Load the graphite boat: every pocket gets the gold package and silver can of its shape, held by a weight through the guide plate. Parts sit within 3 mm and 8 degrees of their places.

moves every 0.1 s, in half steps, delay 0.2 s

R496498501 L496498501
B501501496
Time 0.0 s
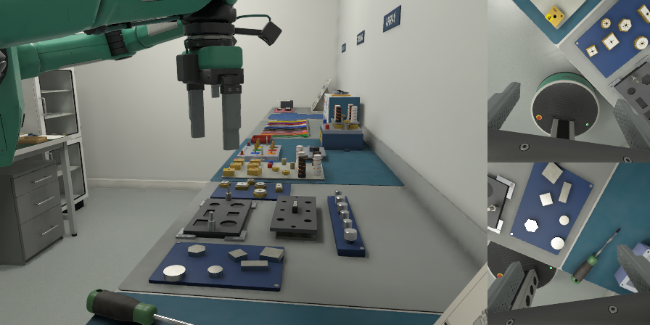C513 R489529392500600500547500412110e447493310 L475520530500600500547500412110e398479582

B504504487
B507509474
B511514461
B514517450
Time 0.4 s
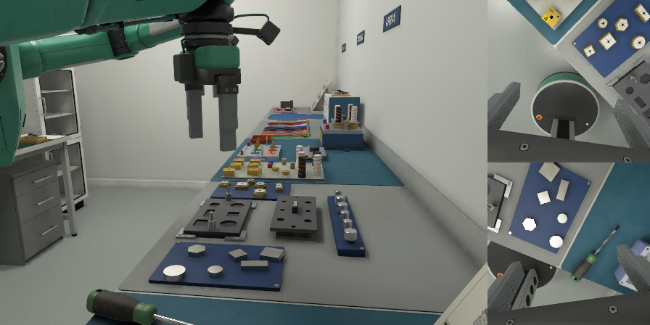C513 R488529390500600500545500411110e446493309 L477520528500600500545500411110e400479582

B518520440
B520522432
B522524426
B523525423
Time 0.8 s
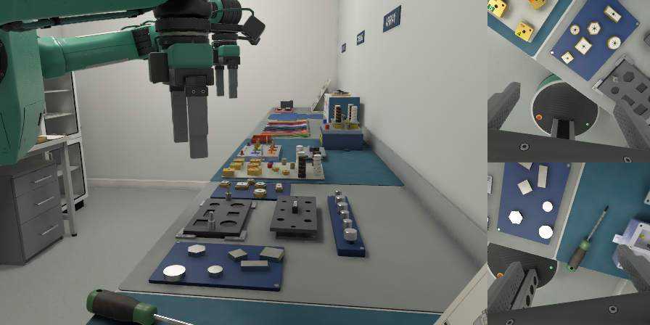C513 R479529377500600500528500404110e422493305 L494520515500600500528500404110e429479582

B523525423
B523525423
B521523427
B519521433
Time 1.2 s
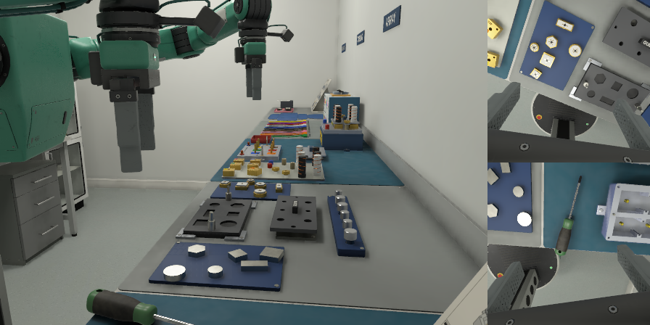C513 R467529365500600500508500400110e400493305 L509520497500600500508500400110e455479576

B517519441
B514516451
B510512463
B507508476
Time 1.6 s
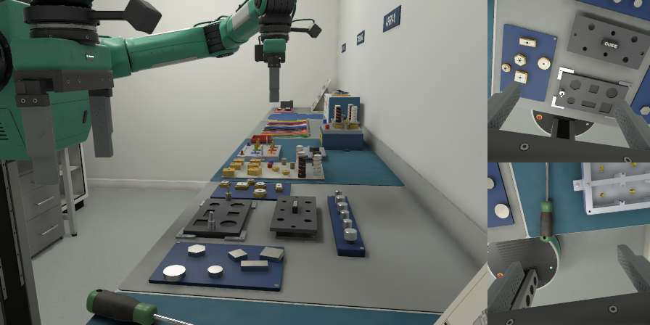C513 R453529354500600500488500401110e372493311 L521520476500600500488500401110e487479562

B503504489
L498498502
hold
hold
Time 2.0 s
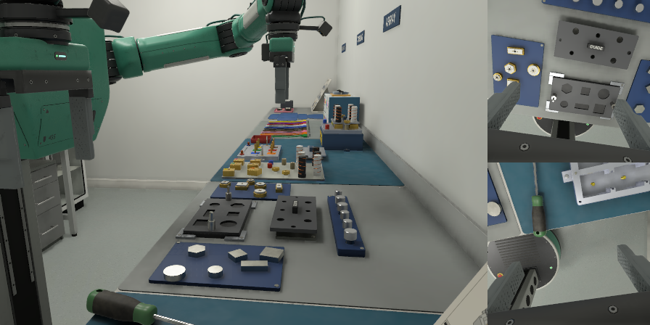C513 R449529353500600500484500401110e366493313 L522520471500600500483500401110e493479559

hold
hold
R506510515500500500460 L495512511500498500460
R512524529500500500460 L490528519500496500460
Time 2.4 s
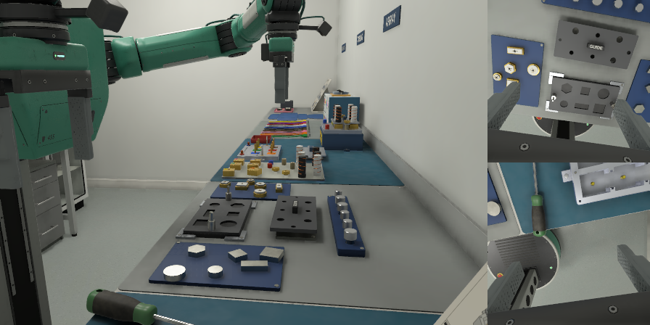C513 R449529353500600500484500401110e366493313 L522520471500600500483500401110e493479559

R525544551500500500460 L484554534500494500460
R535558568500498500467 L480574545498492500469
R540568576 L478588551498490500500
R540574580 L476594551500490500500e486542550
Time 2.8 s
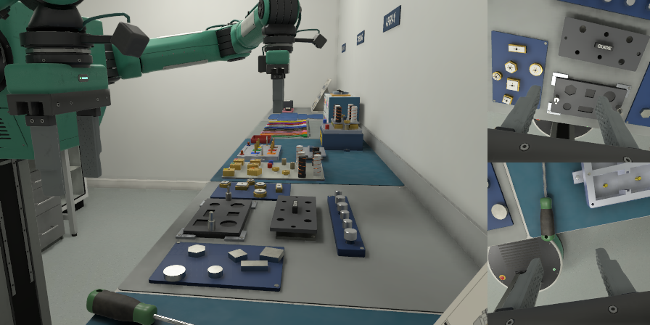C513 R453537360500600500484500401053e371491313 L520529475500600500487500401054e492482563

R540576578e602474513 L476594549500492500500
R540576576e607476519 L476592549500492500500
R538576576e610486524 L476592547500490500500
R538578574500498498500e608500529 L478594547500490500500
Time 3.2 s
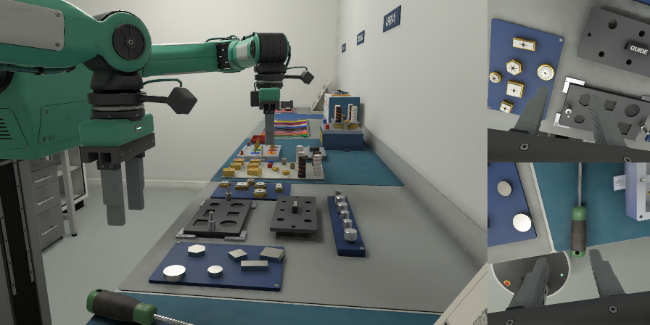C513 R462552376500600500485500401048e390485314 L516548486500600500493500400048e489491574

R535576566e601508532 L481588541498492500500
R529572555e589516535 L484578532498492500500
R519554538 L489556522500492500500
R508536519 L493534511
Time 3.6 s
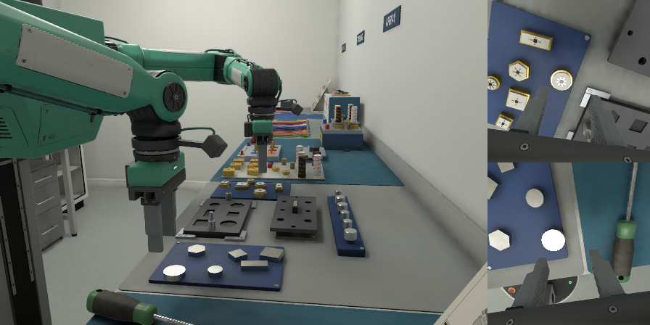C513 R471571392500600500486500401048e417485322 L512570495500600499501499400048e485502584

R501516506 L494514503500498500500
L496504501
hold
hold
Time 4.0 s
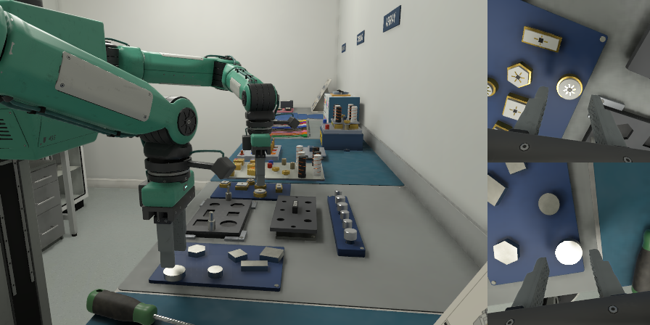C513 R472576394500600500485500401048e421487324 L511575497500600500503500400048e484505585

hold
L498498500
L496498501
R498496500 L496496501
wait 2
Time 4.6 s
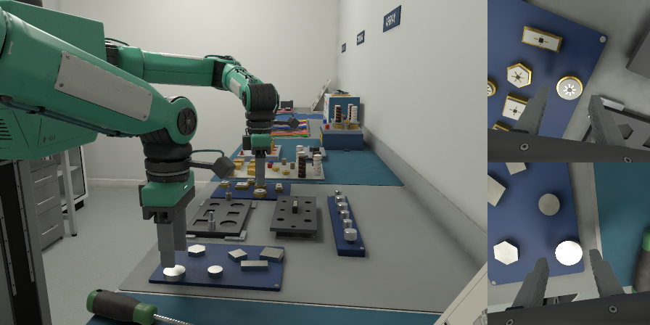C513 R472576394500600500485500401048e421487324 L511575497500600500503500400048e484505585

hold
L498516500
L500532500
L500534500
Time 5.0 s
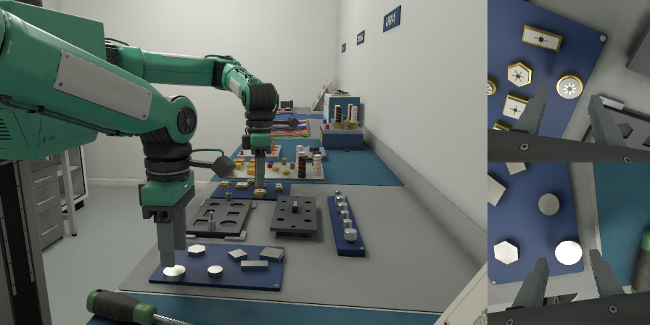C513 R472576394500600500485500401048e421487323 L511575497500600500503500400048e484505585

L498524500
L498516500
L498510500
hold
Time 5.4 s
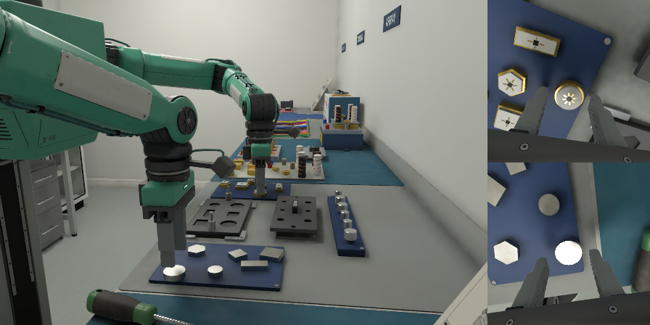C513 R472576394500600500485500401048e421487323 L511582496500600500503500400048e484508584

hold
hold
L498498500500500500482
hold
hold
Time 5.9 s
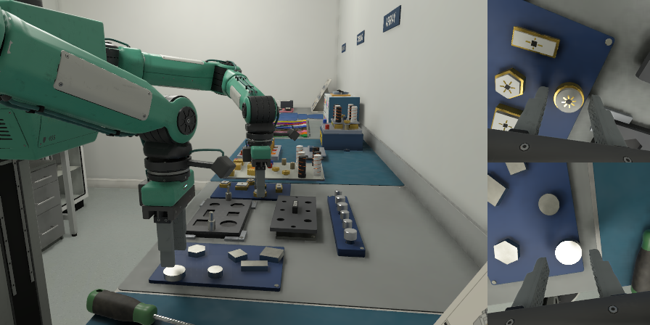C513 R472576394500600500485500401048e421487323 L511583496500600500503500400047e484509584

hold
L498490500
L498476498
L491464479500502500500
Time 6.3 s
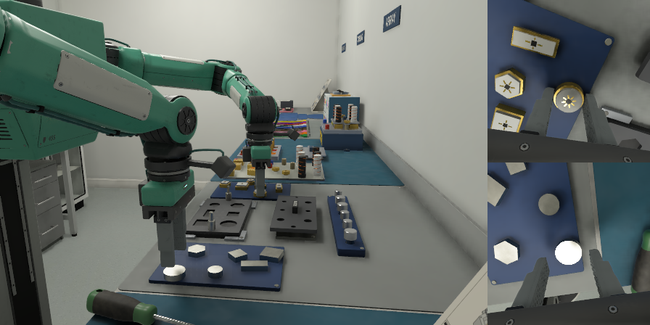C513 R472576394500600500485500401048e421487323 L511582496500600500503500400035e484509584

L479462448500504500500
L468470419500508500500e532490435
L464482404500510500500e536496417
L461490398500510498500e535500407
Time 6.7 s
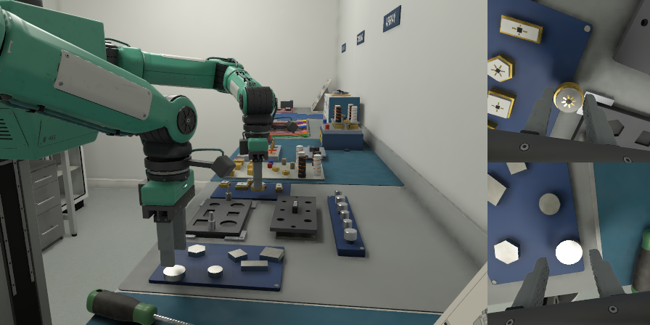C513 R472576394500600500485500401048e421487323 L507575486500600500500500400035e488506577

L461496398500510498500e530506403
R496498502 L461498398498510500500e524510404
L459498398498510500500e519510397
L462500404500510500500
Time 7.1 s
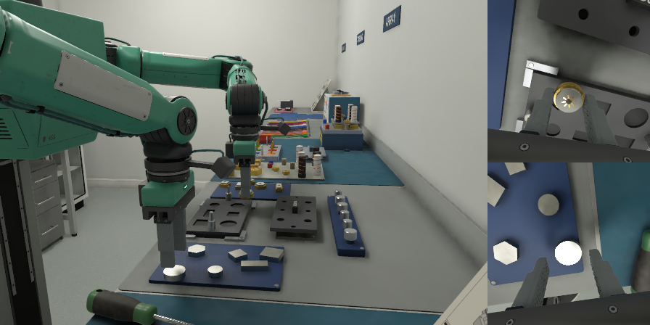C513 R472576394500600500485500401048e421486324 L500575465500600500493500400035e494507557

L465504412500510498500
L473508433498508500500
L483512460
L492510483498502500500
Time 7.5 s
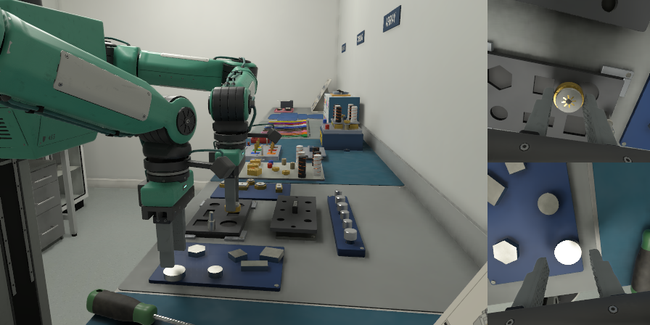C513 R472576394500600500485500401048e421486323 L493575447500600500487500401035e496508542

L496504497
hold
hold
hold
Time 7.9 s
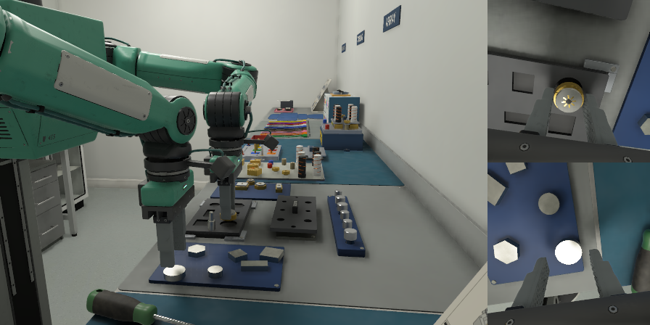C513 R472576394500600500486500401048e421486324 L492577443500600499485499401035e496511536

hold
hold
L499498504
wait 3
R498514502 L500506502
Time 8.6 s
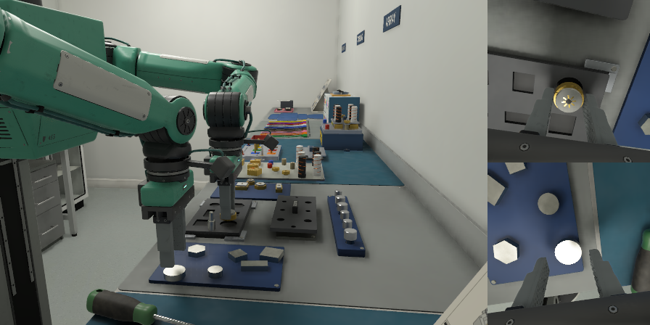C513 R472576394500600500485500401048e421486324 L492577443500600499485499401035e496511536

R498530502 L500512502
R496534502 L498514502
R498524502 L498508502
R498514502 L498506502
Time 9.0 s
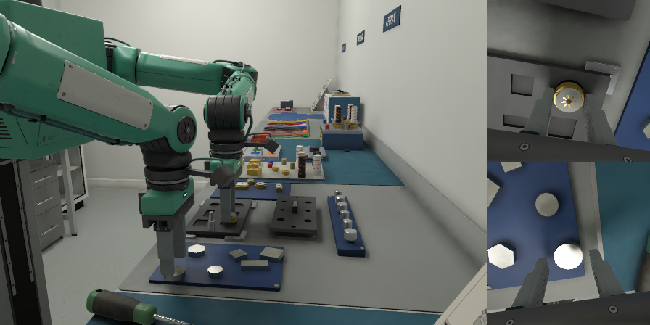C513 R472581394500600500486500401048e422489324 L492580443500600499485499401035e496512536

R498506502 L498506502
R498502502 L498506502
L498504502
hold
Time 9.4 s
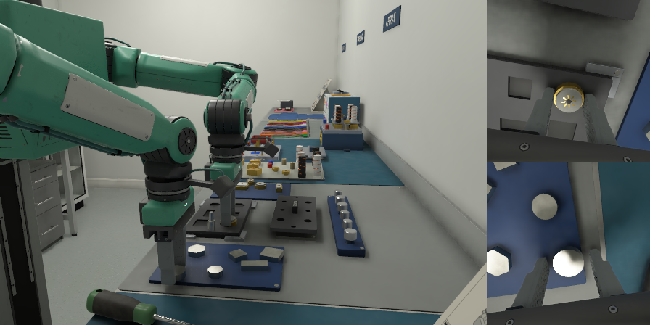C513 R472583394500600500485500401048e423490324 L492581443500600499485499401035e496513536

hold
L498498502
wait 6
R499498504500500500482 L498498502500500500510
L498498502500500500508
R498498502
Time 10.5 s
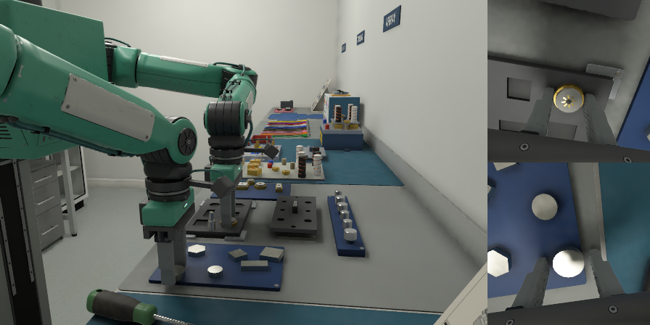C513 R472583394500600500485500401038e423490324 L492582443500600499485499401040e496513536

hold
R498488502 L498490502
R498470502 L498476502e502484502
R504450518 L504462518e504472516
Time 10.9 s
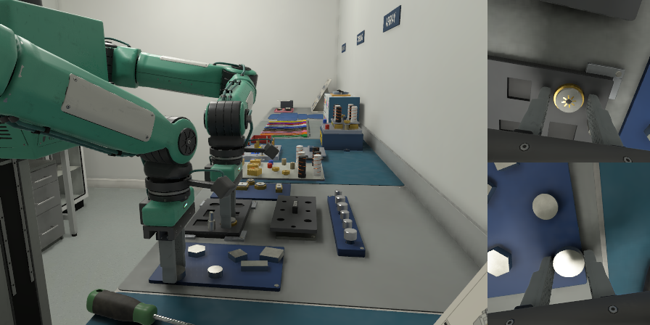C513 R472583394500600500485500401036e423490324 L492582443500600499485499401043e496513536

R515432542 L512450545500496498500
R527434571 L519454572500494500500
R536454594e584472558 L526468591500494500500
R542476606e596480570 L527484601500494500500
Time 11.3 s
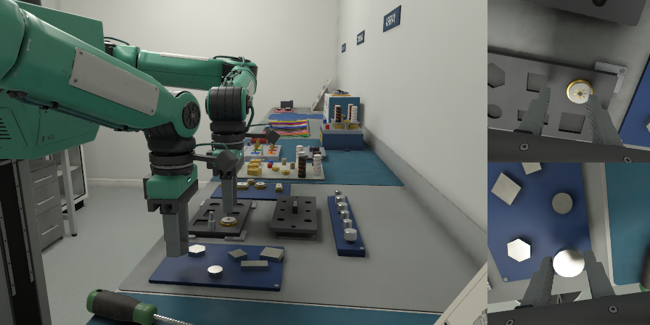C513 R474572400501600500485500401036e425486325 L494573449501600499487500401043e496508540

R544490607e595492579 L527492603500492500500
R542498610e591500585 L527496603500492500500
R542500610 L527498603500494500500
R539506604 L527500603502494500500
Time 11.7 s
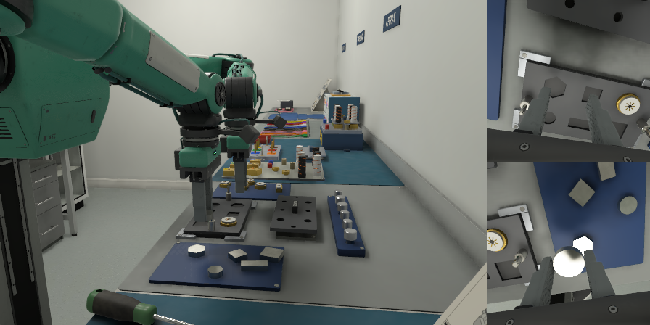C513 R483568421500600500485500401036e443482339 L500570470501600499492499400043e494505560

R534518590 L527500601502492500500
R524528565 L527500599500492500500e460490582
R512532535 L529502601500494500500
R503524510 L526510593500494500500
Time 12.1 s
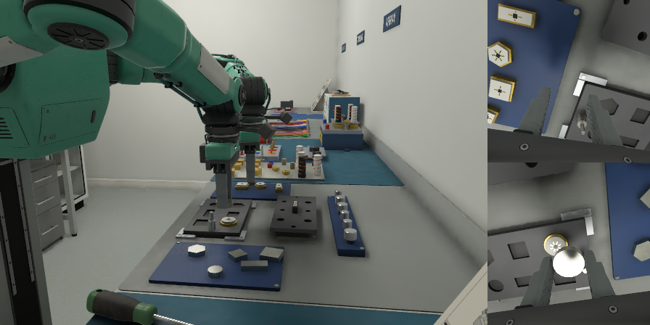C513 R491572443500600500486500401036e461485361 L507571494501600499498499400043e484503585

L520518580502492500500
L516522559502494500500
L508524533500496500500
R498500498 L504518514
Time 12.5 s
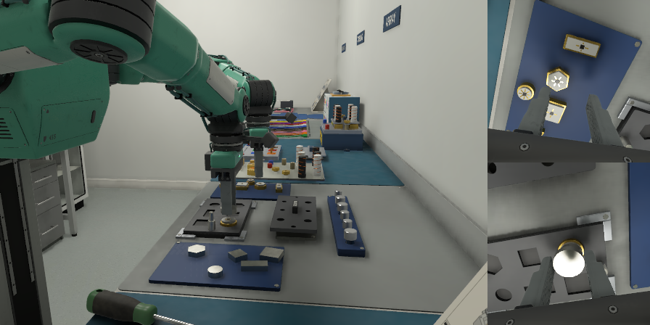C513 R492575445500600500485500401036e462487362 L511574512501600500502500400043e476504597

L500508502
hold
hold
hold
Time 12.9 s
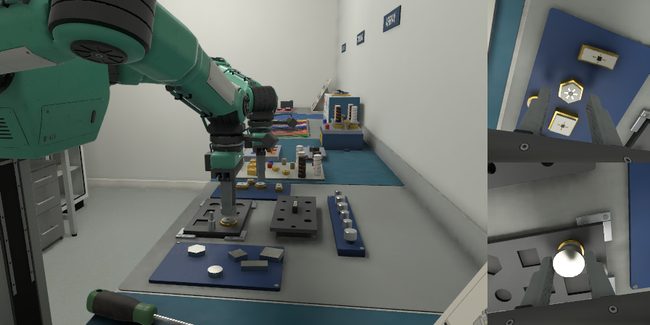C513 R492575445500600500485500401036e462487362 L512577514500600499503499400043e475505598

hold
R498498498 L498498498
R498498496 L497498494
hold
R498498496
hold
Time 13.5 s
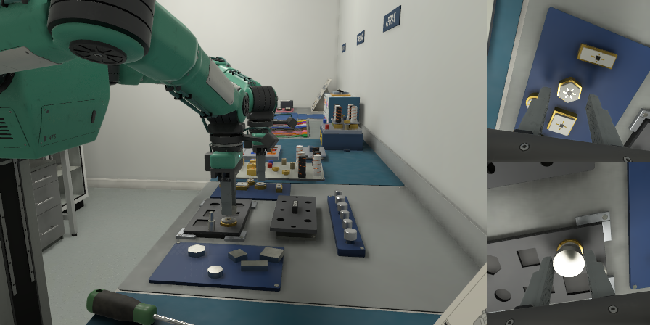C513 R492575444500600500485500401036e462487362 L512577513501600499503499400043e475505598

hold
R496508501500486500500 L498506498
R496518501500470500500e505508507 L498516498500498500500
R496518501500464500500 L498522498
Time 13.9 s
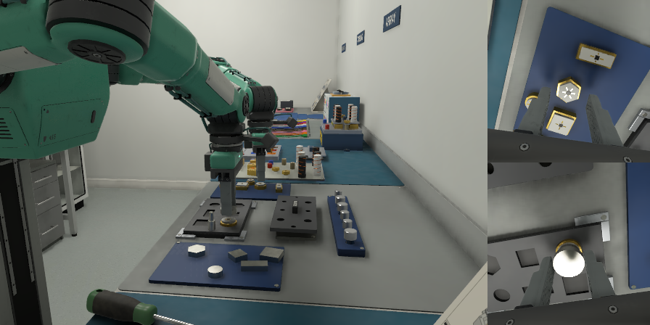C513 R492576444500600500489500401036e462488362 L512578513501600499503499400043e475506598

R498510498500468500500 L498520500
R498508498500480500500 L498514500e505498493
R498506498 L496508499e505498493
R498506498 L498502498
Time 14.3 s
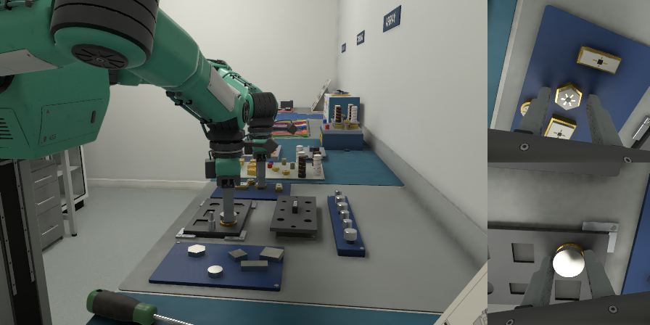C513 R491579444500600500510500401036e463489363 L512582513500600499504499400043e475507597

R498504498
hold
hold
R498500498500500500510 L498498498502500500482
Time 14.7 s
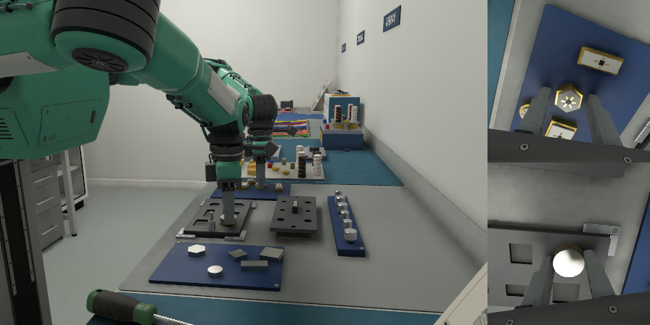C513 R491580444500600500511500401036e463490363 L512583513500600499504499400043e476507597

R498500498500500500507
L498498498500500500500
R498498500
R498494500 L498496500
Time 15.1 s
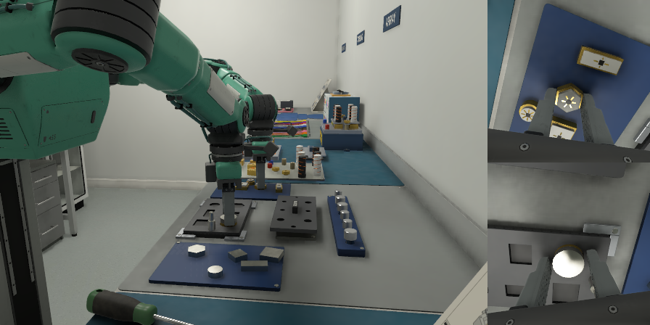C513 R491580444500600500511500401043e463490363 L512583513500600500504500400029e476507597

R498484500 L498484498
R495472495500502500500 L495468491
R487458477500510500500 L483460462500504500500
R478452454500520498500 L471464431500508500500
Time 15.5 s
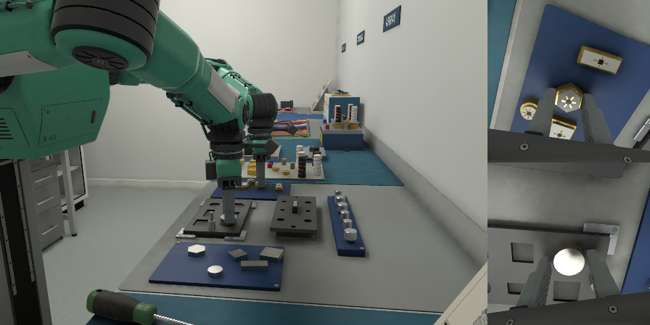C513 R491577444500600500511500401043e462488362 L512580513500600500504500400029e476506597

R469462429500528498500 L462476408502512500500
R461482414500532500500e443484429 L459486400502512500500e545502424
R458496409500536502500e436492425 L459494396500514500500e545502414
R459506413500536500500e435500430 L459498400498514500500e539508414
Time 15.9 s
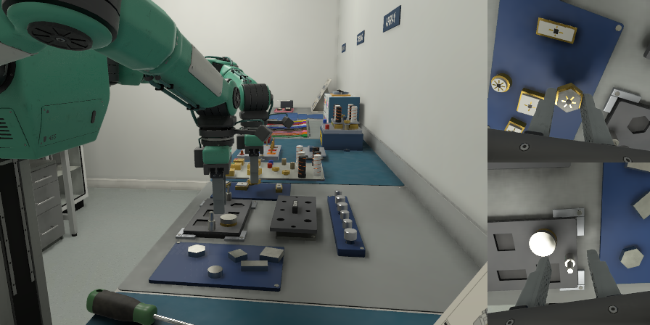C513 R487570434501600500496500400043e456484354 L506575498500600500498500400029e481505589

R464520426500536500500e444512443 L462504408498512500500e536510415
R473532445500532500500 L468506423500510500500
R484532470500526500500 L477510448500508500500
R493526489498518500500 L486512472
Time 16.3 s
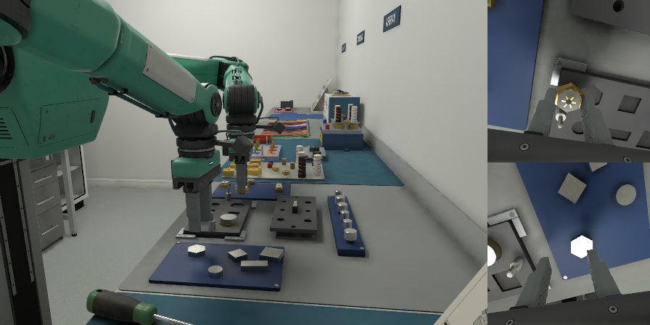C513 R479574415501600500467501405043e441485337 L498575476500600500488500401029e491507568

R498512500498510500500 L493508491
hold
hold
hold
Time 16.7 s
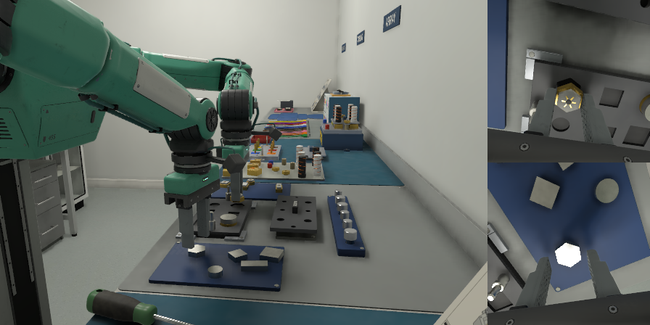C513 R478578414500600500459500409043e440487336 L496578472500600500486500401029e492508564

hold
hold
L501498504
R499498504
L499500504
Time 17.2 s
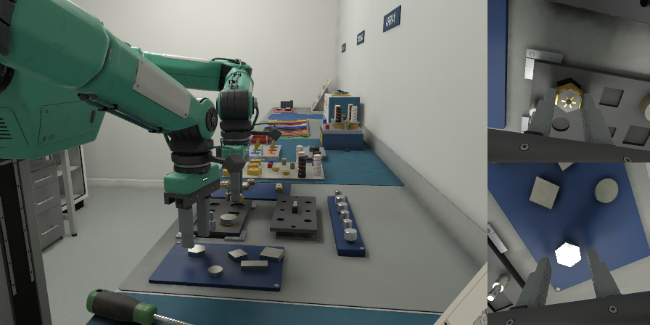C513 R478578414500600500459500409043e440487336 L496577472500600500486500401029e492508564

hold
hold
hold
R498508500 L498504500500502500500
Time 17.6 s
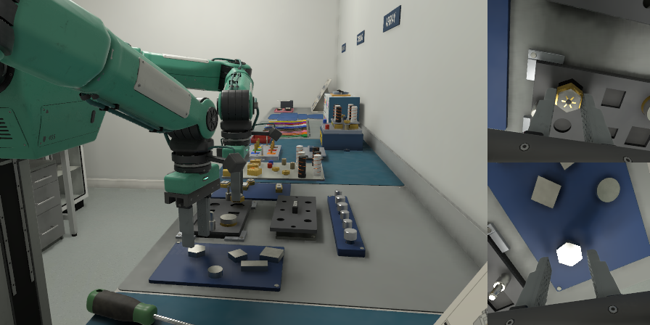C513 R478578414500600500459500409043e441487337 L496578472500600500486500401029e492509564

R498518498 L498510498
R498522500 L498512498
R498518500 L500508500
R498514500 L498506502
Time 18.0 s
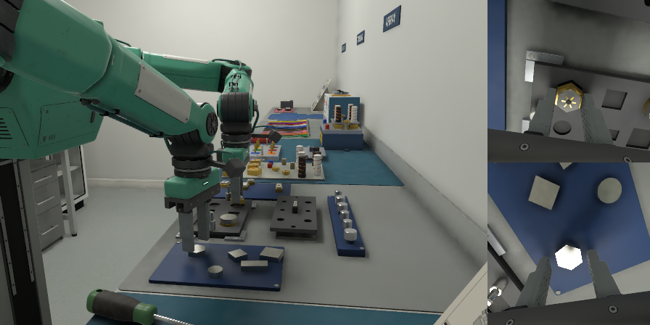C513 R478580414500600500459500409043e441488337 L496579472500600500485500401029e492509564

R498508500 L498506502
L498506500
L498504500
hold
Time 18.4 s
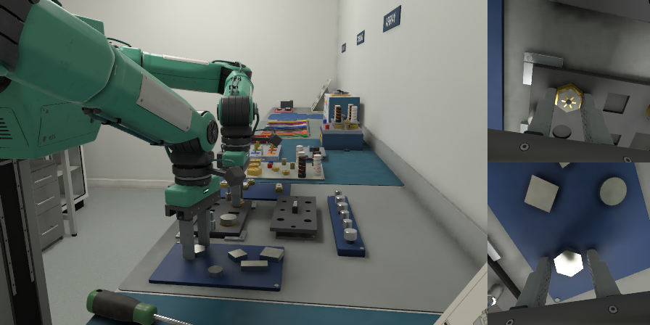C513 R478583414500600500459500409043e441490337 L497581472500600500485500401030e492510564

L498500500
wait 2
R498498502500500500482 L498498502500500498510
L498498502500500498508
hold
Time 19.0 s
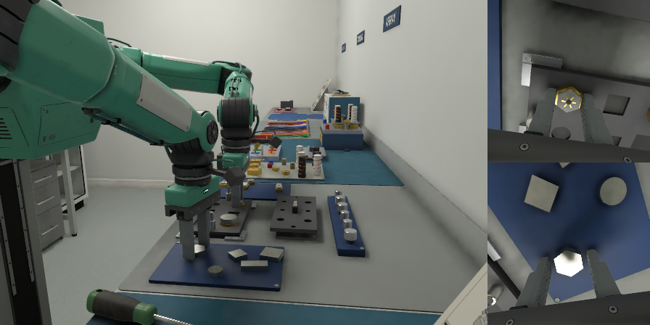C513 R478583414500600500459500409043e441490337 L496582472500600500485500401029e492511564

hold
R498496500 L498496500
R498482500 L498482500
R501464504 L499468506500498500500
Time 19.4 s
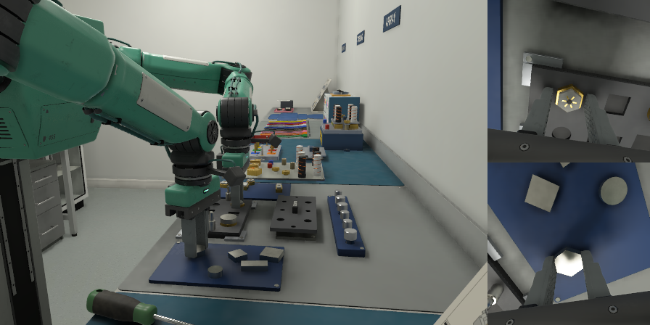C513 R478583414500600500459500409030e442490337 L496582472501600500485500401037e492511564

R507444525500496500500e512468513 L503456526500490500500
R512432549500492500500e531462534 L506454550500480500500
R522440578500488500500e551466556 L512468581500472500500
R527462597500488500500 L517488603500470500500
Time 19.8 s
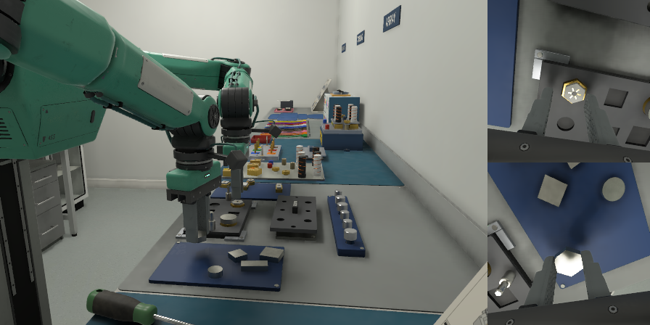C513 R480573418500600500462500408030e444484340 L497574477501600500492500400037e491507569

R530482605500488500500 L518500611500468500500e454490597
R531492605500488500500 L518500609500468500500
R530498605500488500500 L518500609500468500500
R530500605502488500500 L515502605500468500500
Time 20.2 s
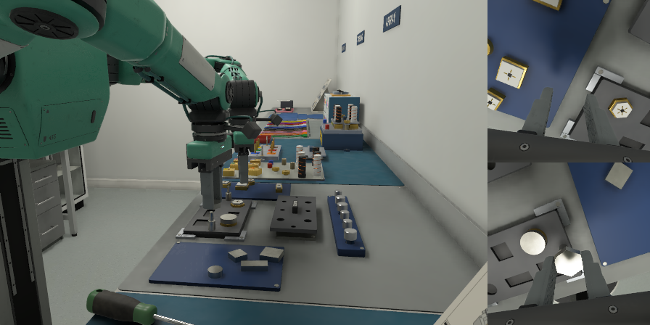C513 R485568437500600499469499405030e454481351 L501573496501600500512500401037e484505584

R530502605502488498500 L514508597500468500500
R529506601500488498500 L513514583500468500500
R528516591500488500500e538518592 L509518557500474500500e470498532
R522524576502488500500 L506516530502482500500
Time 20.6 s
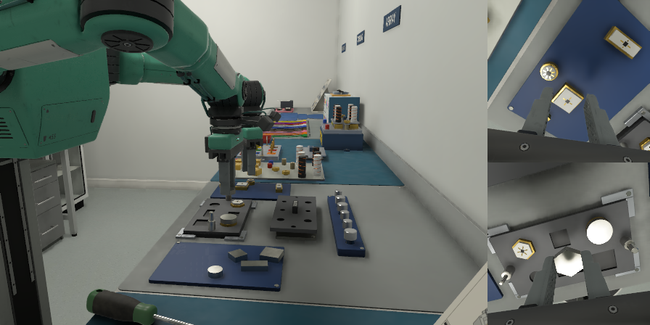C513 R492569459500600499477499403030e466484371 L504574518501600499535499406037e472504602

R512528545 L501508508
R504524518502496498500
R501514504 L498498496500500500500
R498504500500498500500 L498498498
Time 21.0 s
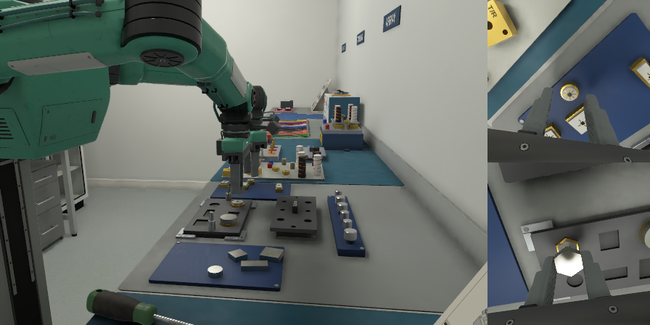C513 R496574473500600499484499401030e472488387 L506577524501600500545500411037e467504607

hold
hold
hold
hold
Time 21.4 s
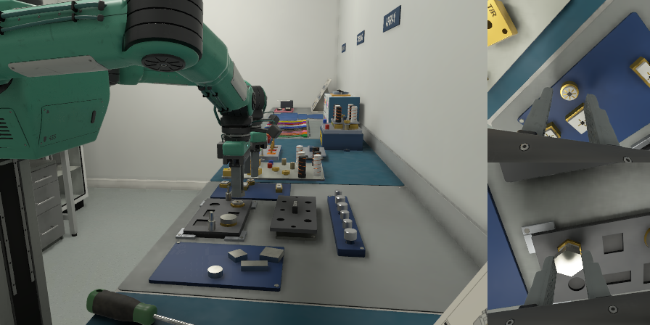C513 R496575473500600500485500401030e473489388 L506577524501600500545500411037e467504607

R498498496 L498498496
R495498495 L497498494
hold
hold
hold
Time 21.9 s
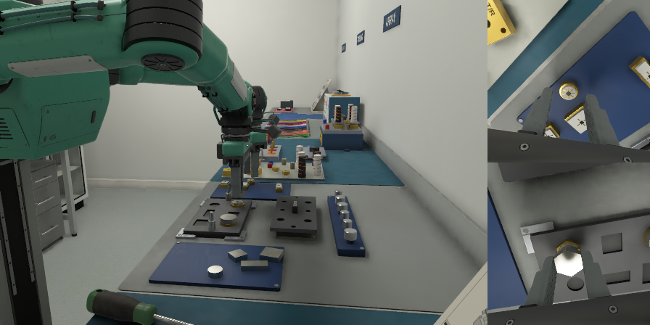C513 R496575473500600500485500401030e473489387 L506577524501600500545500411037e467504607

R498508500 L496506501
R498518500 L496514501
R498518498 L498520498
R498512498 L498520498
R498508498 L496516499
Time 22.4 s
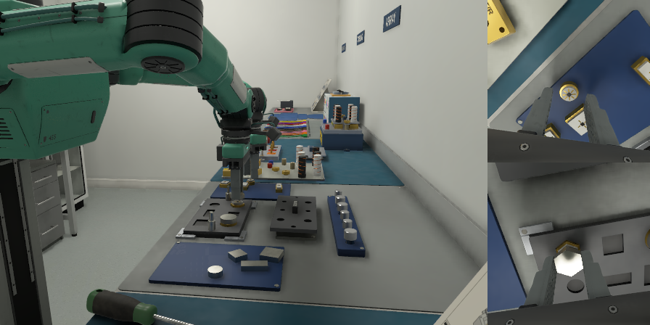C513 R496577473500600500485500401030e473491388 L505579524501600500545500411037e467505607

R498506498 L498508498
R498504498 L498502498
R498504498
hold
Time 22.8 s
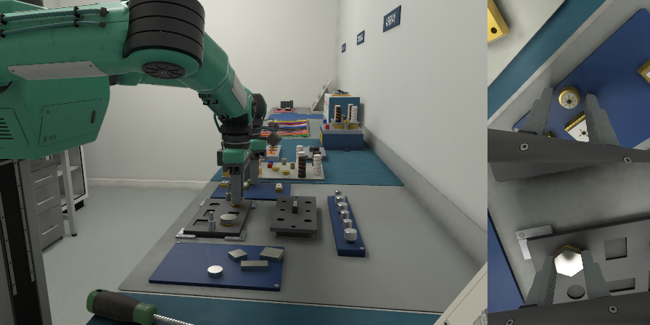C513 R496580473500600499485499401030e473492388 L505583524500600500545500411037e467507606

hold
R498500498500500500510 L500498498500498500482
R498500498500500500508
L498498498500500500500
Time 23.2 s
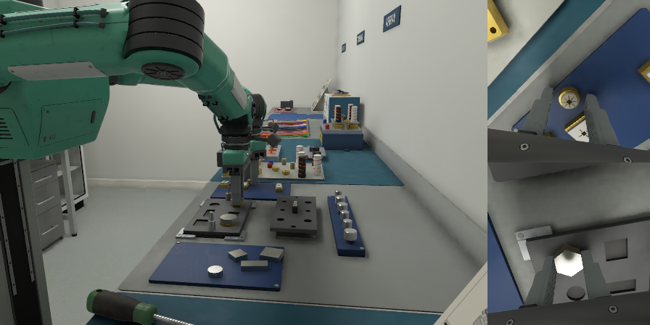C513 R496580473500600500485500401030e473492388 L505583524501600500545500411037e467507606

hold
R498488498 L498490498
R498474496 L498474498
R495462476500504500500 L492454487500506500500
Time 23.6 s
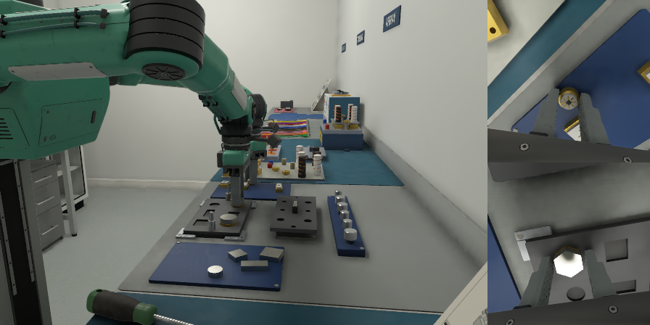C513 R496580473500600499485499401038e473492388 L505583524500600500546500411023e467507606

R491462443500512500500 L482438468500514500500
R489470413500516500500 L471440443500520500500
R487486395500518500500e464482410 L462454420502526500500e546486452
R486496389500518500500e458486409 L456476409502528500500e556490434
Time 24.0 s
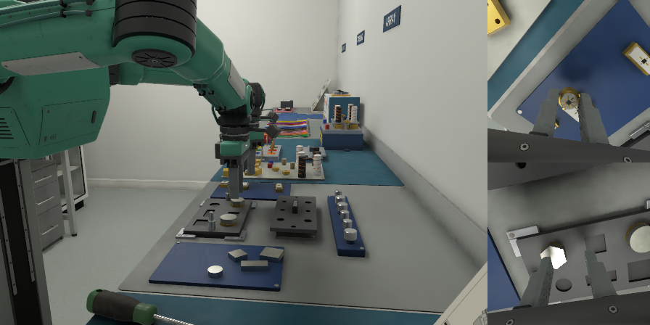C513 R495573465500600499480499402038e471488382 L503573520501600499540499408023e468504606

R486498389500520500500e452490409 L456488405500530500500
R486498389500520500500e446494410 L454496405500530500500
R486498389500518500500e443498417 L451496403500528500500
R486498389500518500500e437498417 L451498403500528500500
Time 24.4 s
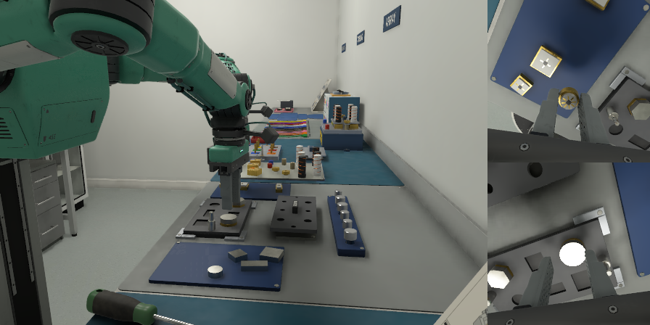C513 R492572439500600500465500406038e459485358 L494568498501600500517500402023e481502589

R486498389500520500500e434500422 L454500405498530500500
R486500391500520500500e430498426 L462512420498528500500
R486502391498518500500 L471532443500526500500
R487506399498518500500 L482544468500522500500
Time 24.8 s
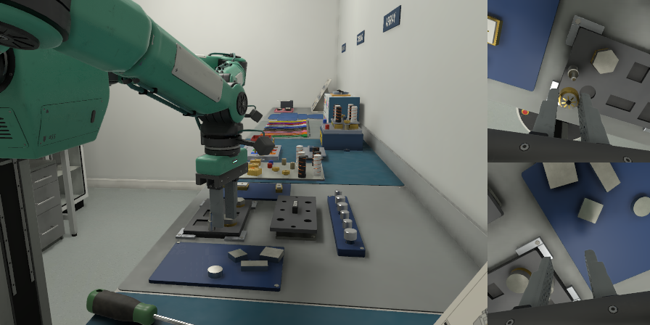C513 R490572419501600501453501411038e449484345 L485569480501600500499500400023e489504575

R488514407498520500500 L492540487500514500500
R489522433500518500500 L496524499
R493524461500514500500 L498508502498502500500
R496516484
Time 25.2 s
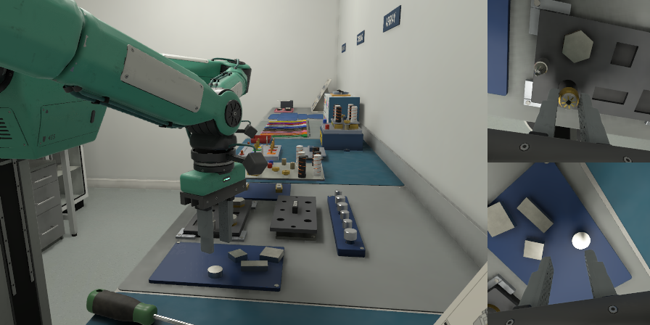C513 R488575398500600500442500419038e434485332 L482577474500600501486501401023e492508565

R499508496498502500500
hold
hold
L498498502
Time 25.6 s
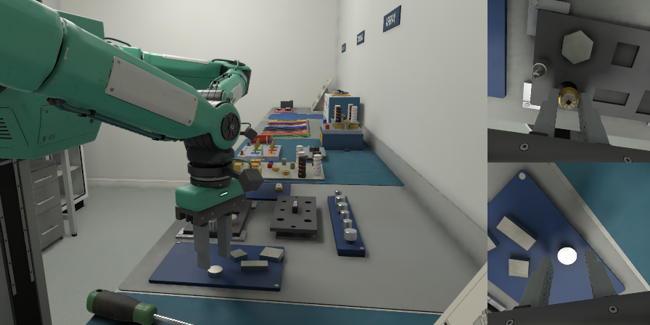C513 R488578394500600500438500421038e430488329 L482578474500600500485500401023e492509565

hold
hold
R499498504 L499500506
R499498506
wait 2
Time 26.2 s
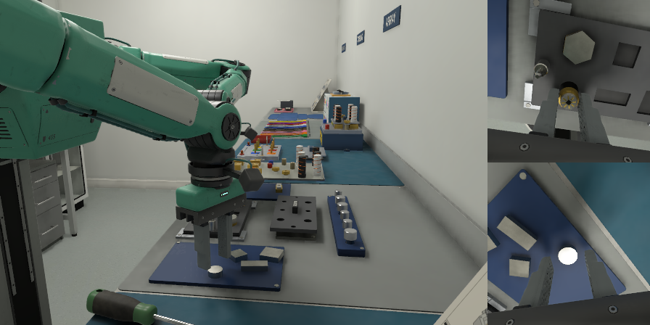C513 R488578395500600500438500421038e431488329 L483578474500600500485500401023e492509566

hold
R498506500 L498506500
R498514500500502500500 L500512500
R498520500 L500512500
R498518502 L498510500
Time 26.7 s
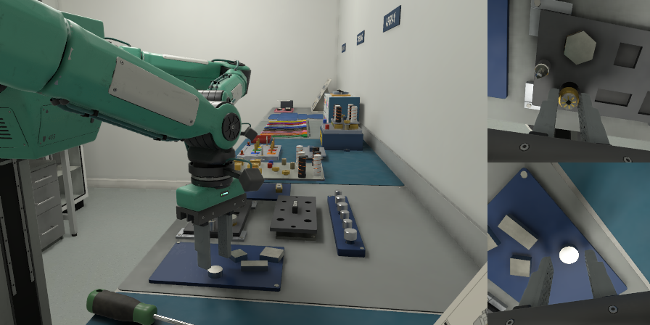C513 R488579395500600500438500421038e431488329 L483578474500600500485500401023e492510566

R498512502 L498508500
R496508501 L498508502
L498506502
L498504502
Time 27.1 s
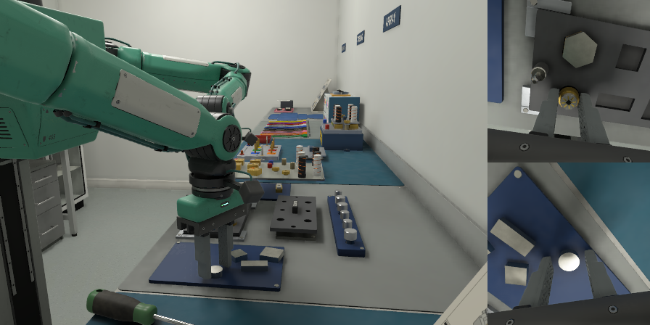C513 R488583395500600500437500422038e432490330 L483581474500600500485500401023e491511566

hold
hold
L498498500
hold
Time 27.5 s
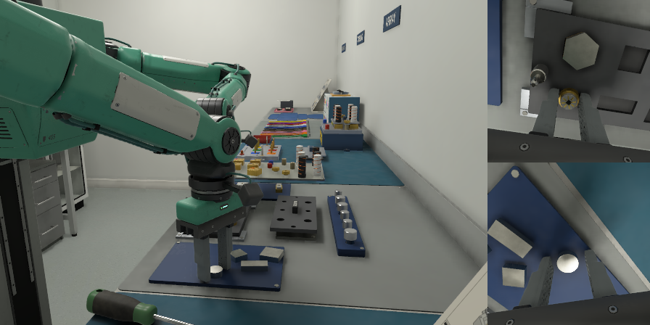C513 R488583394500600500437500422038e432490330 L483582474500600500485500401023e491512566

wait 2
R500498502500500500481 L498498502500500500519
hold
R498498502
hold
R498488502 L498492500
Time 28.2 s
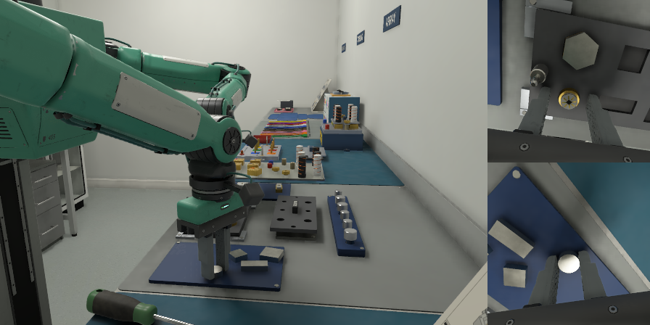C513 R488583395500600500437500422024e432490330 L483582474500600500485500401042e491512566

R498472502e500482502 L498476500
R497454521 L505454505
R494440549 L514432516500498498500
R494444581 L532428530
R493462604 L556446547500498500500e486464546
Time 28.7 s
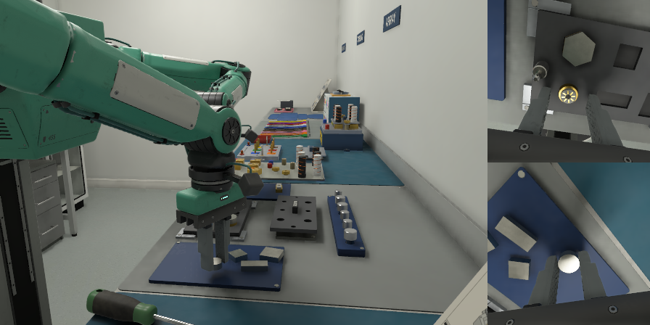C513 R488578396500600500437500422024e432487330 L483577474500600500485500401042e492509566

R492482614 L574472561e479474557
R491492618 L581490566500496500500e477482555
R489498616 L581498566500496500500e476492551
R489498616 L581498566
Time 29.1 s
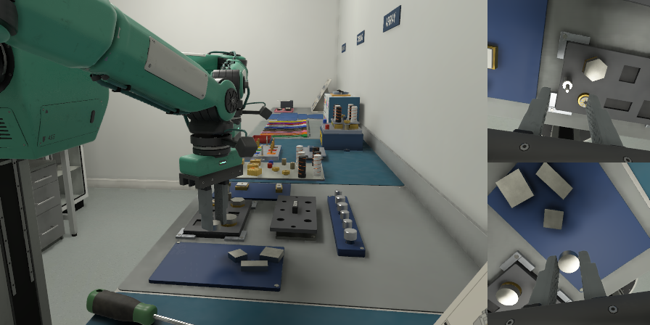C513 R487570416500600500437500422024e443483339 L494566483500600500487500401042e489502576

R490496614e568502590 L581504566500498500500
R490498614e562500591 L581514564500496498500
R490500614e557504596 L572526557
R491502616 L556540545502498498500
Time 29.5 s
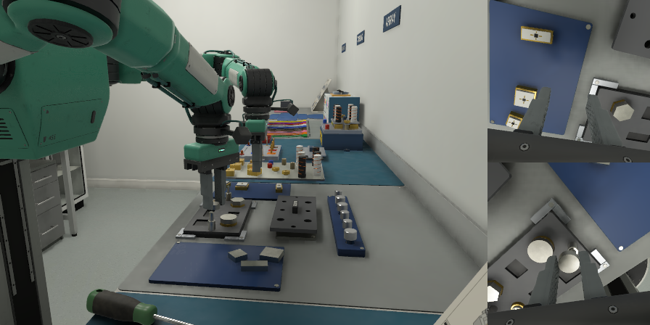C513 R484570443500600499437499422024e461483362 L514567499500600499489499401042e483501588

R492504610 L536544530502498500500
R490510598 L516536514
R491516576 L504522503500498498500
R494522545
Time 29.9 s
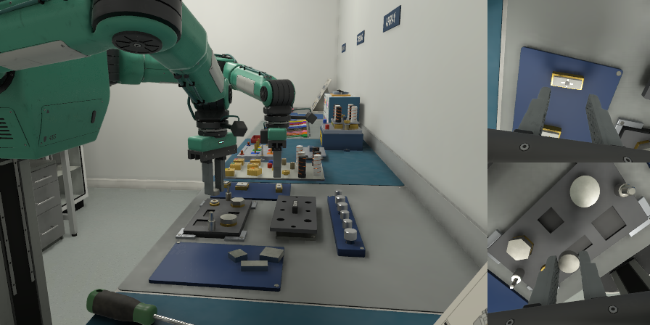C513 R483571467500600499437499422024e471485382 L525575508500600500491500400042e481505589

R496518519
hold
L498498496
hold
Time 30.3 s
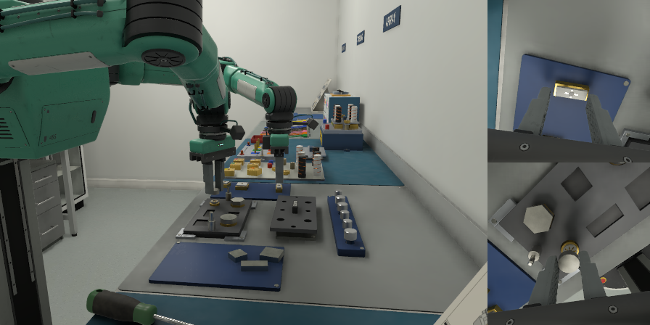C513 R482575476500600500438500422024e473488388 L525577508501600500492500400042e481505589

hold
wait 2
R498498496 L498498496
R497500494 L497498494
hold
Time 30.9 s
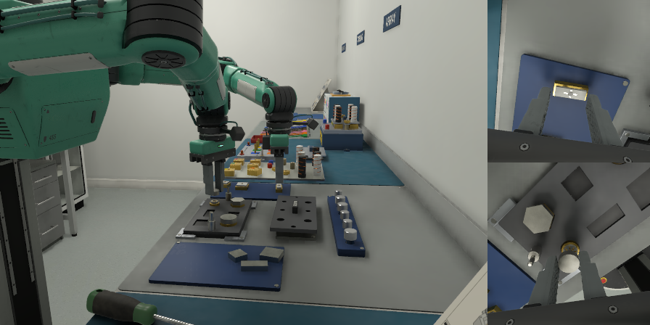C513 R482575475500600500438500422024e473488388 L525577508501600500492500400042e481505589

L498496498
hold
R498500500500496498500 L498498500500500500515
R498508498500484498500 L498502498
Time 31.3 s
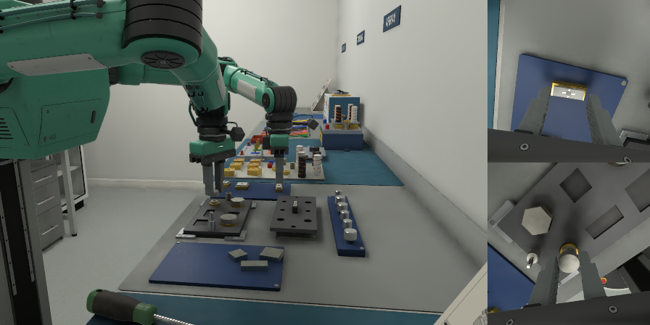C513 R482575475500600500437500422024e473488388 L525577508501600500492500400042e481505589

R496516497500472500500 L498504498
R498516496500466500500 L496508499
R498510498500466500500 L496510499
R498508500500480500500 L498514498
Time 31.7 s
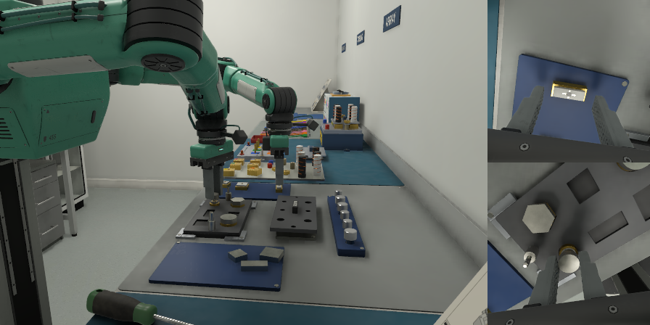C513 R481578475500600500449500414024e473490388 L525578508501600500492500400057e481506589

R498508500 L498518498
L498516500
R498502498 L498508500
L498502498
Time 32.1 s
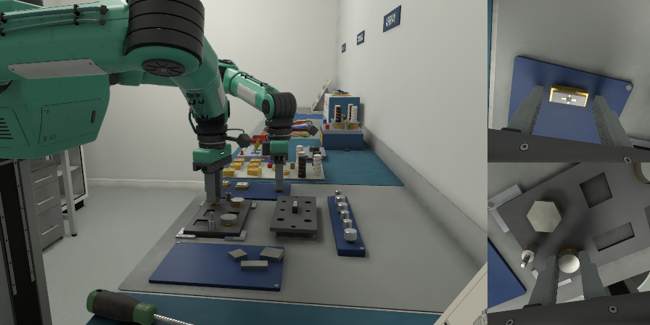C513 R482580475500600499460500408024e473491388 L525582508501600500492500400057e481508589

hold
hold
hold
R498500498500498500515 L498498500500500500482
hold
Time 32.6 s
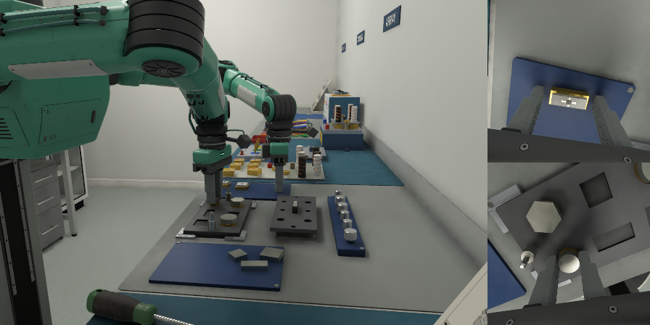C513 R482580475500600500460500408024e473491388 L525583508501600500492500400057e481508588

L498498498
hold
hold
hold
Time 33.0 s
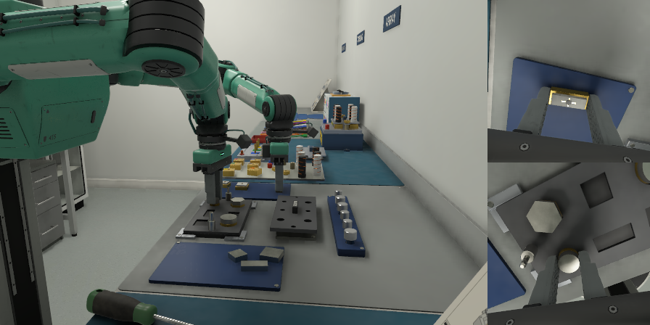C513 R482580475500600499461500408025e473491388 L525583508501600500492500400044e481508588

R498490498
R498474498502502500500
R504462481502510500500e494474481
R512456452500520500500
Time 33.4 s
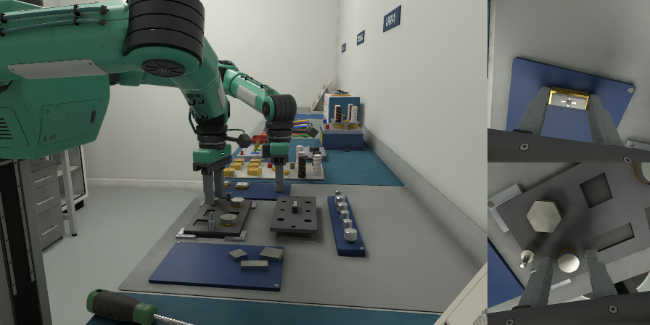C513 R482579475500600500461500408039e473491388 L525583508501600500492500400044e481508588

R519462425500530500500 L498490498
R521476411500536500500 L496474497
R524486406500538500500 L486450486
R524494404500538500500 L468434468500502500500
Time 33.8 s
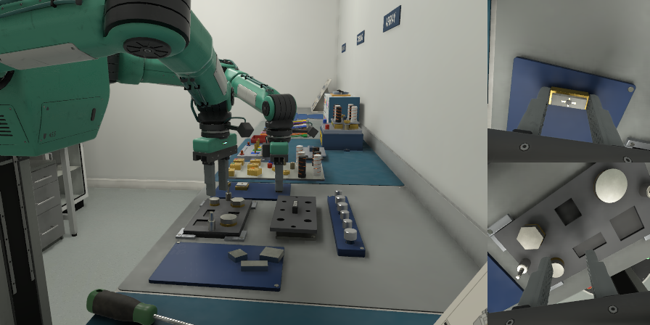C513 R486571462500600500443500418039e468485375 L525581508501600500492500400044e481507589

R524498404500538500500 L449438446500504500500
R524498404498538500500e459494435 L432458428e525484459
R524498404498538500500e460494443 L423478417502502500500
R524498404500538500500e456498439 L421490415500502500500
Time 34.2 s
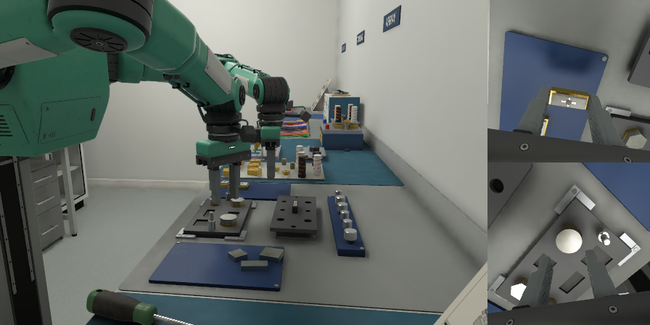C513 R491570444500600500425500434039e462484362 L517570500501600500490500400044e483503587

R524498404500538500500 L419494416500504500500
R524500406498538500500 L419498418
R524502406498538498500 L421500417500502502500
R524506406500538498500 L421504417498504502500
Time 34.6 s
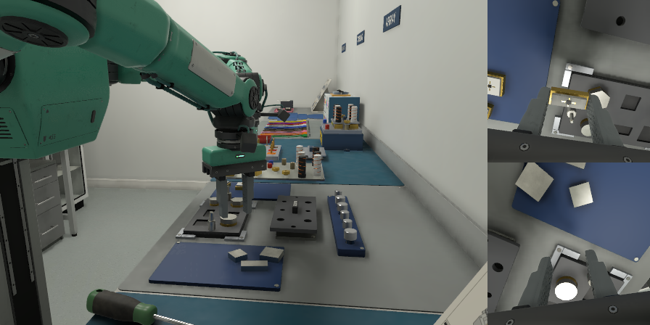C513 R496570424500600500409500458039e453483349 L501568481501600500488500401044e489502575

R523514412500538500500 L426516425e520516419
R520524423500540500500e477512477 L433530434500502500500
R515530444498534500500 L454536453500502500500
R508528471498524500500 L477534477
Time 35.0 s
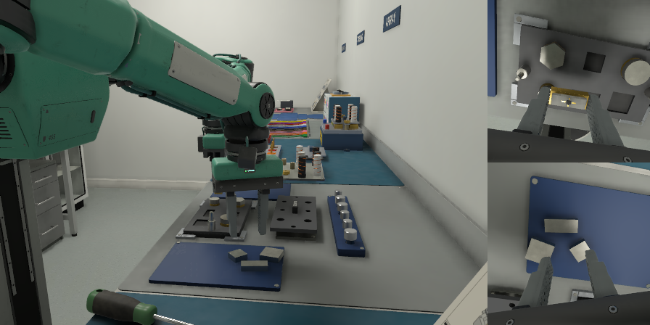C513 R502573405500600500401500485039e444485340 L485571464500600500486500401044e494505559

R501520492500514500500 L491526495
R498506502500506498500
hold
R498498502
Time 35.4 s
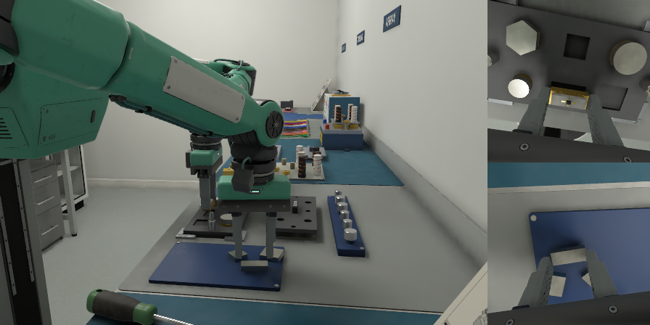C513 R504578398500600500400500501039e442488338 L480578459500600500486500401044e495510550

L498498500
hold
hold
R499496506 L499498504
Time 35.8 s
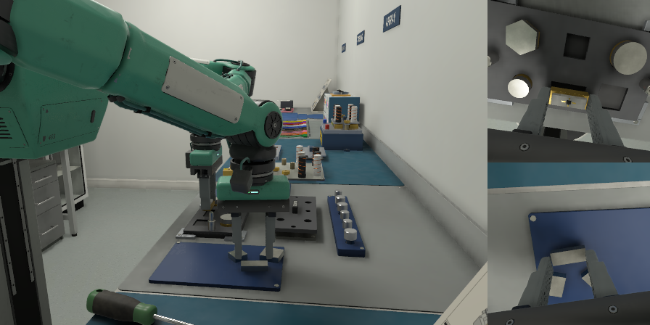C513 R504578398501600500400501501039e442488337 L480577459500600500486500401044e495510550

hold
hold
R498498502
hold
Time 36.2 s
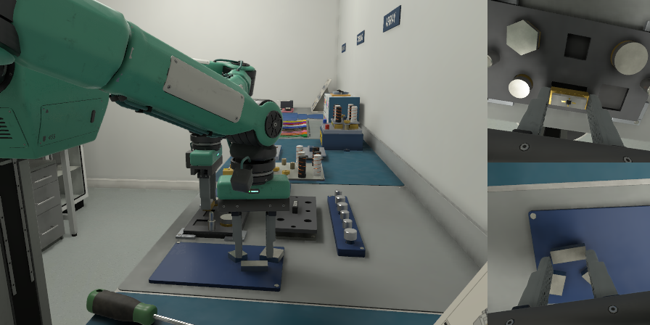C513 R504578399501600500400501501039e442488338 L480578460500600500486500401044e495510551

R498498502500500500518 L498500502
R498500502 L498506502
R498504502 L498512502
R498508502 L498512502
R498512500500502500500 L498508502
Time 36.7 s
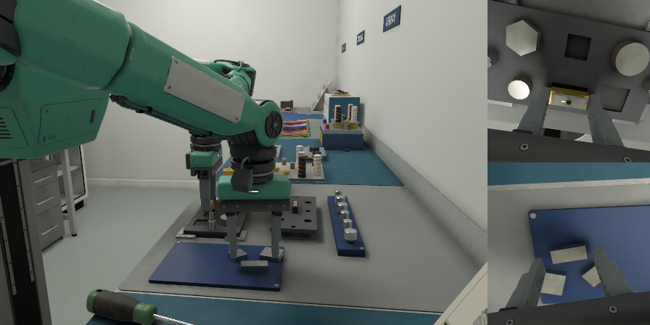C513 R504578399501600500400501501057e442488338 L480579460500600500486500401044e495510551

R498516500 L498508502
R498518500 L498508502
R498512502 L498506502
R498508502 L498504500
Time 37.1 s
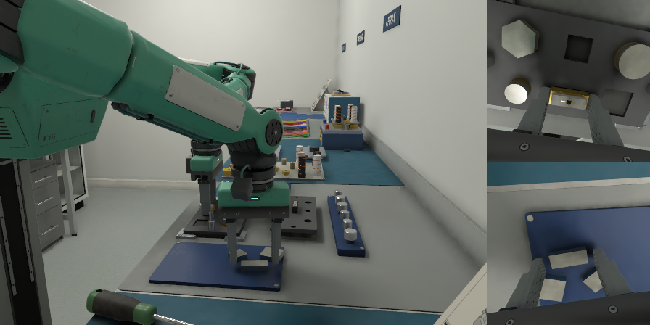C513 R504582399500600500400500502057e443490338 L480581460500600500486500401044e495512551

hold
hold
hold
hold
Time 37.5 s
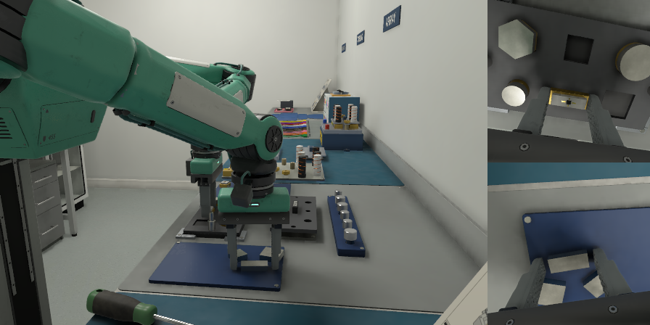C513 R504583399500600500400500502057e443491338 L480582460500600500486500401044e495513550

R498498500500500500482 L498498502500500500510
L498498502500500500508
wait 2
R498496502
R498484502 L500486502
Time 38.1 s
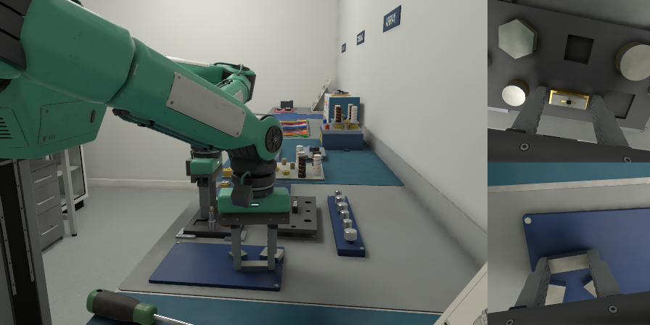C513 R504583399500600500400500502044e443491338 L480582460500600500486500401052e495513550

R499468504498496500500 L499468504
R494454515498486500500 L500450516500504500500
R488448530500474500500 L500440534500506500500
R481454545500466500500 L504456566500508500500
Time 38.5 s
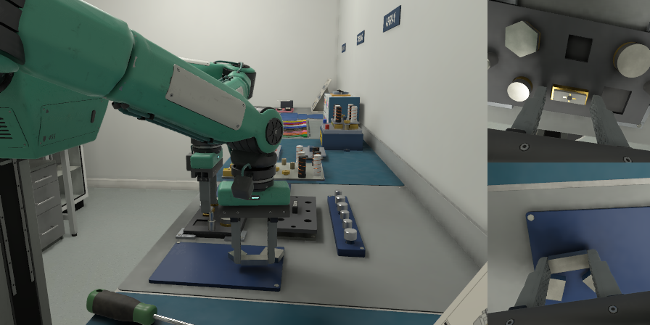C513 R504578400500600500400500498044e443488338 L481576461500600500485500401052e495510552

R479466553500462500500e516480518 L508480594500510500500e480476593
R477478559500462500500 L511496605500510500500
R476486564500460500500 L512498609500510500500
R476492562500460500500 L510500608500510500500
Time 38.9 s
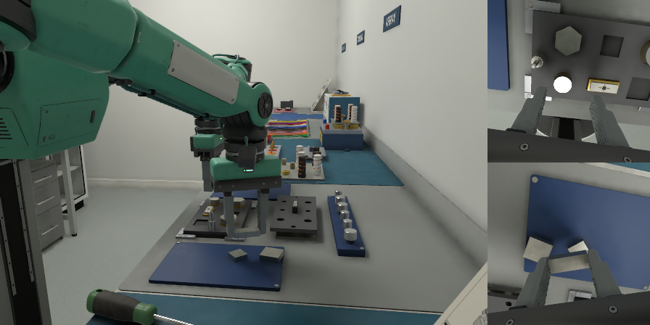C513 R500571409500600500403500475044e444485340 L482571475501600500479500402052e493505564

R473496560500460500500 L508500608500510500500
R474496562500462500500 L510502608500510500500e438488601
R474498562500462500500 L509506606500510500500
R476498562500460500500 L510512595500510500500
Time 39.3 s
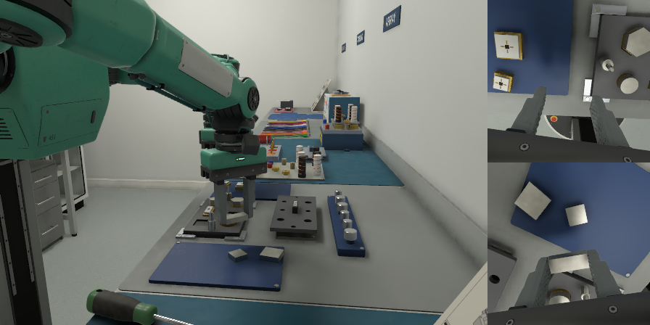C513 R495570421501600500414500448044e449484345 L485571498501600500472500404052e483504587

R475500560502460500500 L506522582502510500500
R475498560502460500500 L505526554502508500500
R475500560500462500500e529496541 L501524526500506500500
R475500560500462500500 L499514506
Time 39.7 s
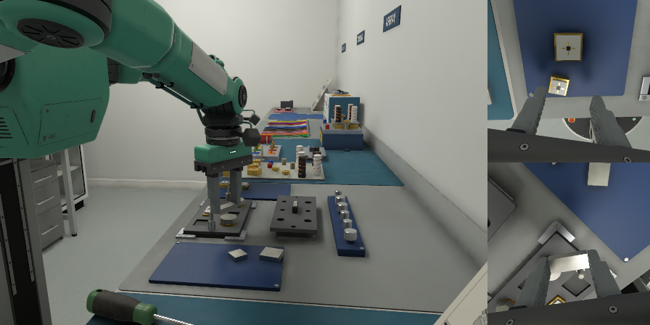C513 R489570436501600500436500424044e456484354 L487575518500600500464500407052e467503607

R473498560500460500500 L498504502
R473498560500460500500
R475500558500462500500 L498498498
R475506558500462500500
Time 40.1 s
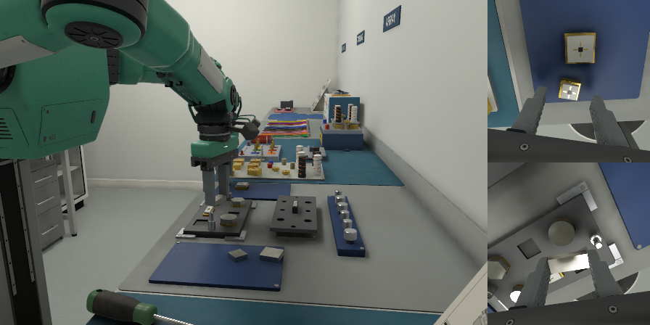C513 R484570449501600500460500408044e463483364 L487577519500600499463500407052e466504608

R477512553502464500500
R483520538502476500500
R489522522500486500500
R495516507
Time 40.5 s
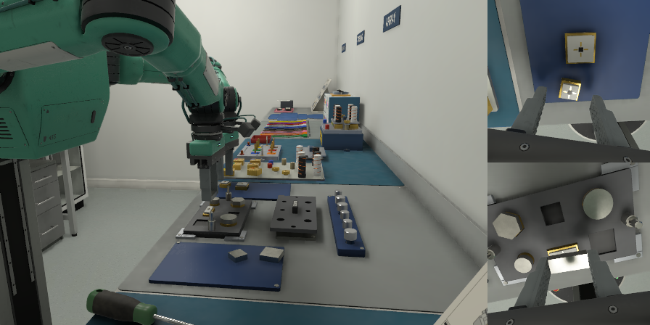C513 R480573460501600500483500401044e467486373 L487577519500600499463500407052e466504608

hold
hold
hold
hold
hold
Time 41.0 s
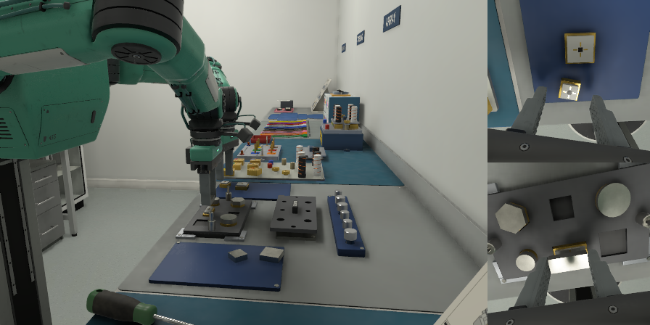C513 R480575461500600500486500401044e468487375 L487577519500600499463500407052e466504608

R497498494 L498496496
hold
hold
hold
R496510499 L500508498502502500486
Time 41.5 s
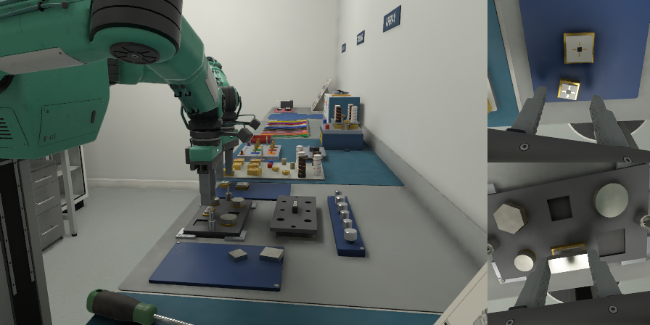C513 R480575460500600500486500401044e468487374 L487577519500600499463500407052e466504608

R496520499 L500516498
R498518498 L498522498
R498512498 L498520498e504504498
R496508499 L498516500e504500498
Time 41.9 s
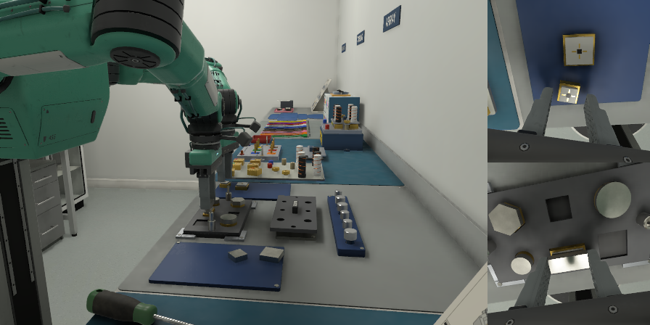C513 R479578460500600499485500401044e468489374 L487580519500600500462500407038e467505607

R496506499 L500508498
R498504498 L498504498
R498502500
hold
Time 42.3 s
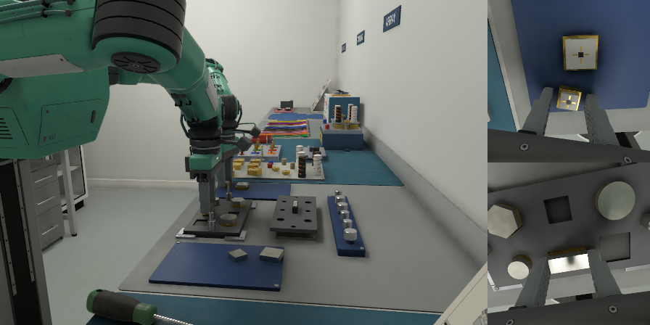C513 R479580460500600500485500401044e468490374 L487583519500600500462500407038e467505607

R498500498
hold
hold
R498498498500500500510 L498498498500500500482
R498498498500500500508
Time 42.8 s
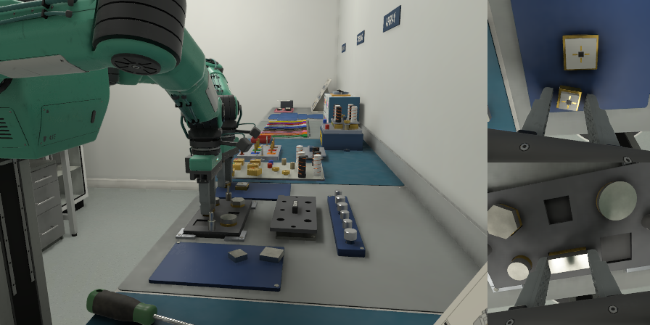C513 R479580460500600500485500401044e468490375 L487583519500600500462500407038e467505607

hold
hold
R498490498e500490502 L498488498
R500474498 L498474498
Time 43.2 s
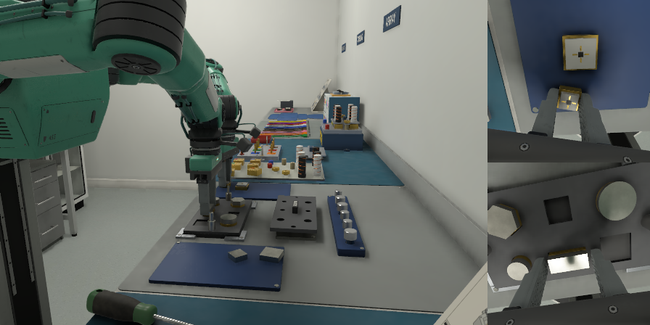C513 R479580460500600500485500401052e468490375 L487583519500600500462500407024e467506607

R503458479500492500500 L500454484500498498500
R512452450500480500500 L503438459500494498500
R524460418502470500500 L505438429500492500500
R530480399500466500500 L508456406500490502500
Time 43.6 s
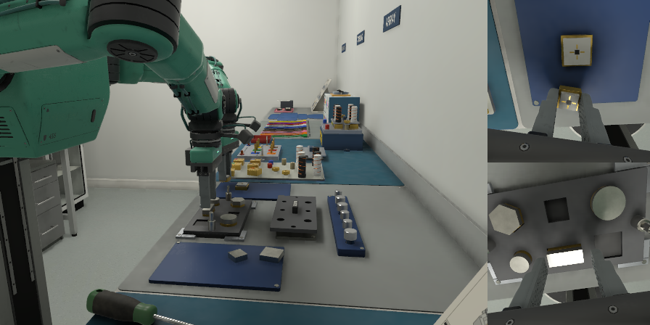C513 R481573456501600499492499400052e466485370 L488575515501600500464500407024e469503605

R532494391500466500500 L511476394500490500500
R534498391500464500500 L512488390500490500500e569498394
R534500391500464500500e447498432 L510496390500488500500
R533502393498464500500 L510498392500488498500
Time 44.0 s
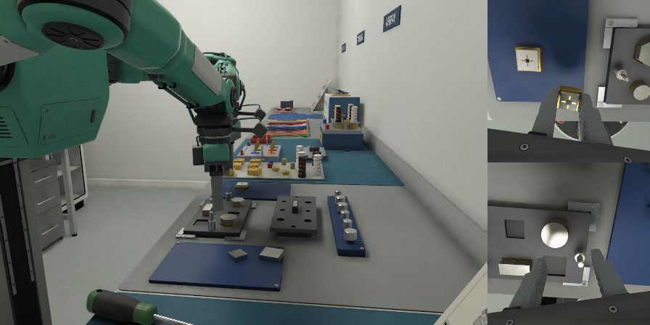C513 R487570437500600500514500401052e458484357 L490569497500600500470500405024e480502592

R530510401498464500500 L508500392500490498500
R527524412500462500500 L510506392500490500500
R520530435500466498500 L509518400498490500500
R510530465500474498500 L507530416498490498500
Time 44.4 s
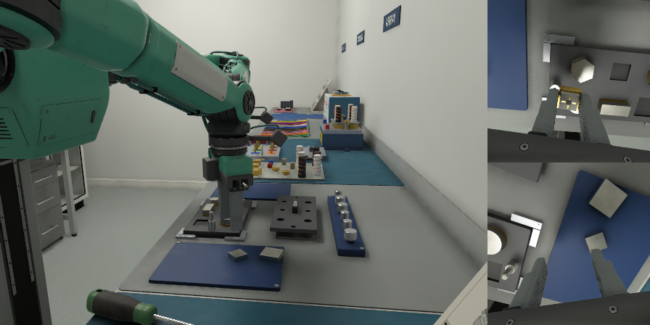C513 R494572416500600500540500408052e447484343 L492569474500600501478501402024e491503569

R502522488498484500500 L505536443498492498500e509524440
R500508498498494500500 L503534473e504514465
L501524494498498500500e500510486
L498510502500498500500e499508496
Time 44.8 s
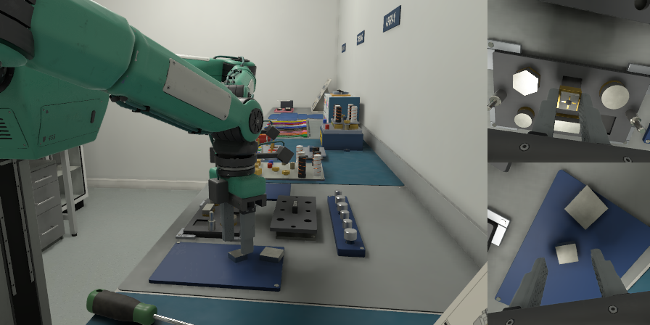C513 R497578408500600500554500416052e444488339 L494575458500600500484500401024e495507551

hold
R498500502
hold
R498498502
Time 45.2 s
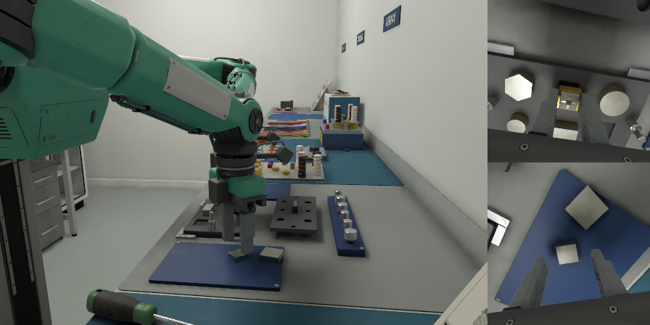C513 R497578408500600500554500416052e444488339 L494578457500600500485500401024e496508549

hold
R499496504 L499498504
L499498506
R499498504
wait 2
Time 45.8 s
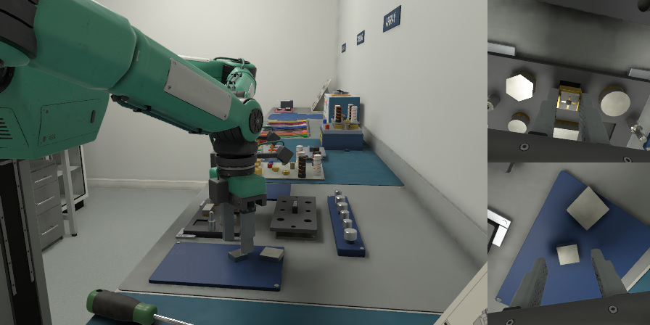C513 R497578408500600500554500416052e444488339 L494578458500600500485500401024e495508550

R498506502500500500486 L498506500
R498516502 L498512500
R498520500 L498512500
R498518500 L498508500
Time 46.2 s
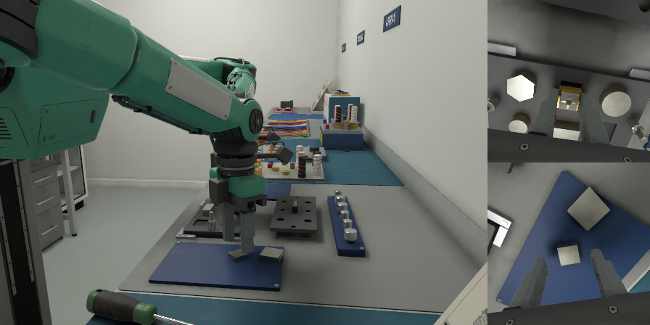C513 R497579409500600500554500416042e445489340 L494579458500600500485500401024e495509550

R496512502 L498508500
R496508502 L498508500
L498506502
L498504502
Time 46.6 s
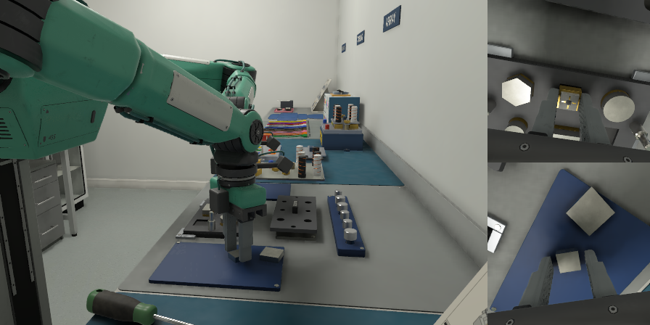C513 R497583409500600500554500416038e445491340 L494581458500600500485500401024e495510549

hold
hold
hold
R498498502500500500482 L498498500500500500523
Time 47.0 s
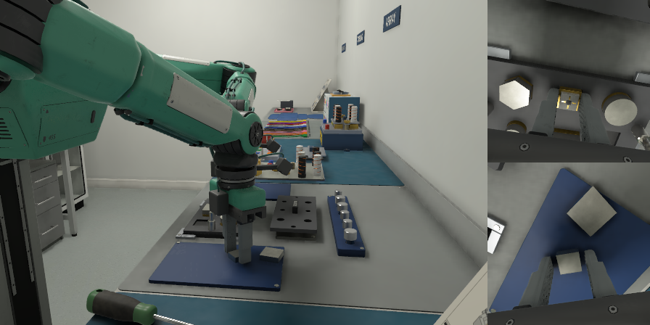C513 R497583409500600500554500416038e445491340 L494582458500600500485500401024e495511549

hold
L498498502
hold
R498488502e505490505 L498490502
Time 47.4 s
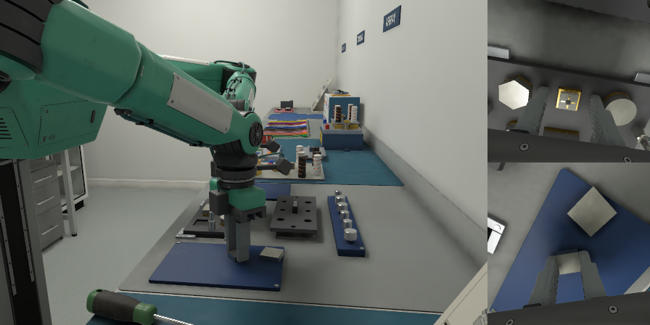C513 R497583409500600500554500416024e445491340 L494582458500600500485500401047e495511549

R498472502 L498478502
R499456520500508498500 L499458510
R496450549500522500500 L499436526
R493456575500530500500 L505436552
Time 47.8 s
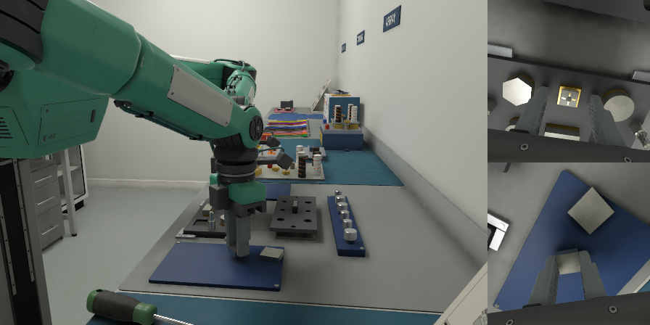C513 R497580409500600500553500416025e445489340 L494579458500600500485500401047e495510550

R493470590500536500500 L506458582
R494484596500538500500e550492562 L509480600500502500500e474482598
R494492598500538500500e553494568 L507492606e470486599
R492498596500538500500 L507498604e464492595
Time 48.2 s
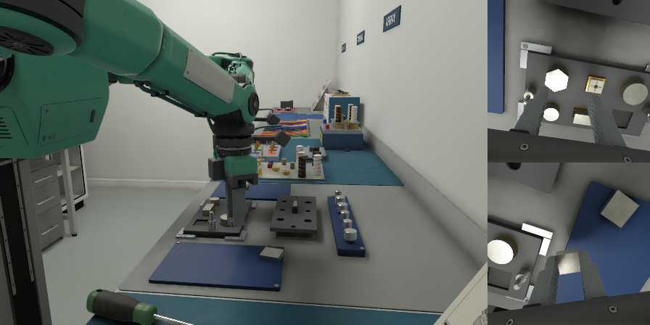C513 R496572425501600500533500405025e451485347 L495569471501600500485500401047e494504560

R492500594500538500500 L507500604e456496598
R492502592500538500500 L509502602500502500500e451498593
R491504590502538500500 L507508604e447500587
R493508573502530500500 L506518594e449500575
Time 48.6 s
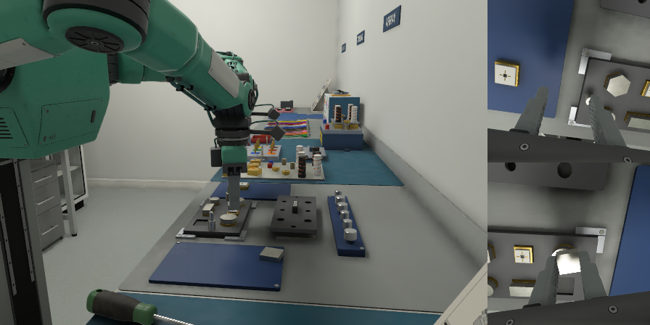C513 R494572445500600499505499400025e461484362 L497568493501600500484500401047e486502582

R496512547500520498500 L506528576
R497512523 L505532552
L501530526
R498500498502500500500 L499520508
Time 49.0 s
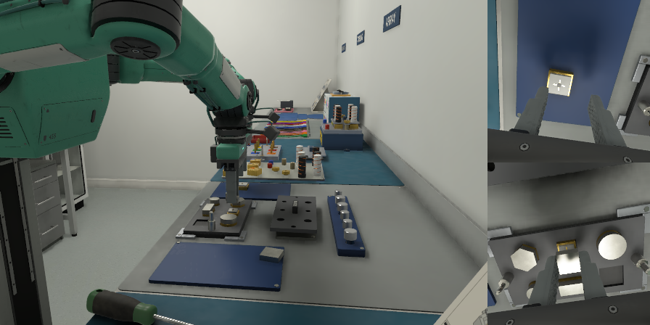C513 R493574459501600499486499401025e468486374 L499573512501600500483500401047e475502599

L498510500
R498498498 L498500498500502500500
hold
hold
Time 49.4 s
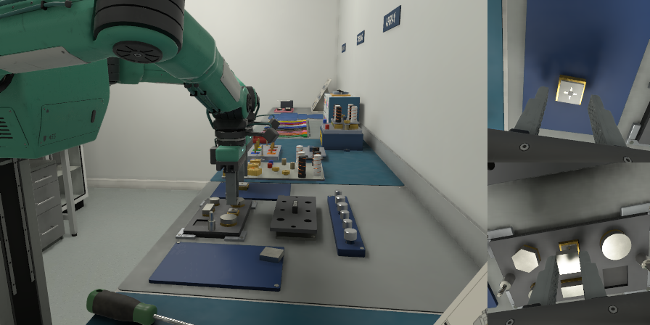C513 R493575459501600500486500401025e468487375 L499577514500600500483500401047e472504601

hold
hold
hold
R497498494 L497498494
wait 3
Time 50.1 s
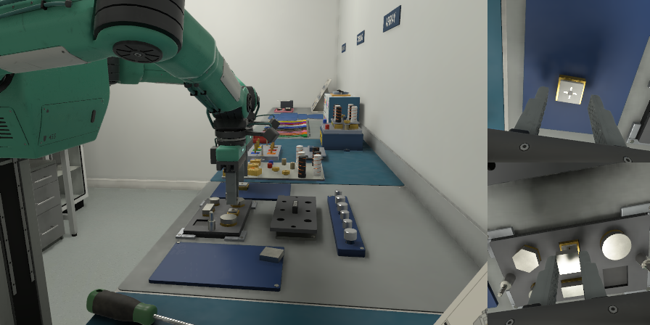C513 R493575459501600500486500401025e468487375 L499577514500600500483500402047e473504601

R498510498 L498506498
R498520498500502500500 L498516498
R498520498 L498522498
R498510498 L498520498
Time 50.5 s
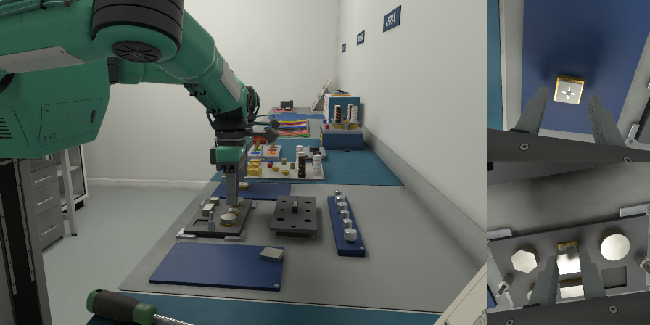C513 R493576459501600500486500401025e468487375 L499578513500600500483500402047e473504601

R498506498 L498514498
R498506498 L498508498
R498506498 L498504498
R498504500 L498500498
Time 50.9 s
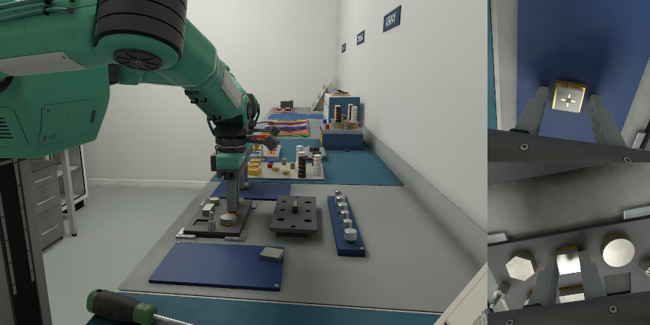C513 R494579458500600500485500401025e469489375 L499582513500600500482500402047e473506600

hold
hold
hold
R498500498500500500522 L498498498500498500482
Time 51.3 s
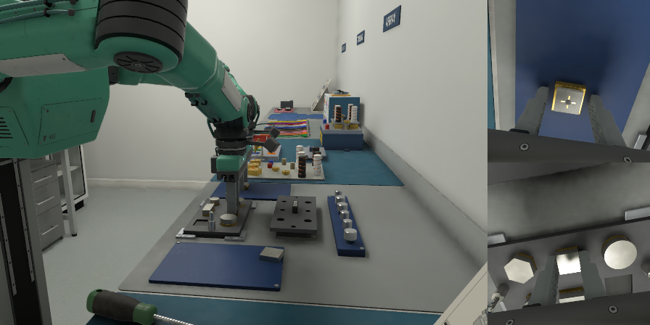C513 R494580459500600500485500401025e469490376 L499583513500600500482500402047e473507600

hold
hold
hold
R496490499 L498490498
R498476498 L498474498
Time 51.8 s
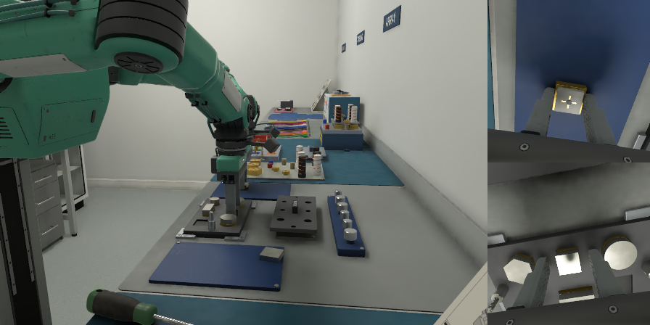C513 R494580458500600500485500401047e469490376 L499583513500600500483500401034e473507600

R501460490 L494454487
R507450473500504500500 L485438464
R516456448500508500500 L478438436e538476453
R524476422500510500500 L473456415e551480429
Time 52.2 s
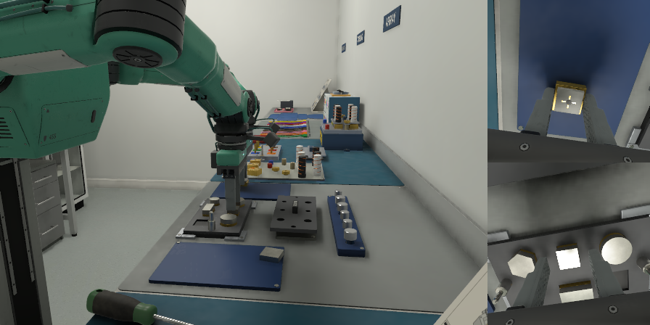C513 R494575457500600500485500401047e467486373 L499577511500600500484500401034e475504599

R530494405500510500500 L467476401
R534500401500510500500 L467488395
R534498403500510500500 L465494396500498500500
R532498405500510500500e465498450 L465496400
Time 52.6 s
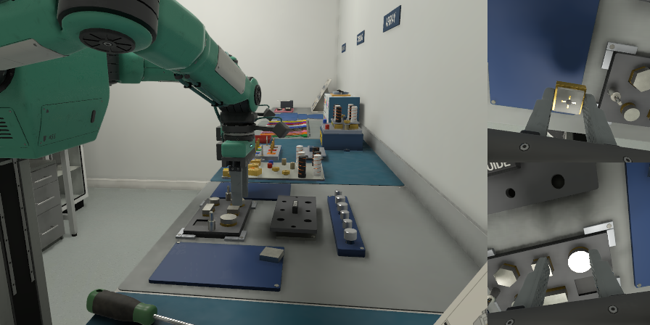C513 R500570441500600500478500402047e460485360 L493569493500600500483500401034e486502582

R532498403500512500500 L465498398
R532498403500512498500 L465498398e531508393
R528510416500510498500 L465502398e525508392
R520528435500510500500 L467508397500498498500e519512393
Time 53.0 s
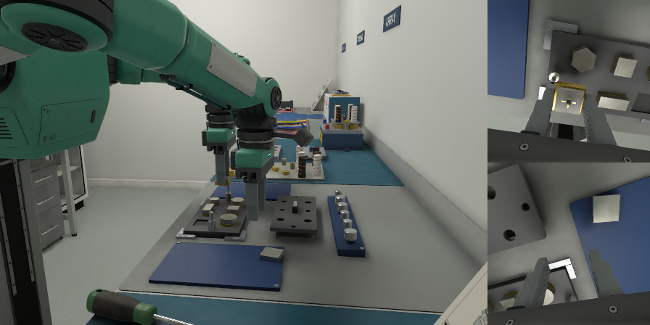C513 R507570421500600500470500405047e453484349 L486568471500600500484500401034e494504560

R511538460498508500500 L468518407e511520398
R506532485498506500500 L474528423e505520415
R500520500 L481534448498500500500
R499506504500502500500 L491532473
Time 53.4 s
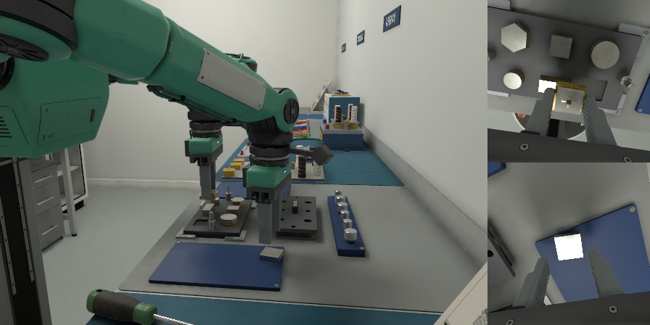C513 R512576408500600500464500407047e450488346 L480571450501600501485501401034e497507539

L495522495
hold
hold
hold
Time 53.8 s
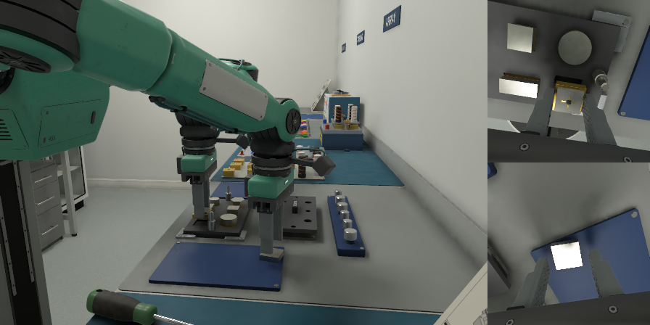C513 R512578408500600500463500407047e451489346 L478577445500600500485500401034e496510535

hold
hold
R499498504 L499498504
R499498506 L499498506
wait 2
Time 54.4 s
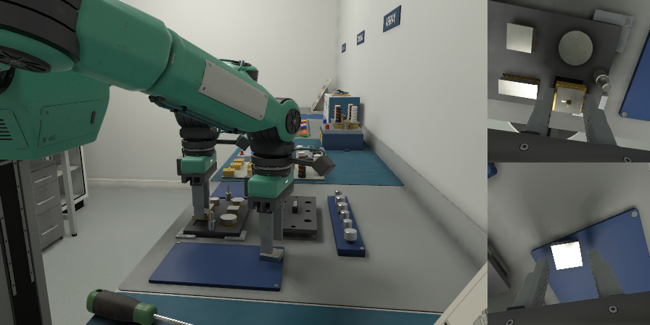C513 R512578409500600500463500407047e451489346 L478578445501600500485500401034e496510535

L498498502
hold
R498500502 L498500502
R498506502 L498506502
R496514502 L498512500
R496520501 L498512500
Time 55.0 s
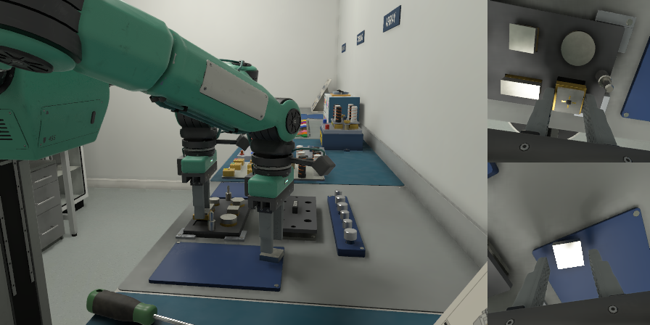C513 R512578409500600500463500407047e451489346 L478578445501600500485500401034e496511536

R498518500 L498508502
R498512500 L498506502
R498506502 L496506502
L496506502
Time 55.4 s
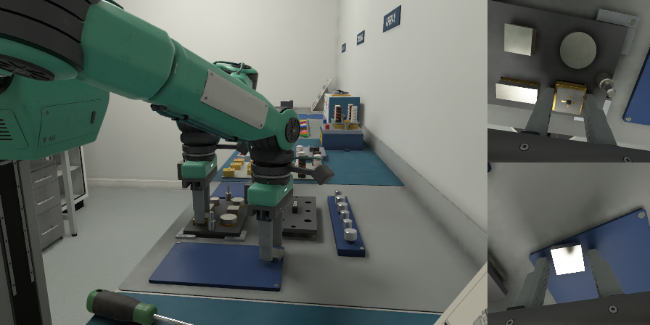C513 R512582409500600500463500407047e451491347 L478580445501600500485500401034e496512536

L498504502
hold
hold
R498498502500502498482 L498498502500500500510
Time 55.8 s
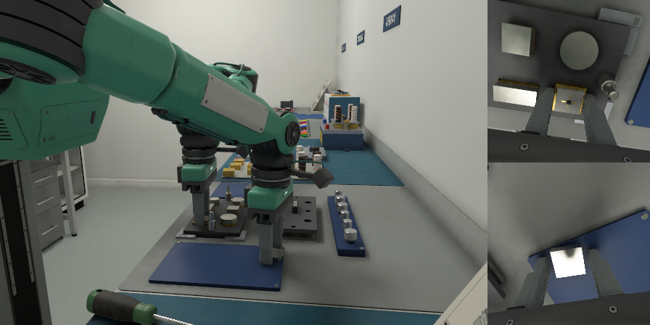C513 R512583409500600500463500407047e451492347 L478582445501600500485500401034e496513536

L498498502500500500508
R498498500500500500500
hold
hold
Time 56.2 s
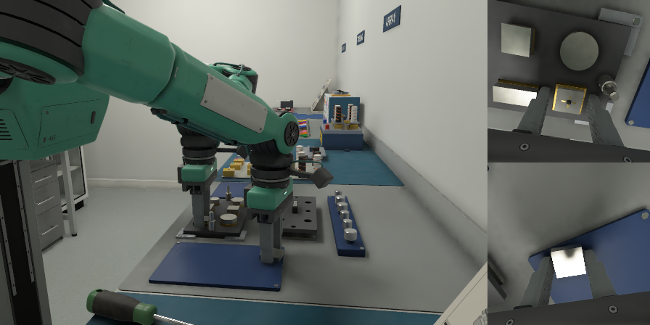C513 R512583409501600500462500407034e451492347 L478582445500600500485500401042e496513536

L498488502
L498472502
R498486502 L503450506
R498470502 L509434511
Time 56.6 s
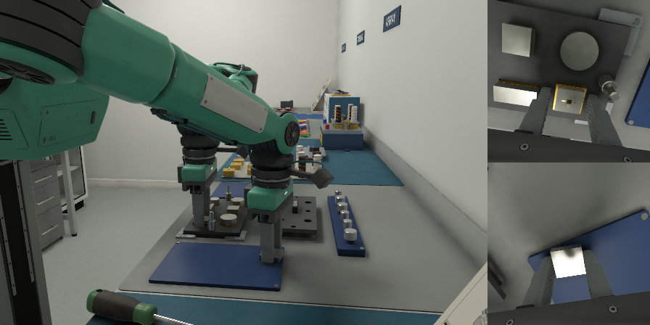C513 R512583409500600500462500407034e451492347 L478581445500600500485500401042e496513536

R485446506500498500500 L528442531
R463428509500494500500e482460484 L547470550e500476561
R438430516500490500500e475458479 L566490562e497484569
R414448525500490500500e473466477 L579496563500502500500e495490569
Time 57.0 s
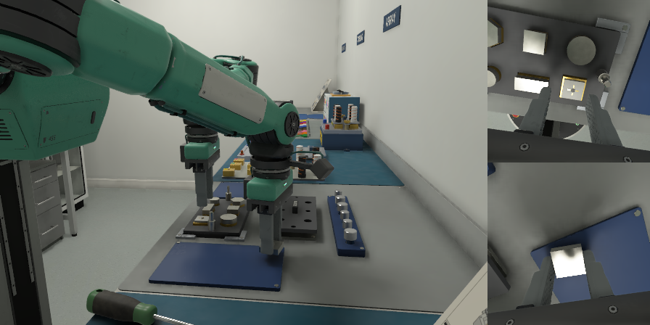C513 R510576409500600500463500407034e449487344 L482570450501600500485500401042e497506543

R404470534498490500500 L591500549e494494547
R405482546500490500500 L601498530
R418492565500488502500 L605500505
R432498583500488502500 L605500485
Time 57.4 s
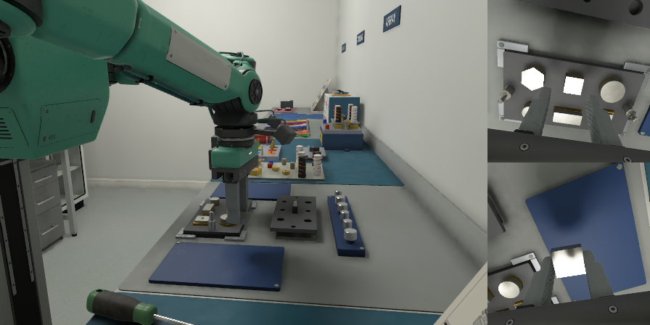C513 R495566414501600500470500405034e444481341 L497569460500600500484500401042e495504553

R452502599500488502500 L595504470500502498500
R467506605500490500500e564500573 L582506465e507502443
R478518596500490500500e562510577 L561508470
R488532578500490500500e551520564 L536506479
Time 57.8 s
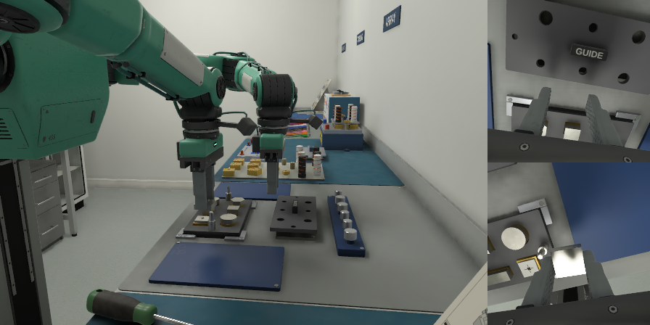C513 R480566432500600500479500402034e454480351 L521570458500600500484500401042e496505546

R492538549502492500500e534528546 L515506488
R497534523
R497522506502498500500
hold
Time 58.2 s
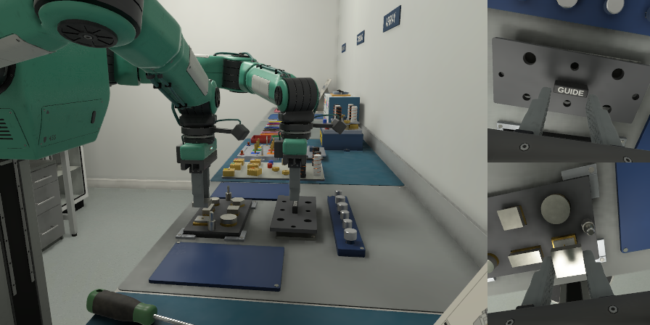C513 R477572446500600499485499401034e461483361 L528571454500600500483500401042e497505541

hold
hold
R498508498 L498500500500500500515
R498518498 L498504500
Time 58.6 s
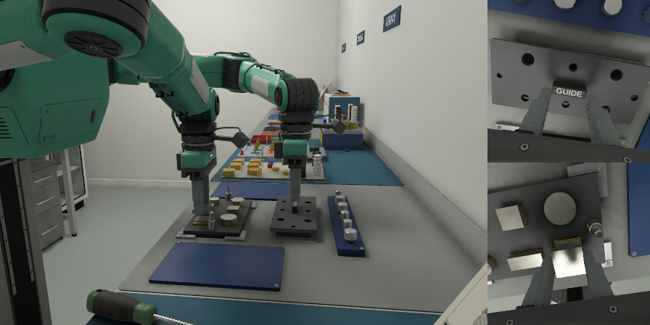C513 R477575447500600500485500401034e461485361 L528571454501600500483500401042e497505541

R498518498 L498508500
R498512500 L498514500
R498508502 L498520500
R498506502 L498526502
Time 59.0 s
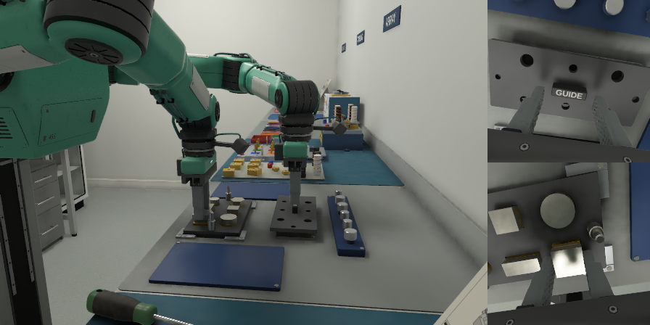C513 R477578446500600500485500401034e462487362 L529573454500600500483500401057e497505541

R498504502 L498520502
R498504500 L498514500
hold
hold
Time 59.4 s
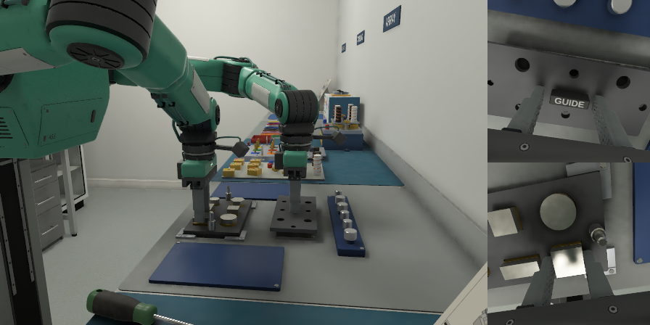C513 R477580446500600500485500401034e462488362 L529578454500600500483500401057e496508541

L498498502
hold
hold
hold
L498498498
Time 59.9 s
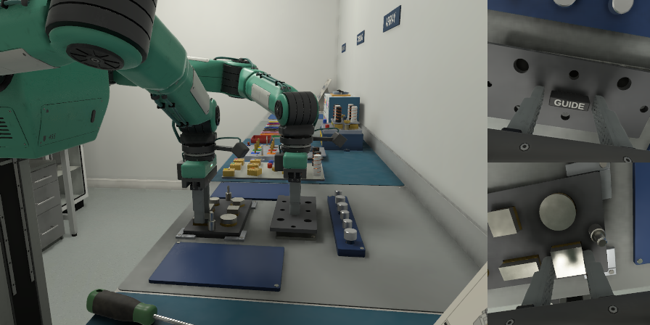C513 R477580446500600500485500401034e462489362 L529578454500600500483500401057e496509540

R498500500
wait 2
R498500500500500500510 L498498500500500500478
R498500500500500500508
hold
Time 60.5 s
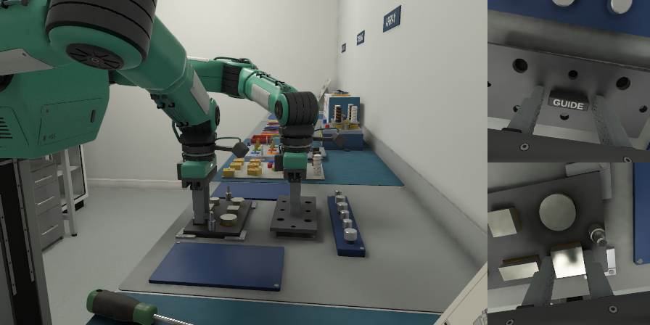C513 R477580446500600500485500401035e462489362 L529578454500600500483500401057e496509540

hold
R498488500 L498490502
R498472500 L498478502
R505452489 L492460515
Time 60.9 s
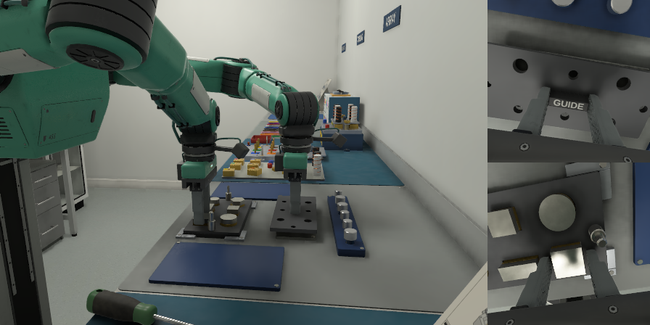C513 R477580446500600500485500401042e462489362 L529578454500600500483500401044e496509540

R516436468 L479446537
R531440444 L465442561
R545460424 L455454574e490476582
R555480412e457490449 L444472580500498500500e485482585
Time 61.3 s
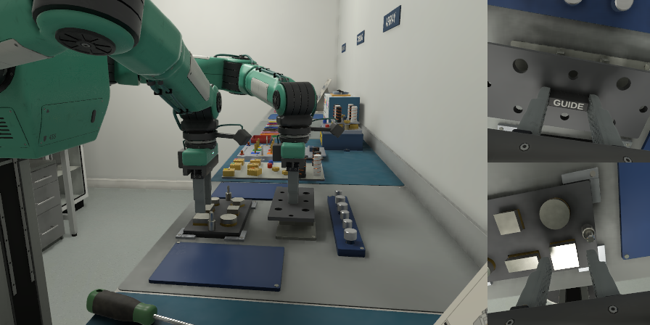C513 R479572443500600500485500401042e459484358 L527572457501600500483500401044e496506545

R563494411 L433482573e482490579
R572498418 L421488548e485496556
R581500425 L409494514e493502523
R591500440 L406500478e504506485
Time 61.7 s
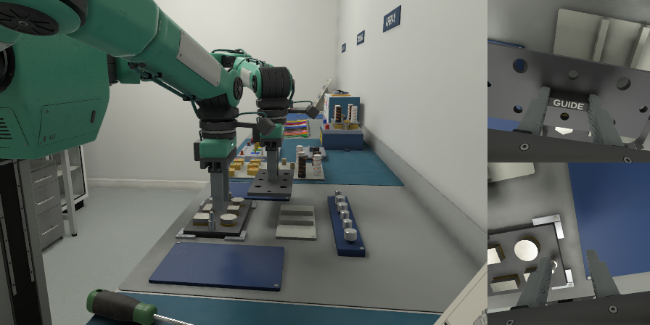C513 R491566426500600501485501401042e450481347 L516565472501600500484500401044e493501563

R599498457 L413502449500498502500e514502450
R604500477 L424504439e516508435
R610498494 L436504440e514510436
R608500510498500498500 L454506455
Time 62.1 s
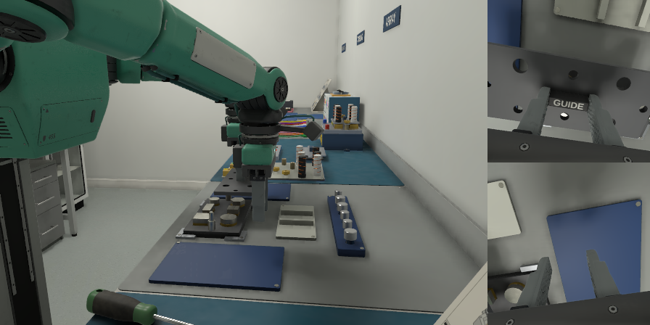C513 R513566412500600501485501401042e452484349 L496565468501600500485500401044e494502559

R606504523 L470508472
R601510530 L484508486
R591518533
R568522526
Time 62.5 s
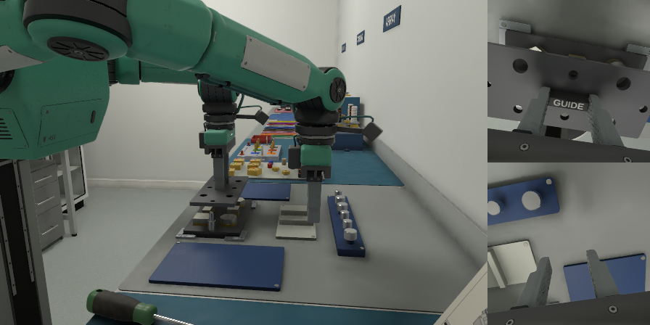C513 R533567413500600500485500401042e460487359 L488567459500600500485500401044e496503552

R538524517
R515518508
R502508504
hold
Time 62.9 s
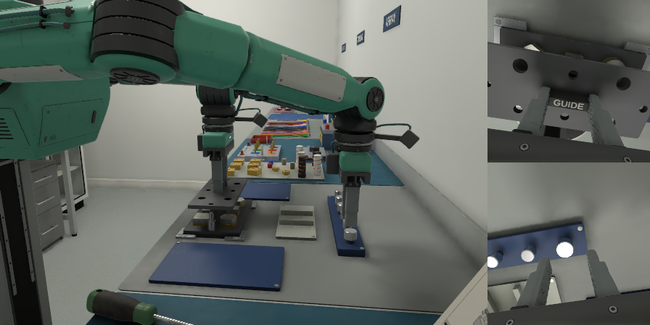C513 R548571418500600500485500401042e468494373 L487568459500600500485500401044e496504551

hold
hold
R498506502500500500494 L498500500
R498514502 L498506500
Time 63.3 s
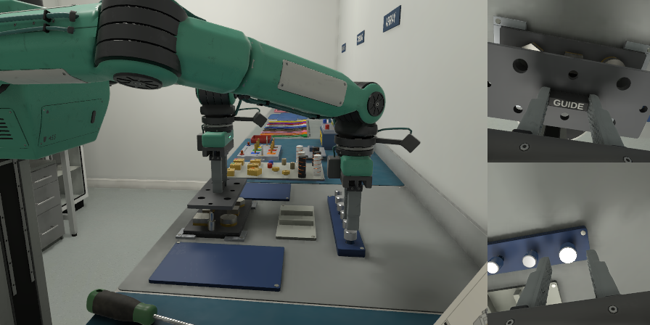C513 R549572419501600500486500401042e469495374 L487568459500600500485500401044e496504551

R498522502 L498508500
R498522500 L498508500
R498516500 L498510500
R496510501 L496512501
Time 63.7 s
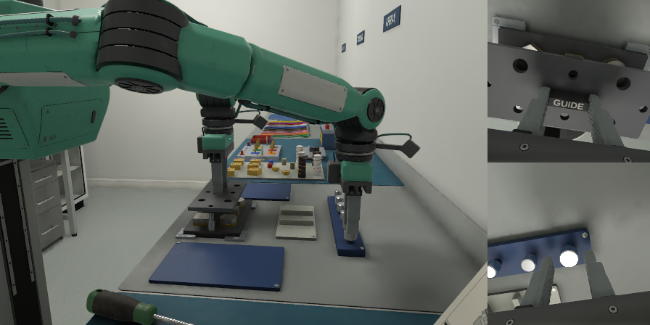C513 R549575419500600500486500401036e469497375 L487569459500600500485500401044e496505551

R496506502 L498514502
L498514502
R498498500 L498510500
L498506500
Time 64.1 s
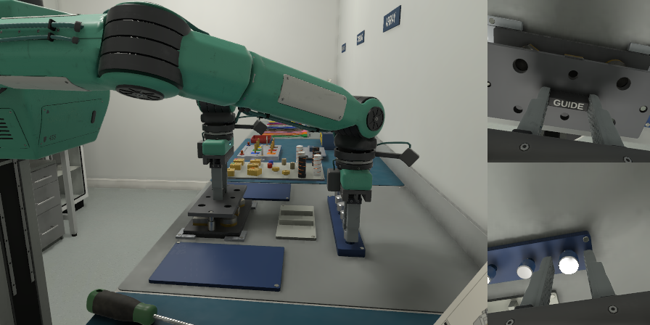C513 R549579419501600500486500401036e469498376 L487573459500600500485500401044e495507551

L498502500
hold
hold
hold
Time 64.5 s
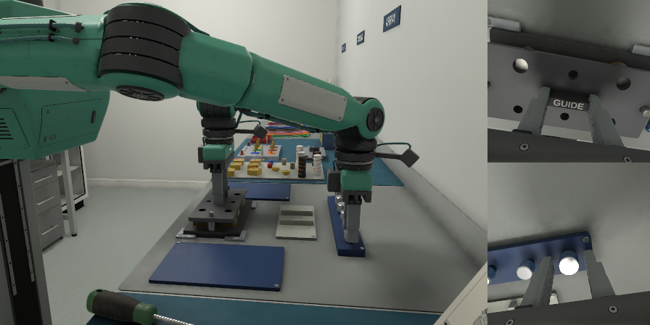C513 R549579419501600500486500401036e469498375 L487574459500600500485500401044e495508551

R498496500500500500481 L498498500500500500510
L498498500500500500508
hold
hold
L498496500
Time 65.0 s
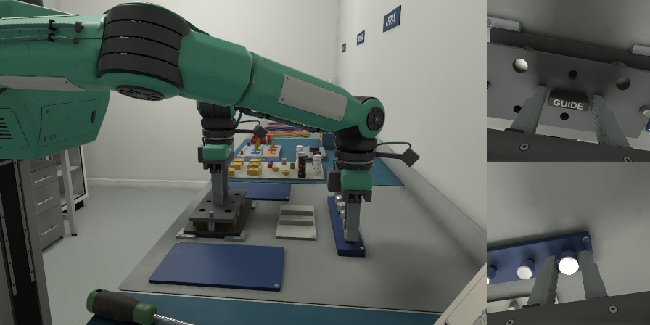C513 R549578419500600500486500401022e469498376 L487574459500600500485500401052e495508551

R496486502 L498484500
R496474502 L500466502
R494458501 L515444510
R486450502 L537434518
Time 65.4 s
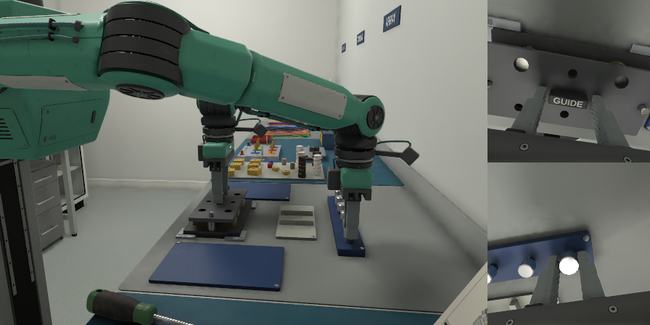C513 R549577419500600500486500401022e469498375 L487572459500600500485500401052e496507551

R460444505e486460472 L566448528e497464527
R431450509e476454455 L591472535
R409462514 L605488535
R400478519 L607496531
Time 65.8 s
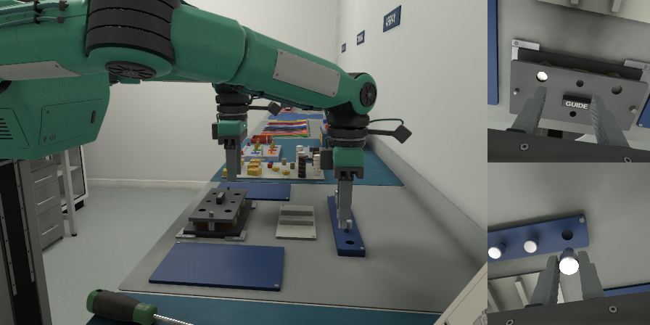C513 R543567420501600500486500401022e467492371 L498562463500600500485500401052e495501555

R397490527 L608500523
R397496533 L611500516
R402498541e486484482 L610498508e506498469
R403500549e493486493 L613498502e508496455
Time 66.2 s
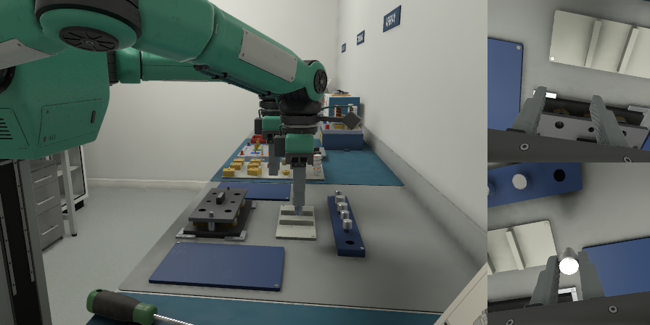C513 R520563425501600500485500401022e459483358 L524561469500600500485500401052e495500558

R408500556e501490504 L612500494e508502438
R413502561e508494513 L607510488e509512428
R423504560e513496521 L589532487e507522427
R436508552 L563552488
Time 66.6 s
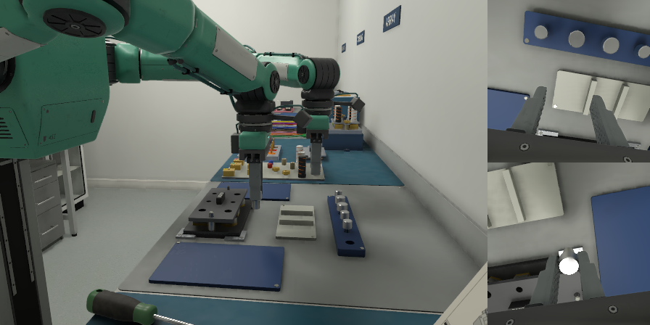C513 R501564436501600500485500401022e458480358 L548562469499600500485500401052e497500547

R456510538 L533552494
R474512521 L510538497
R487508510 L500518498
hold
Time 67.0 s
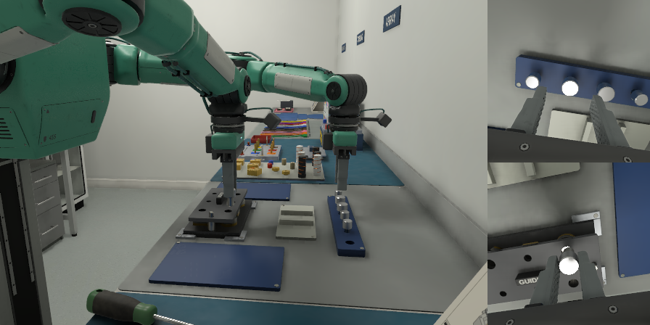C513 R492566444500600499486500401022e460480361 L557571468499600500485500401052e497505539

hold
hold
R500502500 L496508501500500498484
R500508500 L496518499
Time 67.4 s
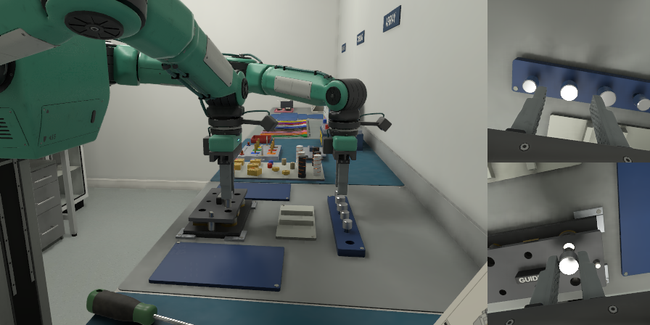C513 R491567444500600500485500401022e461481362 L557572468500600500485500401052e497506539

R500510500 L496524499
R500510500 L496522501
R498512500 L496518501
R498512500 L496512501
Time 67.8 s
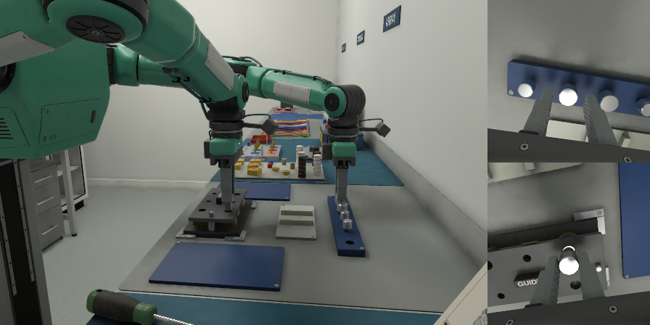C513 R492569444500600500485500401022e461482362 L557576467501600500485500401036e497508539

R498512500 L498504500
R498512500
hold
hold
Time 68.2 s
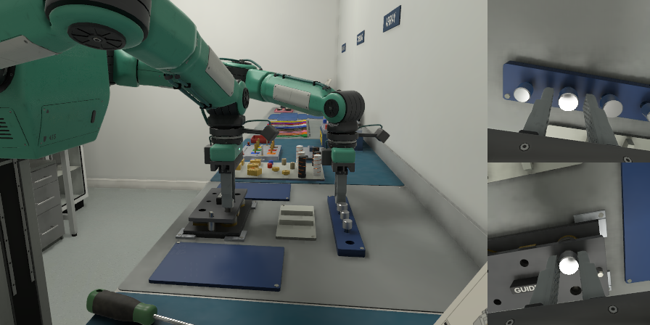C513 R492572444500600500485500401022e462483362 L556579467501600500485500401036e496510538

hold
R498500500500500498510 L498498500500500500481
R498500500500500500509
hold
hold
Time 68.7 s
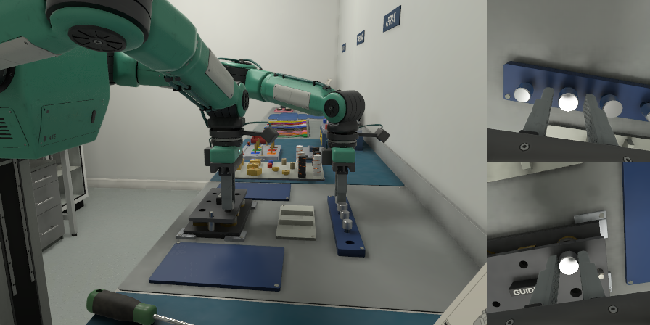C513 R492573444501600500485500401032e462484362 L556579467501600500485500401023e496510538

R498490500 L498492502
R498474500 L498478502
R511460493 L494460501
R536452479 L486448502e504472503
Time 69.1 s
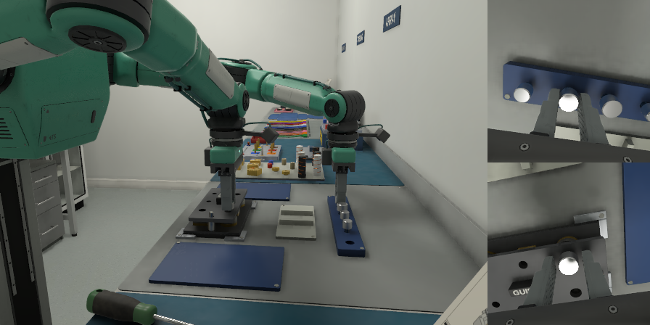C513 R492572444500600500485500401031e462484362 L556579467500600500485500401022e496509538

R564456464 L462444503e501468526
R585470455 L430446507e500472546
R595486454 L403460510e494482563
R602494459 L389476512e492490562
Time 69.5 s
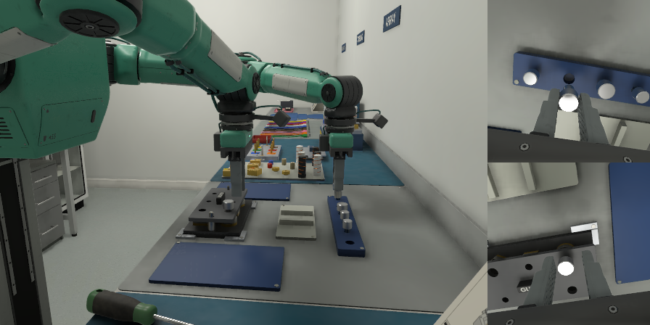C513 R499563440500600500486500401031e460480360 L553569468501600500485500401022e497504542

R603498469 L382490511e492500549
R604500479 L384498511e491504543
R607504488 L382500511e492502535
R609510498 L382500511e492500533
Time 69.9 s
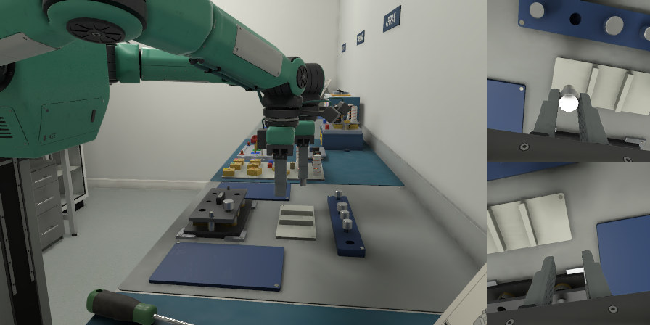C513 R520561432500600500485500401031e462482363 L532564469502600500485500401022e495501555

R597522504 L386502510
R579540506 L396504509
R553544505 L418508506
R527540505 L446512503500500502500
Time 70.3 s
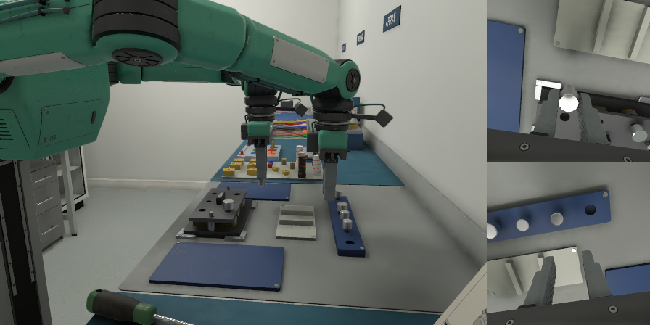C513 R545565431500600500485500401031e470491380 L506564472502600500485500401022e493501564

R508524501 L472512502
R500512500
R498500500
hold
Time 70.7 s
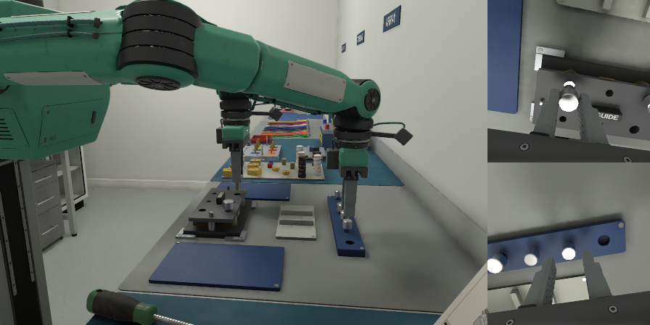C513 R551572431500600500486500401031e472496384 L497567472501600500485500401022e493503565

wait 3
L498498498
R496496499
hold
R498498498
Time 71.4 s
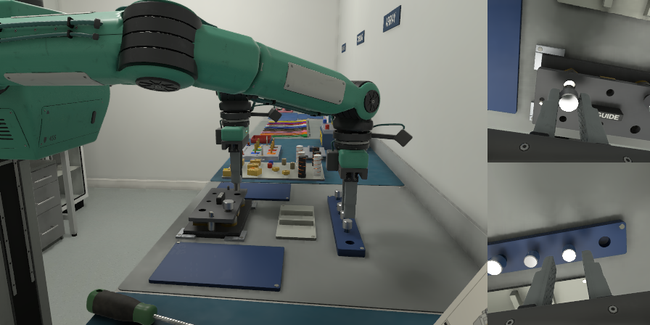C513 R551572431500600500486500401031e472496384 L496567472501600500485500401022e493503565

hold
R498500500 L498500498
R498506500 L500504498
R498514500 L500506500
R496522499 L498508500
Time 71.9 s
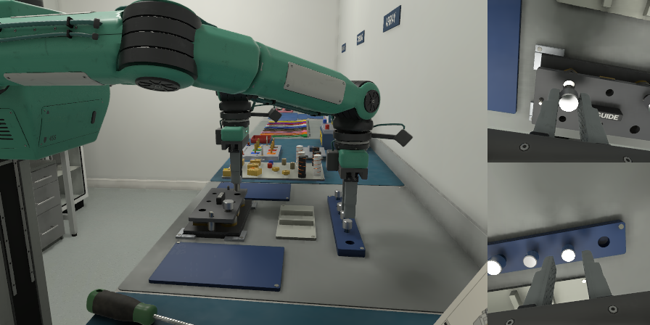C513 R551572431500600500486500401031e472496384 L496567472501600500485500401022e493503565

R496522501 L498510500
R496518501 L498512498
R496512501 L498514498
R498506500 L496514501
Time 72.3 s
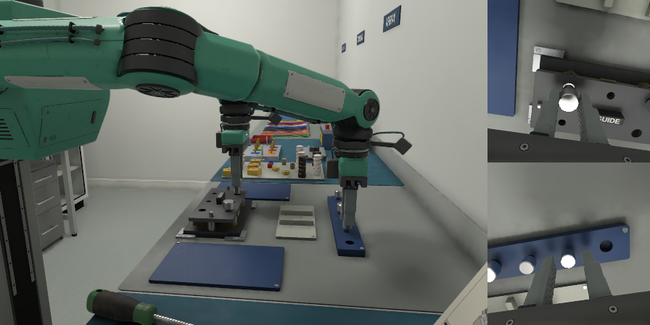C513 R551576431500600500486500401031e472498384 L497569472501600500485500401022e493504565

R498500500 L496512501
hold
hold
hold
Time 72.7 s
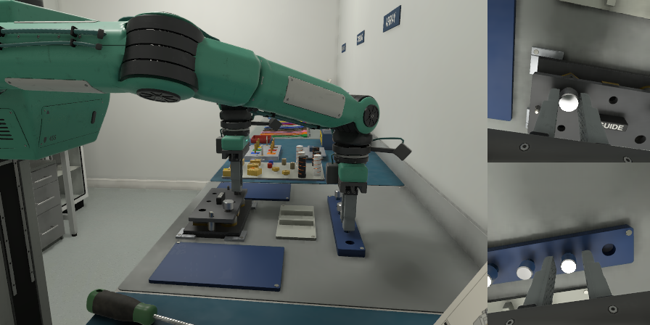C513 R551579431500600500486500401031e472500385 L496572472500600500485500401022e493506564

R498498498500500500481 L500498500500500500510
L500498500500500500509
hold
hold
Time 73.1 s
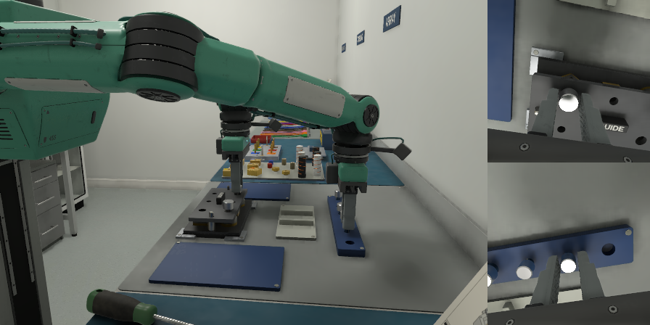C513 R551578431500600500486500401017e472500385 L497572472500600500485500401032e493506564

R496496501 L498496500
R498486500 L498482500e502484498
R498472500 L502466502
R494458501 L521458509
R485450506 L547460522
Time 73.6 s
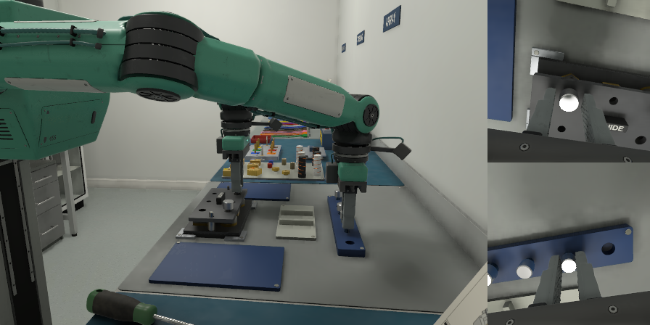C513 R551577431500600500486500401017e472498385 L497570472501600500485500401031e493503565

R462446517e491460479 L577474533
R437448530e488452471 L597488536
R418464539 L605496533
R411480542 L606498527
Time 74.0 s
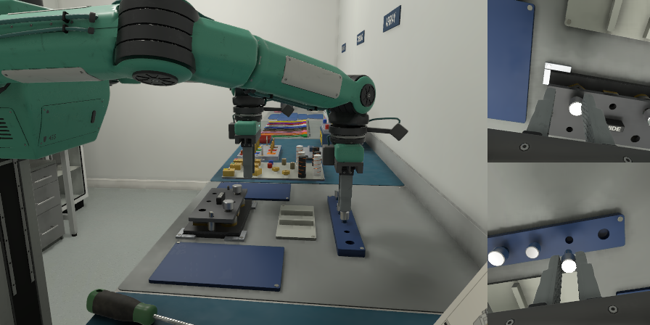C513 R547568433501600500485500401017e471492381 L506564476500600500485500401031e492501568

R407492544 L609500516
R405496544 L612500506e511500462
R403498545 L612504496e517502441
R405498544 L610510490e517504431
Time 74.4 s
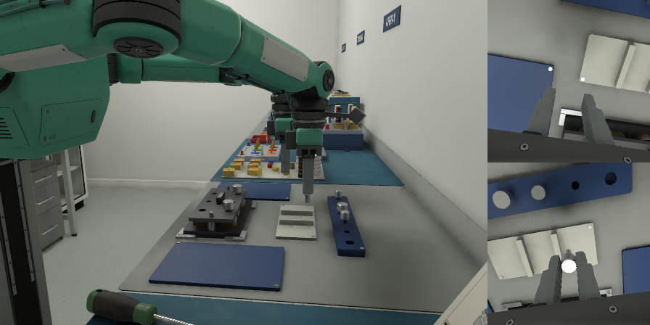C513 R530563441501600499486499401017e468485374 L529564482500600500485500401031e492501568

R405500546e498490500 L595522486
R407502546e501488506 L579532486
R413502543 L549534488
R424508536500500500500 L519532494
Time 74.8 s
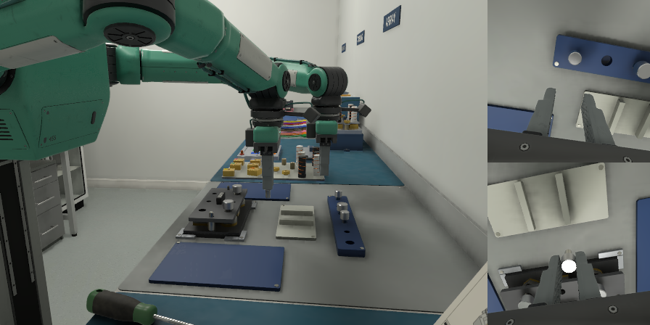C513 R508564452500600500485500401017e466480373 L554567481499600500485500401031e496502552

R447510525 L504516498
R470512514
R487508506 L498500498
R494502501
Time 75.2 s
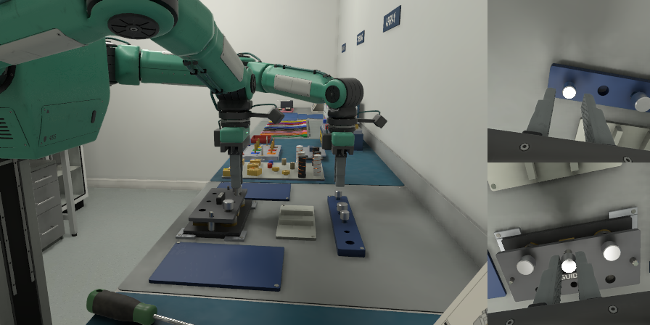C513 R495565458501600499485499401017e467480374 L559572480500600500485500401031e496505549

hold
hold
hold
hold
L496498501
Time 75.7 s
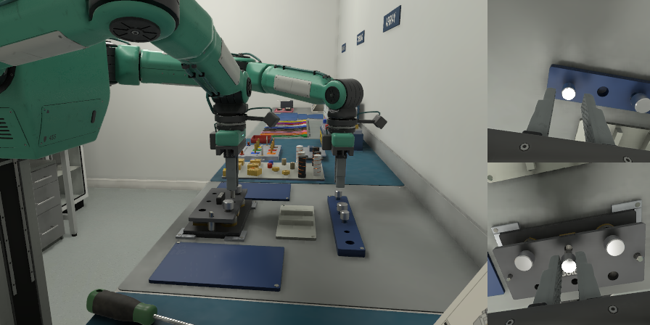C513 R493567458500600500485500401017e467480375 L559573480500600500485500401031e496505549

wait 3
R498502500 L496506499
R500508500 L496514499
R498512500 L496522501
R498512500 L498522500
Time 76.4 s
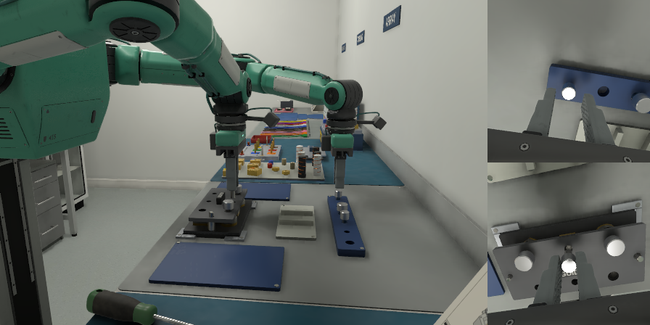C513 R493567459500600500485500401017e467481375 L558574480500600500485500401031e496505549

R498512500 L498518500
R498512500 L498510498
R498514498 L496504501
R498512500
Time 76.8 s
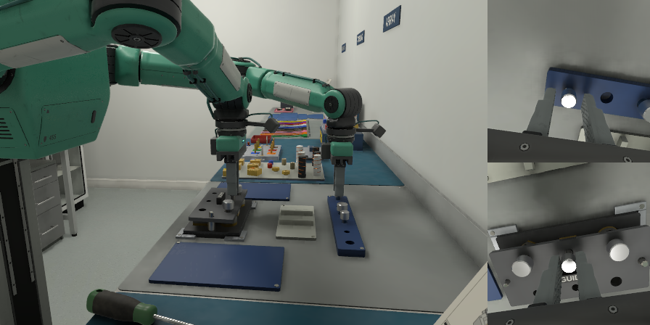C513 R494571459500600499485500401017e468483375 L558579480500600500485500401031e496508548

R498506500
R498500500
hold
hold
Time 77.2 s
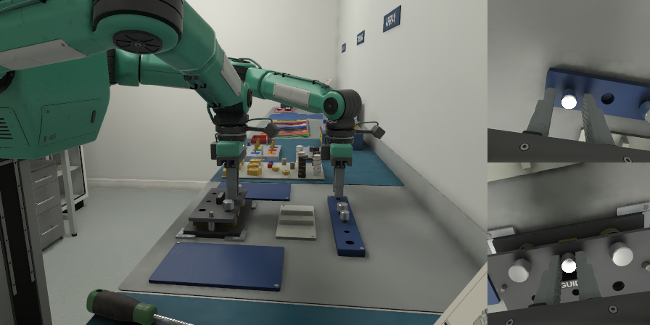C513 R494572459500600500485500401017e468484375 L558579480500600500485500401031e496508548

R498498500500500500514 L498498498500500500481
hold
hold
L498498500
R498490498 L498492500
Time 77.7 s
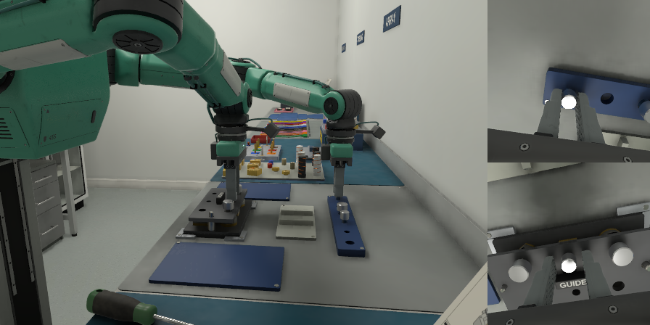C513 R494572459500600500485500401031e468484375 L558579480500600500485500401017e496508548

R498474498 L498480500
R507460493 L496464501
R522456485 L490452501
R547466470e492488487 L470448506
R573482454e494500487 L441448512
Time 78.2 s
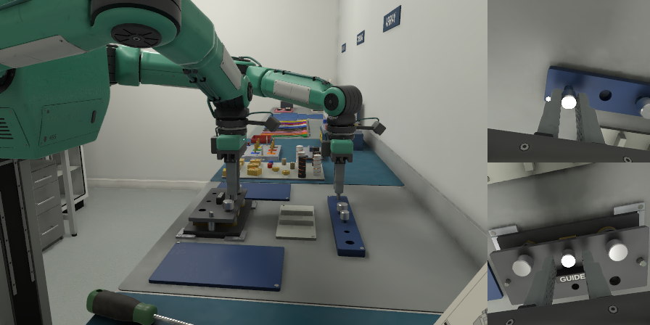C513 R494568458500600500485500401031e467481374 L558575480500600500485500401017e496507549

R590494448e499514492 L415458515
R599500451e504522501 L399470515
R604500461e510526515 L393486512
R607498470e518528534 L390494508
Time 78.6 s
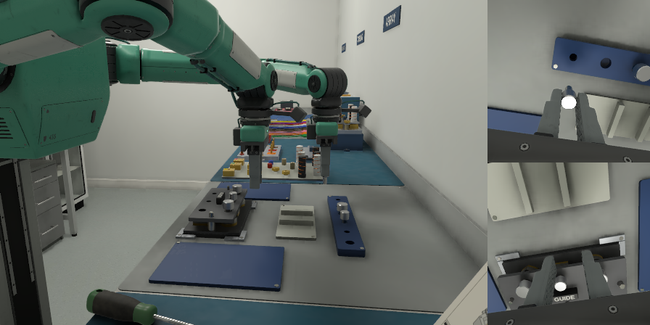C513 R509563450500600500485500401031e466481372 L548565482501600500485500401017e494501559

R610502480e522530550 L390498504
R610506490e527530567 L391500498
R602516497 L388500492
R589528501 L389500486
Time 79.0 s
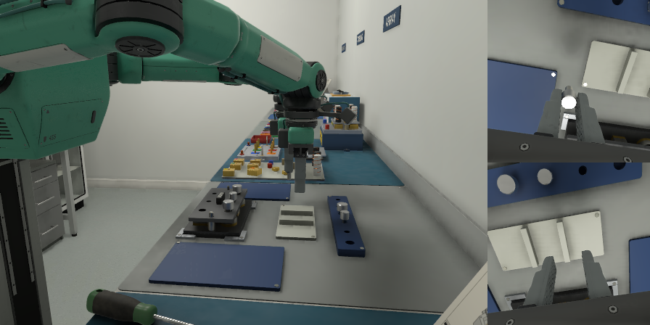C513 R532564443500600500485500401031e469486377 L526564483501600500485500401017e491500570

R565536504 L391500480e501502496
R533534502 L394500473e506500485
R510524501 L397502471e509504477
L410504471
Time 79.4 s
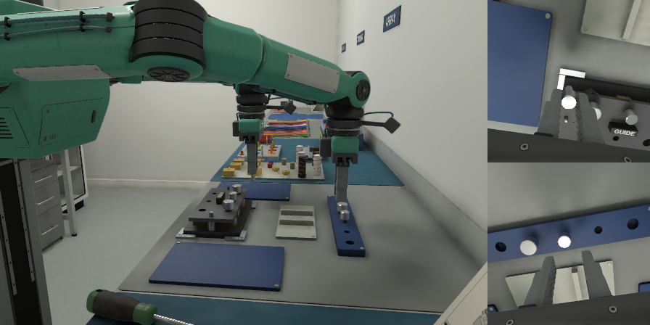C513 R551569443500600500485500401031e474494392 L503564481501600500485500401017e490501573

R498500500 L430508477
L456512485
L477512493
hold
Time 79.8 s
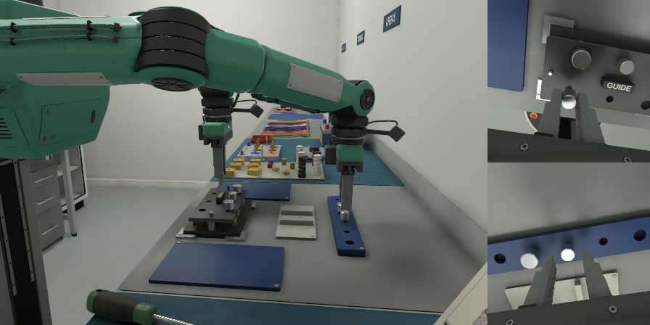C513 R552572443500600500486500401031e475496395 L485565475501600500485500401017e492502567

R498498500
L498498500
hold
R496502501 L498500500
R498510500 L498504498
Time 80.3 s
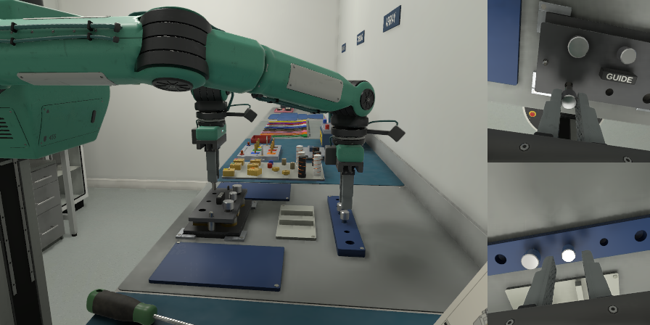C513 R553572444501600500486500401031e475496395 L482567474500600500485500401017e492503566

R498518498 L498508498
R498522498 L498512500
R496522499 L498512500
R496516501 L498512498
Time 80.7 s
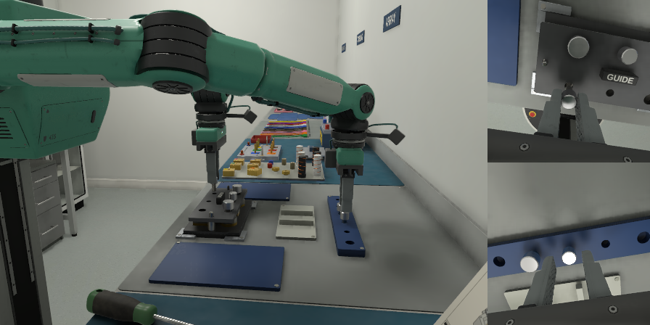C513 R553574444501600500485500401031e475498395 L482568474500600500485500401017e492504566

L498512498
R498502498 L498512498
L498508500
L498504500
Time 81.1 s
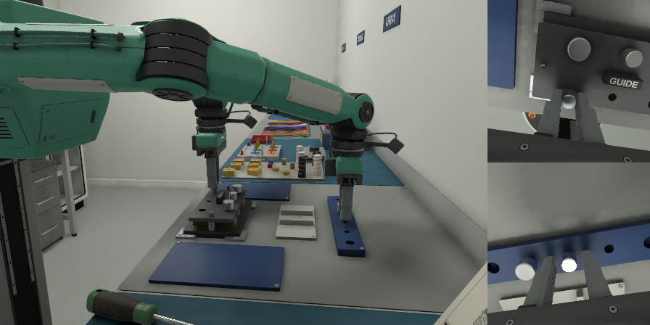C513 R553578444501600500486500401031e475500396 L482571474500600500485500401017e492506566

hold
hold
hold
R496496501500500500481 L498498498500500500519
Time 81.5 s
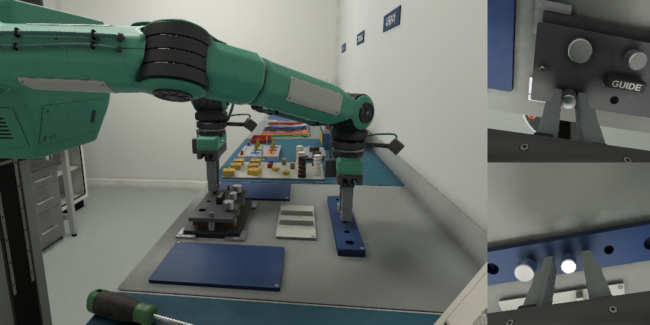C513 R553578444501600500486500401031e475500396 L482572474500600500485500401017e492507566

hold
hold
R498498498 L498498500
R498492498 L498490500
R498478498 L498474500
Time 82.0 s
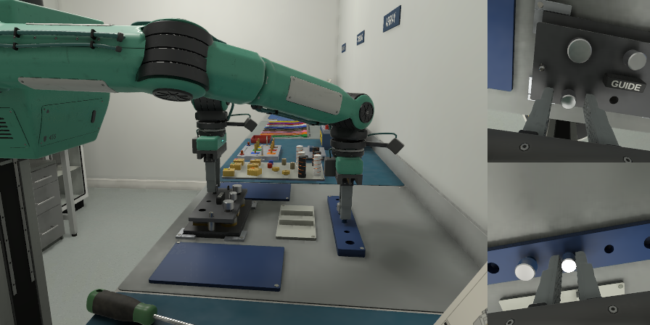C513 R553578444500600500486500401017e475500396 L482572474500600500485500401036e492507566

R496460499 L509460505
R492446497 L528456513
R473436493 L553466523e492474529
R444432487 L579482534e488480536
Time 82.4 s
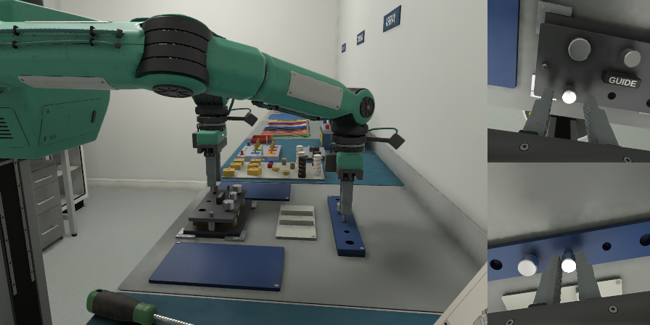C513 R553575444501600500486500401017e475498395 L483568475500600500485500401036e492504567

R417440480 L597494536
R397462481 L603500531
R389478484 L607496521
R384492491e465472430 L610498510
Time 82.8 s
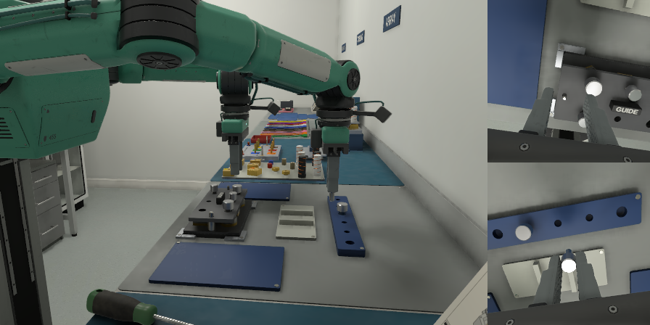C513 R542562441501600499486500401017e471487382 L499564481500600500485500401036e490501574

R383498503e471472449 L608500492
R383500515 L605500472
R389500528 L599498451e526500418
R392500542 L590500434e526502402
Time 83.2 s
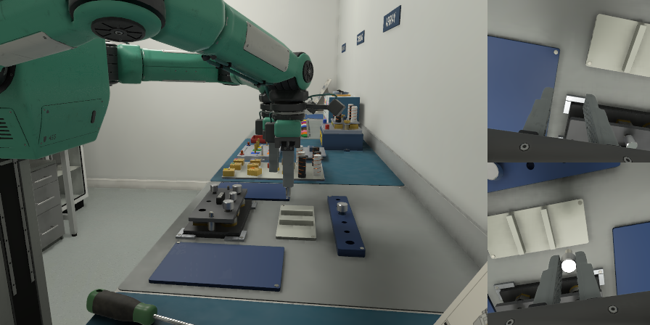C513 R519559439501600500485500401017e464480367 L522563484499600500485500401036e491501571

R398500553 L581502421e522504390
R401504563 L574508414e519508377
R410512566 L564516415
R421520562502500500500 L553528423
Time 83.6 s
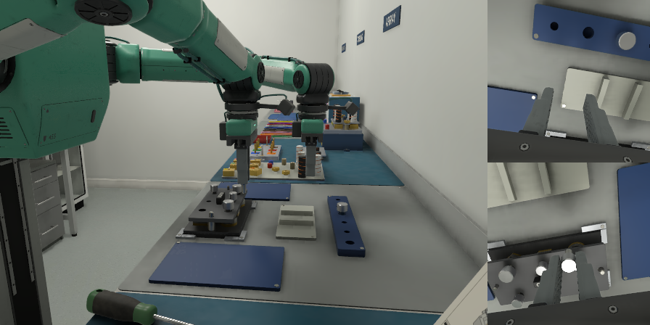C513 R497560447501600499485499401017e462476365 L542564472499600500485500401036e496501553

R444526548 L535534441
R467528528 L518534463
R485522510 L504524485
hold
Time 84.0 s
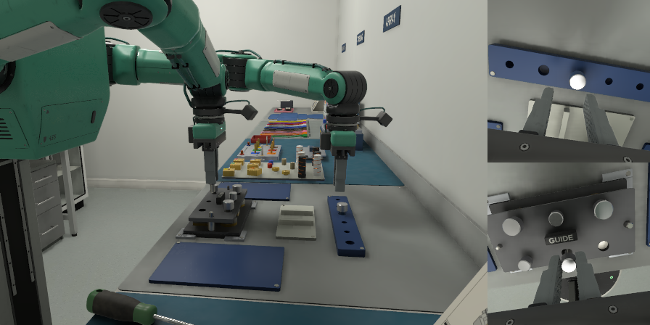C513 R481564459501600500485500401017e466477373 L554569457499600500485500401036e497504531

hold
L498498500500500498500
L498498500
hold
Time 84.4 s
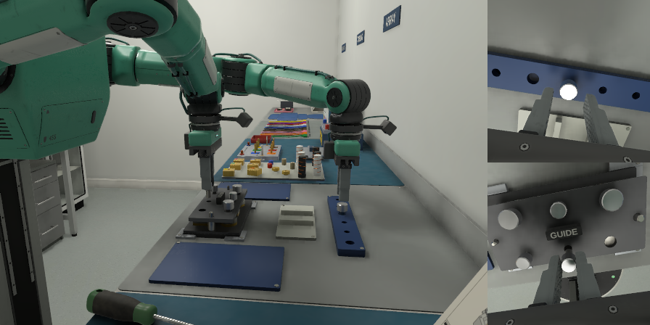C513 R479567460501600500485500401017e467479374 L554572455500600500485500401036e496506528

hold
R500500502
hold
hold
hold
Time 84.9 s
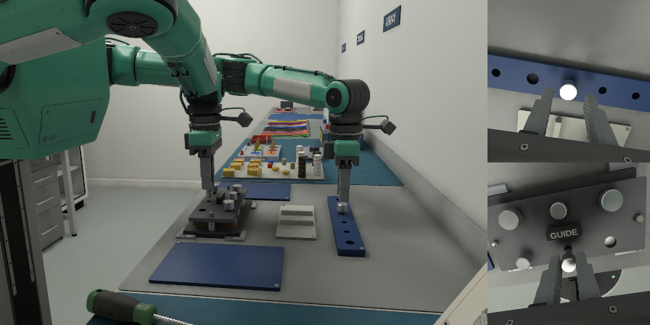C513 R480567460501600500485500401017e467479374 L555573455500600500485500401036e496506528

R498502500 L498506500
R496506501 L498516500
R496510501 L496522501
R498512500 L496522501
R498512500 L496518501
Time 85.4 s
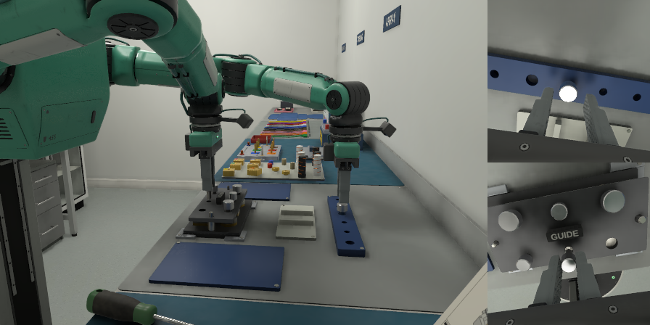C513 R480568461501600500485500401017e467480374 L555574455500600500485500401036e496507528

R498514500 L498514500
R498512500
R498512500
hold
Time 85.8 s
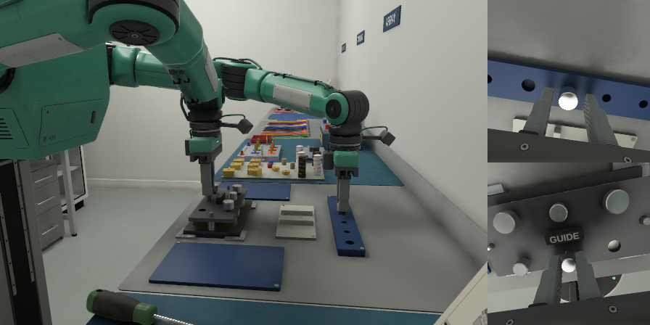C513 R480571461501600500485500401017e468482375 L555579455500600500485500401036e496510527

hold
hold
R498500500500500500540 L498498502500500500481
R498500500500500500540
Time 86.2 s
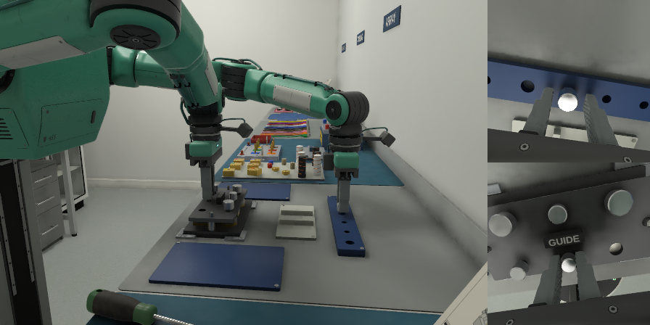C513 R480573461501600500485500401017e468483375 L555579455500600500485500401036e496510527

R498500500500500500540
L496498501
hold
hold
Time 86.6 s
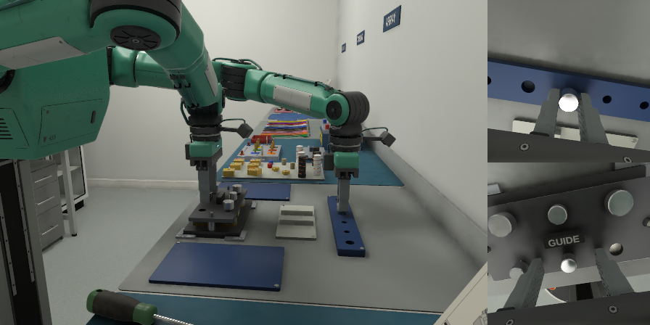C513 R480573461501600500485500401060e468483375 L555579455500600500485500401022e496510527

R498490500e501492504 L498490500
R498476500 L498478500
R498452496 L496462501
R497428488 L492450501
R494416470 L476438499
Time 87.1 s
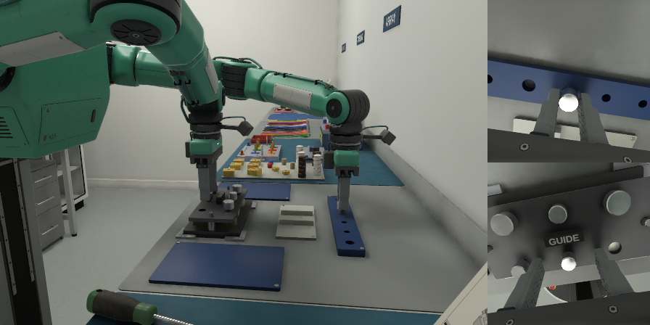C513 R480571460500600500485500401060e468481375 L555577455500600500485500401022e496509527

R489420447 L447430495e506462528
R486438421e446466424 L418436490e503464536
R482460406e439480413 L400458489e503478536
R481480398e434496410 L390478488e500492532
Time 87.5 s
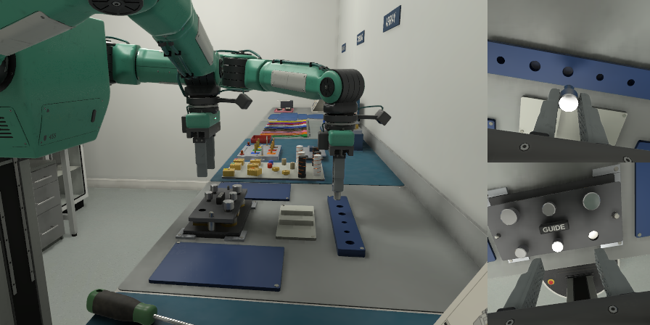C513 R479555454501600500485500401060e462472367 L550565454501600500485500401022e497502532

R483492395e430506410 L388492488e499498524
R483498395e425512415 L388498488e498502516
R483500395e421514421 L386500488e501504508
R481502400e420518427 L386500488e500504502
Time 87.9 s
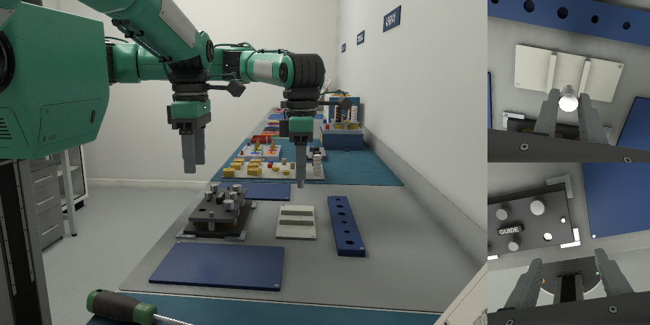C513 R475550431501600501486501401060e443470343 L525559451501600500485500401022e497499541

R483504411e428520441 L385498486e501504496
R485508431498498500500e444518457 L385502486e500506488
R492510457e467512476 L386504488e500508482
R497508478 L394512491e499510480
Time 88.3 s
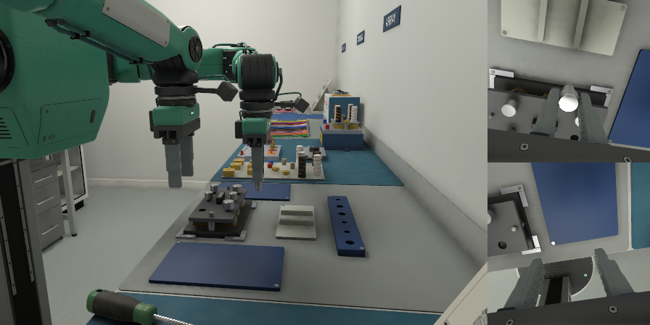C513 R472551410501600501486501401060e428474330 L502559448501600500485500401022e497499541

R497504494e498504498 L406520494e501516476
L431526495
L459530497
L484518498
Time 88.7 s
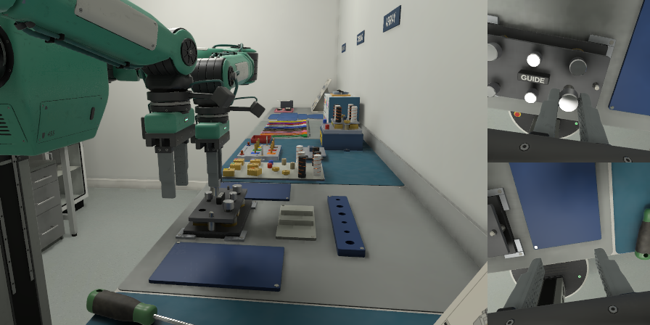C513 R471553406501600500486500401060e425475328 L481563446501600500485500401022e497502537

hold
hold
hold
hold
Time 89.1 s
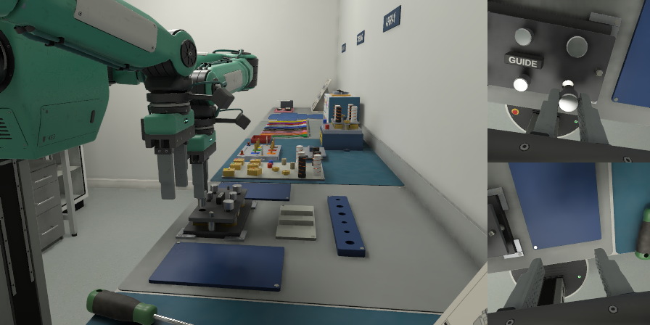C513 R472552406501600500486500401060e425475328 L478567445500600500485500401022e497503536

hold
L501498504
R499498504
hold
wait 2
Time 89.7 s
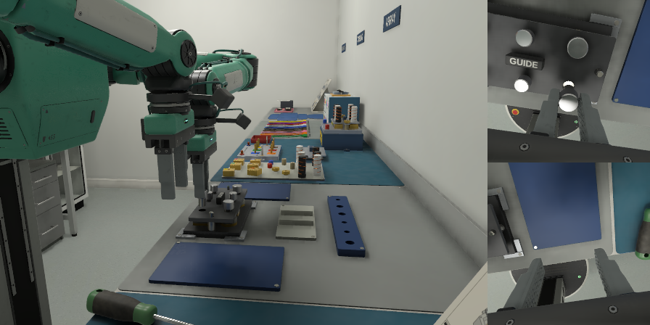C513 R472552406501600500486500401060e425475328 L478567445501600500485500401022e497503536

L498502502
L498508502
L498510502
L498510502
L498512502
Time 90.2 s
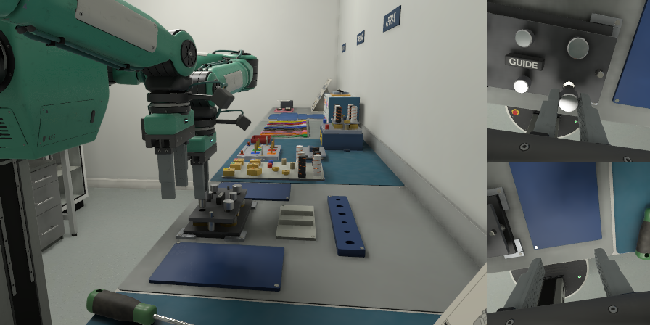C513 R472552406501600500486500401060e425475328 L478568445501600500485500401022e497504536

L498514502
L498512502
L498510502
L498506502
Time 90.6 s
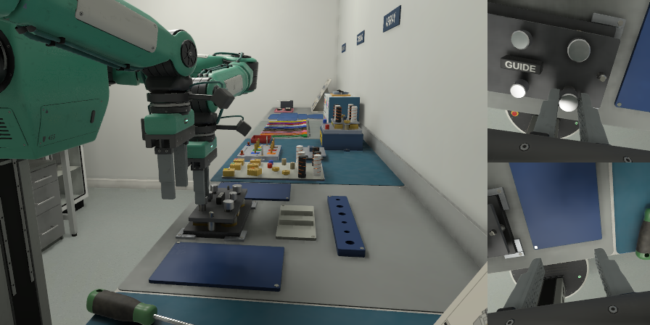C513 R472552406501600500486500401060e425475328 L478571445501600500485500401022e497506536

hold
hold
L498498502500500500538
hold
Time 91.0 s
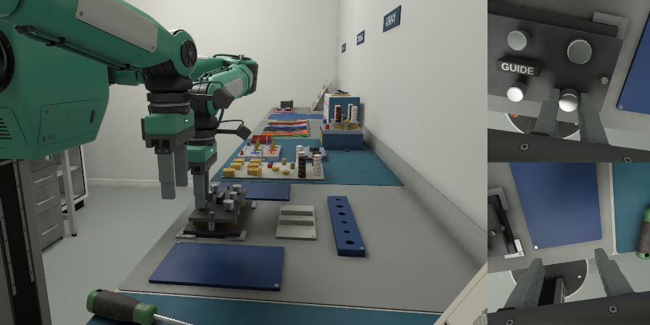C513 R472552406501600500486500401060e425475328 L478572445501600500485500401022e497507536

hold
hold
L498496502
L498482502
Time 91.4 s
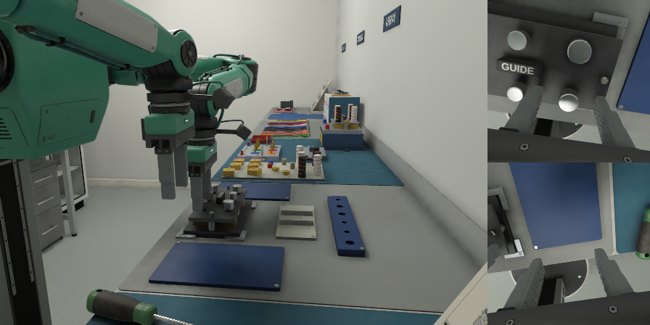C513 R472552406501600500486500401060e425475328 L478572445500600500485500401060e497507536

L499462504
L502434514
L502414528e501450526
Re504502503 L507416556e499446557
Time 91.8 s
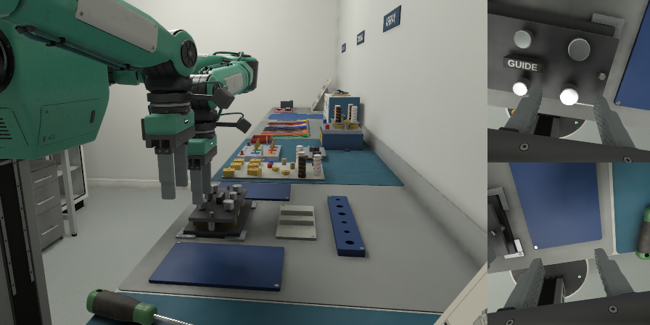C513 R472552406501600500486500401060e425475328 L478567446500600500485500401060e497505536

L511432583
R498498502 L515458603
L516476611
L515492615
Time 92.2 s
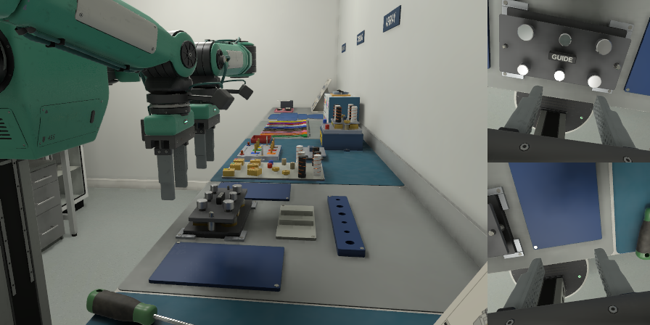C513 R471553406501600500486500401060e426475328 L480551459501600500485500401060e496495548

L515496617
L517498615e452496617
L516500613
L513504603
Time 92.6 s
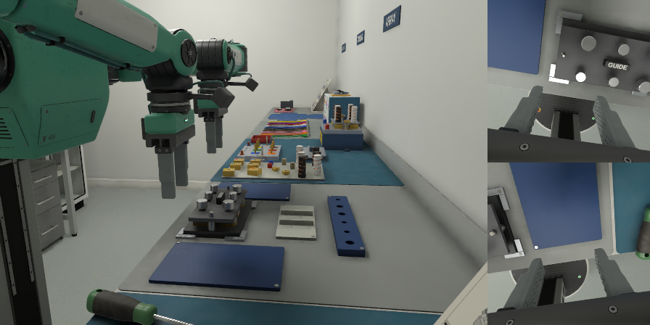C513 R472552406501600500486500401060e425475328 L484550483501600499485500401060e490494573

L512506591
L509510567
L505510540
L502506516
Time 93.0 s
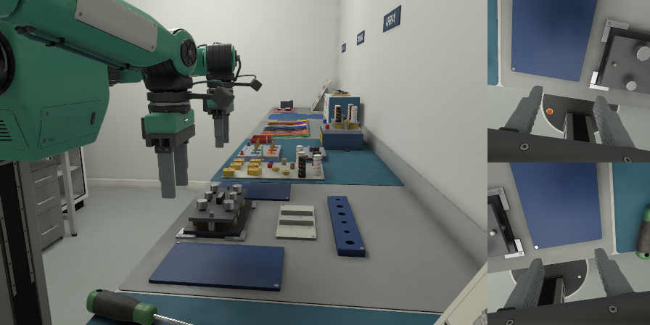C513 R472552406501600500486500401060e425475328 L487551505501600499485500401060e476495597

hold
L498498500
hold
hold
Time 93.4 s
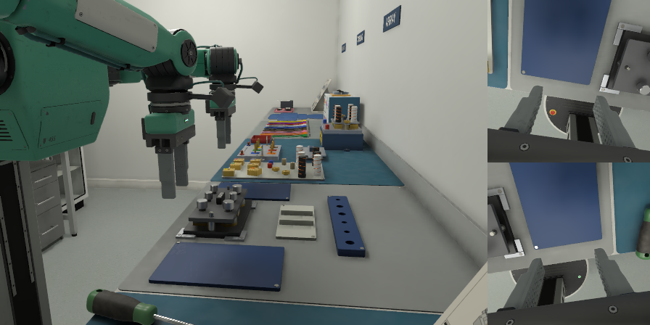C513 R472552406501600500486500401060e425475328 L488552507501600500485500401060e474496599

hold
L498500498
hold
hold
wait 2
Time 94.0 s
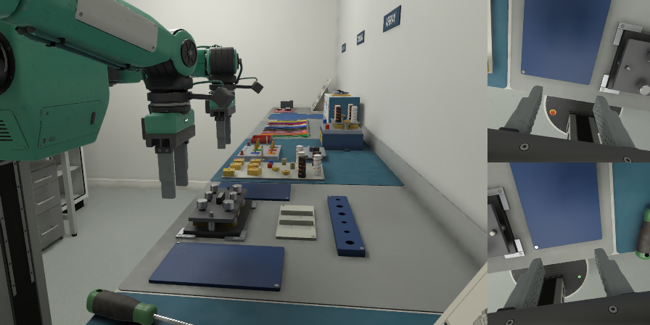C513 R472552406501600500486500401060e425475328 L488552507501600500485500401060e475496599

hold
hold
hold
hold
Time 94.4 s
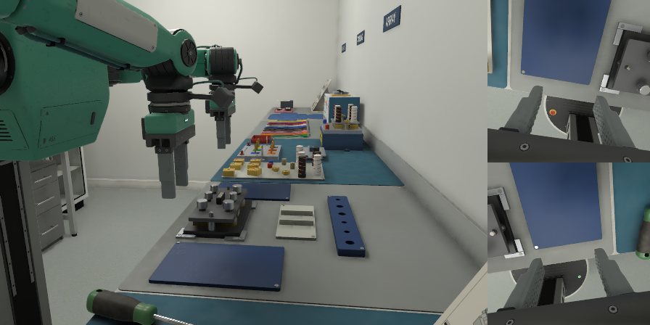C513 R472552406501600500486500401060e425475328 L488552507501600500485500401060e475496599

hold
hold
hold
hold
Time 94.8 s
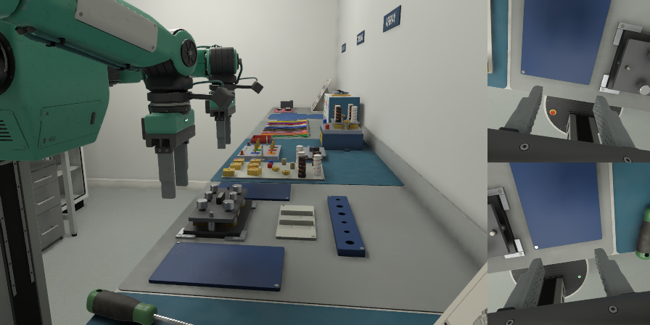C513 R472552406501600500486500401060e425475328 L488552507501600500485500401060e475496599

done
